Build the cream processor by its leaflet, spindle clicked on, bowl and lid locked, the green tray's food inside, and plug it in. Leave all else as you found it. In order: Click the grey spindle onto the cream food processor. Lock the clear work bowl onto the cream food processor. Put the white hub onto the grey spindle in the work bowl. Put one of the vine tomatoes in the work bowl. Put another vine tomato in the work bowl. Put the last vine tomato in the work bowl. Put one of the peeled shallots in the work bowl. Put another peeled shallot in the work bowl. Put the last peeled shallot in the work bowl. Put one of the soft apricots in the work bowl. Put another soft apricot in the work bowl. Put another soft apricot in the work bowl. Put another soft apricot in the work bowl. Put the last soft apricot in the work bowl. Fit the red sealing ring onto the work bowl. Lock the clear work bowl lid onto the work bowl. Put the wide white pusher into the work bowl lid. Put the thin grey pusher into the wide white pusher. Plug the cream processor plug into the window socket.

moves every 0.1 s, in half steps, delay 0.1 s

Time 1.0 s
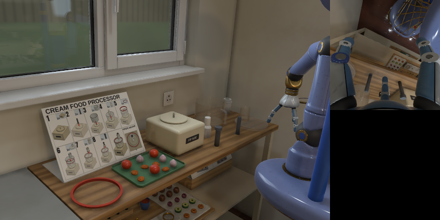C519 R658631607500600501425501434142t500418647i571541647m429541647e656530534

hold
E510500
E534501
E568501
E600502
E620502
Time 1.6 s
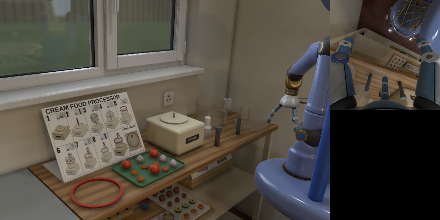C519 R658631607500600501425501434142t500418647i571541647m429541647e656530534

E621502
E604502
E571501
hold
hold
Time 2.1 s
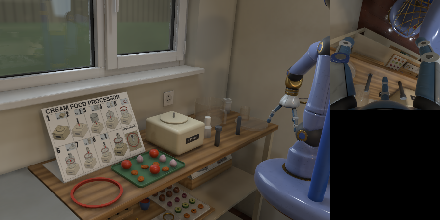C519 R658631607500600501425501434142t500418647i571541647m429541647e656530534

hold
hold
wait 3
R500494500
R500482500e500484500
R500468500e499466502
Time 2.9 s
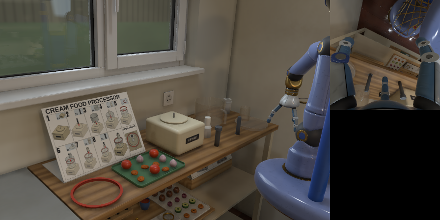C519 R658631607500600501425501434142t500418647i571541647m429541647e656530534

R500456500e500456500
R500446500e502456494
R500448500e503458497
R500456500e500458500
R500460500e499458502
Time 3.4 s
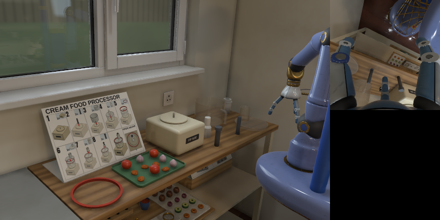C519 R658619607500600501425501434142t500418647i571541647m429541647e657520533

R500458500e500458500
R500458500e502458501
R500460500e499456502
R500460500e499456502
R500458500e499456502
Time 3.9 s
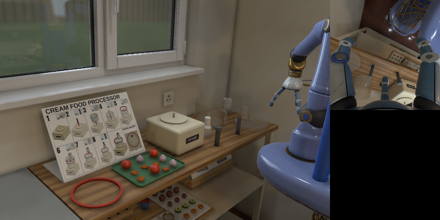C519 R658608607500600501425501434142t500418647i571541647m429541647e657509533

R500466500e498456506
R500482500e496470507
hold
R500498500
hold
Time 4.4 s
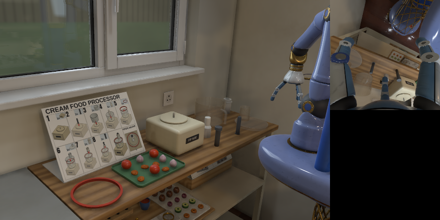C519 R658602607500600501425501434142t500418647i571541647m429541647e656501534

hold
hold
B503502501
B510508503
B519516505
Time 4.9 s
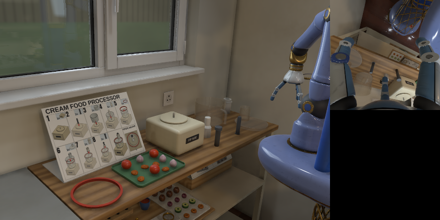C519 R656601607500600501425501434142t500418647i571541647m429541647e654501535

B528523507
B535529509
B540533510
B544536511
B544536512
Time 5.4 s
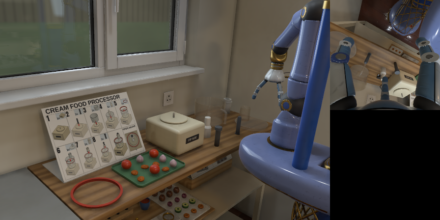C519 R629601611500600501427501431142t500418647i571541647m429541647e630501538

B541534511
B536530509
B530524508
B522517506
B512510503
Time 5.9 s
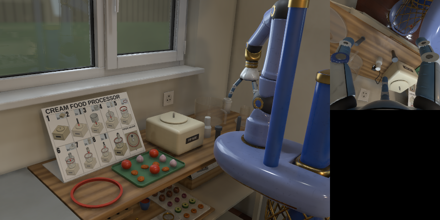C519 R605601613501600501430501429142t500418647i571541647m429541647e610501540

hold
hold
hold
hold
hold
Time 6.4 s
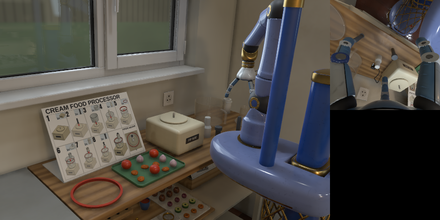C519 R602601613500600501430501429142t500418647i571541647m429541647e606501541

hold
hold
R500502503
R504510516t500506500i495497500m505497500
R508522534t500512500i490494500m510494500
R512540558t500511500i490494500m510494500
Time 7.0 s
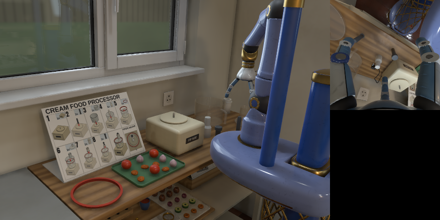C519 R603603615500600501430501429141t500421647i568539647m432539647e603501545

R517554576t500509499i491495499m509495499
R519562591t500506500i491495500m509495500
R521564595t500505500i490495500m510495500
R521564592t500506500i490494500m510494500
R521560586t500507500i490494500m510494500
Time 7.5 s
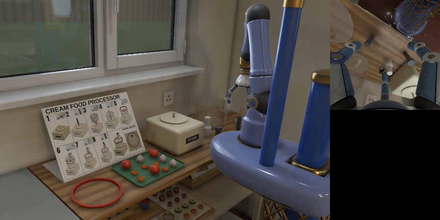C519 R607616634500600499430500429111t500434647i554531647m446531647e592507569

R515544567t500508500i490494500m510494500
R510530544t500508500i490494500m510494500
R504514521t500508500i490494500m510494500
R501506510t500508500i491495500m509495500
R500502506500500500500t500509500i496497500m504497500
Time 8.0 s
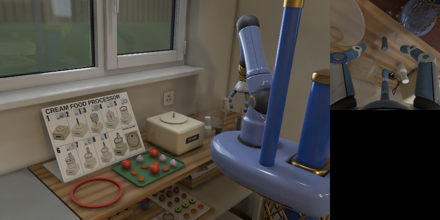C519 R610627649500600500430500429081t500446647i539523647m461523647e590517586

Rt500510500i496498500m504498500
Rt500511500
Rt500505499i490494498m510494498
Rt500501500i499499500m501499500
R501502499t500505500i498499500m502499500
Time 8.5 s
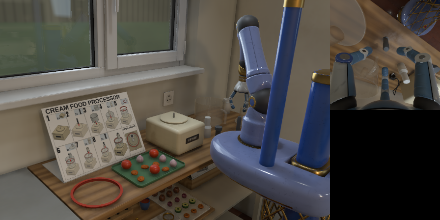C519 R610627650500600500430500429057t500460646i530517646m470517646e589517587

R501520496t500511501i497498501m503498501
R501540493t500512500i496498500m504498500
R501558496t500505500i495498500m505498500
R501564499t500505500i495497500m505497500
R499558499t500506498i493496498m507496498
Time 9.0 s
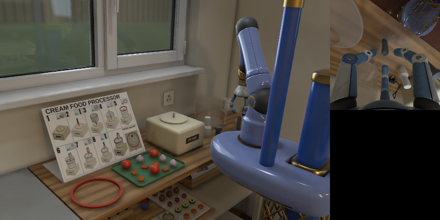C519 R611637649500600499430500429045t500470647i526515647m474515647e590521592

R501540499t500503500i498499500m502499500e511514520
R499520499e511506509
Ri501501501m499501501e507500501
R500500500
hold
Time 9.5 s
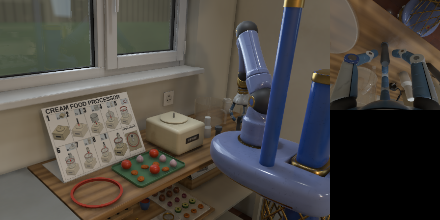C519 R610644649500600500430500429038t500473647i523514647m477514647e591523595

Rt500503500i498498500m502498500
Rt500506500i496497500m504497500
Ri496497500m504497500
Rt500506500i495497500m505497500
Rt500506500i495497500m505497500
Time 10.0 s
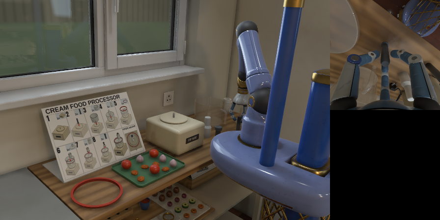C519 R611644649500600500430500429028t500479647i519511647m481511647e592523595

Rt500505500i495497500m505497500
Rt500506500i495497500m505497500
Rt500506500i495497500m503499500
Rt500505498i493496497m507496497
Rt500514492i482490488m519489488
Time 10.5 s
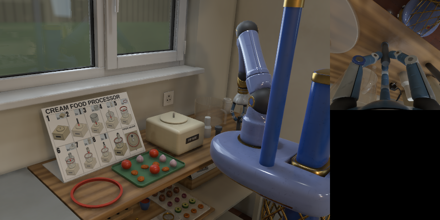C519 R611644649500600500430500429018t500485648i515509648m484510648e592523595

Rt500521486i473484479m528483479
Rt500517490i478487485m524486484
R500496500i479488486m523487485
R500478500
R493456499
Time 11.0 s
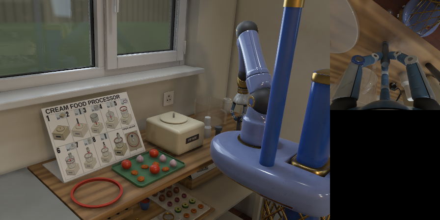C519 R611642649500600500430500429015t500486646i514508646m485508646e592522594

R468436487
R438426477
R417424470t500519489i476487484m526486482
R407424466t500521487i474485481m528484479
R404424463t500523485i471484478m531483476
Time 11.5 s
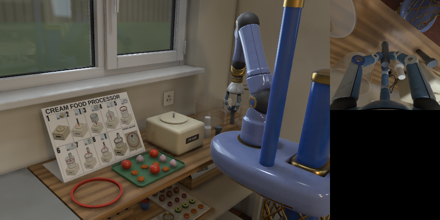C519 R597626644500600501430501429015t500486646i514508646m485508646e588514582

R403424461t500523486m531483477
R403424464
R403430464
R394446461
R386466458
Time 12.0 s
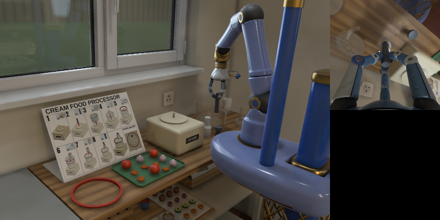C519 R572607634500600501430501429015t500486646i513508646m485508646e586506564

R383476458
R381478457
R384480457e466506486
R383480456t500520488i474485481m528484479
R386480458t500517491i478487485m524486484
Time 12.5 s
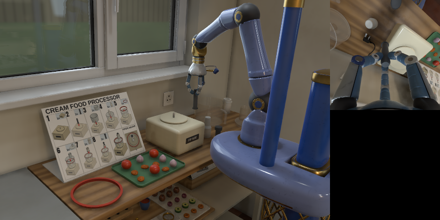C519 R538600622500600500430500429015t500486646i513508646m485508646e578506558

R397480461500500500500
R421484471t500519489i475486483m527485481
R446490480t500522487i472485480m530484478
R470494490t500520489i475486483m527485481
R487498496t500516491i479489486m523487485
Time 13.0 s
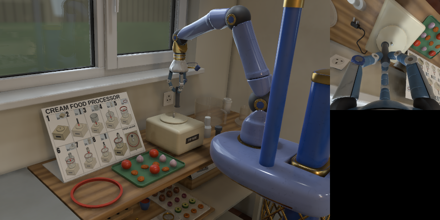C519 R519597615501600500430501429015t500486646i513508646m485508646e572508557

R496498499i479489487
hold
hold
R501500501
hold
hold
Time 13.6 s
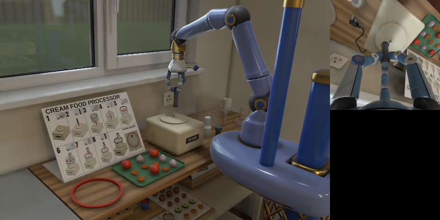C519 R518596615500600500430500429015t500486646i514508646m485508646e571509557

R497508486
R493518473
R493524473499500499500
R494526480
R497526489
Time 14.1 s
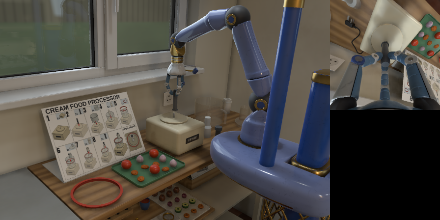C519 R517601610501600499430500429015t500486646i514508646m485508646e570509556

R500524494499500501500
R500524500
R501526501
R500524500
R500520500
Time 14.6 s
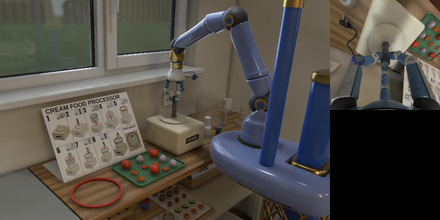C519 R517608609500600499430499429015t500486646i514508646m485508646e569510558

R500512500
hold
Rt499518490i476487484m527486482
R501504501t499521488i474485481m529485479
Rt499523486i471484478m531483476
R501506501t499523486
R501508501t499522486
Rt499522487m531483477
R501508501
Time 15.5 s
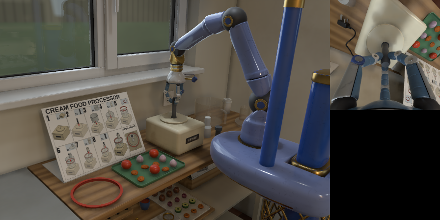C519 R517609609500600499430499429015t500486645i513508646m485509646e568510558

hold
hold
R501502501
R501496501
R501496501
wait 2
Rt499515492i479488486m523488485
Rt499492503i500500501m503499500
Rt500449505i542524505m465521505
Rt500416490i566538495m434538494
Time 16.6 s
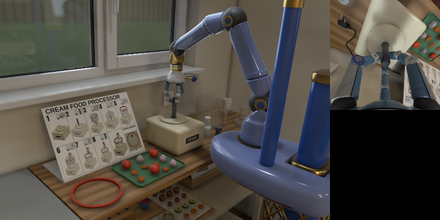C519 R517609609500600499430499429031t500474650i519511649m481511648e568510558

Rt500422482i570540485m429541485
Rt500452478i546526481
Rt500479485i525515483m474515483
Ri513508489m487507489
hold
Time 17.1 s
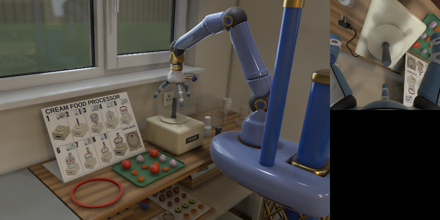C519 R517609609500600499430499429142t500400635i590552634m410552633e569510558

hold
Rt500498497
R500492500
R500474500
R507460510500502500500
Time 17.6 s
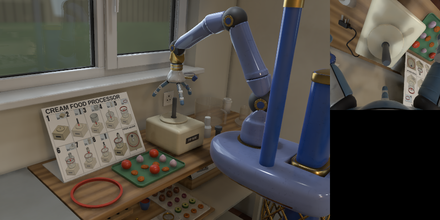C519 R517606609500600499430499429142t500391627i595555629m407554630e569509557

R524462535500510500500
R543478564500518500500
R559502585500524500500
R565520594501526499500e487516538
R567526599501526499500
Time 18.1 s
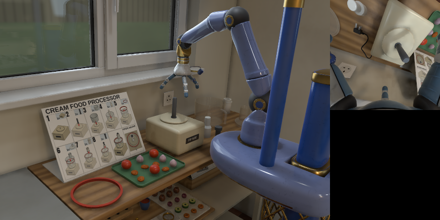C519 R529603626500600499419500441142t500391627i595555629m407554630e570511563

R567528597501526499500
R569528598500528500500
R569526598503528500500
R567526599503526500500
R569526598503526500500
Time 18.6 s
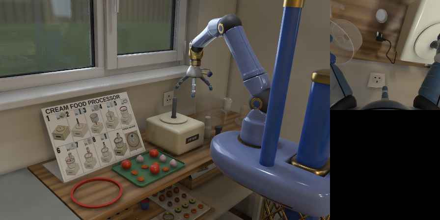C519 R547610652500600499407500462142t500391627i595555629m407554630e569519579

R567528599503526500500
R567528599503528500500e507556572
R566526598503528500500e511564574
R566526598503526500500e521570575
R565526594503524500500
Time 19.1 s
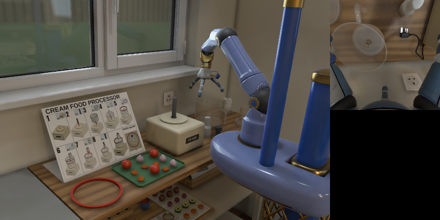C519 R563617675500600499401500484142t500391627i595555629m407554630e570531595

R556522582503522500500
R539516560503516500500
R524510538503510500500
R511506520503506500500
R506502509
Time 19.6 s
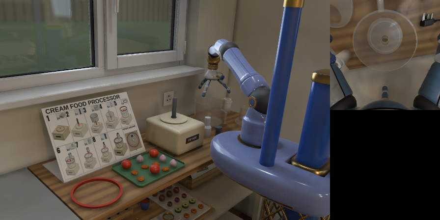C519 R574621691501600499400500499142t500391627i595555629m407554630e578548610

hold
hold
hold
hold
R497516494
R496536490
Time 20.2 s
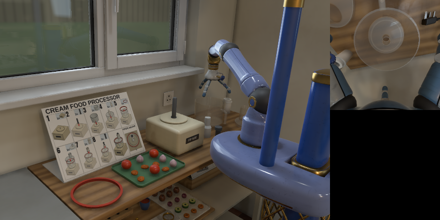C519 R575622692500600500400500499142t500391627i595555629m407554630e578549611

R496554493
R499560496
R499554499
R499540499
R500520500
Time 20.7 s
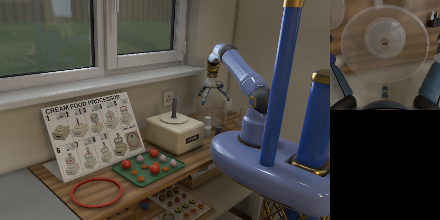C519 R574634691500600500400500499142t500391627i595555629m407554630e577551611

hold
hold
hold
Rt500505505i495497504m505497504
hold
Rt500505504m505497503
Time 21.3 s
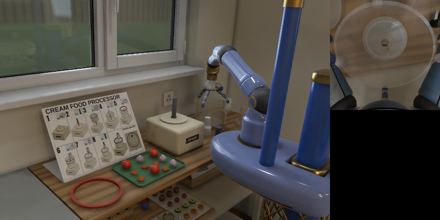C519 R574637691500600500400500499142t500392628i594555629m407554631e577552612

Rt500506504i496497502m504498502
Rt500502501i501500499m504498502
Rm501499501
Rt500508505i491494507m511494507
Rt500518510i477487514m523487512
Rt500526512i466480517m534480514
hold
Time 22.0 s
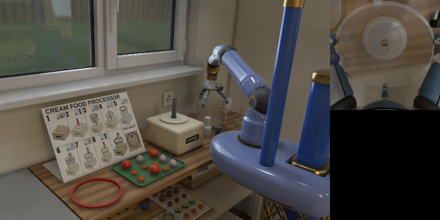C519 R574636691500600500400500499142t500399633i589551634m415549636e577552612

R500490500
R499470499
R494440486501498501500i468481515
R487414465500492500500e487436462
R482396445500488500500e482418445
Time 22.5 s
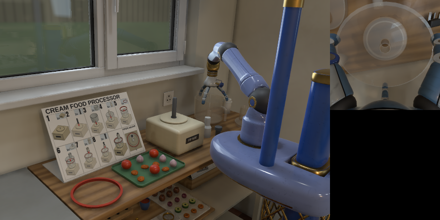C519 R573629689500600500400500498142t500400634i588551634m416549636e577549610

R476392433500486500500
R475392429499484499500
R474392428497484500500
R474394428497484500500
R474394428497484500500
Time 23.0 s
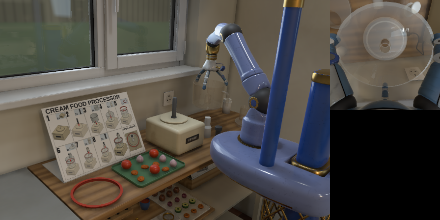C519 R567602672499600501401500485142t500400634i588551634m416549636e574527593

R474394428497484500500
R474394428499484499500
R474394428499484499500
R475392426497484500500
R465410422497484500500
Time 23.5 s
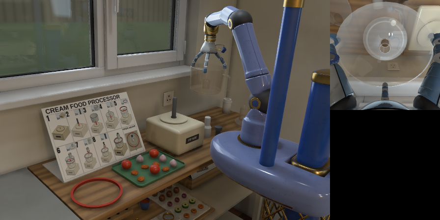C519 R560575653500600501404500471142t500400634i588551634m416549636e578512574

R450440412497482500500
R431472408499482499500
R417496410499484499500
R406512416497484500500
R401518420497484500500
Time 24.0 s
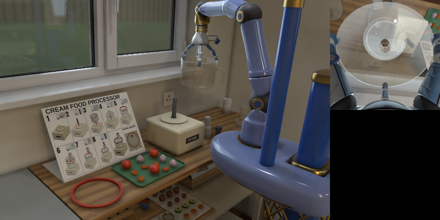C519 R543566630500600501409500457142t500400634i588551634m416549636e583505559

R404518423499484499500
R408516425500484500500
R423514436499486501500e476504484
R445510453499490501500t501523510i468480515m531481513
R468504473499494501500
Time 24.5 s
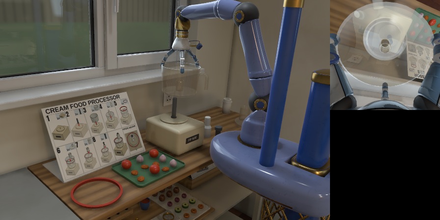C519 R519571611500600501416501445142t500400634i588551634m416549636e577506553

R485500487
hold
R499496499
hold
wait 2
R497512500499500499500
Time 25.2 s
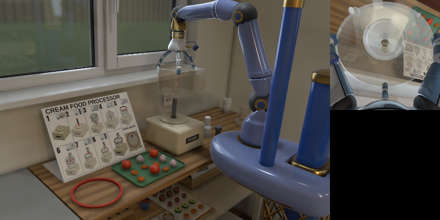C519 R517571609500600500417500444142t500399634i588551634m416549636e576506553

R496528499
R496534499t501524511i469479515m530481513
R499532499t501524511
R501542499t501524511
R501556499t501524511
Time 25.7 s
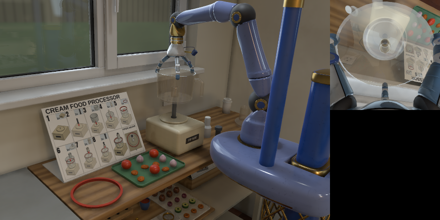C519 R516578609500600500417500444142t500399634i588551634m416549636e575506554

R501568499t501524511
R501574499t501524510m530481512
R501572501t501524511
R501562501t502524511
R503544500t502524511m529481512
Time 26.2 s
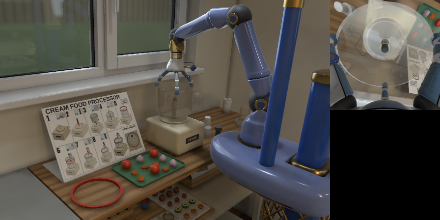C519 R516597609500600499417500444142t500399633i588550634m416548636e572508556

R501528499t502524511
R501510499t502524511
R501502501t502524511i468480515
Rt502524511
Rt502524511
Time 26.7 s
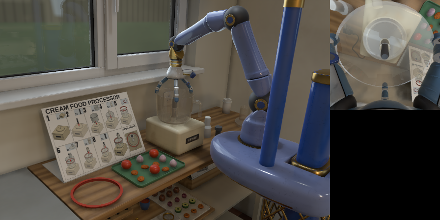C519 R516603609500600500417500444142t500399633i588550634m416548636e570509557

R501502501499502499500t502525511
R501502501499510499500t502525511
R501502501500522500500t502525511
R501502501500530500500t502525511m528481512
R501502501499532499500t502525511
R501502501499534499500t502525511i468481515
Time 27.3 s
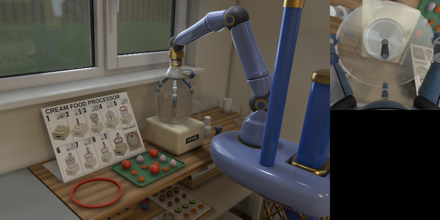C519 R516603609500600500411500455142t500399633i589550634m416549636e570509556

R501502501500536500500t502525511m527480512
R501502501500536500500t502525511i467482515
R500500500499536499500t502525511
R500500500499536499500t503525511
R500500500500534500500t503525511m526479512
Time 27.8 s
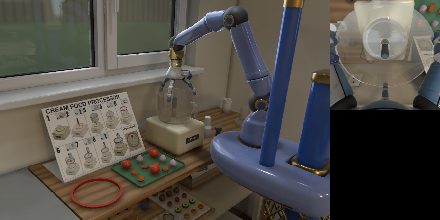C519 R516603609500600500402500479142t500399633i589549634m417549636e569509556

R500500500500524500500t503525511
Rt503525511i465485515m524478511
Rt503525511m522477511
Rt503525511i463486516
R501500499499514499500t503525512m521477511
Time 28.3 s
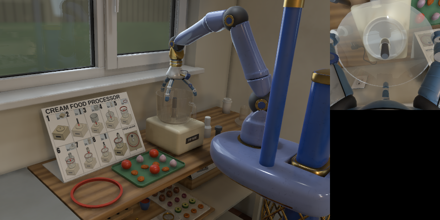C519 R516603609500600500401500488142t500399633i591548633m418550637e569509556

R501496499499506499500t504526512i463486516
R501494499499498499500t504526511
R501494499499500499500t504526511m523478511
Rt504526511i467482515m526480512
R499494501500504500500t504525511i469481514
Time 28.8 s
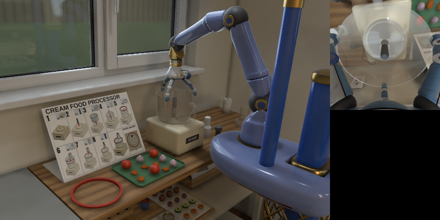C519 R516603609501600499401500484142t500399634i586552635m414547636e569509556

Rt504525511m528480512
Rt504525511
R500496503t503519509i477486512m520486510
Rt501506503i492496505m506495504
Rt500499500i500501500m499500500
R500496500t500499499i501501500m498500499
Rt500499499i501501500m498501499
Rt500498498i501501499m498501499
Rt500494495i504503497m493505495
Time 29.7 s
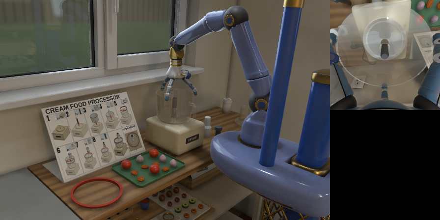C519 R516603609500600499401500485142t500397632i590552633m412549634e569509556

Rt500494495i505503496m493505495
Rm494505495
Rt500499499i502500498
R500498500i501500499
R500484500
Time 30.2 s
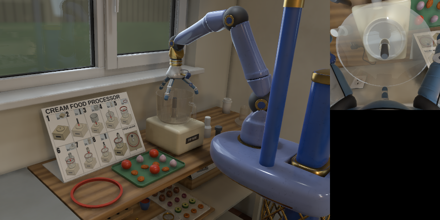C519 R516603609500600499401500486142t500391627i595555629m404555629e569509556

R500472500
R500464500
R500466500
R500480500
hold
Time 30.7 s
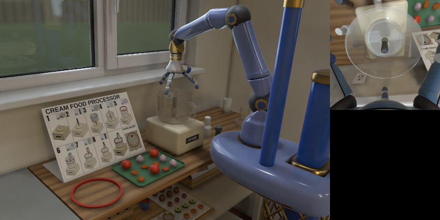C519 R516595609500600499401500486142t500391627i595555629m404555629e571508555

hold
R520494503t500503502i498498502m503499502
R541488504t500509508i492495506m509495506
R571482506t500512510i489493508m512494508
R592478510500498500500t500512510i490494508m511494509
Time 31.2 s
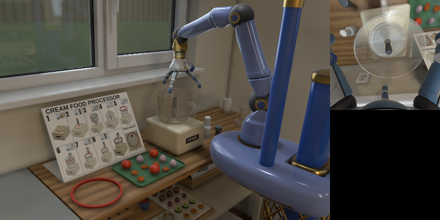C519 R522594610500600499401500486142t500396632i591552632m410552632e574507554

R607474512t500513509i491495507m510494508
R612476516t500512508i491495507m511494508
R602496526t500511507i488493508m512493508
R587522540499498499500t500509505i488493507m511494506
R565556551t500508503i489494505m510494504
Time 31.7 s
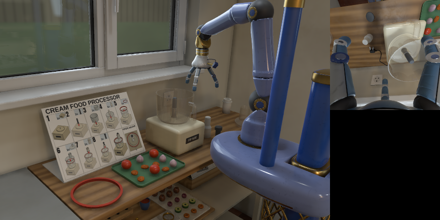C519 R551591616500600499401500484142t500416645i574543645m427542645e590502550

R546584555501498499500t500507501i490494502m509495501
R535598555t500506500i490495500m510494500e445522552
R531598554t500504500i490494500m510494500
R529596552t500505500i490494500m510494500
R529588550503498500500t500509500i490494500m510494500
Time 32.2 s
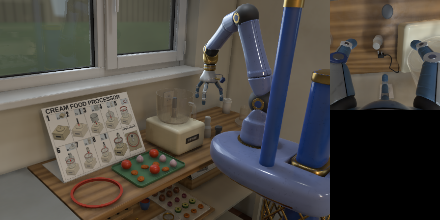C519 R561616630500600499401500483123t500425647i558534647m443533647e578508565

R522566537t500510500i490494500m510494500
R515544524t500509500i490494500m510494500
R507524513t500508500i490494500m510494500
R503510506t500508500i490494500m510494500
R500504503t500509500i490494500m510494500
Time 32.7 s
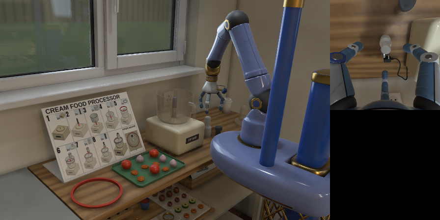C519 R565626636500600500402500482090t500440647i544525647m457525647e574513573

Rt500509500i491495500m504498500
Rt500510500i496498500m504498500
Rt500509500i497498500m503498500
Rt500510500i498499500
Rt500503499i494497499m505497499
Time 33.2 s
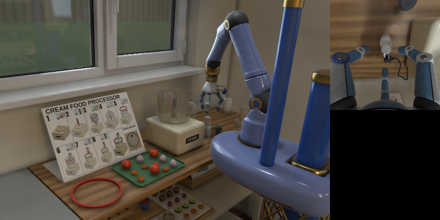C519 R564627636500600500402500482071t500453647i536521647m464521647e574513573

Rt500510498i485492496m515492496
Rt500503500i498499500m502499500
R500516497t500508501i497498501m503498501
R497534494t500500501i501500501
R496550496t500509498i488493497m512493497
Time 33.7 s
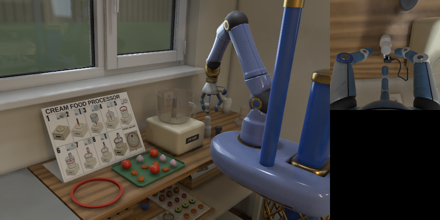C519 R564629636500600500402500482054t500462647i529517646m470517646e574514574

R499558499t500504500i499499500m502499500
R500552500t500505500
R500538500t500503500i499500500m502499500
R499520499t500502500i502502501m498501501
hold
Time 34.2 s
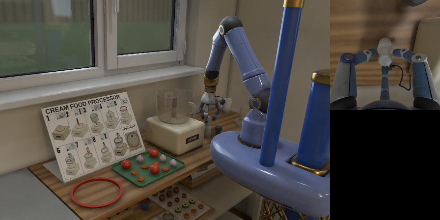C519 R564642636500600500402500482042t500469646i524514646m476514646e570519580

Rm497502501
hold
Rt500501500i498499500m502499500
Rt500504500i496497500m504497500
hold
Rt500504500i496497500m504497500
Rt500504500i496497500m505498500
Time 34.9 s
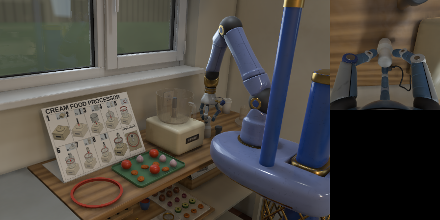C519 R564641636500600500402500482038t500472646i523513647m477513647e570519580

Rt500504500i496498500m505498500
Rt500504500i496498500m505498500
Rt500504500i495498500m505497500
Rt500504501i499500500m501500500
Rt500507497i489494495m511493495
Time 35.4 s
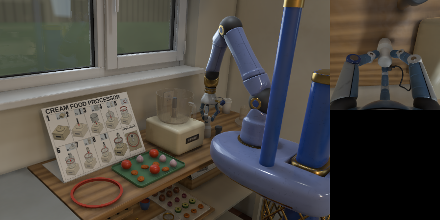C519 R564641636500600500402500482029t500477647i520511647m481511648e570519580

Rt500517492i478487487m523487486
Rt500524485i468481477m532481476
Rt500523487i470482479m531483478
hold
R500494500
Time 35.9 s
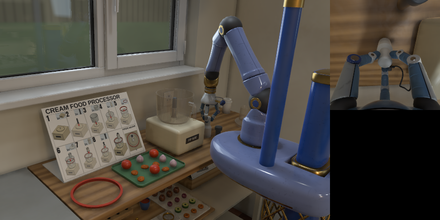C519 R564642636500600500402500482025t500480645i518510646m483510646e570519580

R500480500
R499460499
R492432494e509472458
R480408489
R470392484
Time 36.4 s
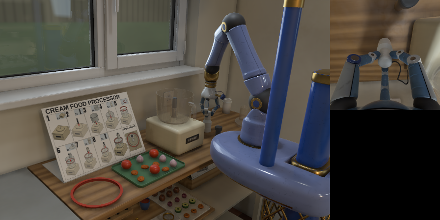C519 R562628635500600500402500482025t500480645i518510646m483510646e573513572

R465386481
R463382480
R463384480
R463382480
R465384481
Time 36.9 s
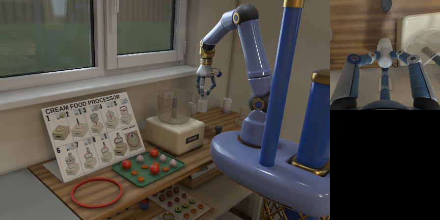C519 R553598630500600501402500482025t500480645i518511646m483510646e581506558

R463382480
R463384480
R459386479
R453392476
R432436463
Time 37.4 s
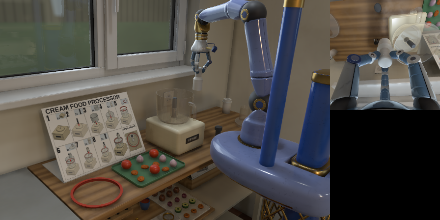C519 R544570625500600501402500482025t500480645i518511646m483510646e585504554

R410490451
R400522444
R406528447
R428524459
R451518473m531484479e472508494
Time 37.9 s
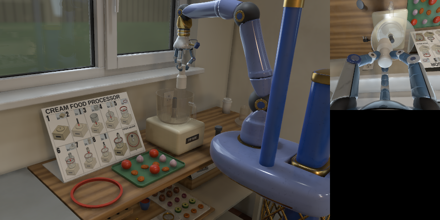C519 R522569612501600500402501482025t500480645i518511646m483510646e578505553

R475510486
R487502493
R496500499
hold
hold
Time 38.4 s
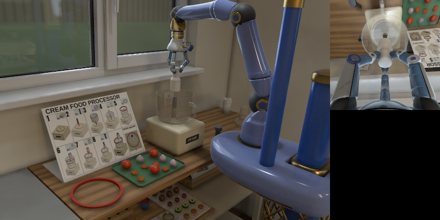C519 R516571609500600500402500482025t500480645i518511646m483510646e574506552

hold
R501516499
R501534499
R501542499497500500500
R501542499
R501542499
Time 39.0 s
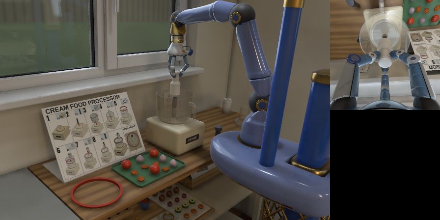C519 R516577609500600499402500482025t500480645i518511646m483510646e574507552

R501544499
R500560500
R501576501
R501580501
R501572499
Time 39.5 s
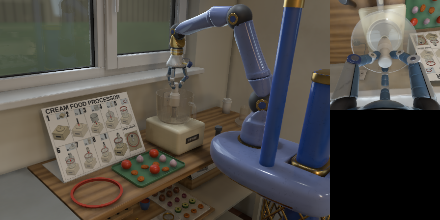C519 R516595609500600498402500482025t500480645i518511646m483510646e570508554

R501554499
R500534500
R500516500
hold
Ri471482479m531485479
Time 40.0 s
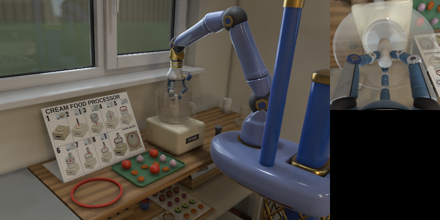C519 R516605609500600499402500482024t500480645i518510646m483510646e568510555

hold
hold
R500502500
R500504500
R500504500
hold
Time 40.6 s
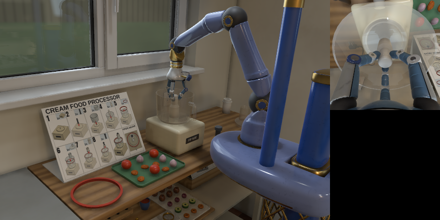C519 R517605609500600499402500482024t500480645i518510646m483511646e568510555

hold
Rt500511495i484490491m517492491
R499502501t500501500i499500500m501500500
R499500501t500499500i501500500m499500500
R500498500t500499500i501501500m499501500
R500482500t500498500i501501500m499501500
R499464499i501501500m498501500
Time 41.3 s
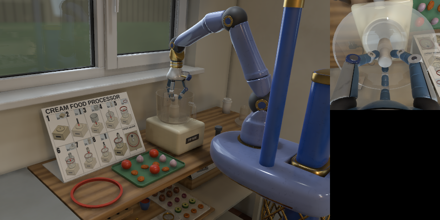C519 R516604609500600499402500482030t500477646i521511647m481512647e568509555

R496440490t500491500i508505500m491505500
R489424477500504500500t500490500
R475430446500508500500t500493500
R459444419500512500500
R450466401501516499500
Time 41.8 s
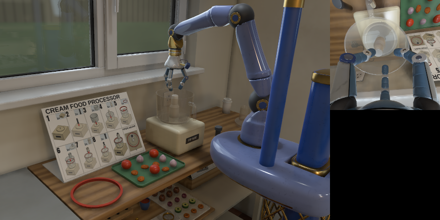C519 R511588598499600499401499487049t500467646i528516647m472517647e574506550

R450490398500516497500m499500500
R455530406499516499500
R465568425499518501500
R475594449499518501500e465512484
R485610467500516500500
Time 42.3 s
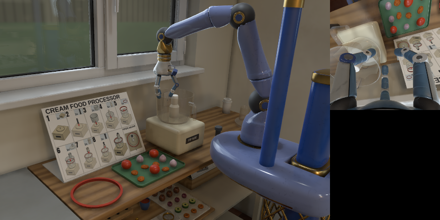C519 R501598577500600499400500503050t500467646i529516647m472517647e570507544

R490616476500516500500
R490616479501516501500
R490618479501516501500
R489616477501514501500
R490612479500514503500
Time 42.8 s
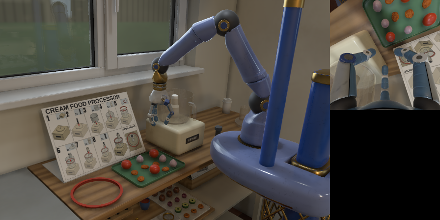C519 R497629570501600500402501517050t500467646i529516647m472516647e555515543

R492604480500514503500
R494578486501510501500
R497552491500506500500
R499528496
R499512499500502503500
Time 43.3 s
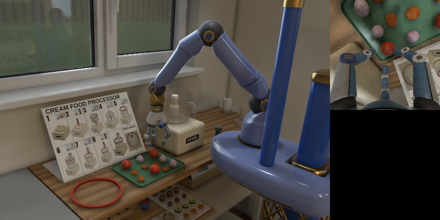C519 R496647567501600500403501525050t500467646i529516647m472516647e544523543

R500504500
hold
hold
R494514497t500498501i501501500m499501500
R490528496
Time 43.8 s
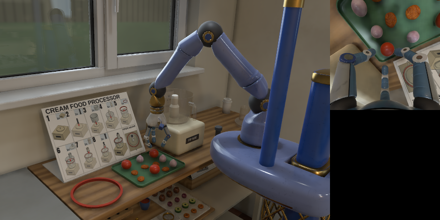C519 R495649566500600500403500526050t500467646i529516647m471517647e543524543

R489542497
R493548499m499500500
R499542499500500500500
R501530499
R500514500
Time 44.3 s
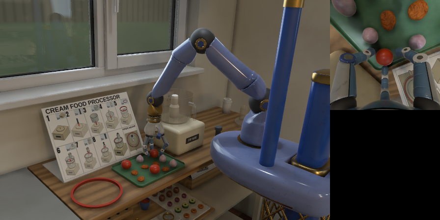C519 R494659566500600500403500526053t500466647i530517647m470517647e537531545

hold
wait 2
R501500501t500506500i495497500m505497500
hold
Rt500506500
Rt500506500i495497500m505497500
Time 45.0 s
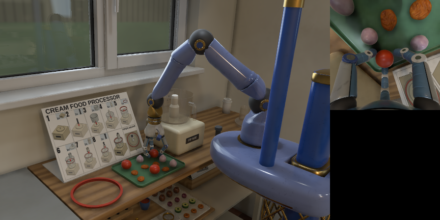C519 R494660566500600500403500526043t500471647i526515647m474515647e537531545

Rt500506500i495497500m505497500
Rt500502500i495497500m502499500
Rt500504498i496498498m504498498
Rt500507497i492495496m508495496
Rt500511495i489493494m512493494
Rt500510496m512493495
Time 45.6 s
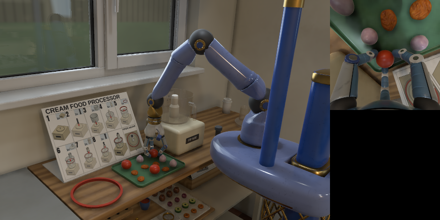C519 R494660566500600500403500526037t500474647i523513647m477513646e537531545

R500486500
R500464500i490494496e516480487
R503434503497500503500m510494496e534462489
R504406507494500506500e555444502
R507384516491500508500e573434515
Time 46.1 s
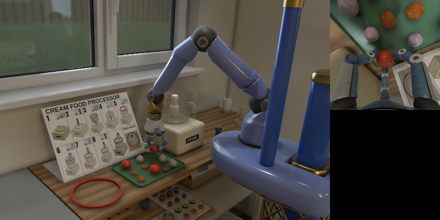C519 R494653566499600499403499526035t500475646i522513646m477513646e541527543

R508374520487500510500e582436517
R510370521484500513500e586444516
R510370521484500513500
R508370523486500514500
R507368521486500514500
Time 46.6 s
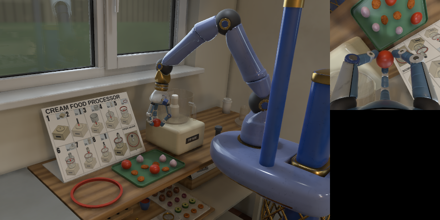C519 R496620571489599489404492526035t500475646i522513646m477513646e562511547

R510370524486500511500
R511370528484500513500
R520398551484500513500
R533438585483500514500
R542488605483498514500
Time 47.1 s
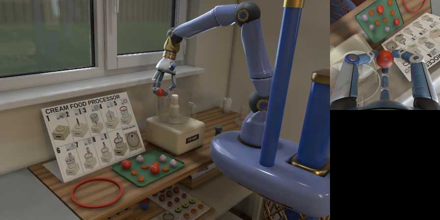C519 R499588578476595477405483528035t500475646i522513646m477513646e578505548

R542532608486500514500
R533560585490500510500
R522574551494500506500
R511578523497500503500
R504574507
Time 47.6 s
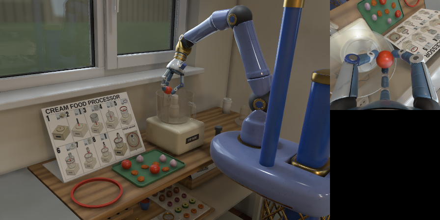C519 R508596601468589467407477529035t500475646i522513646m477513646e573509560

R501568501
R501560499e476514510
R501542499
hold
R500502500
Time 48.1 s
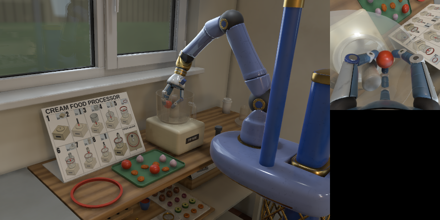C519 R509613601467588466407477530035t500475646i522513646m477513646e567513565

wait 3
Rt500506498i492495497m508495497
R500498500t500502499i497498499m503498499
R500496500t500499500i501500500m499500500
R500492500t500499500i501501500m499501500
R500478500t500499500i502501500m499501500
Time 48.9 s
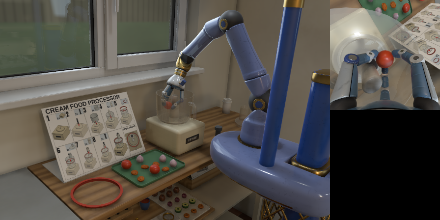C519 R509613601467588466407477530037t500474646i523513646m476513646e567513565

R500458500t500498500i502501500m498501500
R500432500t500494500i504502500m496503500
R499418493i504502500m496503500
R493420462503500497500m497502500
R488432428507500493500m499500500
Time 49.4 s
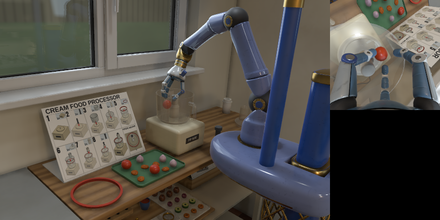C519 R508599601467588467407477530047t500468647i527516646m473516646e572510561

R481448398510500490500
R477462382510500487500
R478474375510498487500
R477484377511498489500
R479522391511500489500
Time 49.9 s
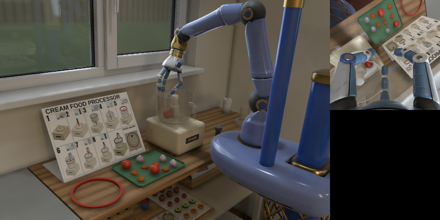C519 R503586572476594476405483528050t500467647i528516646m471516646e585502545

R484566409510500487500
R485598425510500487500
R486610435511500489500
R489616441511500489500
R489616441511500489500
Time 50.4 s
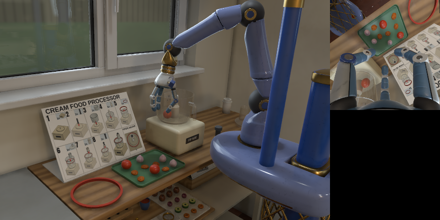C519 R499604552485598485404490527050t500467647i528516646m471516646e578504542

R489614441513500490500e420532470
R489612441513500490500e415540460
R490610442513500490500
R490606448510500490500
R492580460507500493500
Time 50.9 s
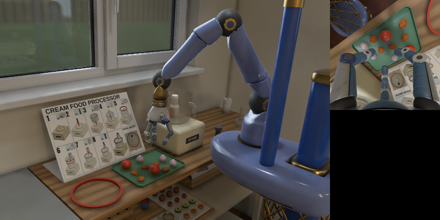C519 R496637535497600497403498526050t500467647i528516646m471516646e552517532

R494552475506500497500
R497528486504500499500
R499514493
hold
R500500500
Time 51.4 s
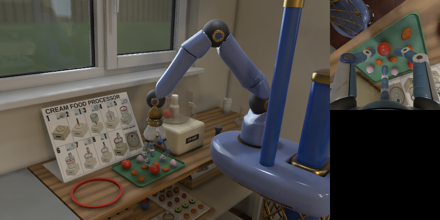C519 R495648529500600500403500526050t500467647i528516646m471516646e547522528

hold
hold
R501514501t500499500i502501500m499501500
R504530501
R504544501i501501500
R503546503
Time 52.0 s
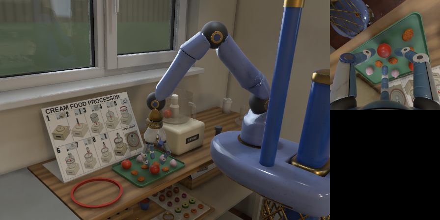C519 R496651530500600500403500526051t500466647i529517646m471517646e545523528

R501540501
R501530501
R500516500
hold
hold
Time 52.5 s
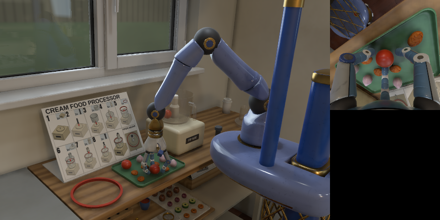C519 R496660530500600500403500526052t500466647i530517646m470517646e540528528

hold
Rt500505500i496497500m504498500
hold
Rt500505500m504498500
Rt500505500i496498500m504498500
Rt500505500i496498500m504498500
Rt500505500i496498500m504497500
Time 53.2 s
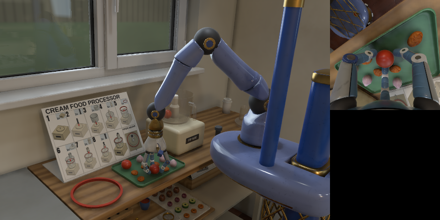C519 R496660530500600500403500526042t500472647i526515646m475515646e540528528

Rt500501500i499499500m501499500
Rt500504498i495497498m505496498
Rt500508497i491495496m509494496
Rt500509496i489494495m511493495
R501488501
R501466501m510494496
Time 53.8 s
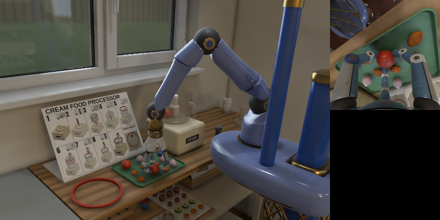C519 R496660530500600500403500526037t500475646i523513646m477514646e540528528

R504436510500498497500
R511410526499494493500
R517394543499492490500
R521388555497492486500
R519386560499490484500
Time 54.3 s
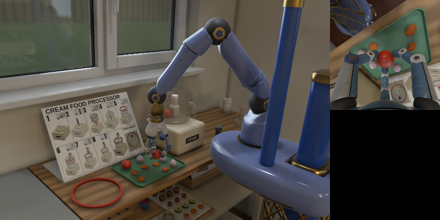C519 R498642535503600500403503522036t500475646i522513646m477513646e550518532

R521386561500490483500
R522384562499490482500
R522384562499490482500
R519386562499490482500
R522386562500490483500
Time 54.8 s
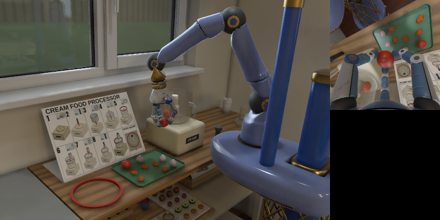C519 R504612551517599499402516513036t500475646i522513646m477513646e563509539

R522388565500490483500
R525394571499488482500i492494497m510495496e506498511
R531424585499488482500e494504514
R538470603499490482500
R545504619500490483500
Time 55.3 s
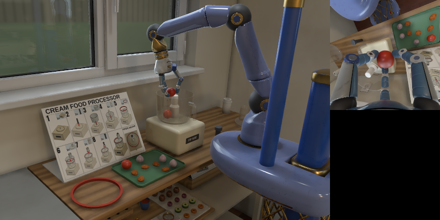C519 R511585569530595501405530504036t500475646i523513646m477514646e568508543

R546522623499490484500
R546528620499490484500
R545532619500490483500
R538544601501490487500
R526562569501492490500
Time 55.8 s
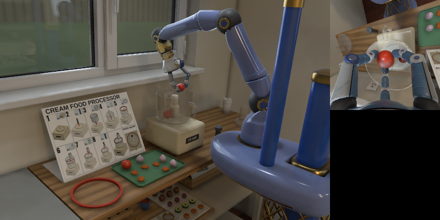C519 R524591603544590502411544494036t500475646i523513646m478514646e559514555

R515572538
R506574517
R501568504
R500560500
R500542500
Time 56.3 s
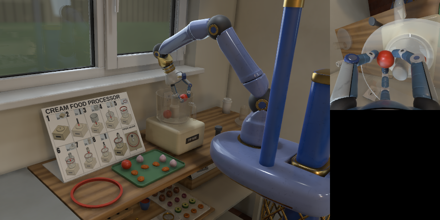C519 R527609610547588504412547492036t500475646i523513646m478514646e553519559

R500520500
hold
Ri490495497m509493497
hold
Rt500504499i495497498m505497498
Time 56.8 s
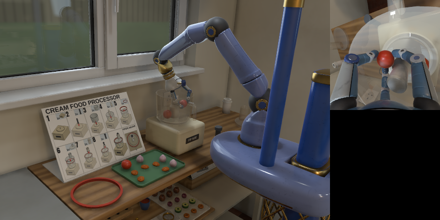C519 R527613610547588504412547492036t500475646i523513646m477514646e552520560

R500496500t500501500i500499500m501500500
Rt500499500i501500500m500501500
R500496500t500498500i502501500m499501500
R500486500t500498499m498501499
R500468500t500497499i502501499m498501499
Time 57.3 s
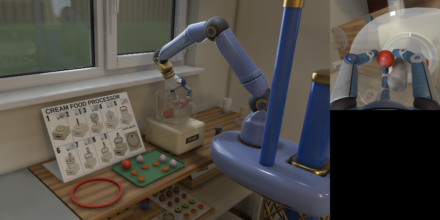C519 R527612610547588504412547492039t500473646i525514646m476515646e553520560

R500444500t500494500i504502500m496502500
R500422500i504502500m496502501
R487416484500502503500t500496501m497501501
R465428456500504506500
R440446428500508508500m499500500e500492466
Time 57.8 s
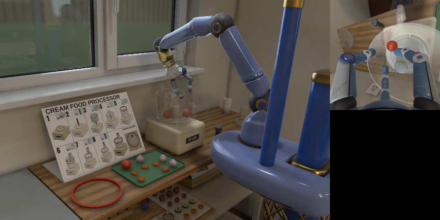C519 R525595608545589504411545493050t500467646i529516646m472517647e558515556

R424464409500510511500
R417472402501510513500
R419476401501510516500
R417484399501510516500
R416494398500510514500
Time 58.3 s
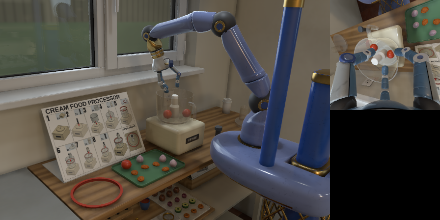C519 R507587586536593502407536500051t500466647i529516646m471517646e556514549

R423524408500512514500
R437566425500512517500
R448596436500510517500
R452608440500510517500
R454612442500510517500
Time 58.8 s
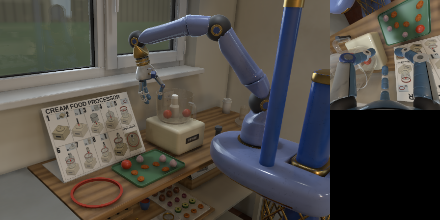C519 R487600563523597500403523510051t500466647i529516646m471517646e548519542

R455612443500510517500e468528473
R454612445501510518500
R452612443503510517500
R455608446503510517500
R458608446500510517500
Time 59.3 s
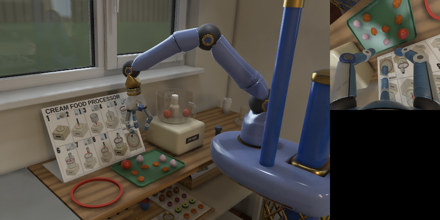C519 R476626549511599500402511519051t500466647i529516646m471517646e540527536

R465592453501510516500
R473566467501506513500
R483540480500504508500
R490522490
R496510496
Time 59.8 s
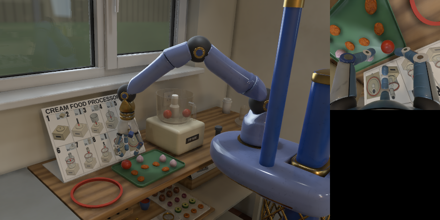C519 R467647539501600500403501525051t500466647i529516646m471517646e533537531

hold
hold
hold
R499514499t500499500i500501500m499500500
R496530496
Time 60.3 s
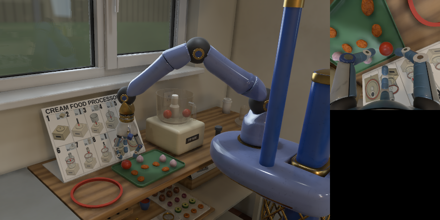C519 R467648538500600500403500526051t500466647i529516646m471517646e532537531

R496544496
R497548497
R501540499
R501528499
R501514499
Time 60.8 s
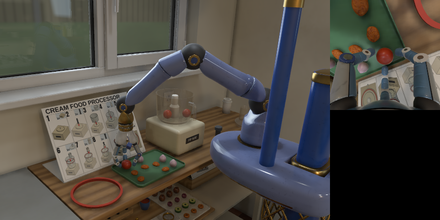C519 R466658537501600500403501526052t500466647i529517646m470517647e528543531

R500506500
hold
hold
Rt500503500i499499500m502499500
Rt500505500i497498500m504498500
Rt500505500m504498500
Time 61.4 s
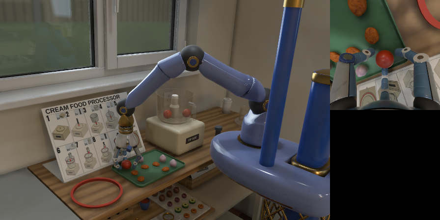C519 R466660537500600500403500526051t500467647i529517646m471517646e528544531

Rt500505500i497498500m504498500
Rt500505500i497498500m504498500
Rt500505500i497498500m504498500
Rt500505500i497498500m504498500
Rt500499500i497498501m499500500
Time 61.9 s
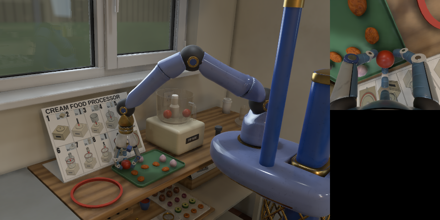C519 R466660537500600500403500526040t500473647i525514646m475515647e528544531

Rt500502499i498499500m503498499
Rt500506498i494497498m507495497
Rt500509497i492495496m511493496
Rt500507498i494496497m508495497
R500496500
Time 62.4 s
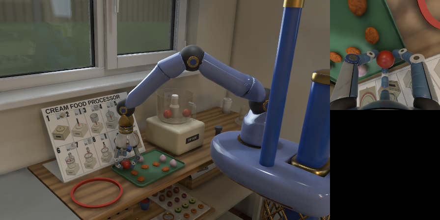C519 R466660537500600500403500526036t500475647i523513646m477514646e528544531

R501478501
R503454503i494497498
R510424516499504504500
R517402528496510507500
R525388543493514510500
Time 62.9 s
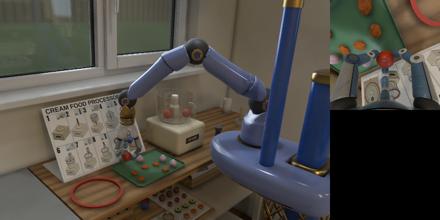C519 R468646540497600499404498529036t500475647i523513646m477514646e534534533

R529386550491514511500t500507497i492495497m509494496
R532386553493516513500t500508497i491495496m510493496
R532386553493516513500i491494496
R532386553491516511500m510493496
R532386555491516511500e576450515
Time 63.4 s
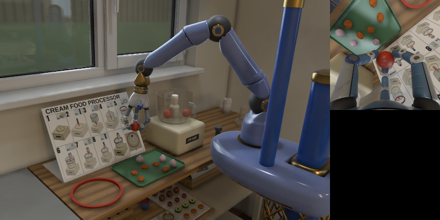C519 R474619552486599494409489541035t500476646i523513646m477513646e550518539

R531386554491516511500i491495497
R531386551491516511500
R532390558491516511500
R536402565493516513500
R548442582493516513500
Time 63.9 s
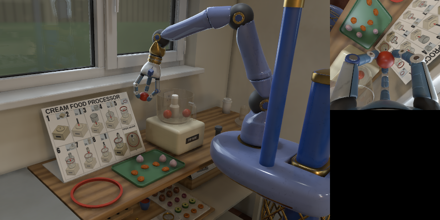C519 R484587568472595489419482555035t500476646i523513646m477513646e574505544

R559486599493516513500
R562514611490516513500t500507498i493496498m509495497
R563524609491516511500t500505498i495497498m507496498
R562530605494516511500
R557538595494514511500
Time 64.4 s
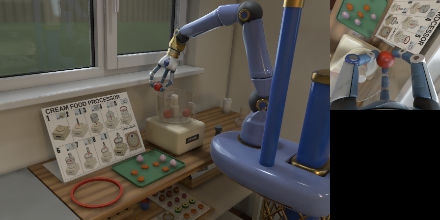C519 R499589595460591488430478568036t500475646i523513646m477514646e580504550

R543554572494510508500i494496498
R525568543499508504500
R510572518
R504568504t500507497i492495497m509494496
R503562500500500500500t500508497i491495496m510494496
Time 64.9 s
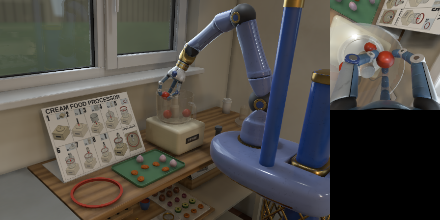C519 R506604606455589488435477572036t500475646i523513646m477514647e576507557

R501550499
R500528500
Rt500507498i493496498m509494497
Rt500505498i495497498m507495497
hold
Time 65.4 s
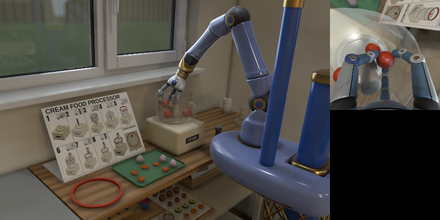C519 R506613606455588488435477572035t500476646i523513646m477513646e572509560

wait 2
Rt500503499i497498499m503498499
R500498500t500501500i499500500m500500501
R500496500t500499500i501501500m499500500
R500492500t500498500i502501500m499501500
R500480500t500498500i502501500m499501499
R500462500t500497500i502501500m498501500
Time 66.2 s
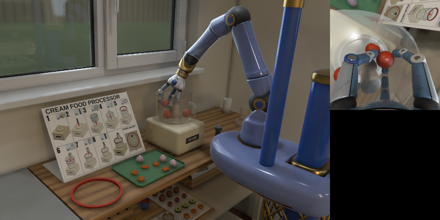C519 R506612606455588488435477572040t500473646i525514646m475514647e573509560

R500440500i502501500m498501500
R500424497m498501500
R500414486500502497500t500498500
R497414466500506494500t500498500
R496432434500512489500
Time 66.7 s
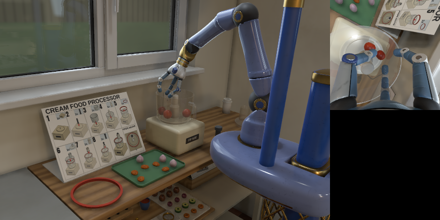C519 R506594604456589489435477573045t500470647i527515646m473516647e582504552

R493454405499516484500t500499500
R492480387499518482500i501501501
R494508385499518482500
R494544397500518480500
R495574415499520479500
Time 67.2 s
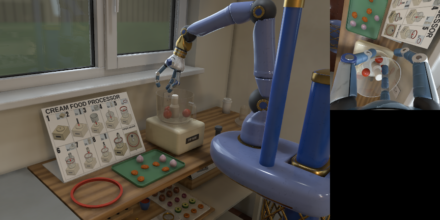C519 R504588579467594495444485582047t500469647i528516647m473516647e591501543

R495596438500520480500
R496608453500518483500
R497612460500518483500e424518494
R497612460500518483500e414526490
R497612460500518483500e411532487
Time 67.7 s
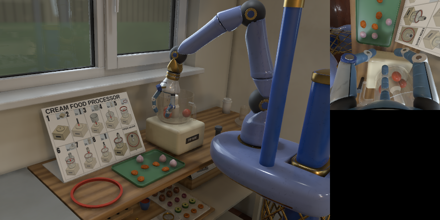C519 R503615564484599499458494590047t500469647i528516647m473516647e573505542

R499612462499518484500
R497606463500516486500
R497598466501514487500
R499574473501512490500
R500548483499508493500
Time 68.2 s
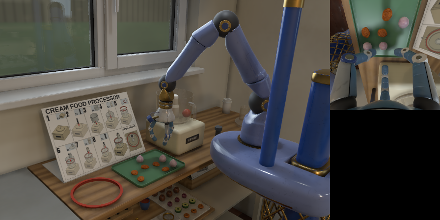C519 R503643554498600500471499596047t500469647i528516647m473516647e552517538

R500526492
R500512497500502500500
hold
R500500500500500500500
hold
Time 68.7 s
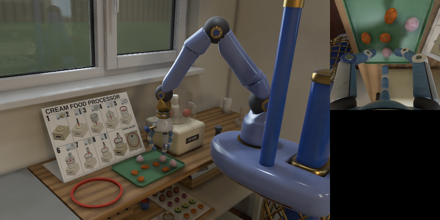C519 R503648552500600500474500597047t500469647i528516647m473516647e549519537

hold
R503512509t500501499i498498499m502499499
R503528517t500505499i493496498m506496498
R503544517t500501500i498499499m501499500
R501548510t500503500i495498499m504498499
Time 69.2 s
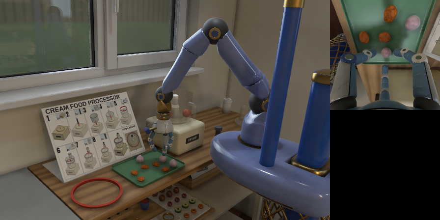C519 R503651554500600500474500597044t500470646i526515646m474515646e547521539

R501542504t500499501i501501501m499501501
R501532501t500502500i497498500m503499500
Rt500499501i502501501m498501501
R500506500
Rt500499500
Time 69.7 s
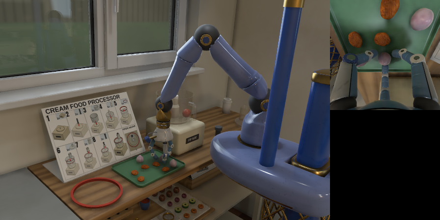C519 R503660555500600500474500597039t500472647i523514646m476514646e541526541

hold
Rt500504500i498498500m502499500
Rt500505500i496497500m504498500
Rt500505500
Rt500505500i496498500m504497500
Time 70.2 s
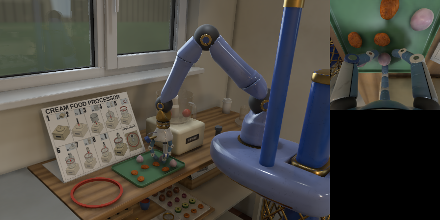C519 R503660555500600500474500597034t500475647i522512647m478513647e541526541

Rt500505500i496498500m504497500
Rt500503500i496498500m504497500
Rt500499500i496498500m499500500
Rt500502499i499500499m502499499
Rt500506498i495497498m506496497
Rt500509497i493496496m510494496
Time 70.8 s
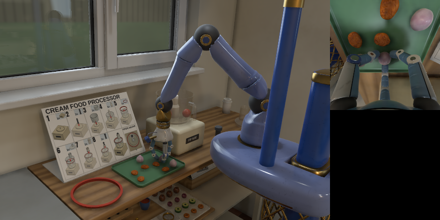C519 R503660555500600500474500597029t500478647i518511647m479512647e541526541

R500496500
R500478500
R501456501i493496497
R501426507503504503500
R503402517504510507500
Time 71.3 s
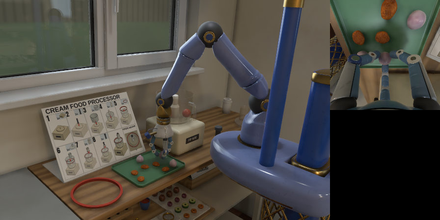C519 R503654556500600500474500597027t500479647i518510646m480512647e544524540

R503386523506512511500t500508497i492496497m509493496
R504382530506514511500t500509496i490495496m510492495
R503380531508516511500i489494495m512492495
R503382534508518511500
R504382533508516511500i490494495
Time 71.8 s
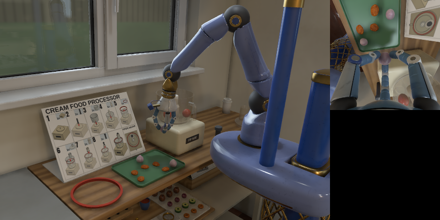C519 R504624563489599506486492599027t500479646i518510646m480512647e566509538

R503380534508516511500
R503380534508516511500
R501384538508518514500
R504396558508518514500
R507418581510520516500
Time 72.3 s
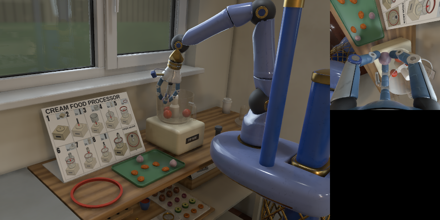C519 R505593572479596515503485599027t500479647i518510646m480512647e588502540

R506452603511520514500
R508484616510518513500
R508510622510516513500
R509524617508516514500
R509544603507514513500i489495495m511491494
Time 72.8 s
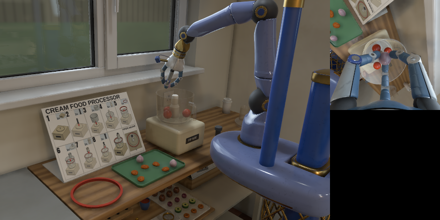C519 R507586601471592527521479596027t500479647i518510646m480512647e591501542

R508560588507512510500
R505570557507508507500
R503572528504506504500
R503570509503502503500
R501568501
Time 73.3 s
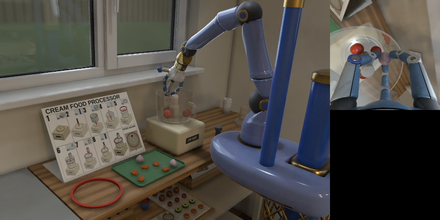C519 R508602617467589533530477593027t500479647i517510646m480511647e579504546

R500560500
R501550499
R501530499
Rt500507497i493497497m508494496
hold
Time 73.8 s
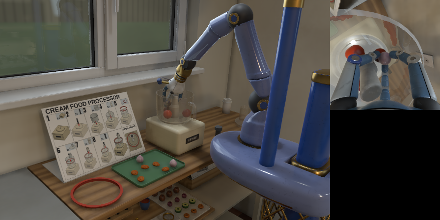C519 R508614617467588533530477593027t500479647i517510646m480511647e572507550

hold
Ri494496497
Rt500505498i495497498m507495497
R500498500t500502499i498499499m502498499
Rt500499500i500501500m499500500
R500496500t500499500i501501500m499501500
R500492500t500498500i502501500m498501500
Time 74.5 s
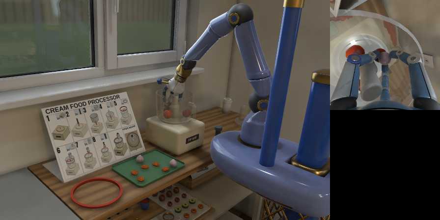C519 R508614617467588533530477593029t500478647i518511646m479512647e572507550

R500476500t500498500i502501500m498501500
R500458500t500495500i505503500m496502500
R500434500m498501500
R501418496
R502416473499498496500i502501500
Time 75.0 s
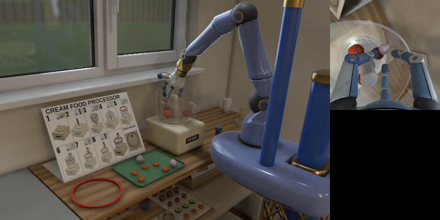C519 R508605617466588533530477593038t500473647i522513646m475514647e576505547

R505424442494494491500
R506444407492492489500
R509460384490490487500
R511472374490488484500
R509482376490488484500
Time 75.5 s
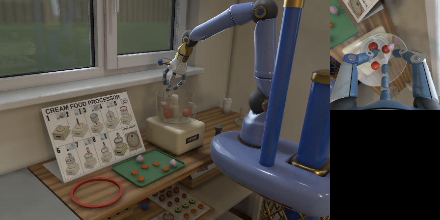C519 R510587596471592527522479595040t500472647i524514646m475514647e596501542

R506520387489488483500
R508562405487488484500
R505596422487488484500
R505610434489488486500
R505616439489488486500
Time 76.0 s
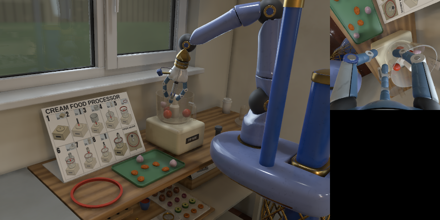C519 R512601570482597516509486599040t500472647i524514646m475514647e590501540

R506616441489488486500e414518475
R507616442489488486500e407524474
R505614442490488487500e405532478
R505612445489488489500e404538485
R505604448489488489500
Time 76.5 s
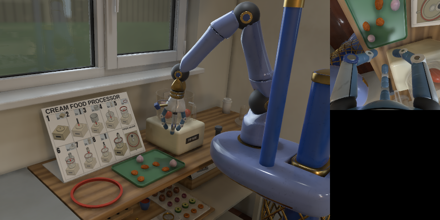C519 R513631554494600506497494600040t500472647i524514646m475514647e566509534

R504580459492490491500
R503554472494494494500
R503528486
R500512494
R500504497
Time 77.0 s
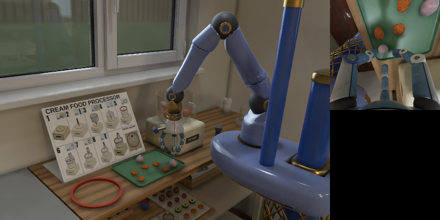C519 R514647546500600501491499600040t500472647i524514646m475514647e554515533

hold
hold
hold
R501516499t500499500i501500500
R504532496
R504544499
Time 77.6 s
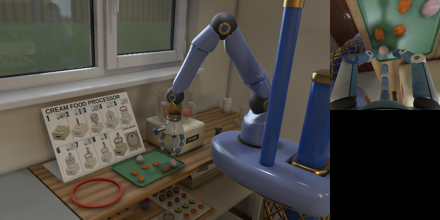C519 R514650546500600500491500600041t500472647i525514646m475514647e552517533

R503546500
R501540499
R501530499
R500516500
hold
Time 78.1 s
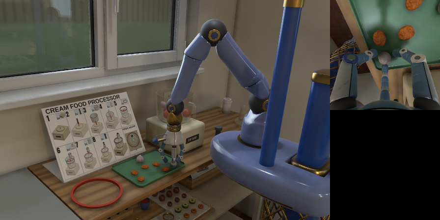C519 R515660545500600500491500600041t500471647i525514646m475514647e545522535

hold
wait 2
Rt500503500i498499500m503498500
Rt500505500i496498500m505497500
Rt500505500m505497500
Rt500505500i496498500m506497499
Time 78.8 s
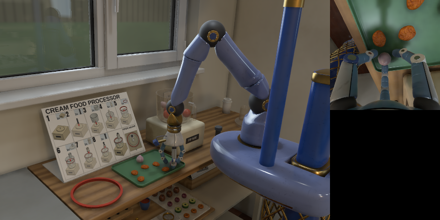C519 R515660545500600500491500600035t500475647i523513646m478512647e545522535

Rt500505500i496498500m506497499
Rt500501499i496498500m501499499
Rt500500499i496498500
Rt500504498i497498498m504497498
Rt500508498i494496497m509495497
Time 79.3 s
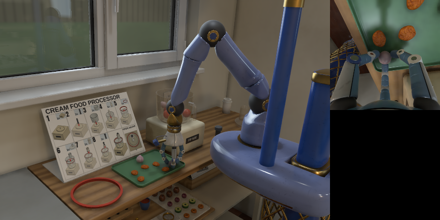C519 R515660545500600500491500600030t500476647i519511647m480511647e545522535

Rt500509497m510495496
R500496500i494496497
R500480500t500507498i493496497m508494496
R500456503499500499500
R501428513494502500500
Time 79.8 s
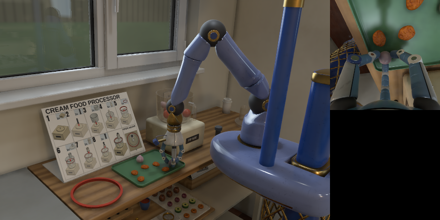C519 R514659545500600500491500600027t500479646i519511646m482511646e546521535

R500408525489504500500
R501396538484504498500t500508497i491495496m510493496
R501390547482506498500t500509496i490494495m511493495
R500386551482506498500
R500386551482506498500
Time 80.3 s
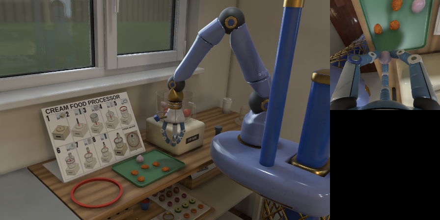C519 R515632554499599489495511599027t500479647i519511646m482511647e568508542

R498388552480506497500
R500388554479508498500m511492494
R500388557479508498500
R500394562479508498500
R500416582479508498500
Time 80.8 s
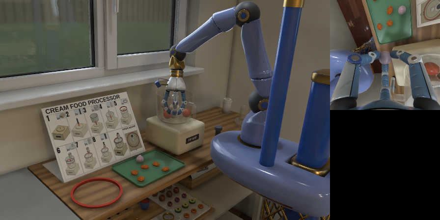C519 R515605566498596474500526596027t500479647i519511646m482511646e577504546

R498440603477508500500
R499468616477506500500
R501492615480506500500
R501516586486504500500
R500534554492504500500
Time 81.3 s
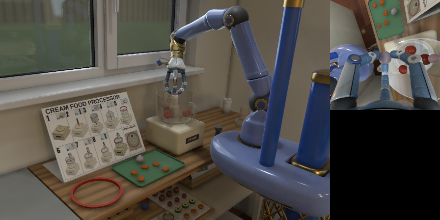C519 R515592593496589455507545589027t500479647i519511646m482511646e566512562

R500550523
R500560508t500507498i494496498m508495497
R500566500t500507497i493496497m509495496
R500564500t500508497i492495497m510494496
R501560501t500509497i490494496m511493495e477518506
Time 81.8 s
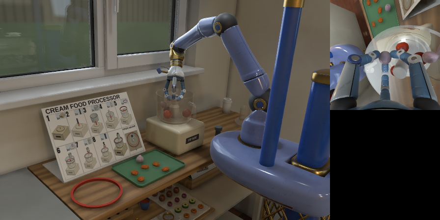C519 R515604598496588453507547588027t500478647i519511646m482511647e561516566

R501548501t500509496i490494495e480516506
R501528499t500508497i491495496m509493495
Rt500506497i493496497m508494496
R500500500
hold
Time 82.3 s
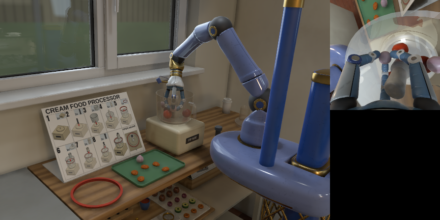C519 R515614598496588453508547588027t500478647i519511646m482511647e558519568

Rt500505498i495497498m506496497
R500498500t500502499i498499499m502499499
R500496500t500499500i501500500m499500500
R500496500t500499500i501501500m499501500
R500494500t500498500i502501500m499501500
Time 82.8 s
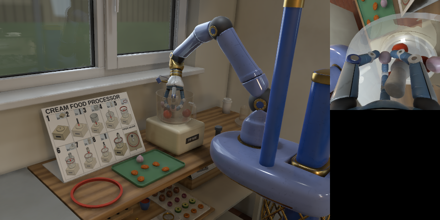C519 R515614598496588453508547588030t500477647i520512646m480512647e558519568

R500480500t500498500i502501500m498501500
R500460500t500495500i504502500m495502500
R501438499t500496500i503502500
R500422497
R489416486501500499500
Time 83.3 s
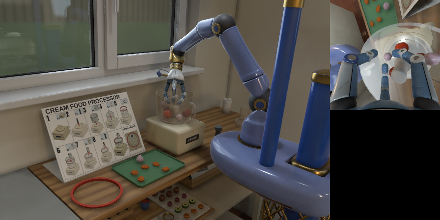C519 R515602598495588454508547588039t500472647i524514646m476514647e562516565

R473420467506500497500
R451438439510498499500
R435456418514498500500
R427468406516500499500
R430482406517500497500
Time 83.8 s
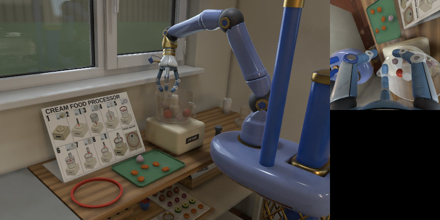C519 R504588584497592461507539592040t500472647i524514646m475514647e565511556

R441526420518500499500
R454574439517500500500
R466604455517500500500
R471614462517500500500
R472614463518500499500
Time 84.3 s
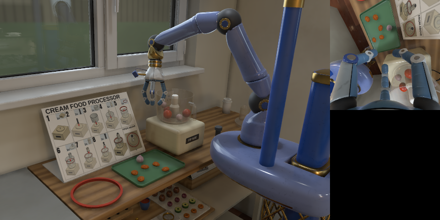C519 R490605566499597478508522597040t500472647i524514646m475514647e558513546

R472614463518500499500e448530467
R472616460518500502500
R473614462518500502500
R475610466517500500500
R476602470517500500500
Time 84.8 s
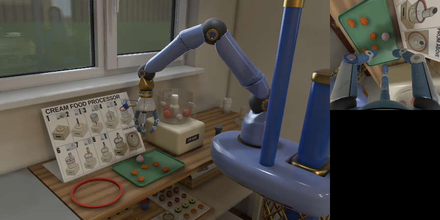C519 R483632557500600491508509599040t500472647i524514646m475514647e547521539

R482578476514500500500
R489552483510500501500
R496528493
R499514499
hold
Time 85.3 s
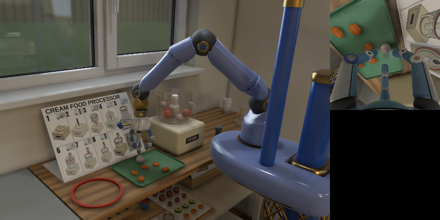C519 R479647552500600500508500600040t500472647i524514646m475514647e537530533

R500502500
hold
hold
R499500501500484500500t500499500i501500500
R499500501500464500500
R499502501500450500500
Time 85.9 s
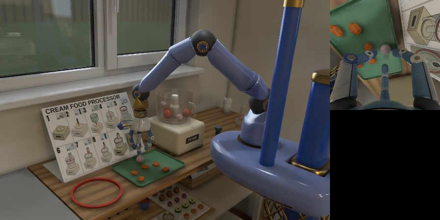C519 R479648552500600500500500600041t500471647i524514647m475514647e537531533

R499502501500444500500
R499502501500438500500
R499502501500438500500
R497504500499438499500
R497508500499442499500
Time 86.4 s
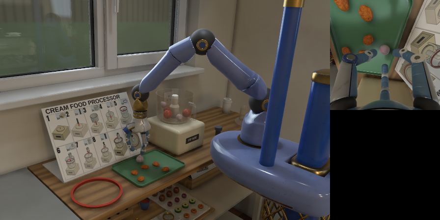C519 R478649552500600500450500586041t500471647i525514647m475514647e537530538

R499530501500458500500
R500552500500478500500
R500552500
R500540500
R501522501
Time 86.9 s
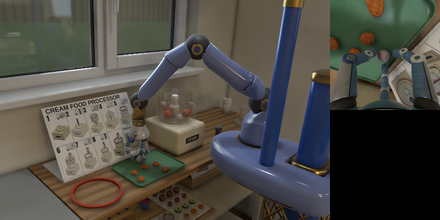C519 R478659552501600500429500571041t500471647i525514647m475514647e532537541

R500508500
hold
hold
Rt500503500i498499500m503498500
Rt500505500i496498500m505497500
Rt500505500i496498500m505497500
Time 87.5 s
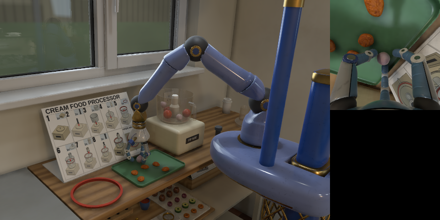C519 R478660552500600500429500571037t500473647i524513647m477513647e532537542

Rt500505500i496498500m505497500
Rt500501500i496498500m501500499
Ri496498500
Rt500499499i496498500
Ri496497500
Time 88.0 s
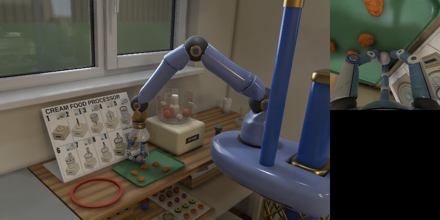C519 R478660552500600500429500571031t500475647i519511647m479513647e532537542

Ri496497500
Ri495497500
Rt500503499i496498498m504498499
Rt500507498i493496496m508495497
R500496500m509495497
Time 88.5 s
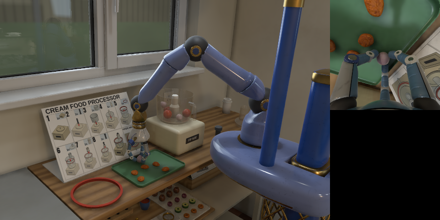C519 R478660552500600500429500571029t500474646i515509647m479512646e532537542

R500478500
R503456503
R508426514503500500500i493497497
R517406526507500499500
R522392537509500497500t500506498m508495496
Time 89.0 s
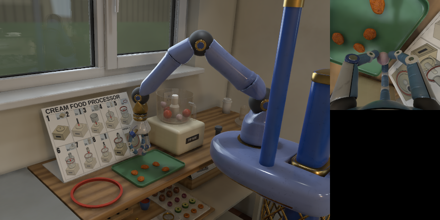C519 R479649554500600501429499571027t500476646i515508646m480512646e536532541

R528390545510500496500t500507498i492496496m509494496
R529388550511500494500t500508497i491495495m510493495
R531386551513500496500i490495495
R529386550513500496500t500508497m511493495
R531388551511500494500
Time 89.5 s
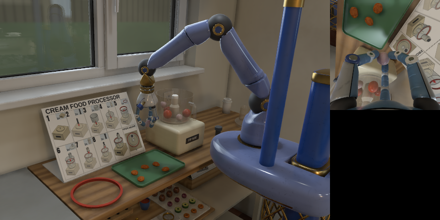C519 R487617568502599512429493570026t500476646i515508646m480512646e555515541

R529388550513500493500
R529388550514500494500
R531388551513500496500
R534398557513500496500
R545432577513500496500
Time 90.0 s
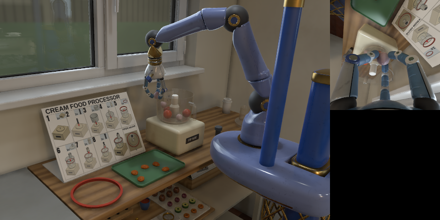C519 R495591580505598521429488569026t500476646i515508646m480512646e565509541

R556474594513500493500
R564506605513502493500t500507498i492496497m509494496
R563520606513500496500t500508497i491496496m510493495
R563528604513500496500m511493495
R559534596511500497500i491495495
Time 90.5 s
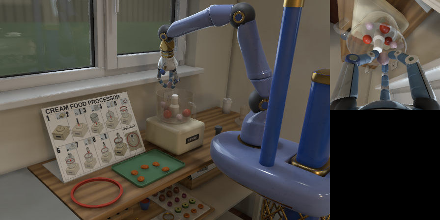C519 R512588608509594533428483568026t500476646i515508646m480512646e573506546

R546550575510500499500
R532564550507500499500e479510507
R517570526
R506568509
R501560501503500500500
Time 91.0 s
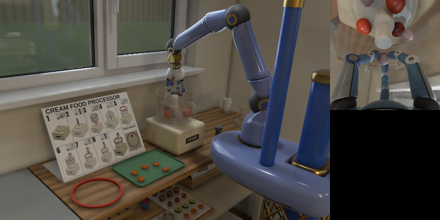C519 R519604620510592537428481567026t500476646i515508646m480512646e567509549

R500550500
R499530499
Ri493497497m509494496
Rt500506498i494498498m507495497
hold
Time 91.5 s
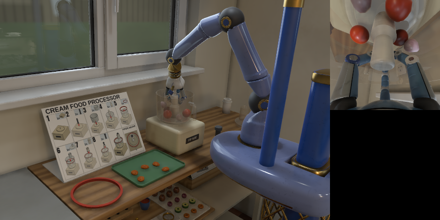C519 R519611620510592538428481567027t500476646i515509646m480512646e564510550

Rt500504498i496498498m506496497
Rt500501499i498499499m502499499
R500498500t500499500i500500499m499500500
R500496500t500499500i501500500m499500500
R500494500t500498500i502501500m498501500
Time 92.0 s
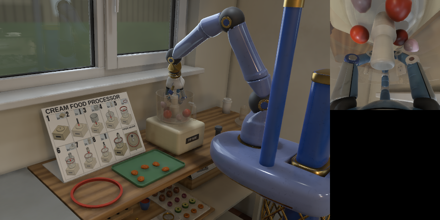C519 R519611620510592538428481567029t500475646i516509646m479512647e564510550

R500480500t500498500i502501500m498501500
R500464500t500497500i503502500m497502500
R500442500t500499500i506504500m498501500
R500430500i506504500
R500432500
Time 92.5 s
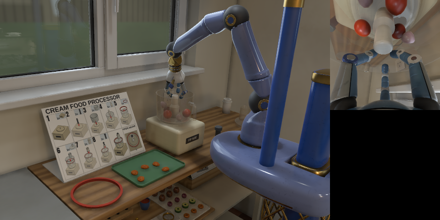C519 R519602620510592538428480567037t500472646i520512646m476514647e568508549

R500448500
R500472500
R500490500
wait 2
Rt500497501i503502501m497501501
Rt500485505i514508504m486508504
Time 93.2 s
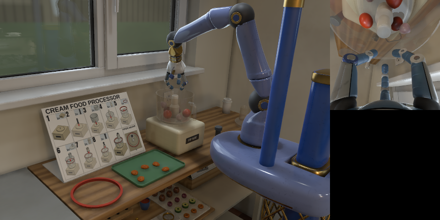C519 R519593620510592538428481567039t500472646i524514646m476514647e572506548

Rt500469505i530518504m470517504
Rt500456500i540523500m461523500
Rt500462496i535520496m465520496
Rt500477496
Rt500488497
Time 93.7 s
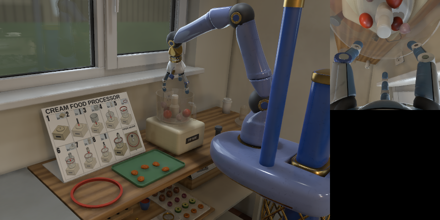C519 R519593620510592538428481567125t500429649i561536650m439535650e572506548

hold
Rt500497499
hold
R500496489499502501500t500511500i495497500m505497500
R499492467497504503500t500513500i490494500m510494500
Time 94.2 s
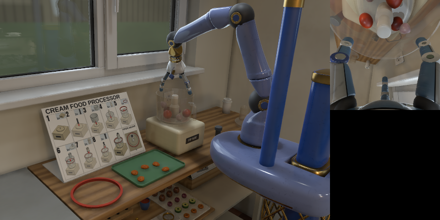C519 R519593619510592538428481567142t500417646i571541646m429541647e573506548

R498488438494508503500t500512500i490494500m510494500
R496482408491512503500t500508500i490494500m509495500
R495480387490514504500t500506500i490494500m509495500
R495476376489514506500t500505500i490494500m510495500
R494478374487516507500t500505500i490494500m509495500
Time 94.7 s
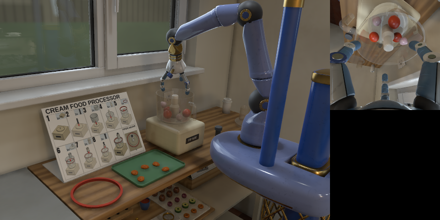C519 R518589598510594532435482574113t500434647i555532647m444532647e582503542

R489480373487518507500t500506500i490494500m509494500
R481506384487518504500t500507500i490494500m510494500
R471550408487516504500t500508500i490494499m510494500
R464590432486516506500t500509500i490494495m510494497
R462610447487518507500t500509500i489494491m510494493
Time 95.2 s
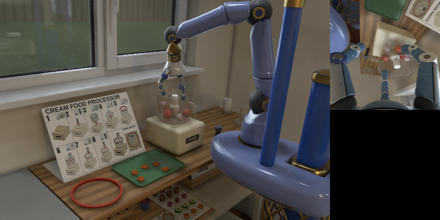C519 R514590571508597522447486583087t500443647i542524647m457525647e584502539

R463616455487518507500t500508500i490494488m510494489
R465618456487516507500t500509498i496498494m504498494
R465618459487516507500t500511492i497499495m504498494
R466618457487516510500t500512489m503499496
R465618459487516510500t500510491i499500499m501500499e422546490
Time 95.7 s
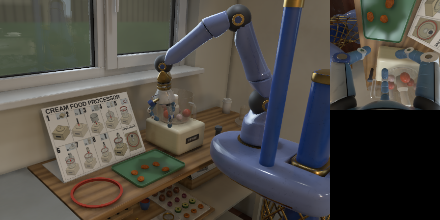C519 R504620558506599510461493592059t500457645i529517635m469518637e565509537

R466614460489516508500t500505500i496497498m505497498e424550491
R472596466491514508500t500497503i500500499m500500499
R480568477493510507500t500500499
R489542486t500502496i501500500m499500500
R493522493497502503500t500504497i497498499m503498499
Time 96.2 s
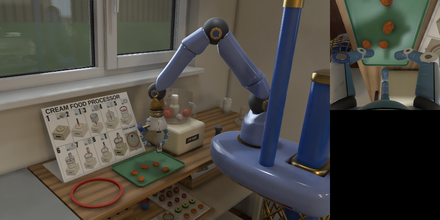C519 R496646548502600501473499596050t500464639i527516633m472516634e547521536

R497510497t500501497i501500501m500500499
Rm499501500
R500500500m498501500
Rt500500499i501501500
hold
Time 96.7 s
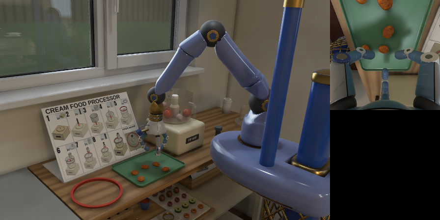C519 R495649547500600500474500596049t500467634i528516634m472516633e545522536

R503502500500508500500t500501500i499500500m501499500
R506504500500520500500t500503499i496498498m504498498
R506518500500526500500t500501500i499500500m501500500
R503538500500522500500t500502499i497498499m503498499
R503552500500514500500t500500499i500499500m500500501
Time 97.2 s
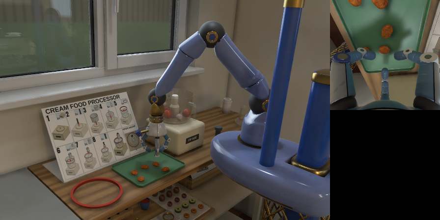C519 R496653547500600500489500599045t500469633i526515633m474515633e543524535

R501556501t500501500i498498499m502499499
R501552501i501500500m499501500
R500540500
R500524500i501501500
R500510500
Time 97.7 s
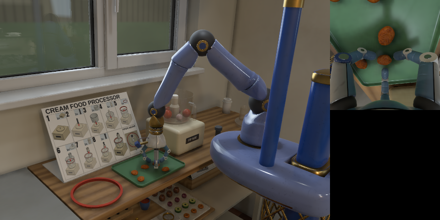C519 R496665547501600500491500600044t500470633i526515633m474515632e537531536

R500502500
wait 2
R500502500
R500504500
R500504500
hold
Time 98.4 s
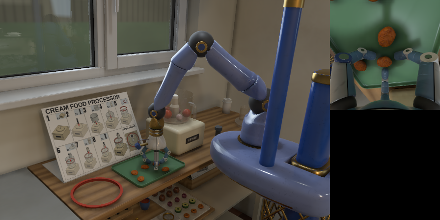C519 R496666547500600500491500600044t500470633i526515632m474515633e536532536

hold
R500504500i500500501
R500508500
Rt500499500
Rm500499501
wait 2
Rt500506501i496498501m504498501
hold
Rm504498501
Rt500503501i496498501m504498501
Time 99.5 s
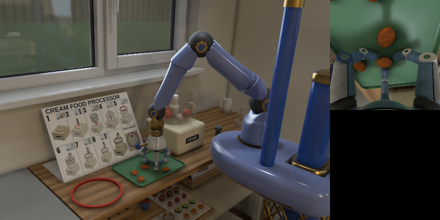C519 R496666547500600500491500600038t500474632i523513632m476514632e536532536

Ri496498501m504498501
Rt500502501m504498501
Rt500502500i496498500m504498500
Rt500503500i496498500m501499500
Rt500498500m499500500
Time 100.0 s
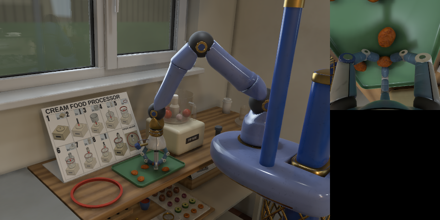C519 R496666547500600500491500600027t500478632i518510632m481511632e536532536

Rt500500499i499499499m502498499
Rt500502499i497498498m505497498
hold
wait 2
R501482501
R503456503501500501500
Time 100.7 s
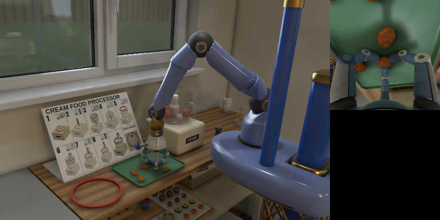C519 R496666547500600500491500600026t500478632i517510631m482510632e536532536

R504422516503500506500
R507398530504500507500
R508386542506500511500
R510382550507500513500
R510382552506500514500
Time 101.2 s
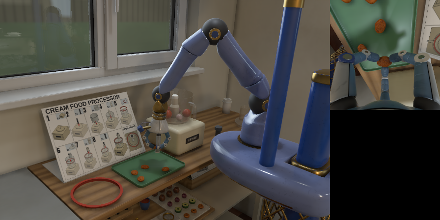C519 R498642554493600503491496600026t500477632i517510631m482510632e554515537

R510382552506500514500
R510382552508500514500
R510382552508500514500
R511380554507502513500
R510384558507502513500
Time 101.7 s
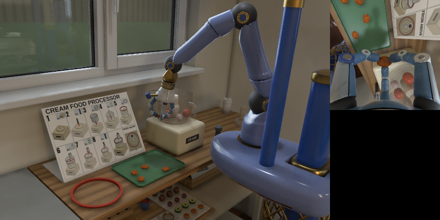C519 R499614566480598509492490599026t500477632i517510631m482510632e575505539

R512402569508500514500
R515424586508500514500
R516458608507500516500
R518488620507500516500
R519506625508500514500
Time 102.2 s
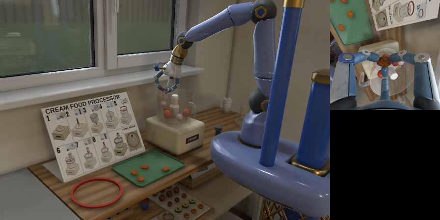C519 R503591590466593515494482598026t500478632i517510631m482510632e589502543

R521516617508500514500
R516540588506502511500
R508562554504502507500
R504572524
R503572506
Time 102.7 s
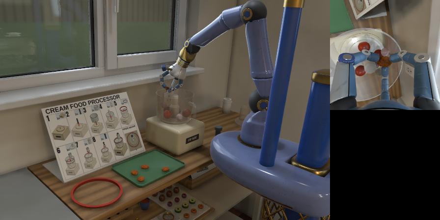C519 R507601613458589519496477597026t500478632i517510631m482510632e580504550

R501564499
R500554497
R501532499
hold
hold
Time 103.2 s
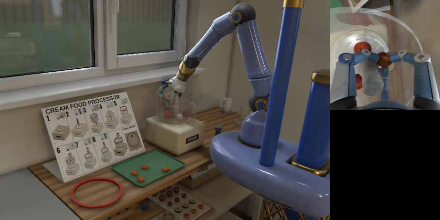C519 R507614614458588520496477597026t500478632i517510631m482510632e575506553

hold
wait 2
R499500499
R497500500
hold
hold
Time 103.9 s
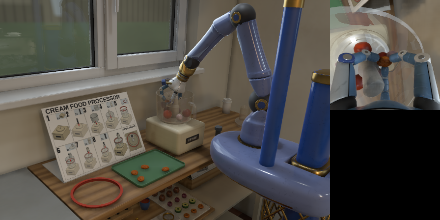C519 R507614613458588520496477597026t500478632i517510631m482510632e575506553

hold
R500498500t500501499i499499500m502498499
R500496500t500501500i499500500m501500500
Rt500499500i501501500m499501500
R500494500t500498500i501501500m498501500
R500478500t500497500i502501500
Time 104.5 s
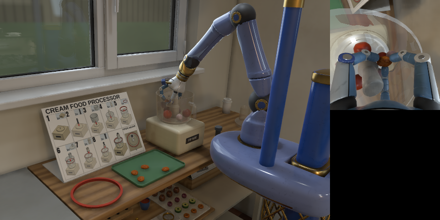C519 R507613613458588520496477597028t500477632i518510632m481511632e575506553

R500456500t500497500i503501500m497501500
R501434499t500496500i505503500m495503500
R500420494i505503500
R499424467497502497500
R498442432494506491500
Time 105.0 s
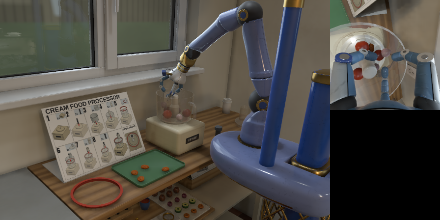C519 R507600613457588520496477597037t500472632i522512632m477513632e581504549

R495468401493510487500
R494488380492512486500
R494498371489512486500
R495506370489510486500
R495530384490510484500
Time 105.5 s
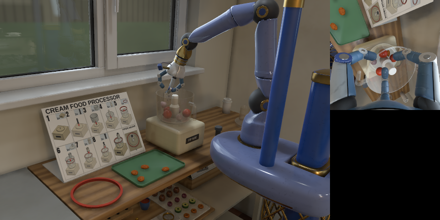C519 R506592587467593517503483598040t500471632i524514632m476514632e593501542

R496560400490512484500
R496588417490512484500
R498604426489512486500
R499610434489512486500
R499610436489510486500e408528475
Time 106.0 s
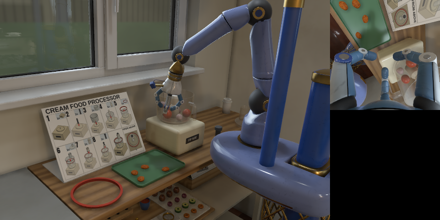C519 R505609562482598512512490599040t500471632i524514632m476514632e583503539

R498612438490510487500
R496610436489512489500
R496608439489512489500
R497600443490510490500
R499578456493508493500
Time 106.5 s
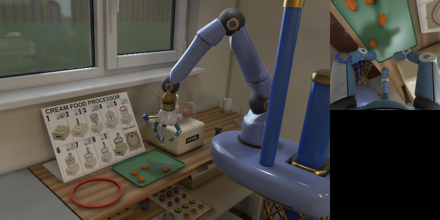C519 R505642543496600503522497597040t500471632i524514632m476514632e554516531

R499550470494504494500
R499526484
R499512493497502500500
hold
hold
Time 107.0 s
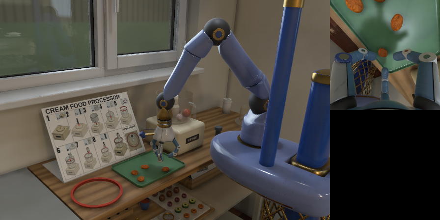C519 R504652537500600500526500597040t500471632i524514632m476514632e548520530

hold
R506516500t500498500i502501500m498501500
R510534499
R509548497
R504552499
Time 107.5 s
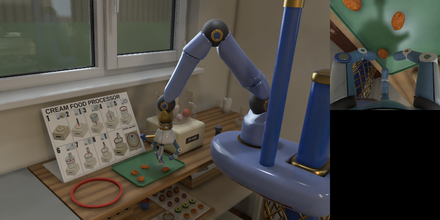C519 R505655537500600500526500597043t500470632i525514632m474515632e546522531

R503546500
R501534501
R500518500
hold
hold
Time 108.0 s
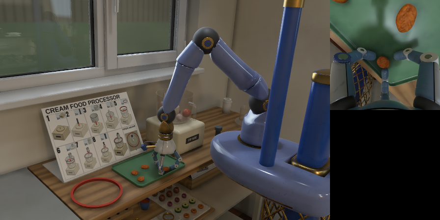C519 R506666537500600500526500597044t500470632i526515632m474515632e539528532

hold
Rt500503500i496498500m504498500
hold
Rm504498500
Rt500505500i496498500m504498500
Ri496498500m504498500
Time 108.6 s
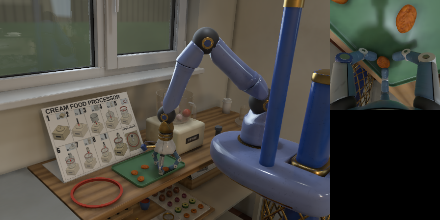C519 R506666537500600500526500597037t500472632i523513632m477513632e539528532

Rm504498500
Rt500498500i496498500m501499500
Ri496498501m499500500
hold
Ri496498500
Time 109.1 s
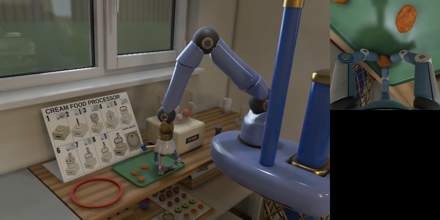C519 R506666537500600500526500597031t500474632i517510633m480512633e539528532

Ri495497500
hold
Ri496497500
Rt500503500i499499499m502499499
Rt500504499i498499497m503498498
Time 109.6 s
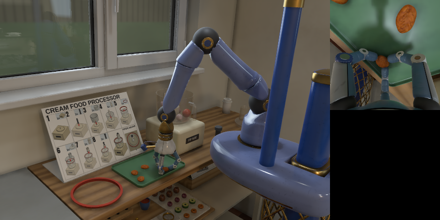C519 R506666537500600500526500597028t500473632i512507633m479512633e539528532

hold
Rt500503499i497498498m504498499
hold
Rt500503499
hold
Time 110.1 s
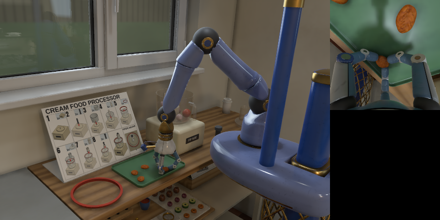C519 R506666537500600500526500597025t500475632i512507632m480512632e539528532

hold
R500478500
R501450504
R503422520504504501500
R505402540508510503500
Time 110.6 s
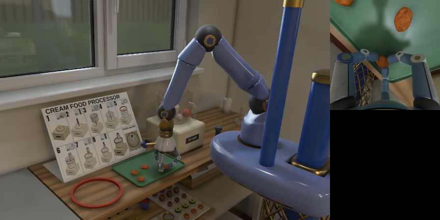C519 R506661537500600500526500597025t500475632i512507632m480512633e542525531

R505394554511514506500t500504499m504497498
R507390564513516507500t500504498i496498498
R508390568516516507500
R507388569516516507500
R507388569514516506500
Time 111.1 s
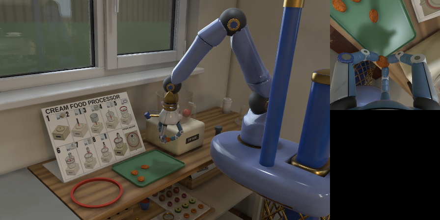C519 R507633552494599510537493593025t500476632i512507632m481512633e563510531

R505390571514516506500m504497497
R505390574517518506500
R505396576517518506500
R507408589518518507500
R508422602518518507500
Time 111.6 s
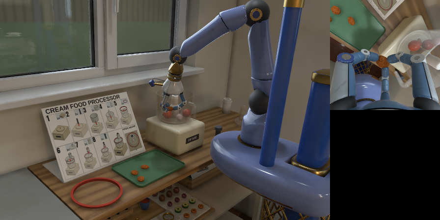C519 R509604571490597523552486584024t500476632i512507632m481512632e583502536

R511444616517520509500
R509466626517520509500
R509486629516518507500
R509496629516516507500
R511506610514514506500t500504498m504498498
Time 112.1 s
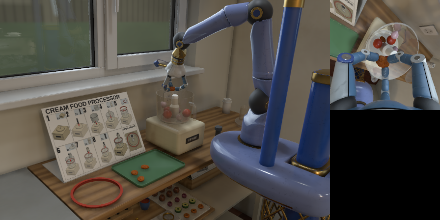C519 R512591604488592538567479571024t500476632i512507632m481512632e582503541

R508518582513510504500
R503540545508506503500
R500560517
R500568503
R500568500
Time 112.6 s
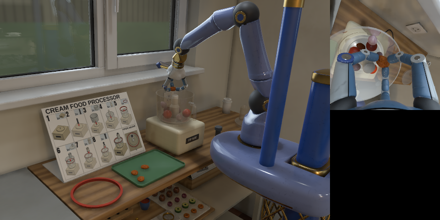C519 R513599619489589545572476565024t500476632i512507632m481512632e574505542

R503562500
R503554500
R501532499
R500510500t500503498m503498499
Rt500502499i497498499
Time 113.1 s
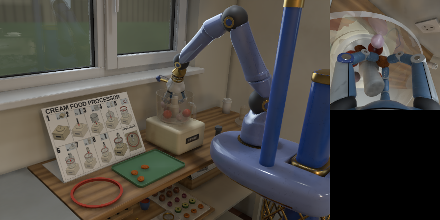C519 R513614619488588545572476565024t500476632i512507632m481512632e565509542

Rm502499499
Ri498499499m502499499
Rt500501500i499499499m501500500
R500498500t500499500i500500499m499500500
R500496500i501501500m499500500
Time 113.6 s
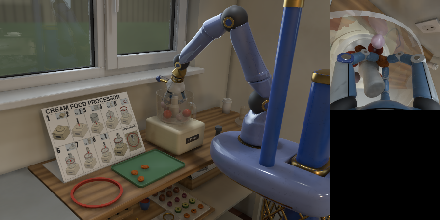C519 R513614619488588545572476565025t500476632i513508633m481513633e565509542

R500492500t500498499i502501499m498501499
R500480500t500497500i503501500m498501500
R500462500t500495500i506503500m496502500
R500438500t500498500i509505500m497501500
R499422496t500501500m499500500
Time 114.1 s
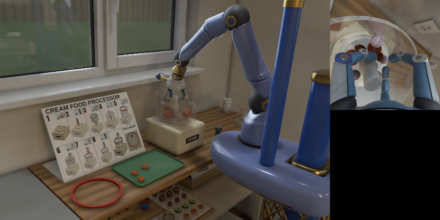C519 R513608619488588545572476565034t500471632i517510633m477514633e570507542

R493424476497496497500m500499500
R480436449494490497500
R468462419492484494500i501501500
R462486397489482491500
R460498385487480490500
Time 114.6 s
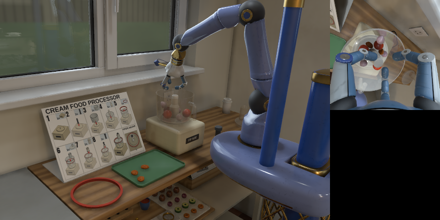C519 R509592606487590540566478572038t500473632i523514633m477514632e580503539

R458502381486478489500
R458504384485478490500
R460514388486478491500
R464548404486478491500
R472582421484478490500
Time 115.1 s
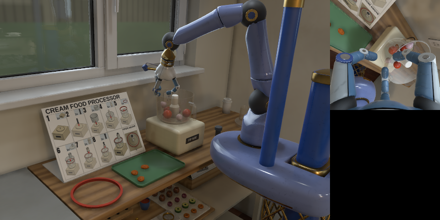C519 R498594576488595528549481585038t500473632i523514633m477514632e577504535

R475602432484478490500
R478606438486478491500
R478606438486480491500
R478606438486480491500
R476606439486478494500
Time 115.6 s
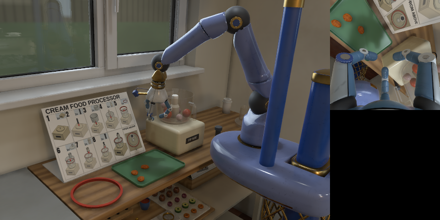C519 R493618560493599516532487594038t500473632i523514633m477514632e562510532

R478606440486478494500
R479602442487480493500
R482596445487482493500
R486574457490486496500
R490548473492490497500
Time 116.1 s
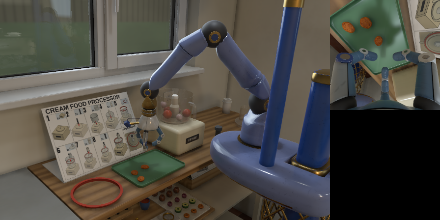C519 R487645544499600504514496599038t500473632i523514633m477514632e544524531

R496528484494494500500
R499514493
hold
R500500500
hold
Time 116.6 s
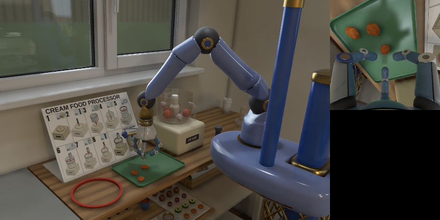C519 R486652540500600500509500600038t500473632i523514633m477514632e539528531

hold
R497518500t500497500i503501500m497502500
R494536503
R494548503
R497550500
R500546500
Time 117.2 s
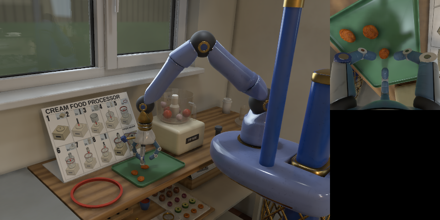C519 R485660540500600500509500600044t500470632i526515633m474515633e534534532

R500534500500498500500
R500518500
hold
hold
R501500501i498499500m502498500
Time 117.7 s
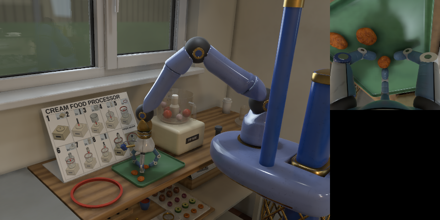C519 R485666540500600500508500600044t500470632i526515632m474515633e532537532

Rt500502500i496498500m504497500
hold
Rt500504500i496498500m504498500
Rt500505500i496498500m504498500
Ri496498500m504498500
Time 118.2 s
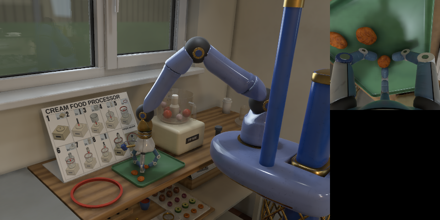C519 R485666540500600500508500600036t500473632i522513632m478513633e532537532

Rt500504500i496498500m504498500
Rt500503500i496498500m504498500
Rt500499500i496497500m501500500
Rt500500499i499499499m501499499
Rt500502498i497498497m504497497
Rt500502499i498499498m504498498
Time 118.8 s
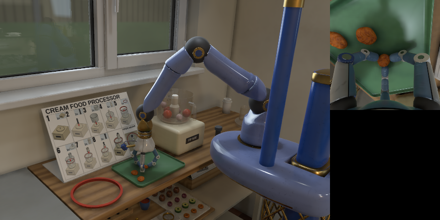C519 R485666540500600500508500600028t500476632i518510633m481511633e532537532

Rt500503499
hold
Ri497499499
Rm503498499
hold
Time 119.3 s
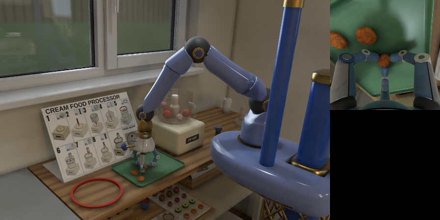C519 R485666540500600500508500600027t500477632i517510632m482511632e532537532

R500496500
R500478500
R501456501
R507428513494500500500
R514408526492502500500
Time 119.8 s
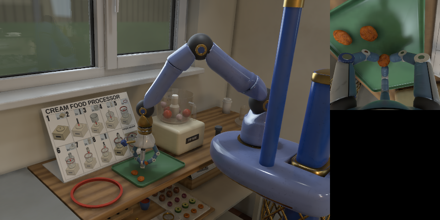C519 R485657541500600499508501600027t500477632i517510632m482510633e537531533

R520396540487502501500
R524392547484500501500i497498498m504497497
R527388552483500500500m505497497
R527388552482500498500t500503499i496497498
R525390551482500498500
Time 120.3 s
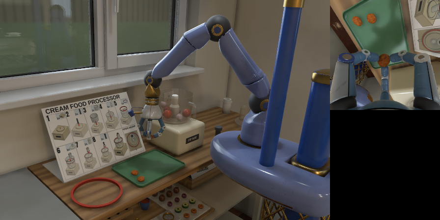C519 R491632551498599488509512599026t500477632i517510632m482510632e550518542

R524390552483500500500
R524390552483500500500i496498498
R527392555483500500500
R531400565480500500500
R538412578480500500500
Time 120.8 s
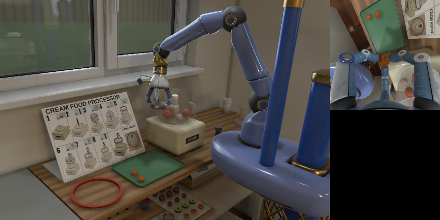C519 R498601567497596472508529595026t500477632i517509632m482510632e568509550

R546438592480500500500
R552462604480500500500
R555482609480500500500
R552496606483498500500
R542514582489500500500
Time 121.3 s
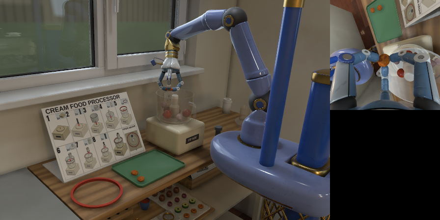C519 R512591592496590456507544590026t500477632i517509632m482510632e568511563

R527530552492500500500
R511546523t500502499i497499499m503497499
R503560509i498499499m502498499e479516510
R501566501
R501564499i497498499m503498498
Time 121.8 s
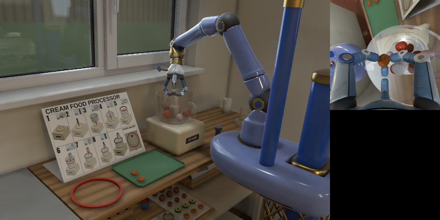C519 R515604599496588453507548588026t500477632i517510632m482510633e563516569

R500558500m504497498
R500548500t500503498i496498498m504497497
R500528500
Rt500502499i497498498m504498498
hold
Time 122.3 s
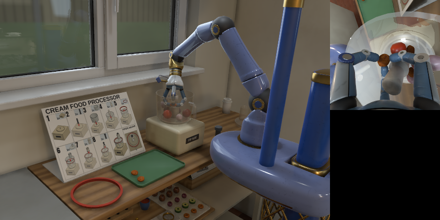C519 R515614599496588453507547588026t500477632i517510632m482509632e561519572

hold
R500498500t500501499i499499499m502499499
Rt500500499i499500500m500499500
R500496500t500499500i501501500m499500500
R500494500t500498500i501501500m498501500
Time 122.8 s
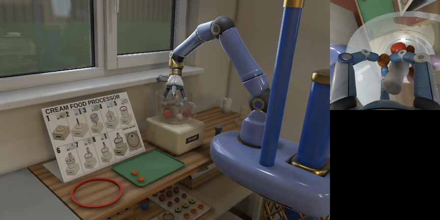C519 R515613599496588453507547588028t500476632i518510633m481510633e561519571

R500480500t500498500i502501500m498501500
R500460500t500497500i503502500m498502500
R500438500t500497500i505503500m496503500
R499424499i505503500
R496422490501500499500m497502500
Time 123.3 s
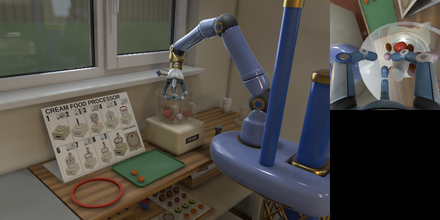C519 R515601599496588453508547588037t500472632i522513633m477513633e564516568

R487436476503500500500
R468462442507500499500
R451486411511500497500
R441500395514500497500
R441506392516500499500
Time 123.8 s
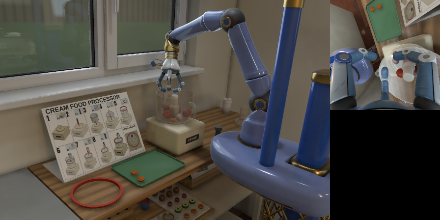C519 R506593582497592461508539592040t500472632i524514633m476513633e567510557

R441520395517498500500
R443536396517498500500
R448556405517500500500
R454572416517502500500
R459588425517500500500
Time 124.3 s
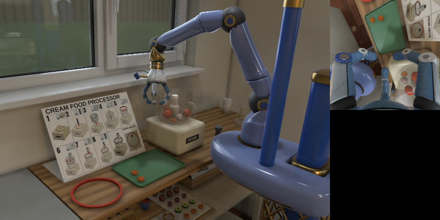C519 R491604557499597475509525596040t500472632i524514633m476514633e563511547

R462596433516500502500
R466600438514500500500
R468600439514500500500
R466602438517500500500
R465602439517500500500
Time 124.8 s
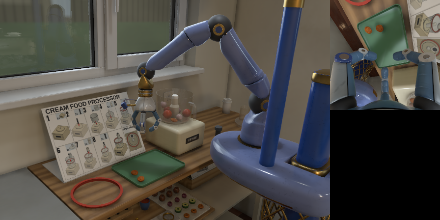C519 R483627542500599487509513599040t500472632i524514633m476514633e551517541

R468598442516500502500
R468590447514500503500
R478568460511500500500
R486546474507500501500
R493526487504500501500
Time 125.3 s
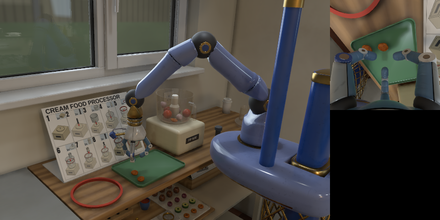C519 R475650528501600499509501600040t500472632i524514633m476514633e536533527

R496512496
R497502500
hold
hold
R500500500
R500502500t500498500i502501500m498502500
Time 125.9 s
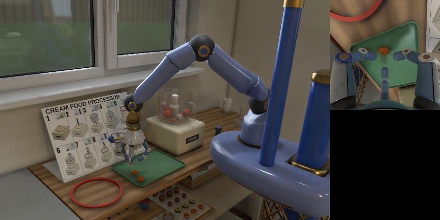C519 R474652527500600500509500600040t500472632i524514633m476514633e535534526

R503516500
R504534501
R504548501
R501552501
R500546500
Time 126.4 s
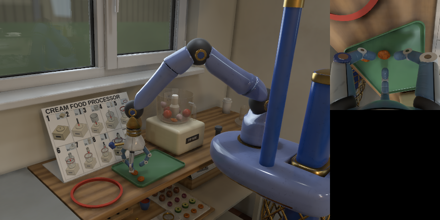C519 R475660527501600500509500600044t500470632i526515633m474515633e533538526

R500534500
R501516499
hold
R501500499
hold
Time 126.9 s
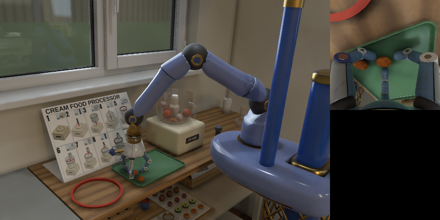C519 R475666527500600500509500600044t500470632i526515633m474515633e530542526

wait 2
Rt500503500i496498500m504497500
hold
Ri496498500m504497500
Rt500505500i496498500m505497500
Ri496498500m505498500
Ri496498500m505498500
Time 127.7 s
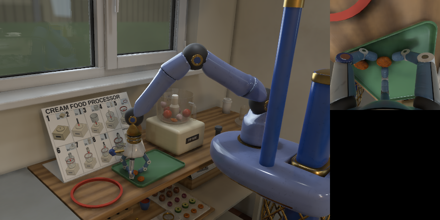C519 R475666527500600500509500600035t500473632i522513632m478512633e530542526

Rt500503500i496498500m505497500
Rt500498500i496498500m499500500
Ri496497500
Rt500501499i498499499m503498498
Rt500504499i497498497m506496497
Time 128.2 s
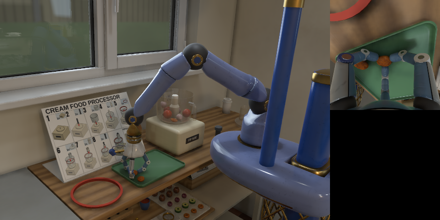C519 R475666527500600500509500600029t500474632i517509633m481511633e530542526

Rt500503499i499500498m505497498
Rt500503499i498499498
hold
Ri497499499m504497498
hold
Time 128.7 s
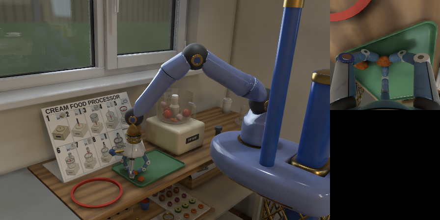C519 R475666527500600500509500600026t500476632i517509632m482511633e530542526

hold
R500478500
R501454504
R507426518501496504500
R514408537504494507500
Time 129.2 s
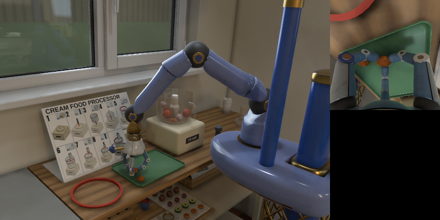C519 R475661527500600500509500600026t500476632i517509632m483510633e532539526

R522398554504492510500
R525396562506492511500t500503499m505497498
R526396567506490511500m505497497
R526396567506490511500i496499498
R526394569506490511500t500503498m505497497
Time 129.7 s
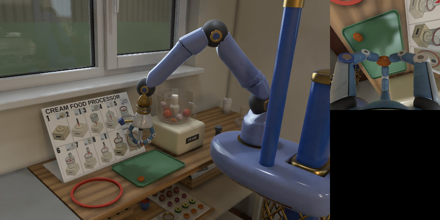C519 R480635541490599504501497600026t500477632i517509632m483510633e548520532

R526394569508490511500
R526398569508490511500
R526398569506490511500
R529406578506490511500
R532416586507490513500
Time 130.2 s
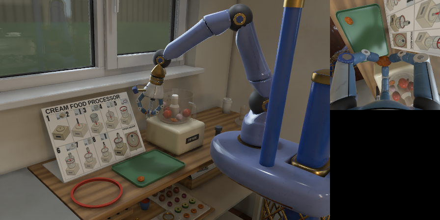C519 R488605561476597508492490599025t500477632i516509632m483511633e574505540

R538434598507490513500
R540450606507490513500
R542470613506490514500i497499499
R543486618506490514500t500502499i498499499m504498498
R545496619507490513500
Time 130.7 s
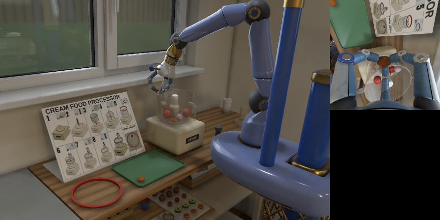C519 R496592585465593510485484598025t500477632i516509632m483511633e585502544

R542500613507490513500
R533510588507492510500
R524524561506496506500
R511544531503498503500
R504558510
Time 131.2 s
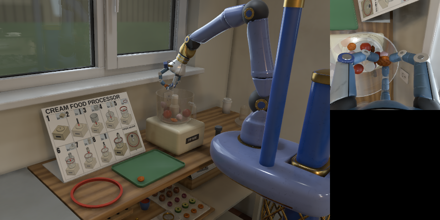C519 R506594610455589512480477595026t500477632i517509632m483511633e585503549

R501566501
R501566499
R501560499i497500499m504497497
R501548499i496500499m504496497
R501528499i497500499
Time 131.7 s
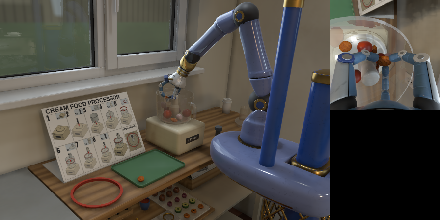C519 R506611612455589512479477595026t500477632i517509632m483511633e577506556

Rm503497498
R500502500
R500500500
Rt500501499i498500499m503498498
Rt500501500i499500500m501499500
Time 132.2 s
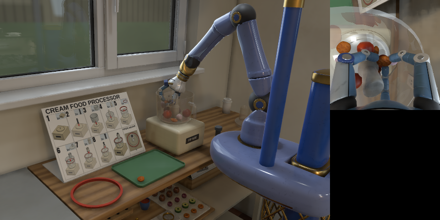C519 R506614612455588512479477595026t500477632i517510632m483511633e576507556

R500496500t500499500i501500500m499500500
Rt500499500i501501500m499501500
R500492500t500498500i502501500m498501500
R500478500t500497500i503502500
R500456500t500496500i506503500m495503500
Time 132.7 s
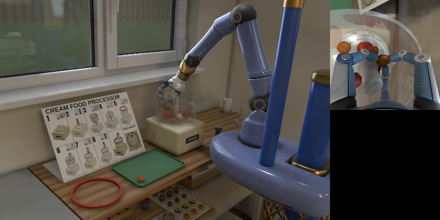C519 R506612612455588512480477595029t500475632i518510632m481512633e576506556

R500432500t500498500i505503500
R499418496m496502499
R494426477499502499500
R489442455499504496500m499500500
R479468419496506490500
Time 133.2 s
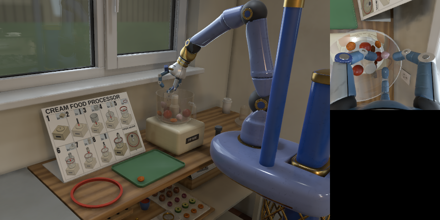C519 R505594607456589512481477595039t500472632i523514633m476514632e586503548

R472488390493508487500
R468500374494510486500
R470506373494510486500
R471518374493512484500
R472534378492512486500
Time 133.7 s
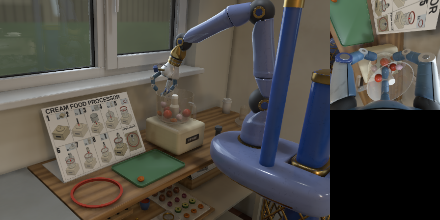C519 R499593579467594511486483598039t500472632i524514633m476514633e589502543

R472552384492512486500
R474568391493512484500e434516476
R475584404493510484500e424522471
R478594412492510486500
R482598419492510489500
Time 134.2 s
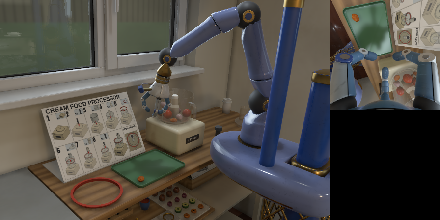C519 R492611550481598508494491599039t500472632i524514633m476514633e575505537

R482600419493510487500
R479602419493510487500
R479602422493510487500
R481598424493510490500
R482590428493510490500
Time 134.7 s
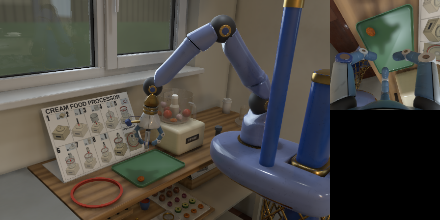C519 R487640527495600503504497600039t500472632i524514633m476514633e548520526

R486572443494508491500
R490548462496506496500
R496524482
R497510491
R497504497497500500500
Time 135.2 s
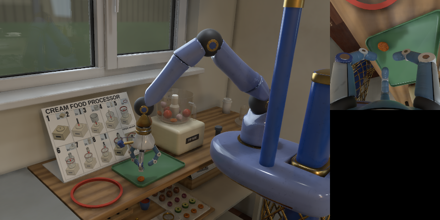C519 R485652517500600501508499600039t500472632i524514633m476514633e541529522

hold
R500500503500500500500
R501498501
hold
R500502500t500497501i503502500m498501500
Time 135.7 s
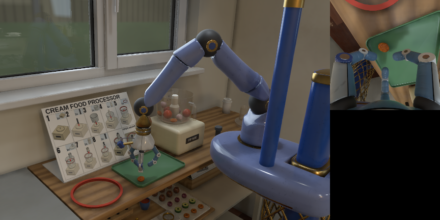C519 R485652517500600500509500600039t500472632i524514633m476514633e540529522

R499516499
R499532499t500498500i502501500
R499546499
R501552499
R501544499
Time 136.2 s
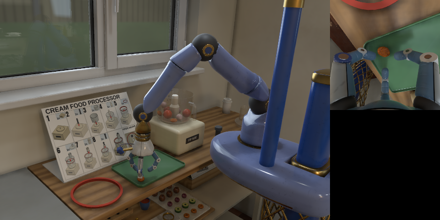C519 R484661517501600500509500600044t500470632i526515633m474515633e536535521

R500530500
R501516501
hold
R500500500
hold
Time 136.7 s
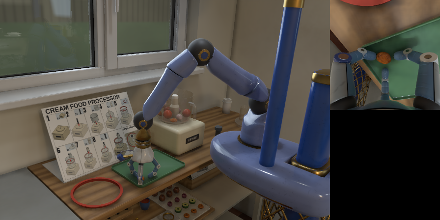C519 R484665517500600500509500600044t500470632i526515633m474515633e534537521

Ri497499500m503498500
Rt500506500i496497500m505497500
Ri496497500
Ri496497500m505497500
Rt500503500i495498500m505497500
Rt500503501i495498500m505497500
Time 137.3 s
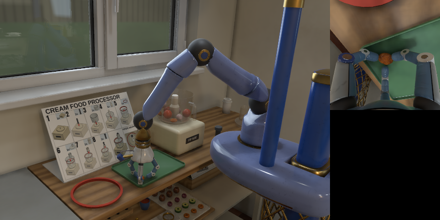C519 R484665517500600500509500600032t500476632i521512633m480512633e534537521

Rt500498501i499500500m505497500
Rt500497500i501500500m505497500
Rm505497499
Rm505497499
Rt500503499i497498498m502499498
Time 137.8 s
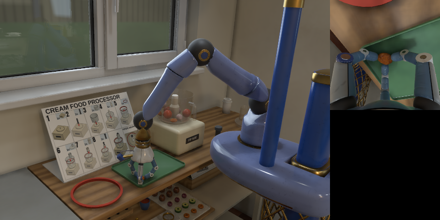C519 R484665517500600500509500600028t500474633i521512633m486508633e534537521

Rt500506498i494497497m503498497
Ri494497497
Rt500504499
hold
hold
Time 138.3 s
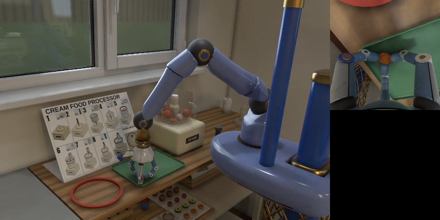C519 R484665517500600500509500600024t500477632i519512632m488507631e534537521

R500478500t500502499i497497499m502499499
R501452504
R510426521501498499500
R518408544503498494500
R524400561504496490500t500503498i496497498
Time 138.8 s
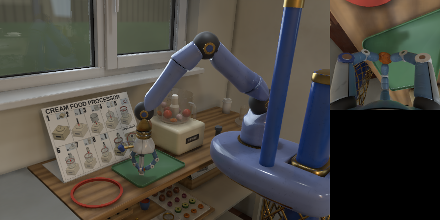C519 R486651521501600501508499600024t500476633i519511633m488507631e541528524

R528398571506496489500m503499498
R529398575506496489500i496497497
R531398577506496489500
R531398577507494487500m503499499
R531398577507494487500i496497498
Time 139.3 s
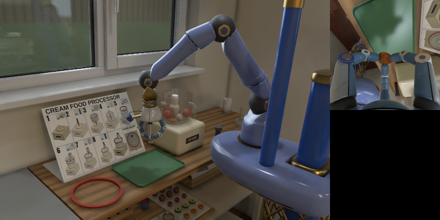C519 R493627538508600505504494600023t500477632i518511632m488507631e552517530

R529398578507496487500
R529400578506496489500
R532406584506496489500
R536416591507494487500
R539430602507494487500
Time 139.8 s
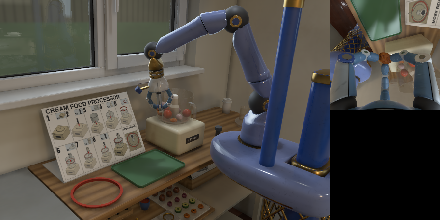C519 R503600562517598512498489599023t500477632i518511632m488507632e566508538

R542446611506494486500
R545464616507496487500
R546480618507496487500
R547492619507494487500
R546498620507494490500
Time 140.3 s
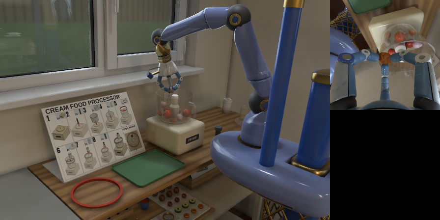C519 R515591592527595517492484598023t500477632i518511632m488507632e567508545

R546500618507496490500
R545504608506496492500
R529522575506496494500
R515542538
R504558513
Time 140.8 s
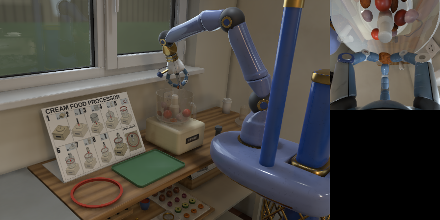C519 R524596614532592522488481597023t500477632i518511632m488507632e564511552

R500564503501500499500
R500560500
R501550499
R501530499
hold
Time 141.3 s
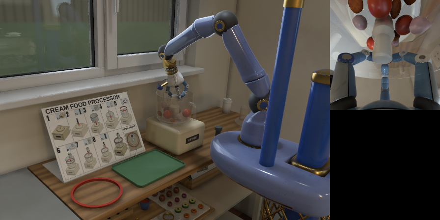C519 R524609615533592522488481597023t500477632i518511632m488507632e559514553

hold
hold
Rt500502499i498498499m502500499
R500498500t500501500i499500500m501500500
R500496500t500499500i501500500m499500500
R500494500t500498500i502501500m498501500
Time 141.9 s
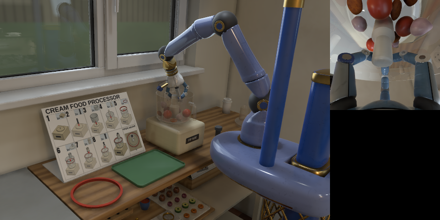C519 R524609615532592522488481597024t500477632i519512633m488507632e559514553

R500482500t500497500m497501500
R500468500t500497500i503501500m497502500
R500448500t500498500i502501500m493504500
R500434500t500501500i501500500m493504500
R500438500
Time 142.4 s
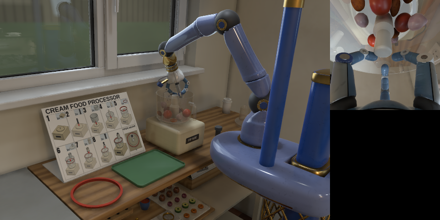C519 R524601615532592522488481597032t500473632i522513633m483510632e563511552

R500452500
R500474500
hold
hold
hold
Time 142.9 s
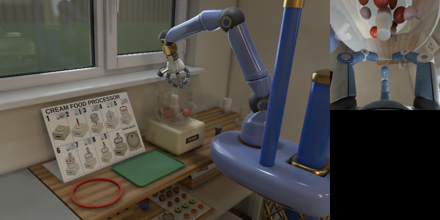C519 R524592615532592522488481597034t500475632i522513633m479512632e565510552

hold
Ri501500500m499501501
Rt500489506i510505506m490506507
Rt500461511i534519512m466520513
Rt500439505i559534504m441534504
Rt500435492i563537490m437536490
Rt500451484m456525484
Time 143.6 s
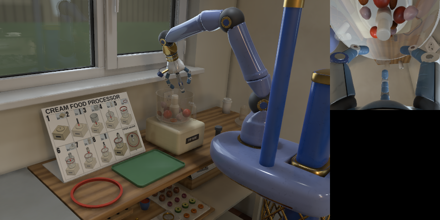C519 R524592615532592522488481597102t500440644i551529645m449529646e564510552

Ri521513486m478513486
Rt500489493
hold
R499500499500498500500t500499499
R489498483499494501500
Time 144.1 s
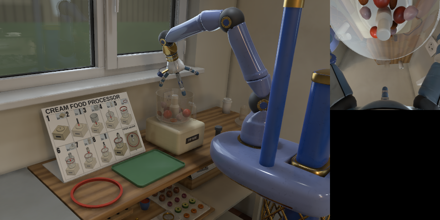C519 R524592615532592522488481597142t500391627i595555629m405555629e564510552

R476494462496490501500
R461490435496482501500i501500499
R448488416493476501500
R438486401491472503500
R436484398490472501500
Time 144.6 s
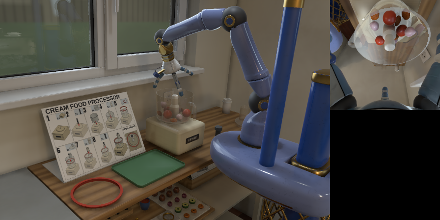C519 R514590600528593523474484595142t500391627i594554630m404555629e566509546

R434484396490470501500
R434486396489470503500
R434486396489472503500
R434486396491472503500
R434488394491470503500
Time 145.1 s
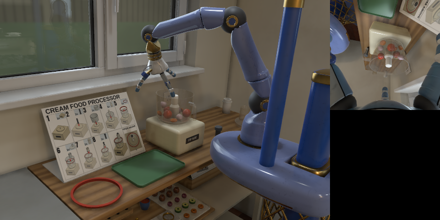C519 R498587575520595522452491587142t500391627i594554630m404555629e563510542

R434492394489470503500
R436506398489470503500
R437526402489470503500
R443550408490470504500
R448572416490470504500e458532471
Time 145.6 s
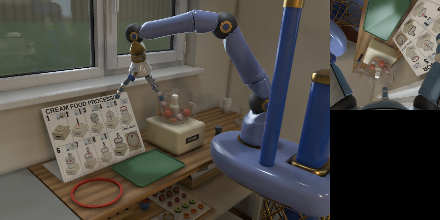C519 R479589545513598518428497569142t500391627i594554630m404555629e551517534

R450582423490470504500
R451586425490470504500
R450586423490470504500
R451586425490470504500
R450586423490470504500
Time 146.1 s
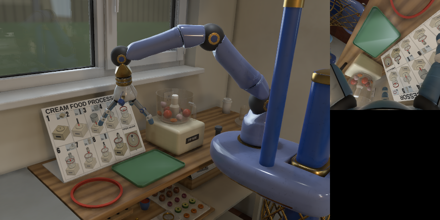C519 R467608526507599513413500550142t500391627i594554630m404555629e542526529

R450586423490470504500
R450586423490470504500
R450586423489470506500
R452584426489472506500
R455578432490474504500
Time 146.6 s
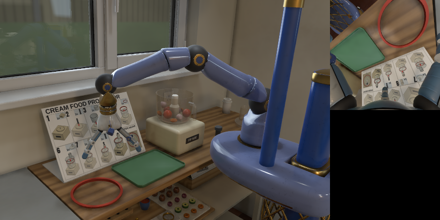C519 R453632503502600505402501522142t500391627i594554630m404555629e526551520

R465560447493480504500
R475542466494486503500
R487520484497492503500
R493510493
R497504497499498501500
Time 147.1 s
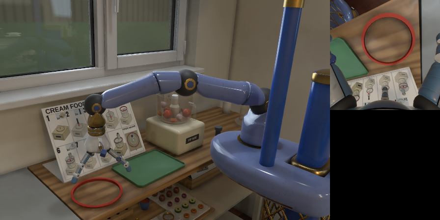C519 R447644492501600501400501508142t500391627i594554630m404555629e522565516

hold
hold
hold
R493516499
R489534497
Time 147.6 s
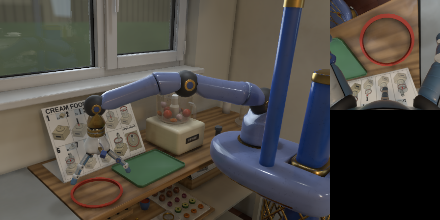C519 R446644492500600500400500508142t500391627i594554630m404555629e522567516

R490554496
R494562497
R497568500
R499564501
R500552500
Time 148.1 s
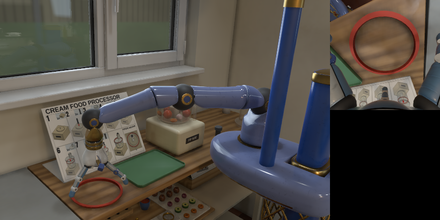C519 R444658492501600500400501508142t500391627i594554630m404555629e520579515

R499536499
R500520500
hold
hold
hold
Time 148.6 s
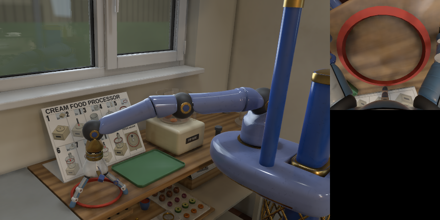C519 R444666492500600500400500508142t500391627i594554630m404555629e520585515

Rt500503502i497498502m503498502
Rt500505504i495497504m505497504
Ri495497503
Rt500505504i495497503m504498502
Rt500505505i496498503m504498502
Rt500505504i495497504m504498502
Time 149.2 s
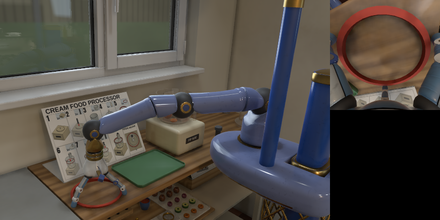C519 R444666492500600500400500508142t500396631i588551634m409552633e520585515

Rt500500499m504497503
Rm500499500
Rt500507505i495497503m506496505
Rt500514509i488493507m514492509
R500496500t500519511i481489510m521488512
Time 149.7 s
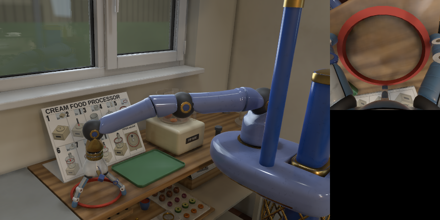C519 R444666492500600500400500508142t500398633i586549636m412550634e520585515

R500480500
R503460506m519489510
R515432527t500516507i482489509
R531416551m519488510
R543408570
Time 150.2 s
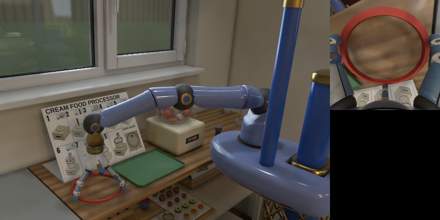C519 R446656495500600500400500508142t500401635i585549636m414551635e522565519

R549410578t500516508i480488509m521487510
R549410581t500520509i478488508m522487508
R536434560t500490497i492496502m507496502
R517468526t500491498i495498500m505498500
Rt500493499m499501498
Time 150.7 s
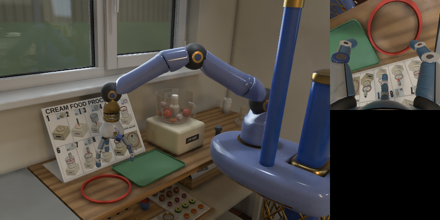C519 R457636512499600500400499508127t500418645i557533648m442533648e530541529

R499500499t500507503i499499499m501499499
Rt500513503i497498499m503498499
Rt500511502i496498500
Rt500508500i496498500m504498500
Rt500506500i495497500m505497500
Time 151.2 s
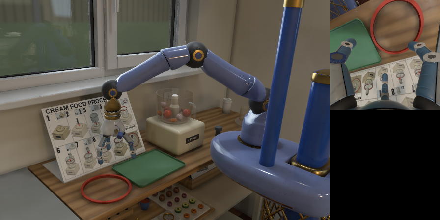C519 R457636512500600500400500508119t500425647i555532646m444532646e530541529

Rt500505500m505497500
Rt500506500i496497500m505497500
Rt500506500i495497500m505497500
Rt500506500i495497500m505497500
Rt500506500i495497500m505497500
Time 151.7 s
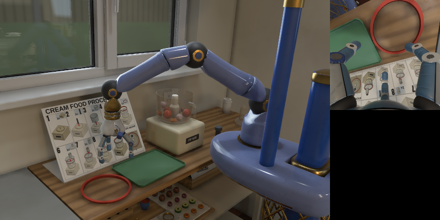C519 R457636512500600500400500508104t500434647i549528646m450529646e530541529

Rt500506500i495497500m505497500
Rt500505500i495497500m505497500
Rt500505500i496498500m505497500
Rt500505500i495498500m505497500
Rt500505500i496498500m504497500
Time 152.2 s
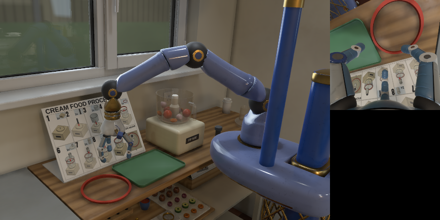C519 R457636512500600500400500508086t500443647i542524646m458524646e530541529

Rt500505500i496497500m504498500
Rt500505500i496497500m504498500
Rt500505500i496497500m504498500
Rt500505500i496498500m504498500
Rt500505500i496498500m504498500
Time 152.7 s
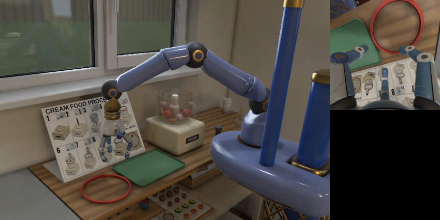C519 R457636512500600500400500508074t500450647i537521646m463521646e530541529

Rt500505500i496498500m504498500
Rt500505500i496498500m504498500
Rt500505500i496498500m504497500
Rt500505500i496498500m504497500
Rt500505500i496498500m504497500
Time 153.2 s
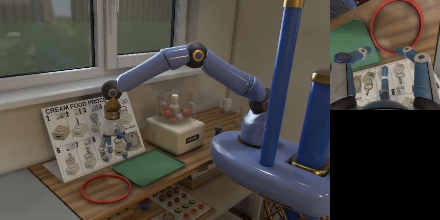C519 R457636512500600500400500508059t500458647i531518647m469518646e530541529

Rt500505500i496498500m504498500
Rt500505500i496497500m504498500
Rt500505500i496497500m504498500
Rt500505500i496497500m504498500
Rt500505500i496498500m504498500
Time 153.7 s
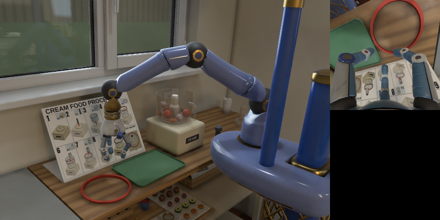C519 R457636512500600500400500508046t500465647i525514647m475514646e530541529

Rt500505500i496498500m504498500
Rt500505500i496498500m504498500
Rt500505500i496498500m504498500
Rt500505500i496498500m504498500
Rt500505500i496498500m504498500
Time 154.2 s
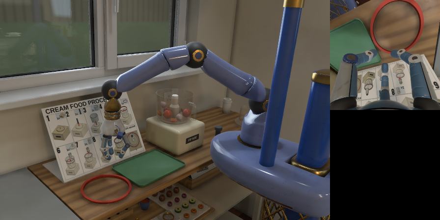C519 R457636512500600500400500508032t500473647i520511647m480512646e530541529

Rt500505500i496498500m504497500
Rt500505500i496498500m504497500
Rt500505500i496497500m504497500
Rt500505500i496497500m504498500
Rt500505500i496497500m504498500
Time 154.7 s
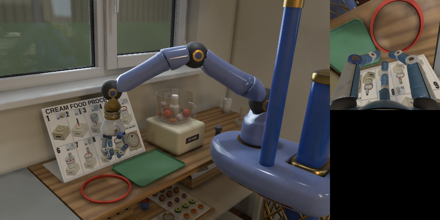C519 R457636512500600500400500508020t500480647i515509647m485508647e530541529

Rt500505500i495498500m505498500
Rt500505500i495498500m505498500
Rt500505500i495498500m505497500
Rt500505500i495497500m505497500
Rt500505500i495497500m505497500
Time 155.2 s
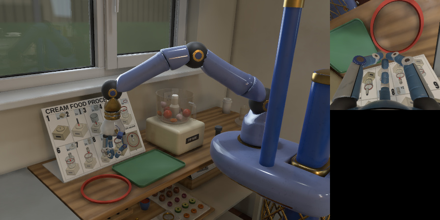C519 R457636512500600500400500508006t500487647i509505647m491505647e530541529

Rt500496500i505503500m495503500
Rt500489500i511506499m493504498
Rt500485499i519511501m487508500
Rt500485500i516509500m486508500
Rt500484500i516509500m484509501
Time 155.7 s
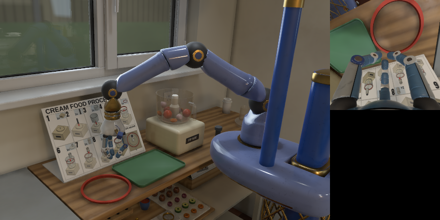C519 R457636512500600500400500508024t500479647i519511648m485509647e530541529

Rt500484500i515509499m483510500
Rt500483500i517510499m481511500
Rt500480500i517510500m480512500
Rt500479500i517510500m480511500
Rt500481500i517510500m481511500
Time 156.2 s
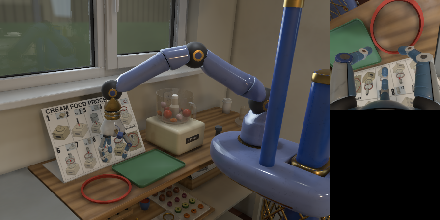C519 R457636512500600500400500508080t500452647i542524647m459524647e530541529

Rt500481499i517510499m483510499
R497504491500504500500t500484500i515509499m483510499
R493512479500508500500t500481499i513507500m484509499
R487526462500514500500t500483497i514508497m484509496
R482536448500520500500t500482494i517510493m485509493
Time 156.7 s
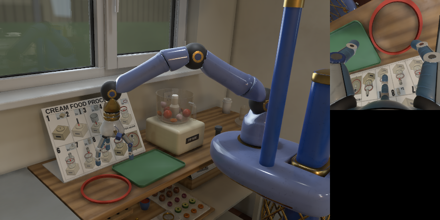C519 R456637510500600500401500510133t500426647i564537647m435538647e529543528

R480534449501520501500t500482490i518510489m484509489
R486526460500514503500t500482488i519511487m483510488
R493516476499508501500t500482486i518510487m483510487
R497508489499504501500m488507491
R497502494500502500500
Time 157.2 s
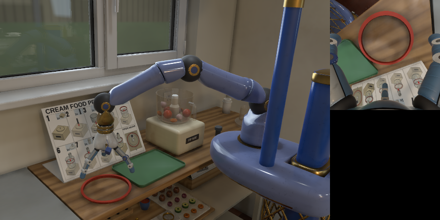C519 R452644499500600500403500525142t500395631i592553632m409553632e525553520

hold
hold
hold
hold
R500502500
R500516500
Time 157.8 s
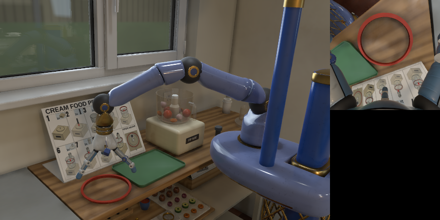C519 R452645498500600500403500525142t500391627i596555629m405555629e525554520

R499534501
R499552501
R500560500
R500564500
R501562501
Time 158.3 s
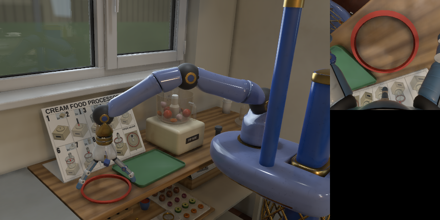C519 R452658498501600500403501525142t500391627i596555629m405555629e523561519

R500548500
R500534500
R500518500
hold
hold
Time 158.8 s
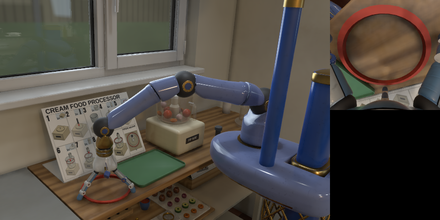C519 R452666499500600500403500525142t500391627i596555629m405555629e521566519

hold
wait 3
R503498500
hold
hold
hold
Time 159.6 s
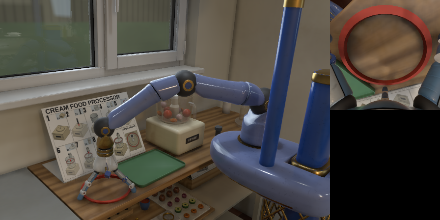C519 R452666499500600500403500525142t500391627i596555629m405555629e521566519

Rt500505504i495497504m505497504
hold
Ri495497503
Rt500505504i495498503m505497503
Rt500506505i495498503
Ri495497503m504498502
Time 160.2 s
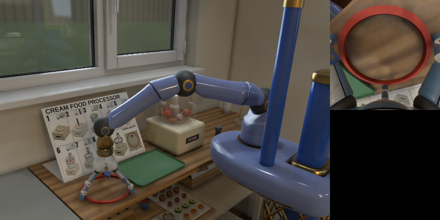C519 R452666499500600500403500525142t500397633i589551633m411551634e521566519

Rt500501500i496497503m504498503
Rt500503502
Rt500509505i490494507m511493507
Rt500515508i482490510m518489510
R500490500t500516508i480489511m520488511
R501468501
R508442517i481489510m519489510
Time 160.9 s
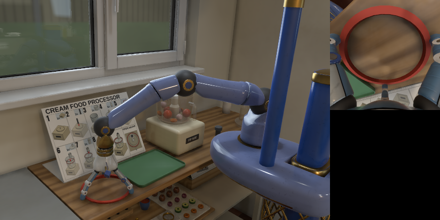C519 R452664498500600500403500525142t500401635i586550635m415549636e522564519

R524420541
R536408562
R543404575
R546406578
R548404579
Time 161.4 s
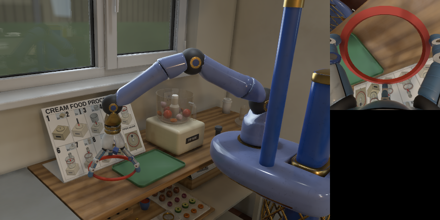C519 R458645510499600500403499525142t500401635i586550636m415549636e529544527

R548406579
R548406579
R548406579
R546404581
R546406581
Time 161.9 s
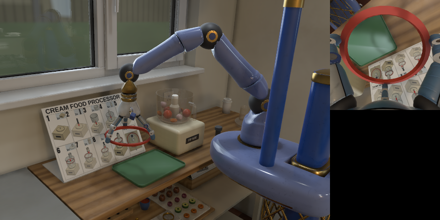C519 R472618532499600500403499525142t500401635i586550636m415549636e548520539

R548410582
R553420588499502499500
R555430595
R559444602
R563460606
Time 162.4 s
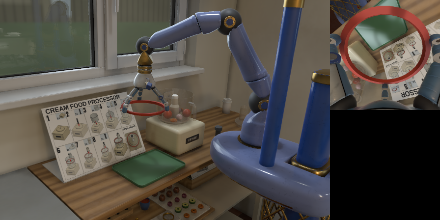C519 R485597555499600500403499525142t500401635i586550636m415549636e565510546

R564476611
R564488614
R566496615
R566498612
R564500611
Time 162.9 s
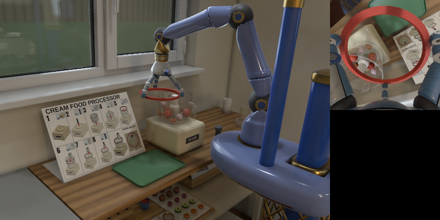C519 R502593585499600500403499525142t500401635i585550636m415549636e574506552

R563500606
R553500591
R538498564t500516508i482488510m518489509
R521498538
R510500518
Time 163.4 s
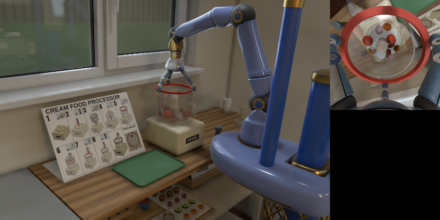C519 R515593607500600500403500525142t500401635i586550636m415549636e576507557

R504500507
hold
R500500500500500500500t500516507i480489508m520489508
Rt500519508i478489508m522488508
Rt500491498i494497501m507496501
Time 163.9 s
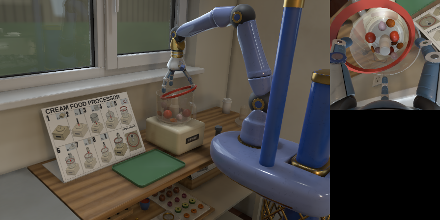C519 R517593609500600500403500525140t500418644i567537646m434538645e576507558

R500498500t500489498i502501498m499501498
Rt500493498i507504496
R500500500t500508501i501501498m500500498
Rt500510501i498499499
Rt500510500i497498500m504498500
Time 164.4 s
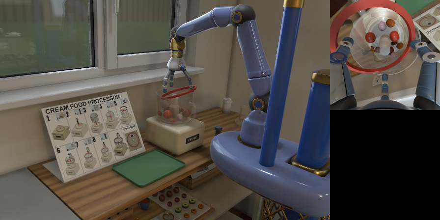C519 R517593609500600500403500525126t500422647i559534647m442533647e576507558

Rt500508500i496498500m504497500
Rt500506500i496498500m505497500
Rt500504500i496498500
Rt500504500i496498500m505498500
Rt500504500i496498500m505497500
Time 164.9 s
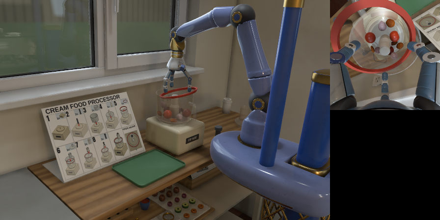C519 R517593609500600500403500525111t500432647i554531647m448530646e576507558

Rt500505500i496498500m505497500
Rt500505500i496498500m505497500
Rt500505500i496498500m505497500
Rt500505500i496498500m505497500
Rt500505500i496497500m505497500
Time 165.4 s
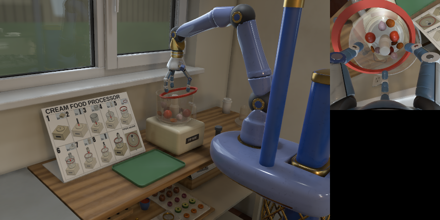C519 R517593609500600500403500525097t500439647i549529647m455526646e576507558

Rt500505500i496497500m504497500
Rt500504500i496497500m504498500
Rt500504500i496498500m504498500
Rt500504500i496498500m504498500
Rt500504500i496498500m504498500
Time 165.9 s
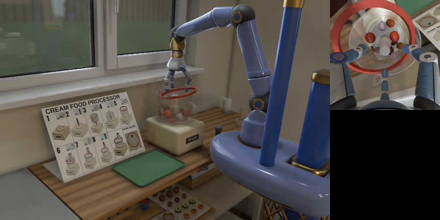C519 R517593609500600500403500525084t500446647i544525647m461523646e576507558

Rt500505500i496498500m504498500
Rt500505500i496498500m504498500
Rt500505500i496498500m504498500
Rt500505500i496497500m504497500
Rt500505500i496497500m504497500
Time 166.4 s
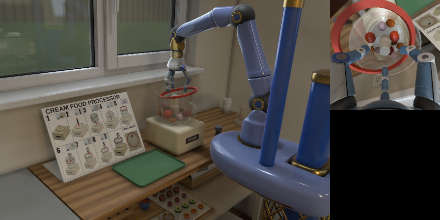C519 R517593609500600500403500525071t500453647i538522647m466520647e576507558

Rt500505500i496497500m504497500
Rt500505500i495498500m504498500
Rt500505500i495498500m504498500
Rt500505500i495498500m504498500
Rt500505500i495497500m504498500
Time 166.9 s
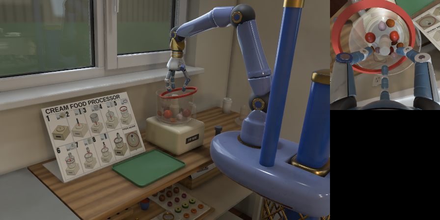C519 R517593609500600500403500525055t500461647i532518647m472516647e576507558

Rt500505500i495497500m504498500
Rt500505500i495497500m504498500
Rt500505500i495497500m504498500
Rt500505500i495497500m504498500
Rt500505500i495497500m504498500
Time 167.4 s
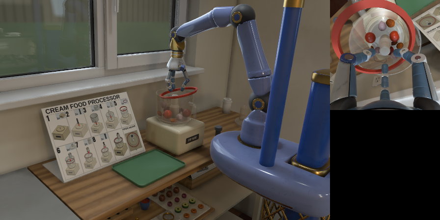C519 R517593609500600500403500525041t500469647i524514647m478513647e576507558

Rt500505500i495497500m504498500
Rt500505500i495497500m504497500
Rt500505500i495497500m504497500
Rt500505500i495497500m504497500
Rt500505500i495497500m504498500
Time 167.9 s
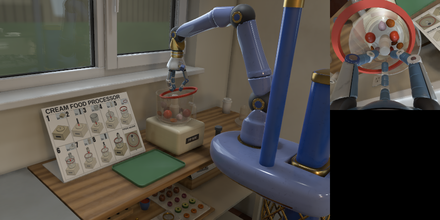C519 R517593609500600500403500525027t500476647i518511647m483510647e576507558

Rt500505500i495497500m505498500
Rt500505500i495497500m505498500
Rt500505500i495497500m505497500
Rt500505500i495497500m505497500
Rt500505500i495497500m505497500
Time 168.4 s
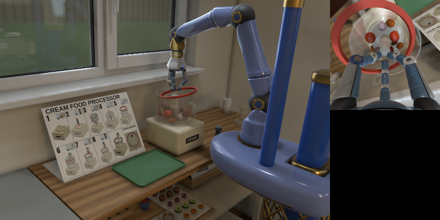C519 R517593609500600500403500525012t500483647i511507647m489507647e576507558

Rt500505500i495497500m505497500
Rt500505500i495497500m505497500
Rt500501500i502501499m498501499
Rt500494500i508505499m492505499
Rt500487500i513508499m487508499
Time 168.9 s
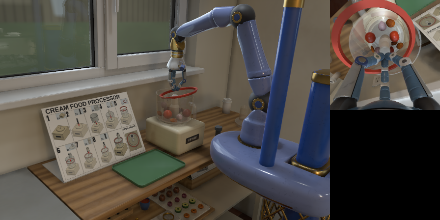C519 R517593609500600500403500525001t500490647i507504648m493504648e576507558

Rt500483500i516510500m484510500
Rt500482500i517510500m483510500
Rt500482500i517510500m483510500
Rt500482500i517510500m483510500
Rt500482500i517510500m483510500
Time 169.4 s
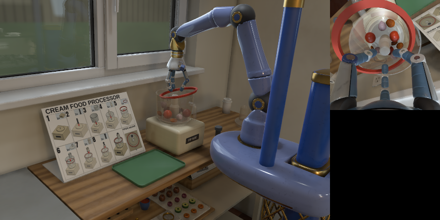C519 R517593609500600500403500525047t500467647i527516647m473516647e576507558

Rt500482500i517510500m483510500
Rt500482500i517510500m483510500
Rt500482500i517509500m483509500
Rt500486499i513507499m487507499
hold
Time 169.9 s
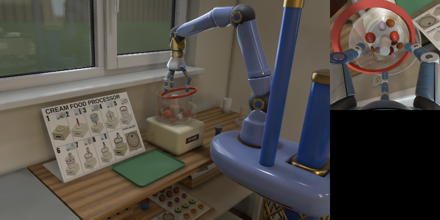C519 R517593609500600500403500525110t500437647i555531647m446531647e576507558

Rm496502500
Rt500499500
hold
hold
hold
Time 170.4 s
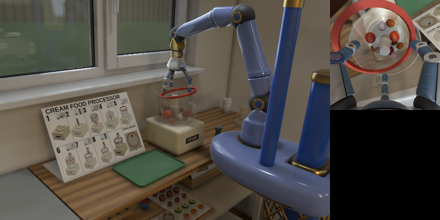C519 R517593609500600500403500525122t500431646i560534646m440534647e576507558

hold
R501500499499500496500
R504502499497500489500
R504504499496500484500
R504504499496500484500
R504502499494500486500
R504504499494500486500
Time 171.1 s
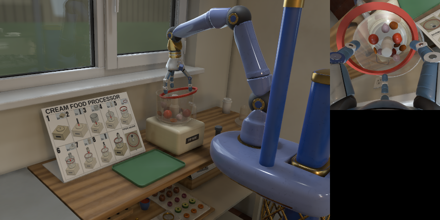C519 R518594609510599497404511525122t500431646i560534646m440534647e571509561

R504506499496500484500
R503506497497500486500
R506508497497500489500
R507512499497500491500
R504514499497500494500
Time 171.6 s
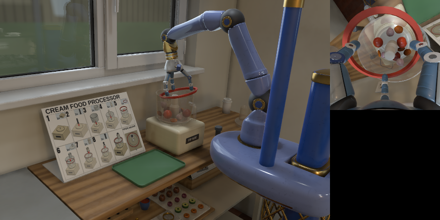C519 R519595608521598494406522525122t500431646i560534646m440534647e567512563

R504514499
R504512499
R504510499
R500506500
R500504500
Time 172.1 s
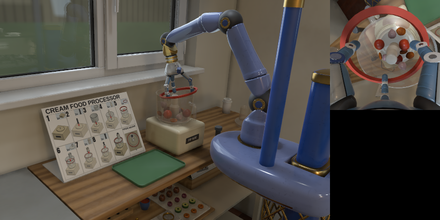C519 R520599608524597493406525524122t500431646i560534646m440534647e566513564

hold
hold
R503502500t500499500i501501500m500501500
R504504499t500493500i506504500m495503500
Rt500488500i511506500m490506500
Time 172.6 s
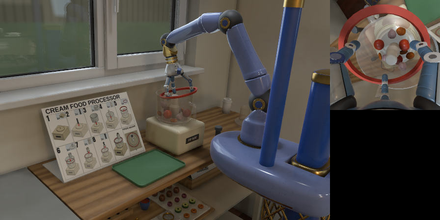C519 R520599608524597493406525524122t500431646i560534646m440535647e566513564

Rt500491501i510506500m490506500
Rt500495500
Rt500495499
Ri505503498m494503497
Rt500494498m494504497
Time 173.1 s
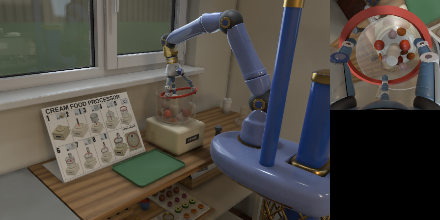C519 R521599608524597493406525524139t500422648i568539648m433538649e566513563

Rt500493498i506504498m493504497
Rt500493497i507504497m492505496
Rt500492497i507505497m491506496
Rt500491496i508505496m491506495
Ri509506496m490507495
Rt500490496i509506495m489507494
R500500500t500489496i510507495m488508494
R500494500t500489495i510507494m488508493
R500486500i511507494m487509493
R500480500501500501500i512508493m486509492
R500480500i513508493m486510492
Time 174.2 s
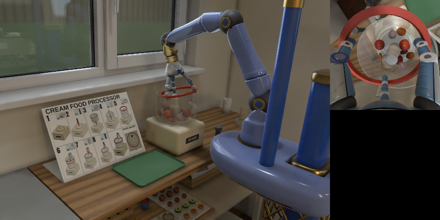C519 R521598608523597493406525524139t500422647i567539648m433538648e567512563

R496486501501500507500t500490496m485510492
R491490503504500513500i514509492m484511491
R491494503504500516500i515509492
R493496504504500516500t500490496m483511490
R493496504504500516500t500490497i516508491
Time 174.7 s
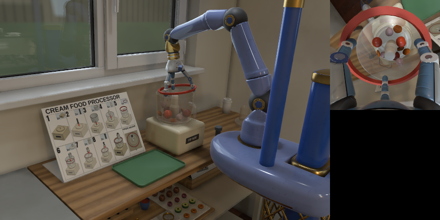C519 R519595608515599495404515525140t500423647i567540648m432539648e570510561

R493496501504500516500t500490497i517508491m482511490
R493496501503500514500t500490497m481511489
R493498501503500514500i518508491
R494498503i518508490m480510488
R497498500501500504500i519508490m479510488
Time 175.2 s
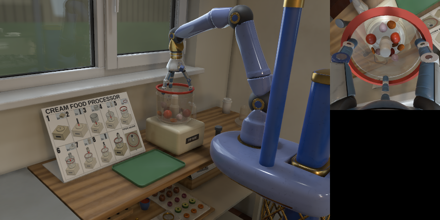C519 R517594609501600499403502525140t500425648i568541648m433541648e575508559

Rm478510488
R500500500t500488495i520507489m477510487
hold
Ri521507488m477509485
Ri522507488m476510485
R500502500
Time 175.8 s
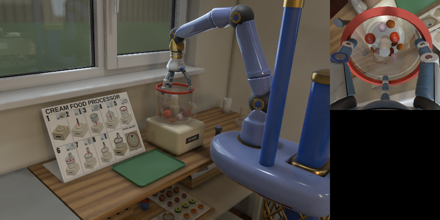C519 R516594609501600499403501525140t500424648i568541648m432541648e575508559

R503512500i523508488m475510485
R507522499i524508487m474510484
R506524500499500499500t500489496m474511484
R503522500i524508486m473511483
R500520500i525508485m472511483
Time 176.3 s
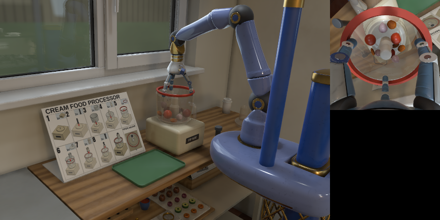C519 R517598609501600498403502525140t500424648i568541648m433540648e575508559

R501518499
R501512501t500490497i526508485m471511483
R501506501i527508485m470511482
hold
Ri528508484m470511481
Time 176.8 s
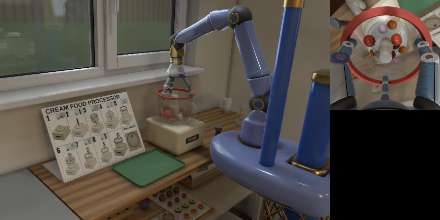C519 R517601609502600499403502525140t500424648i568541648m433540648e574508560

Rt500497498i514503492m484505491
R501504501t500504498i500497497m500498497
R501502501t500508499i494495499m506495499
Rt500510499i490493500m509493500
R500498500500500500500t500508500i488493501m512493501
Rt500506499i489494500m511494500
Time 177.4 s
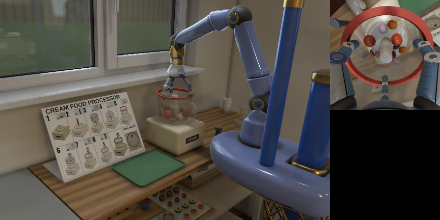C519 R517601609502600498403502525123t500433647i561535647m439535647e574508560

R500494500t500504500i489494500m510494500
R501480501t500504500i490494500m510494500
R501466501t500505500i489494500m510494500
R507458504t500507500i495498500m504497500
R518458516t500508500i496498500m504498500
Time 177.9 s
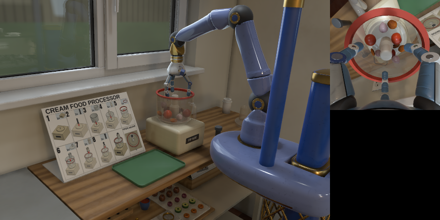C519 R518596609502600499403502525094t500440647i546526647m454526647e576507559

R548474537500498500500t500509500i497498500m503498500
R575490558500496500500t500498500i498499500m502499500
R592498573t500507500i485491498m515491498
R597500578500496500500t500502500i499499500m502499500
R600500578500496500500t500504500
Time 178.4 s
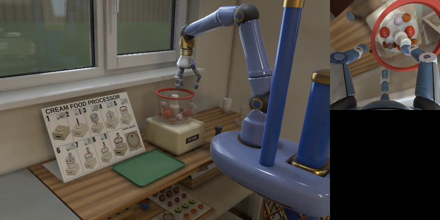C519 R534592622501600499403501523076t500448647i537522646m463521646e582506561

R600500578500496500500t500502500
R597502578500496500500m497502500
R599502580
R600508578501496499500
R599514577503496500500
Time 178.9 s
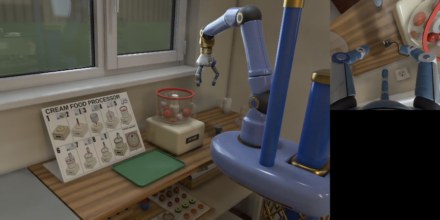C519 R560592643501600498402501519079t500452647i541524647m459524646e586509571

R597524578503496500500
R594532575503496500500
R593542574501496499500
R589548573501496499500
R589556573503496500500
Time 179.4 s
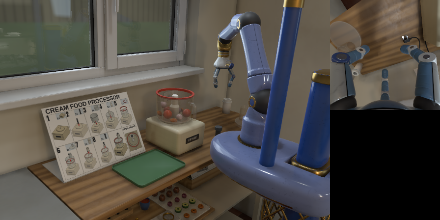C519 R583599661501600499401501516079t500452647i541524647m459524646e589515583

R587560571503496500500
R587560571503496500500
R587560571503496500500
R587562571503496500500
R584560571503496500500
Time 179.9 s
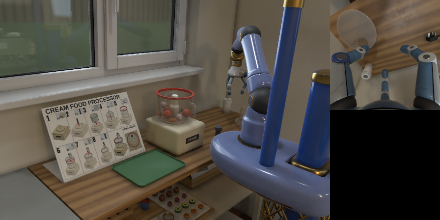C519 R609616681500600499401500511080t500452647i541524647m459524646e601534605

R580558570503496500500
R576556565503496500500
R558544550
R537528534
R518514518
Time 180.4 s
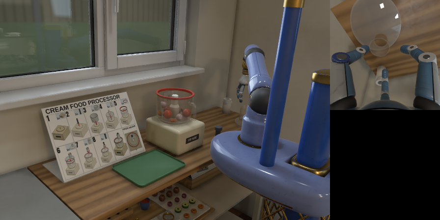C519 R628629696500600499400500508080t500452647i541524647m459524646e612559618

R510508510
hold
hold
R499498501500498500500
hold
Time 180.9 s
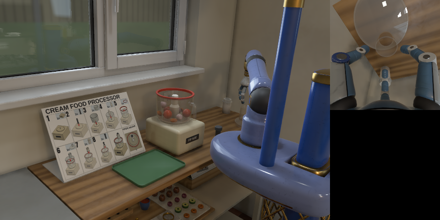C519 R630630698500600500400500509080t500452647i541524647m459524646e614563619

R500500500500500500500
hold
hold
R500518492t500501500i499500500m501499500
R500540483m501500500
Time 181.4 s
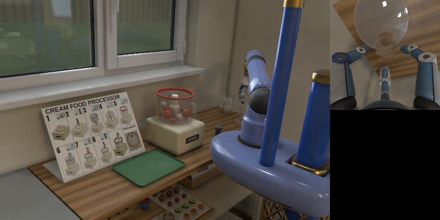C519 R630630698500600500400500508080t500452647i541524647m459524646e614563619

R499560484
R500572492
R500578497
R501576499
R500562500
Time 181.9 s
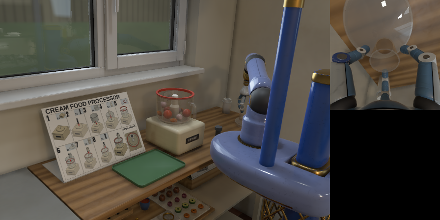C519 R630648696500600499400500508078t500453647i541524647m459524646e613565619

R500546500
R500524500
hold
hold
hold
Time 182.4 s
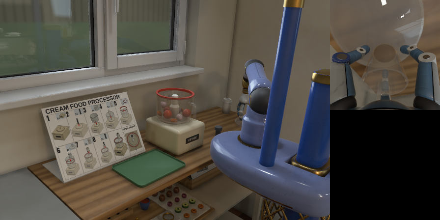C519 R630656696500600500400500508078t500453647i541524647m459524646e613568620

Rt500505500i496497500m504497500
hold
Rt500505500i496497500m504497500
Rt500505500i496498500m504497500
Rt500505500i496498500m504498500
Rt500505500i496498500m504498500
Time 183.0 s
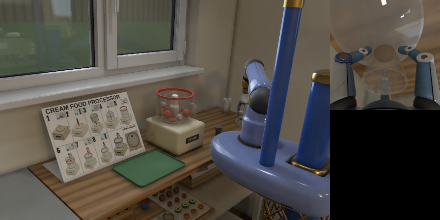C519 R630656696500600500400500508066t500459647i536521647m464520647e613568620

Rt500501500i496498500m504498500
Ri496498500m504498500
Rt500506499i494497499m506497499
Rt500517495i482490494m518490494
Rt500527491i471483487m529483487
Rt500528489i467481484m532481484
R500486500i468481484
R500466500
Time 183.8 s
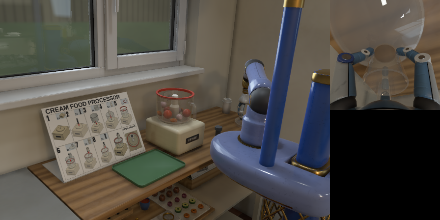C519 R630656696500600500400500508058t500463646i532519646m469519646e613568620

R486444491500498500500
R462426473500496500500e465414479
R439416459500494500500
R427412452499492499500
R423416447499492499500
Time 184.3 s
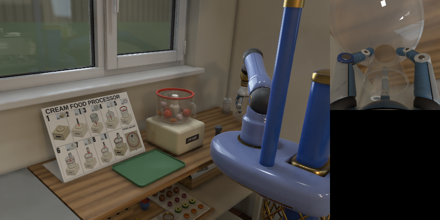C519 R623642691500600501400499505057t500463646i532519646m469519646e607552615

R421416446497492500500
R421416446497490500500
R420416447497490500500
R418416446497490500500
R418416446497490500500
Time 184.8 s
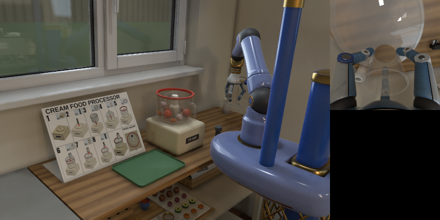C519 R603621678500600501400500497057t500463646i532519646m469519646e596529601

R420416447497492500500t500526490m531480484
R420418447497492500500
R418420446497490500500
R415424446497490500500
R413432443499490499500
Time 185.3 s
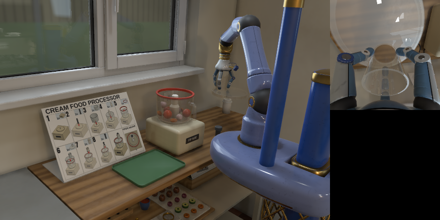C519 R579598662500600500401500488057t500463646i532519646m469519646e589514582

R408442439499490499500
R403454436499490501500
R400466436497492500500
R397478433497492500500
R397490433499490499500
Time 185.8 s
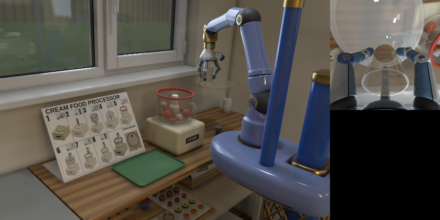C519 R554585646500600500402500480057t500463646i532519646m469519646e584509571

R396496432500490500500
R396498432500490500500i469480484m530479484
R396498432499490501500
R396498432499492501500
R399500434499492501500
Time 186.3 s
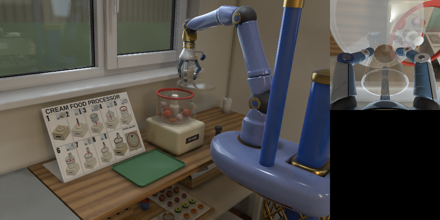C519 R529585630500600501404500472057t500463646i532519646m468519646e579509566

R403500436500492500500
R420498447500492500500
R441498460
R465498476499496501500
R483498489
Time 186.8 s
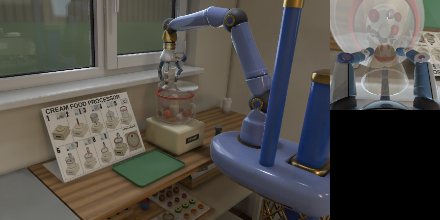C519 R507585615500600500406500466057t500463646i532518646m468518646e570511565

R493498496
hold
hold
hold
R501512499
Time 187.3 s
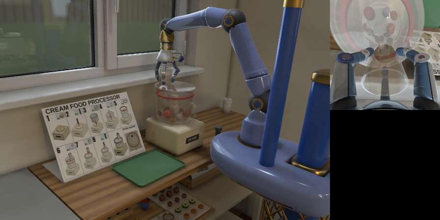C519 R504585613499600500406499465057t500463646i532518646m468518646e569512565

R501526499
R501530499
R501526499
R501524499
R500522500
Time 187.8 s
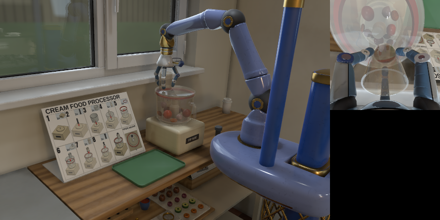C519 R504592613499600500406499465057t500463646i532518646m468518646e569512565

R501514501
hold
hold
R503504506499512499500
R504502510499526499500
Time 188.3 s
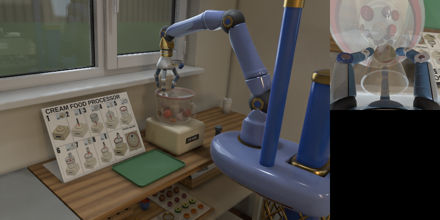C519 R504593613500600500405500468057t500463646i532518646m469519646e568513566

R507502516500534500500
R510502516500536500500m528478486
R511502517501538499500i466483485m526476486
R513502516501538499500
R515502516500538500500t500526491i464485485m524474486
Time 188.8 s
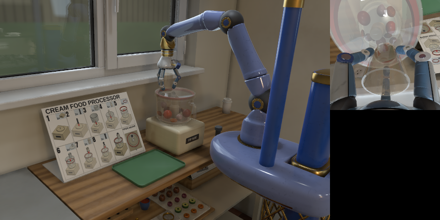C519 R506593616500600500400500497057t500463646i536515646m472521645e568513566

R515502516500538500500
R518502516501538499500i462487484m522472486
R518502513501536499500
R515502510501524499500i460489484m521470486
R510502507501512499500
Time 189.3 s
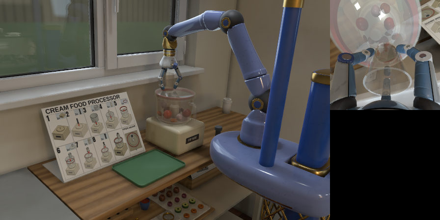C519 R508593619499600499403500522058t500465646i538515646m474522645e568513566

Ri459490483m520469485
hold
Ri458491483m520468485
R506498503501498499500
R503496500501490499500
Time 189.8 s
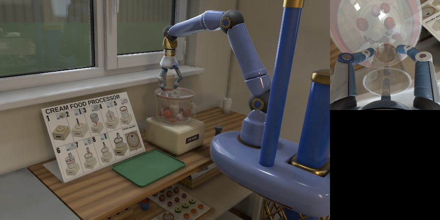C519 R508593619500600499402500522057t500465646i537516646m473522645e568513566

R500496497501488499500t501524491i459491483m520468484
R499494499501488499500t501525491i459489482
R499494499500494500500
R501494501500500500500t501526491i463488484m526472484
hold
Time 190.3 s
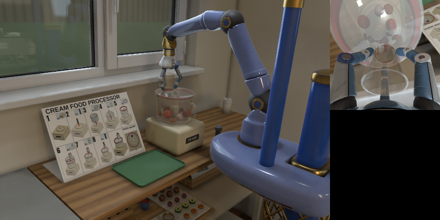C519 R507593618500600499400500510057t500463646i531519646m467517646e568513566

hold
R501496501t500514496i481493494m516487494
Rt500501500i500500501m501500500
Rt500499500i501501500m499500500
R501496501t500499500i501501500m498499500
Rt500498499i500501499m498499499
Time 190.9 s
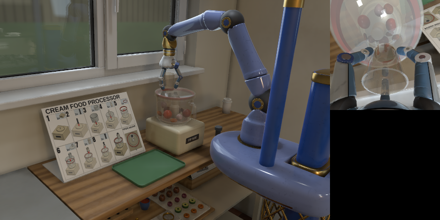C519 R508593618500600500401500511062t500461647i534519647m467519646e568513566

Rt500498500i501501500m498500500
Rt500492500i506504500m494504500
Ri507504500
Rt500495500i505503500m495504500
Ri502501500
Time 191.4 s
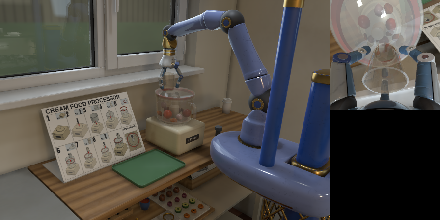C519 R508592618500600500401500512076t500453647i541523647m460522646e568513566

R500490500
R500474500
R500454500
R500438500
R500428500
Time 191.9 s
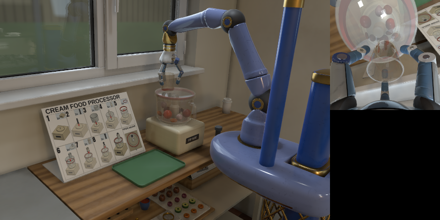C519 R508583618500600500401500512078t500453647i541524647m459523646e569512565

R500424500
R500430500
R500444500
R499466501
R499484501
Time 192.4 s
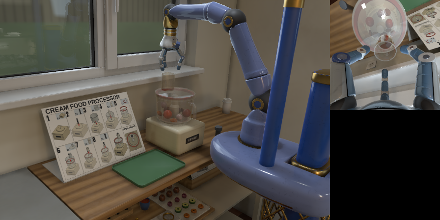C519 R508568618500600500401500512078t500453647i541524647m459523646e569512565

hold
hold
hold
B500498500
B500491500
B501482500
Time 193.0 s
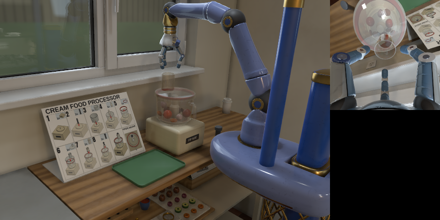C519 R508567618500600500401500512078t500453647i541524647m459523646e569512566

B501472500
R503500503 B501464500
B501456501
B501450501
B501445500
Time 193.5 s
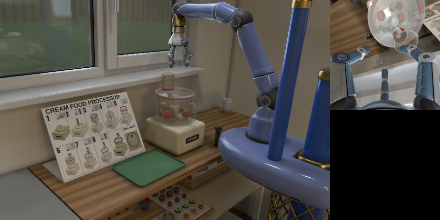C519 R520567631500600500401500512078t500453647i541524647m459523646e580512577

B502441500
B502440500
B502440501
B502442500
B502445500
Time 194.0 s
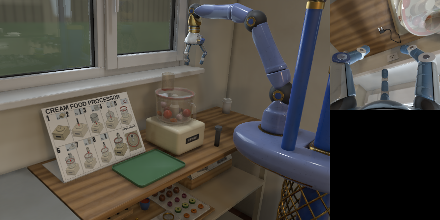C519 R541567654500600500401500511078t500453647i541524647m459523646e601512599

B501451500
B501458501
B501466501
B501475500
B500485500
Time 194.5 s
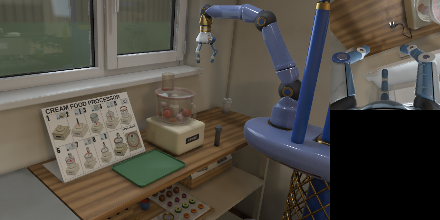C519 R556567670500600500401500511078t500453647i541524647m459523646e617512616

hold
hold
hold
hold
hold
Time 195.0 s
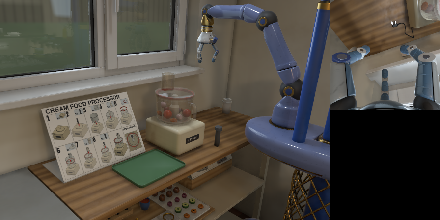C519 R558567672500600500401500511078t500453647i541524647m459523646e620512619

hold
R511512514t500501500i499499500m501500500
R525528534500498500500t500505500i494497500m506497500
R542548557t500502500i498499500m502499500
R553564571500496500500t500503500i496498500m504498500
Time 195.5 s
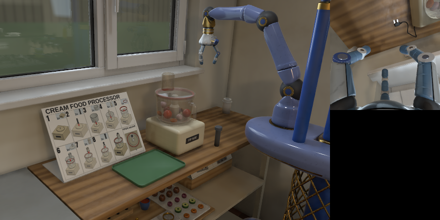C519 R561571676500600500401500510072t500456647i539522647m462522646e620512620

R561572580500496500500t500499500i501501500m499501500
R564574585500496500500
R566574587501496501500
R566574587503496500500t500499500
R566574587503496500500
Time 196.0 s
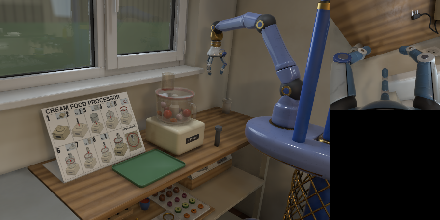C519 R577591698500600499400500507073t500456647i538523647m462522646e623516630

R564574585501496501500
R564576588501496501500
R564576588501496499500
R564576588501496499500
R563574587503496500500
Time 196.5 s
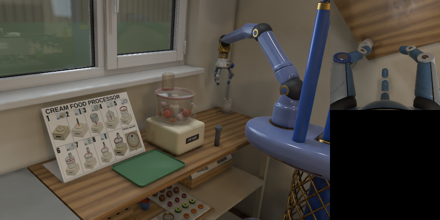C519 R596612723500600499400500503073t500455647i539523647m462522646e625530650

R563572584503496500500
R557568578503496500500
R543552561
R528534543501498501500
R514518523
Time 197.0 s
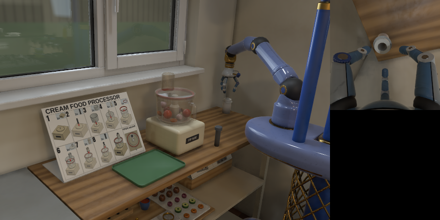C519 R609627740500600499400500500073t500455647i539523647m462522646e629545663

R507510510
hold
hold
hold
R500514492t500501500i498499500m502499500
R503530486t500506499i492495499m508495499
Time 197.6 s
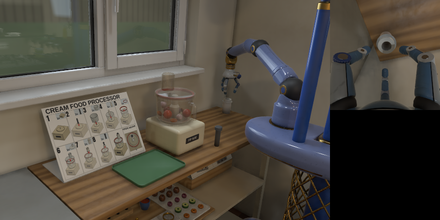C519 R610629742500600500400500500073t500455647i539523647m462522646e630548665

R503546486t500502500i498498500m502499500
R503552492t500507499i492495498m508495499
R500548497t500499501i502501501m497501501
R500534500i502502500
R500518500
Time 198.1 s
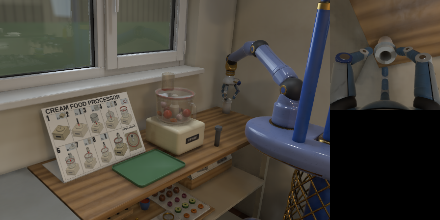C519 R611641739500600499400500500061t500460646i533519646m467519646e630551666

Rt500499500i502501500
hold
hold
Rt500505500i496498500m505498500
hold
Rt500505500i496498500m505498500
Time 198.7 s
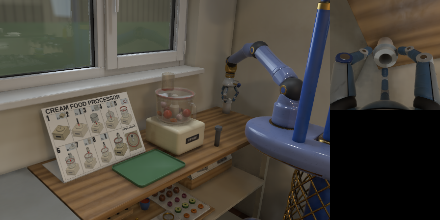C519 R611643740500600500400500500064t500460647i535520646m465520647e630551666

Rt500506500i496497500m505497500
Rt500506500i496497500m505497500
Rt500506500i496497500m505497500
Rt500506500i496498500m505497500
Rt500501500i501500500m505497500
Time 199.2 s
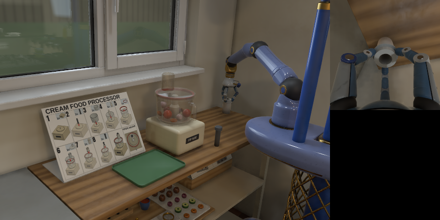C519 R611642740500600500400500500050t500468647i530517647m472516647e630551666

Rm502499500
Rt500511496i487492495m512492495
Rt500522491i474485489m523486488
Rt500529487i466481482m532481480
R501500499
R501498499
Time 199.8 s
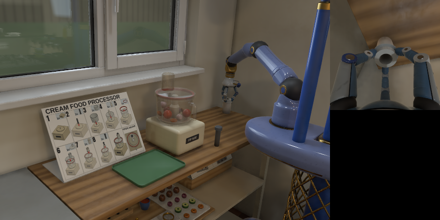C519 R611642740499600500400499500048t500471646i531517647m474517647e630551666

R500490500t500526488
R500478500m532480480
R500468500
R500464500
R500472500
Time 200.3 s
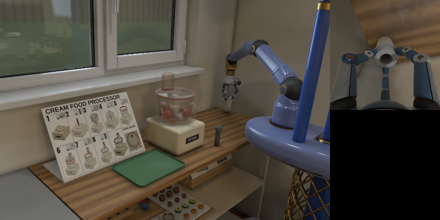C519 R611638739500600500400500500048t500471646i531518647m474517647e630549665

R500484500
hold
hold
hold
B500502500
B500508500
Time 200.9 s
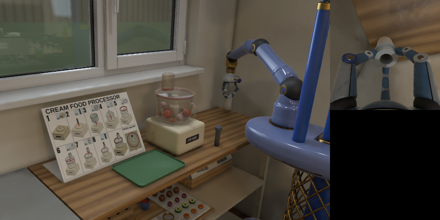C519 R611635739500600500400500500048t500471646i531518647m474517647e631547664

B500518500
B500528500
B500537499
B500543499
B500549500
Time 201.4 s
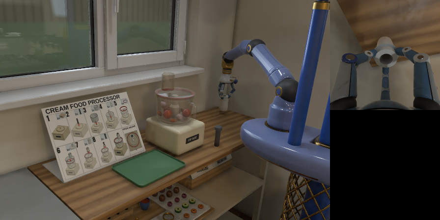C519 R602635730500600500400500500048t500471646i531518647m474517647e623547656

B500555500
B500558499
B500558499
B500558500
B500555500
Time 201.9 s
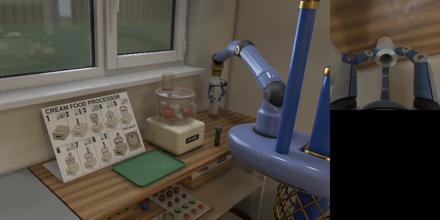C519 R580635707500600500400500500048t500471646i531518647m474517647e599547632

B500551499
B500545499
B500537500
B500528500
R501500501 B500520500
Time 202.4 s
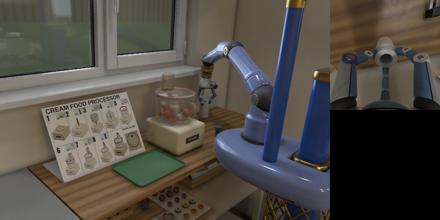C519 R565635693500600500400500500048t500471646i531518647m474517647e586547619

B500510500
hold
hold
hold
hold
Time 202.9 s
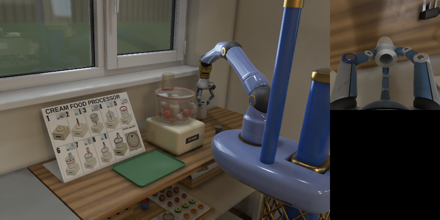C519 R563635690500600500400500500048t500471646i531518647m474517647e582547615

R497480491
R493458482
R487430467
R485408459
R482394453
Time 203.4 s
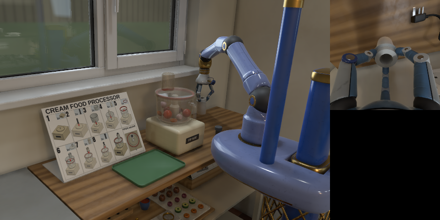C519 R561625686500600500400500500048t500471646i531518647m474517647e582541611

R479388450
R479386450
R479386450
R479386450
R480386449
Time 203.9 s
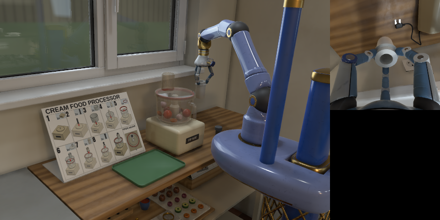C519 R556596673500600500400500500048t500471646i531518647m474517647e583524598

R479386450
R480386452
R479386450
R479384450
R479386450
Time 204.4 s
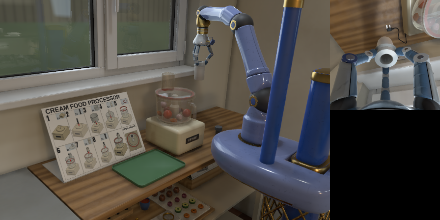C519 R550566660500600500400500500048t500471646i531518647m474517647e583516587

R475392449
R464410438
R447438426
R425474422
R410504426
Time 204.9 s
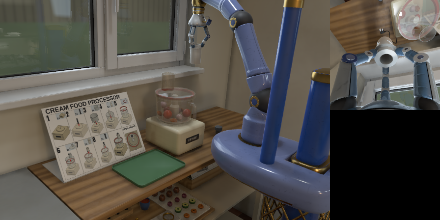C519 R540544644500600500400500500048t500471646i531518647m474517647e581513581

R401518429500498500500
R400520430
R404520434
R410518440
R430514454
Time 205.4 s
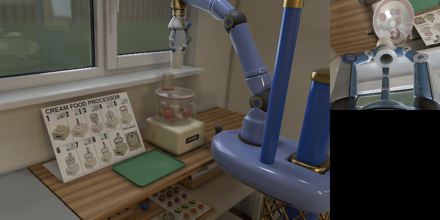C519 R513549624500600500400500499048t500471646i531518647m474517647e570514573

R453508470
R476504484
R490502493
R497500497
hold
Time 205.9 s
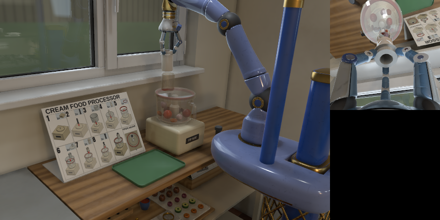C519 R506550620500600500400500499048t500471646i531518647m474517647e567515573

hold
hold
R511510497499500504500
R520520494499500507500
R518524493497500506500
R507530496
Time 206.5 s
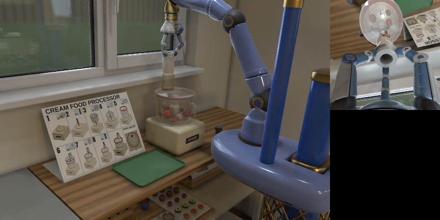C519 R508553619497600499400497499048t500471646i531518647m474517647e571512571

R500546500
R500560500
R503566500
R500564500
R500548500
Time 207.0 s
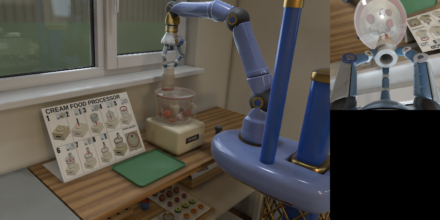C519 R508569619496600498400496499048t500471646i531518647m475517647e574510569

R501532499
R501514499
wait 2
Rt500525489m531480481
R500500500t500517493i474485488m522484488
R500498500t500500499i491495497m504495497
R501494501t500488501i504503500m491503500
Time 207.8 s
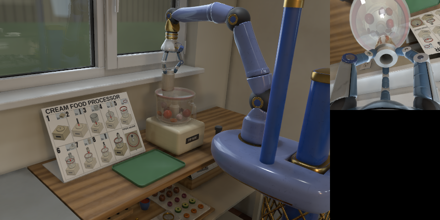C519 R508573619496600499400496499048t500471646i531518647m474517647e574510568

R503478500t500487501i506504500m488504500
R513466499t500487501i507505500m487506500
R548478492501504499500t500495500i505503500m494503500
R589502485501508499500t500499500i501501500
R616518478500510500500m501500500
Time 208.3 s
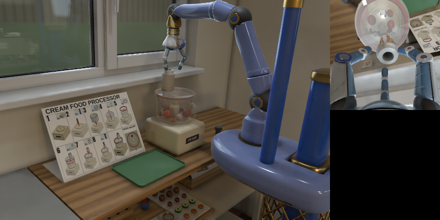C519 R512569618497600499400497500070t500456647i537521647m462521647e577508566

R623526477499510499500t500501500
R620530479500510497500
R613536481500510497500
R595564482499510496500
R575594485499510496500
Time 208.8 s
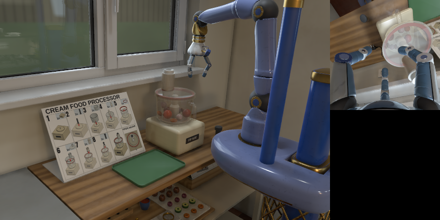C519 R543576613497600500400497509069t500457647i537521647m463521647e597501551

R562610489499510496500
R562610489500510497500
R564608488501510499500
R564608488501510499500
R561606488500510497500
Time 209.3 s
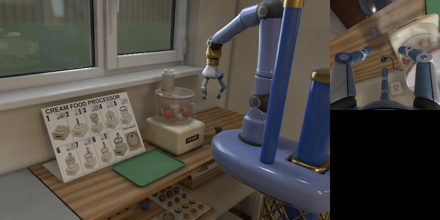C519 R562606609499600500402499519069t500458647i536521647m463521647e599501550

R555598490500508497500
R542574492501506499500
R528548494501506499500
R516526496
R507512499
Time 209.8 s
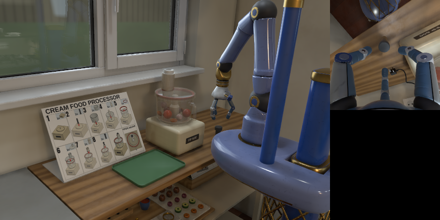C519 R574627607500600500403500525069t500458647i536521647m463521647e595502558

hold
hold
hold
R499516499t500505500i496497500m504497500
R496534499
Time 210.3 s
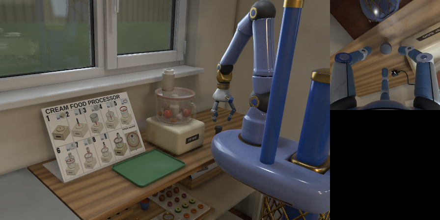C519 R574628607500600500403500525069t500458647i536521647m463521647e595503558

R497546500t500505500i496497500m505497500
R499550499t500505500i495497500m505498500
R500544500t500504499i495497499m505498499
R500532500t500510497i488493496m512493496
R501516499t500502499i497499499m503498499
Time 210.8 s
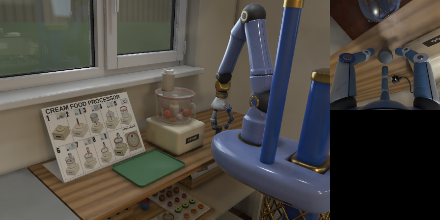C519 R574640607500600499403500525052t500466646i530517646m470517646e589506568

R501506499t500499501i502501501m499501501
Ri505503502m495503502
hold
Rt500502500i498499500m502499500
Rt500505500i496498500m504498500
Rt500505500
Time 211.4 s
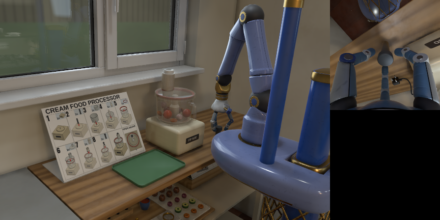C519 R574641607500600500403500525049t500467647i528516646m472516646e588507570

Rt500505500i496498500m504498500
Rt500505500i496498500m504498500
Rt500505500i496498500m504498500
Rt500505500i496498500m504498500
Rt500505500i496498500m504497500
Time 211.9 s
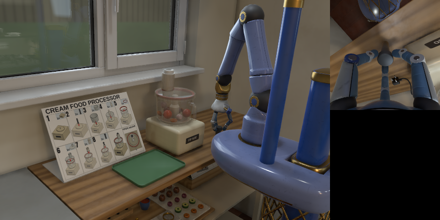C519 R574641607500600500403500525035t500475647i522513647m478513647e588507570

Rt500504498i495497498m505497498
Rt500513494i483490492m517490492
Rt500522489i473483483m527484483
Rt500525487i470482480m530482480
R500498500
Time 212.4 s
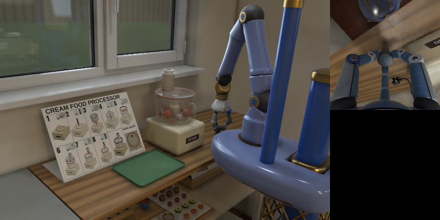C519 R574641607500600500403500525030t500478646i521512646m480512646e588507570

hold
R500492500
R500476500
R497456500
R486426503500506500500
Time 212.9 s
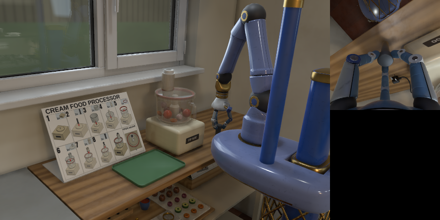C519 R574636607500600500403500525030t500478646i520512646m480512646e590505566

R476400507500512500500
R469386508500516500500
R465380510500518500500
R462378510500518500500
R462378510497518500500
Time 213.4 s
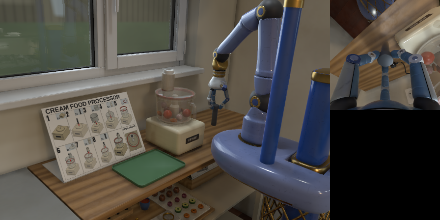C519 R566607608500600501408500538030t500478646i520512646m480512646e601501548

R460376508497520500500
R460376511499520499500
R462378510500518500500
R460378511500518500500
R462378510499520501500
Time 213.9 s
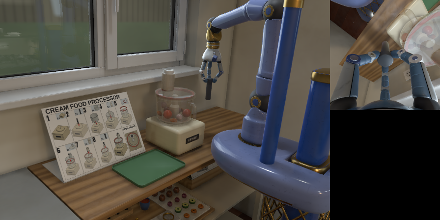C519 R556574610500600501416500553030t500478646i520512646m480512646e603501544

R460378511497520500500
R459376510499518499500
R458380511500518500500
R445398512500520500500i470484481
R426420517500520500500
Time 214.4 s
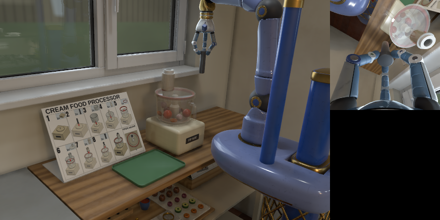C519 R547546612500600501425500566030t500478646i520512646m480512646e598501549

R401466522500520500500
R385506526500518500500
R380528526500518500500
R385530526500518500500
R412524519500514503500
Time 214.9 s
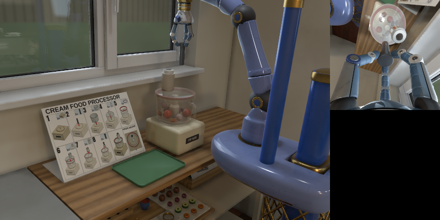C519 R520542618501600500437500578030t500478646i520512646m480512646e579508566

R439516512500508503500
R467508507
R484506504500502500500
R494502503
hold
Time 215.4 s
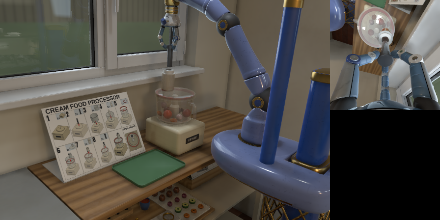C519 R509545621501600500442501582030t500478646i520512646m480512646e566516574

R500500500501500501500
R500500500
hold
R499500499
R496508490
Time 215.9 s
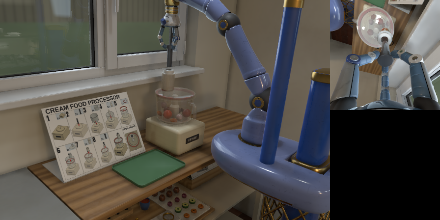C519 R509545621500600500442500582030t500478646i520512646m480512646e566516573

R496518482
R497524483
R499532493
R500548500
R501562501
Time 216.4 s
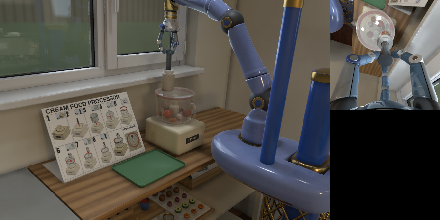C519 R508553618500600500442500582030t500478646i520512646m480512646e570513570

R501572499
R501572499
R501558499
R501538501
R500518500
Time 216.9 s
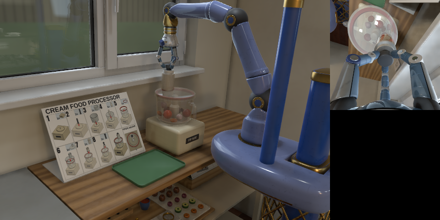C519 R508569618500600500442500582030t500478646i520512646m480512646e572511568

R500506500
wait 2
R500502500t500512495i484491492m516491492
Rt500500501i499500500m501500500
R500500500t500499500i501500500m499500500
R500496500t500498500i501501500m499501500
R500480500i501501500m499501500
R500462500t500498500i502501500m498501500
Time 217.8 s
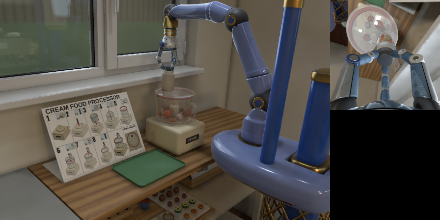C519 R508569618500600500442500582035t500476647i522513646m478513646e572511568

R500450500t500492500i507504500m493504500
R500450500t500492500i506503500m494503500
R500468500t500493500
Ri502501500m498501500
hold
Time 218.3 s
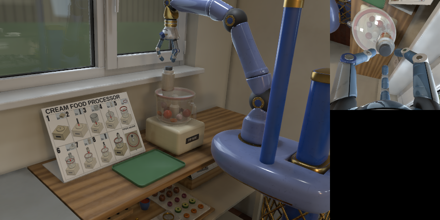C519 R508559618500600500442499582049t500467646i528517646m472517646e571511568

Ri501500500
hold
B500493500
B500482500
B500469501
R504498504 B500458501
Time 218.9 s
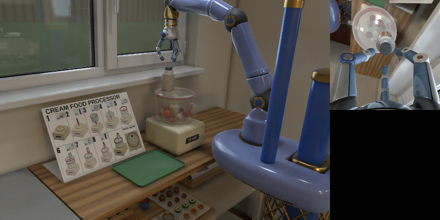C519 R511559621500600501442500582051t500466646i529517646m471517647e576511573

B500451501
B500449500
B500451500
B500457501
B500465501
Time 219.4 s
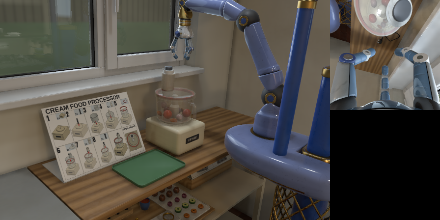C519 R527559637500600500442500581051t500466646i529517646m471517647e590511588

B500477500
B500490500
hold
hold
hold
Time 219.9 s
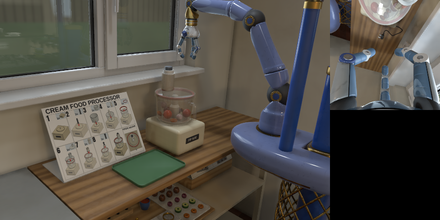C519 R534559644500600500442500581051t500466646i529517646m471517647e598511595

hold
hold
hold
hold
R503522503497506500500t500496500i503502500m496502500
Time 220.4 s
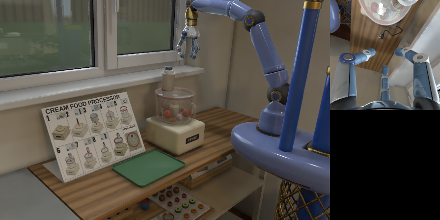C519 R534559644500600500442500581051t500466646i529517646m471517647e598511595

R507548507496512499500i504502500
R511580514492520497500
R514604517489526497500
R517622520487532496500
R518626521487534496500
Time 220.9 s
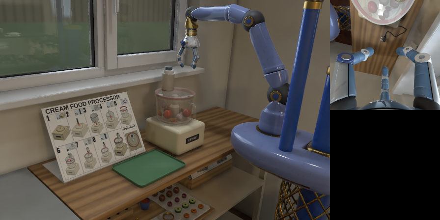C519 R536574646502600494453506588059t500462646i533519646m467519647e597512597

R518626521489532497500
R518626521489532497500
R518628519487532496500
R517628520487532496500
R518628521489534497500
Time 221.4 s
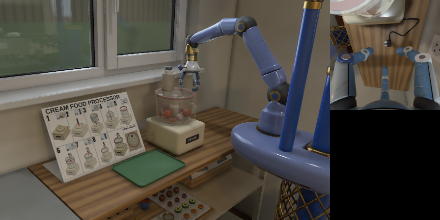C519 R541611652502598480485520597060t500462646i533519646m467519647e590522609

R520626520489534497500
R518622519489532497500
R515616519490530498500
R513590516493522499500
R508558511496514499500
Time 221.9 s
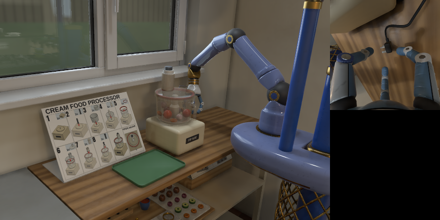C519 R545641656499595470511530595060t500462646i533519646m467519647e586535621

R504530504499508499500
R501514501500504500500
hold
hold
hold
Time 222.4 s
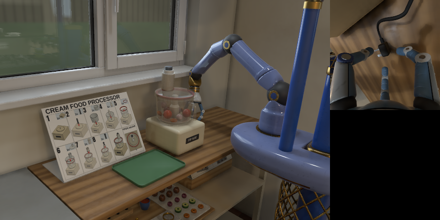C519 R546650658497595468518532593060t500462646i533519646m467519647e584540625

R493510501500506500500t500501500i498499500m502499500
R484524501500512500500t500505499i493496499m507496499
R483536497500512500500t500501500i499499500m502499500
R487542493501508501500t500506499i494497498m506496498
R494538491501504501500t500499501i502501501m498501501
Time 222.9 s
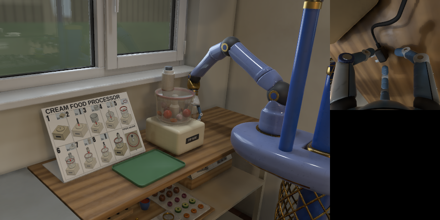C519 R543656657495595468525532591052t500465646i530517646m471517646e582544626

R497528491
R500514494i503502501
Rm498501500
R500500500
hold
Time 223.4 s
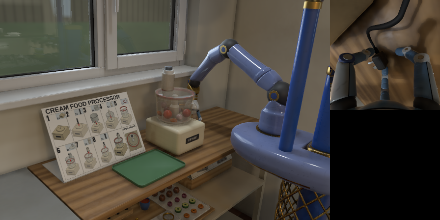C519 R542660656495595469525532591055t500464647i531518647m469518647e582546627

Rt500504500i498499500m503498500
Rt500506500i496498500m504497500
Rm504497500
Rt500506500i496498500m501500500
Rt500507499i496498500
Rt500502499i496498500
Ri496498500
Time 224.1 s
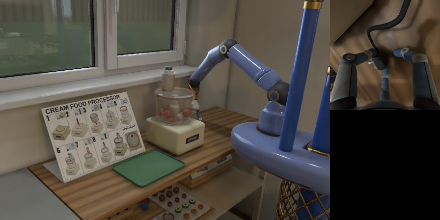C519 R542660656495595469525532591047t500470648i526515646m471518647e582546627

Ri496497500
Ri496497500
Ri496497500m500499500
Rt500501500i496498500
Ri496498500
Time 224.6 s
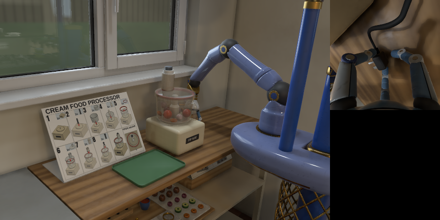C519 R542660656495595469525532591043t500469647i520511647m470518647e582546627

Ri496498500
Ri496498500
Ri496498500
Ri496498500
Ri496497500
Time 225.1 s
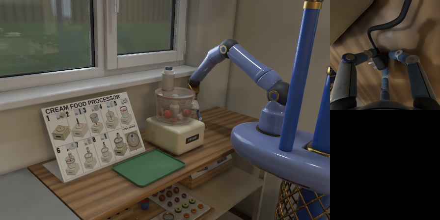C519 R542660656495595469525532591040t500469647i515509647m470518647e582546627

Ri496497500
Ri496497500
Ri495498500
Ri495498500
Ri495497500
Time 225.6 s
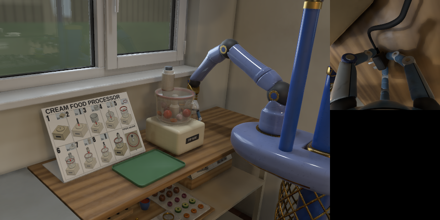C519 R542660656495595469525532591035t500469647i510505647m470518647e582546627

Ri495497500
Rt500509497i492495494m511493496
Rt500514495i487492489m517490493
Rt500515495i487492489m518489493
Rt500518493i486492489m520487492
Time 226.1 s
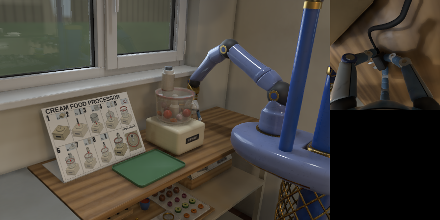C519 R542660656495595469525532591028t500469647i503502645m472517646e582546627

Rt500521492i484491488m522486491
Rm522486490
Rt500522491i483490487m523484489
Rt500524489i481489484m526482486
R501500499500498500500t500528487i477487480m531480483
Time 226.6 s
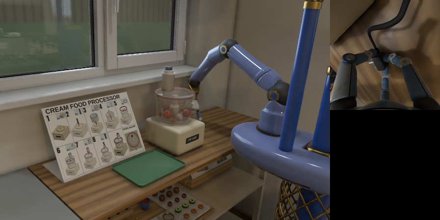C519 R543660656495595468525532591028t500470647i503502644m472517646e582546627

R513490487500490500500i478487481
R526478475500480500500
R529470472500462500500t500522490i485490488m524483488
R523468475500446500500t500520492i487492490m522484490
R514472483499436499500t500521491i485491488m524483488
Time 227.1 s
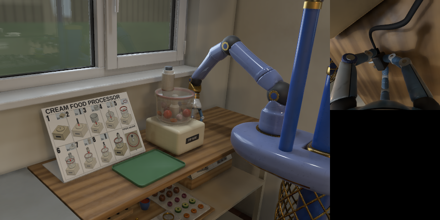C519 R547656652499595468511532594025t500472646i502501643m473516646e583541624

R509476489499434499500t500523489i482489485m527481485
R504478493499434499500t500525488i480487483m530480483
R501478496500436500500
R499480499500436500500m530480482
R497482500499436499500
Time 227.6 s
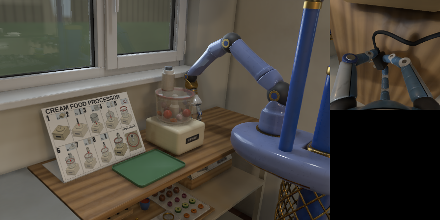C519 R549650649517595473457531585025t500472646i501501644m473516646e582538621

R496482501499436499500
R494482503500436500500
R493482504499436501500
R491484506499436501500i481488484
R490484507497436506500
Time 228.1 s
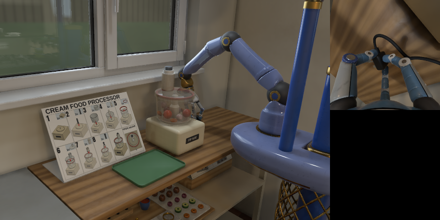C519 R548645651529595488415531542025t500472646i501501644m473516646e580536617

R491484508494436511500i477486478m531481482
R493484510491438514500
R491484511490440518500
R490486510488440523500
R490484513490442527500
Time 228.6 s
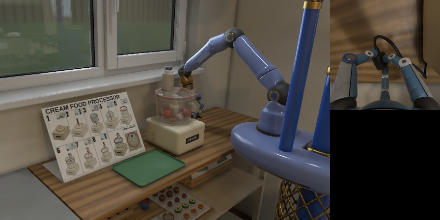C519 R546642653523597497403523493025t500472646i501501644m473516646e585532617

R491486514490444530500
R490486515487446532500
R489488517488448537500
R489488517490450541500
R487488515488454545500
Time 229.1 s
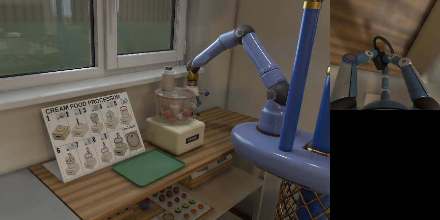C519 R541638657494600493420491441025t500472646i501501644m473516646e602528625

R487490518487456547500
R484492521488460551500
R483492522488464554500
R481490524488468556500
R480490525485472559500
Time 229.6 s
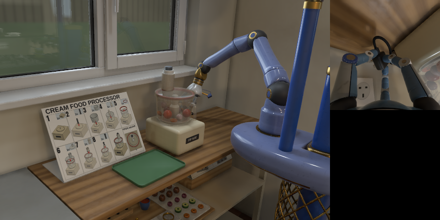C519 R537636661463590478454461420025t500472646i501501644m473516646e619536637

R477492528478480561500
R473492532473486561500
R469494536466494556500
R466494536458498552500
R469498534461500541500
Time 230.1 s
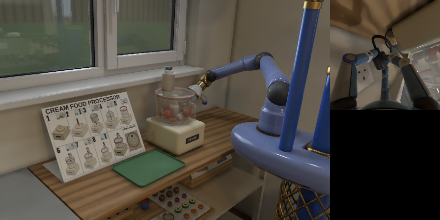C519 R530632669430556455495434425025t500472646i501501644m473516646e634567652

R473500527469502531500
R481500515479502518500
R491502508489500508500
R497500503496500504500
R500500500
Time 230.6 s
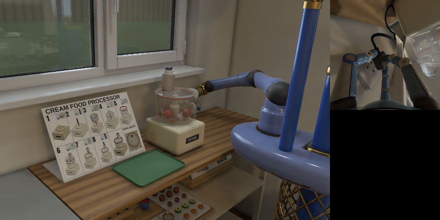C519 R524632674420526445512419443025t500472646i501501644m473516646e628589654

hold
hold
R500494500504510504500
R497490500508520506500
R499488499510522504500
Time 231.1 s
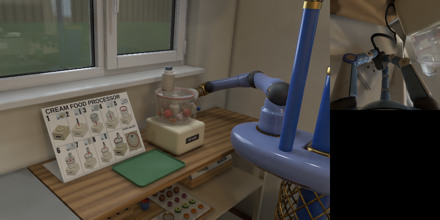C519 R524631675418525448512419442025t500472646i501501644m473516646e630588654

R496490499507518504500
R492492500504510504500
R489494503
R489496506
R489498508
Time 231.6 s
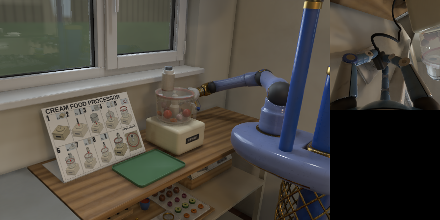C519 R522629675412525460507423436025t500472646i501501644m473516646e638586653

hold
R497498503
hold
hold
R493498507
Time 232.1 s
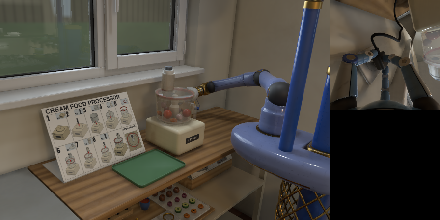C519 R521629676412525460507423436025t500472646i502501644m473517646e636586653

R487498513
R483498514
R483498514i476486478m529480483
R487498513
hold
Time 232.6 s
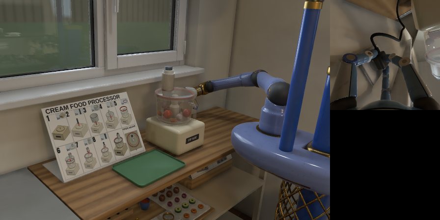C519 R519629678412525460507423437025t500472646i502501644m475518646e633587654

R490498507501502501500m530480483
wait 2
Rt500519492i481489484m523484488
Rt500507498i493496495m508494497
Rt500499500i501500500m499500500
Rt500498500i501500500m499500500
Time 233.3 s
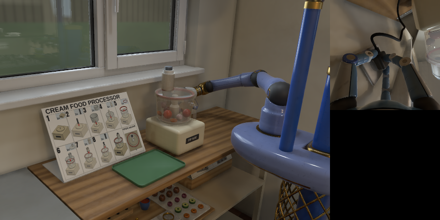C519 R519629678412525460507423437027t500472646i504502644m475519646e632587654

Rt500498500i501500500m498500500
Rt500498499i500500499m497500500
Rt500495500i504503500m494502500
Rt500492500i513508500m493502500
Rt500492501i520513501m495501501
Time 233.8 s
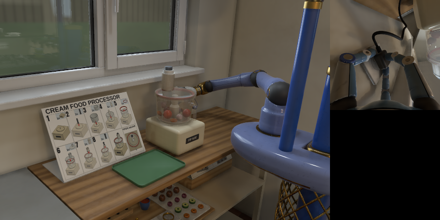C519 R518629679412525460507423436037t500467646i509505645m471520646e632587654

Ri522514501m499499501
R499502501t500492501i513508501m501498500
R506502497t500492501i505503501m503497500
R514502492t500491502m503497500
R520502486499498499500t500493501m503498500
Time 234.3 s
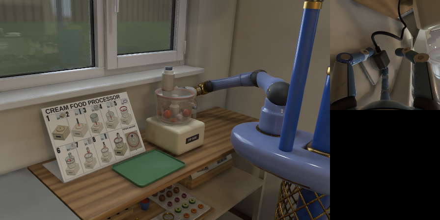C519 R519629679412525461507423436058t500460646i530518646m469518646e632587654

R524500482494498497500t500502500i499499500
R520500478490498496500t500507500
R517502478489498494500t500509500
R510502485493498496500t500507500
hold
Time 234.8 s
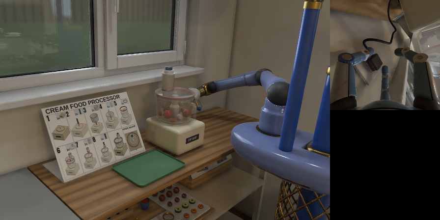C519 R524629673413525458505419441052t500465647i529517646m471517647e639585653

hold
hold
R500500500500506500500t500503500i498499500m502499500
R497498500500514500500t500506500i496498500m504497500
R497498500500518500500
R497498500500518500500t500506500i496498500m504497500
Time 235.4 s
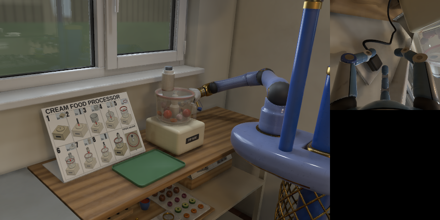C519 R524630674411525462502419442047t500469647i527516646m472516647e641585653

R499498501500518500500t500506500i496498500m504498500
R500498500500518500500t500506500i496498500m504498500
R499498499500518500500t500506500i496497500m504498500
R497498500500518500500t500506500i496497500m504498500
R496498501500514500500t500505500i496497500m504498500
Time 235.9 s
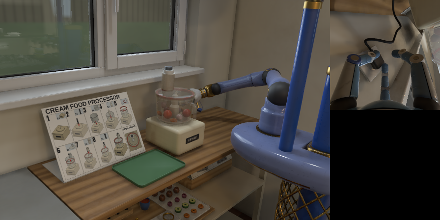C519 R523629674406525477492419442032t500478647i522513646m478513647e648584652

R494498506500512500500t500505500i496498500m504498500
R490500510t500505500i496498500m504498500
R489500511t500505500i496498500m503497500
R484500513t500506500i496498501m502496501
R483502514t500506500i496498500m500495501
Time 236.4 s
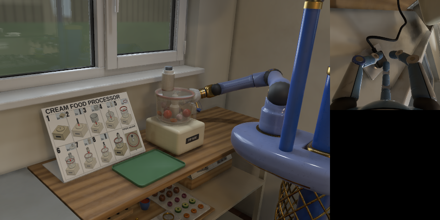C519 R521629676404525485488419443015t500487647i516509646m489512645e648585652

R481500515t500505500i496497500m499495502
R479500518t500504500i495497499m500494501
R480500517t500502501i495497500
Ri496497500m499494502
Ri496497500m499493502
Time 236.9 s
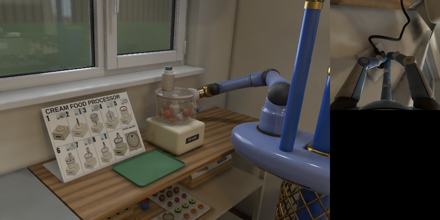C519 R520629678405525484488419443002t500497645i510506647m495510645e646585652

Ri494497499m500493501
R487498507t500492501i499499499m495495500
R500498497t500484502i504502499m489498500
R514500489t500477501i509505498m483504499
R534500486t500472500i514509499m475507499
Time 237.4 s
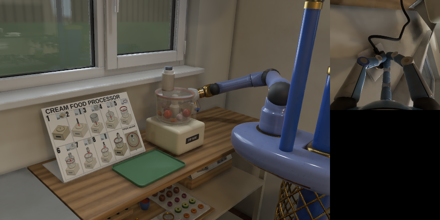C519 R520629677405525484488419443002t500493645i510505647m495507646e647585652

R547494488t500476499i516510500m473511499
R552490496t500485500i517510500m482509500
R552488505t500494501m492506501
R551488509i507504500m499503501
R549488510
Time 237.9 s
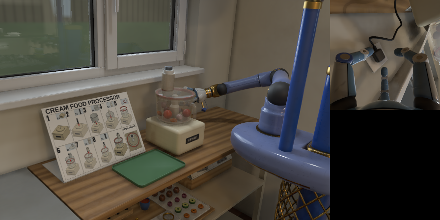C519 R533627676404525485487419443060t500461646i531518646m466519646e660582648

R549488510m501500501
R551488512
R544490510
R535490507
R524494504
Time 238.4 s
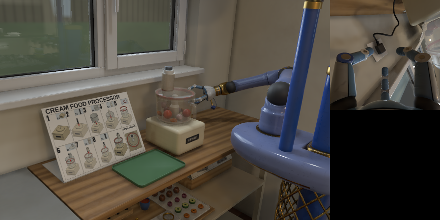C519 R544624678404525485487419443060t500462646i533519647m466519647e667580645

R513496502
hold
hold
hold
R500500500
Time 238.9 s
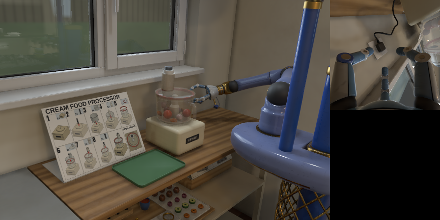C519 R547624679404525485488419443060t500462646i533519647m467519647e669579644

hold
hold
hold
hold
hold
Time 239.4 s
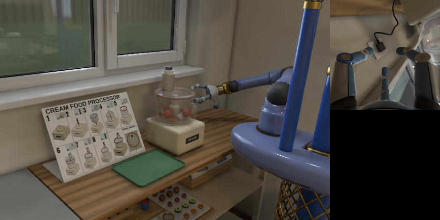C519 R548624679404525485488419443060t500462646i533519647m467519647e669579644

done
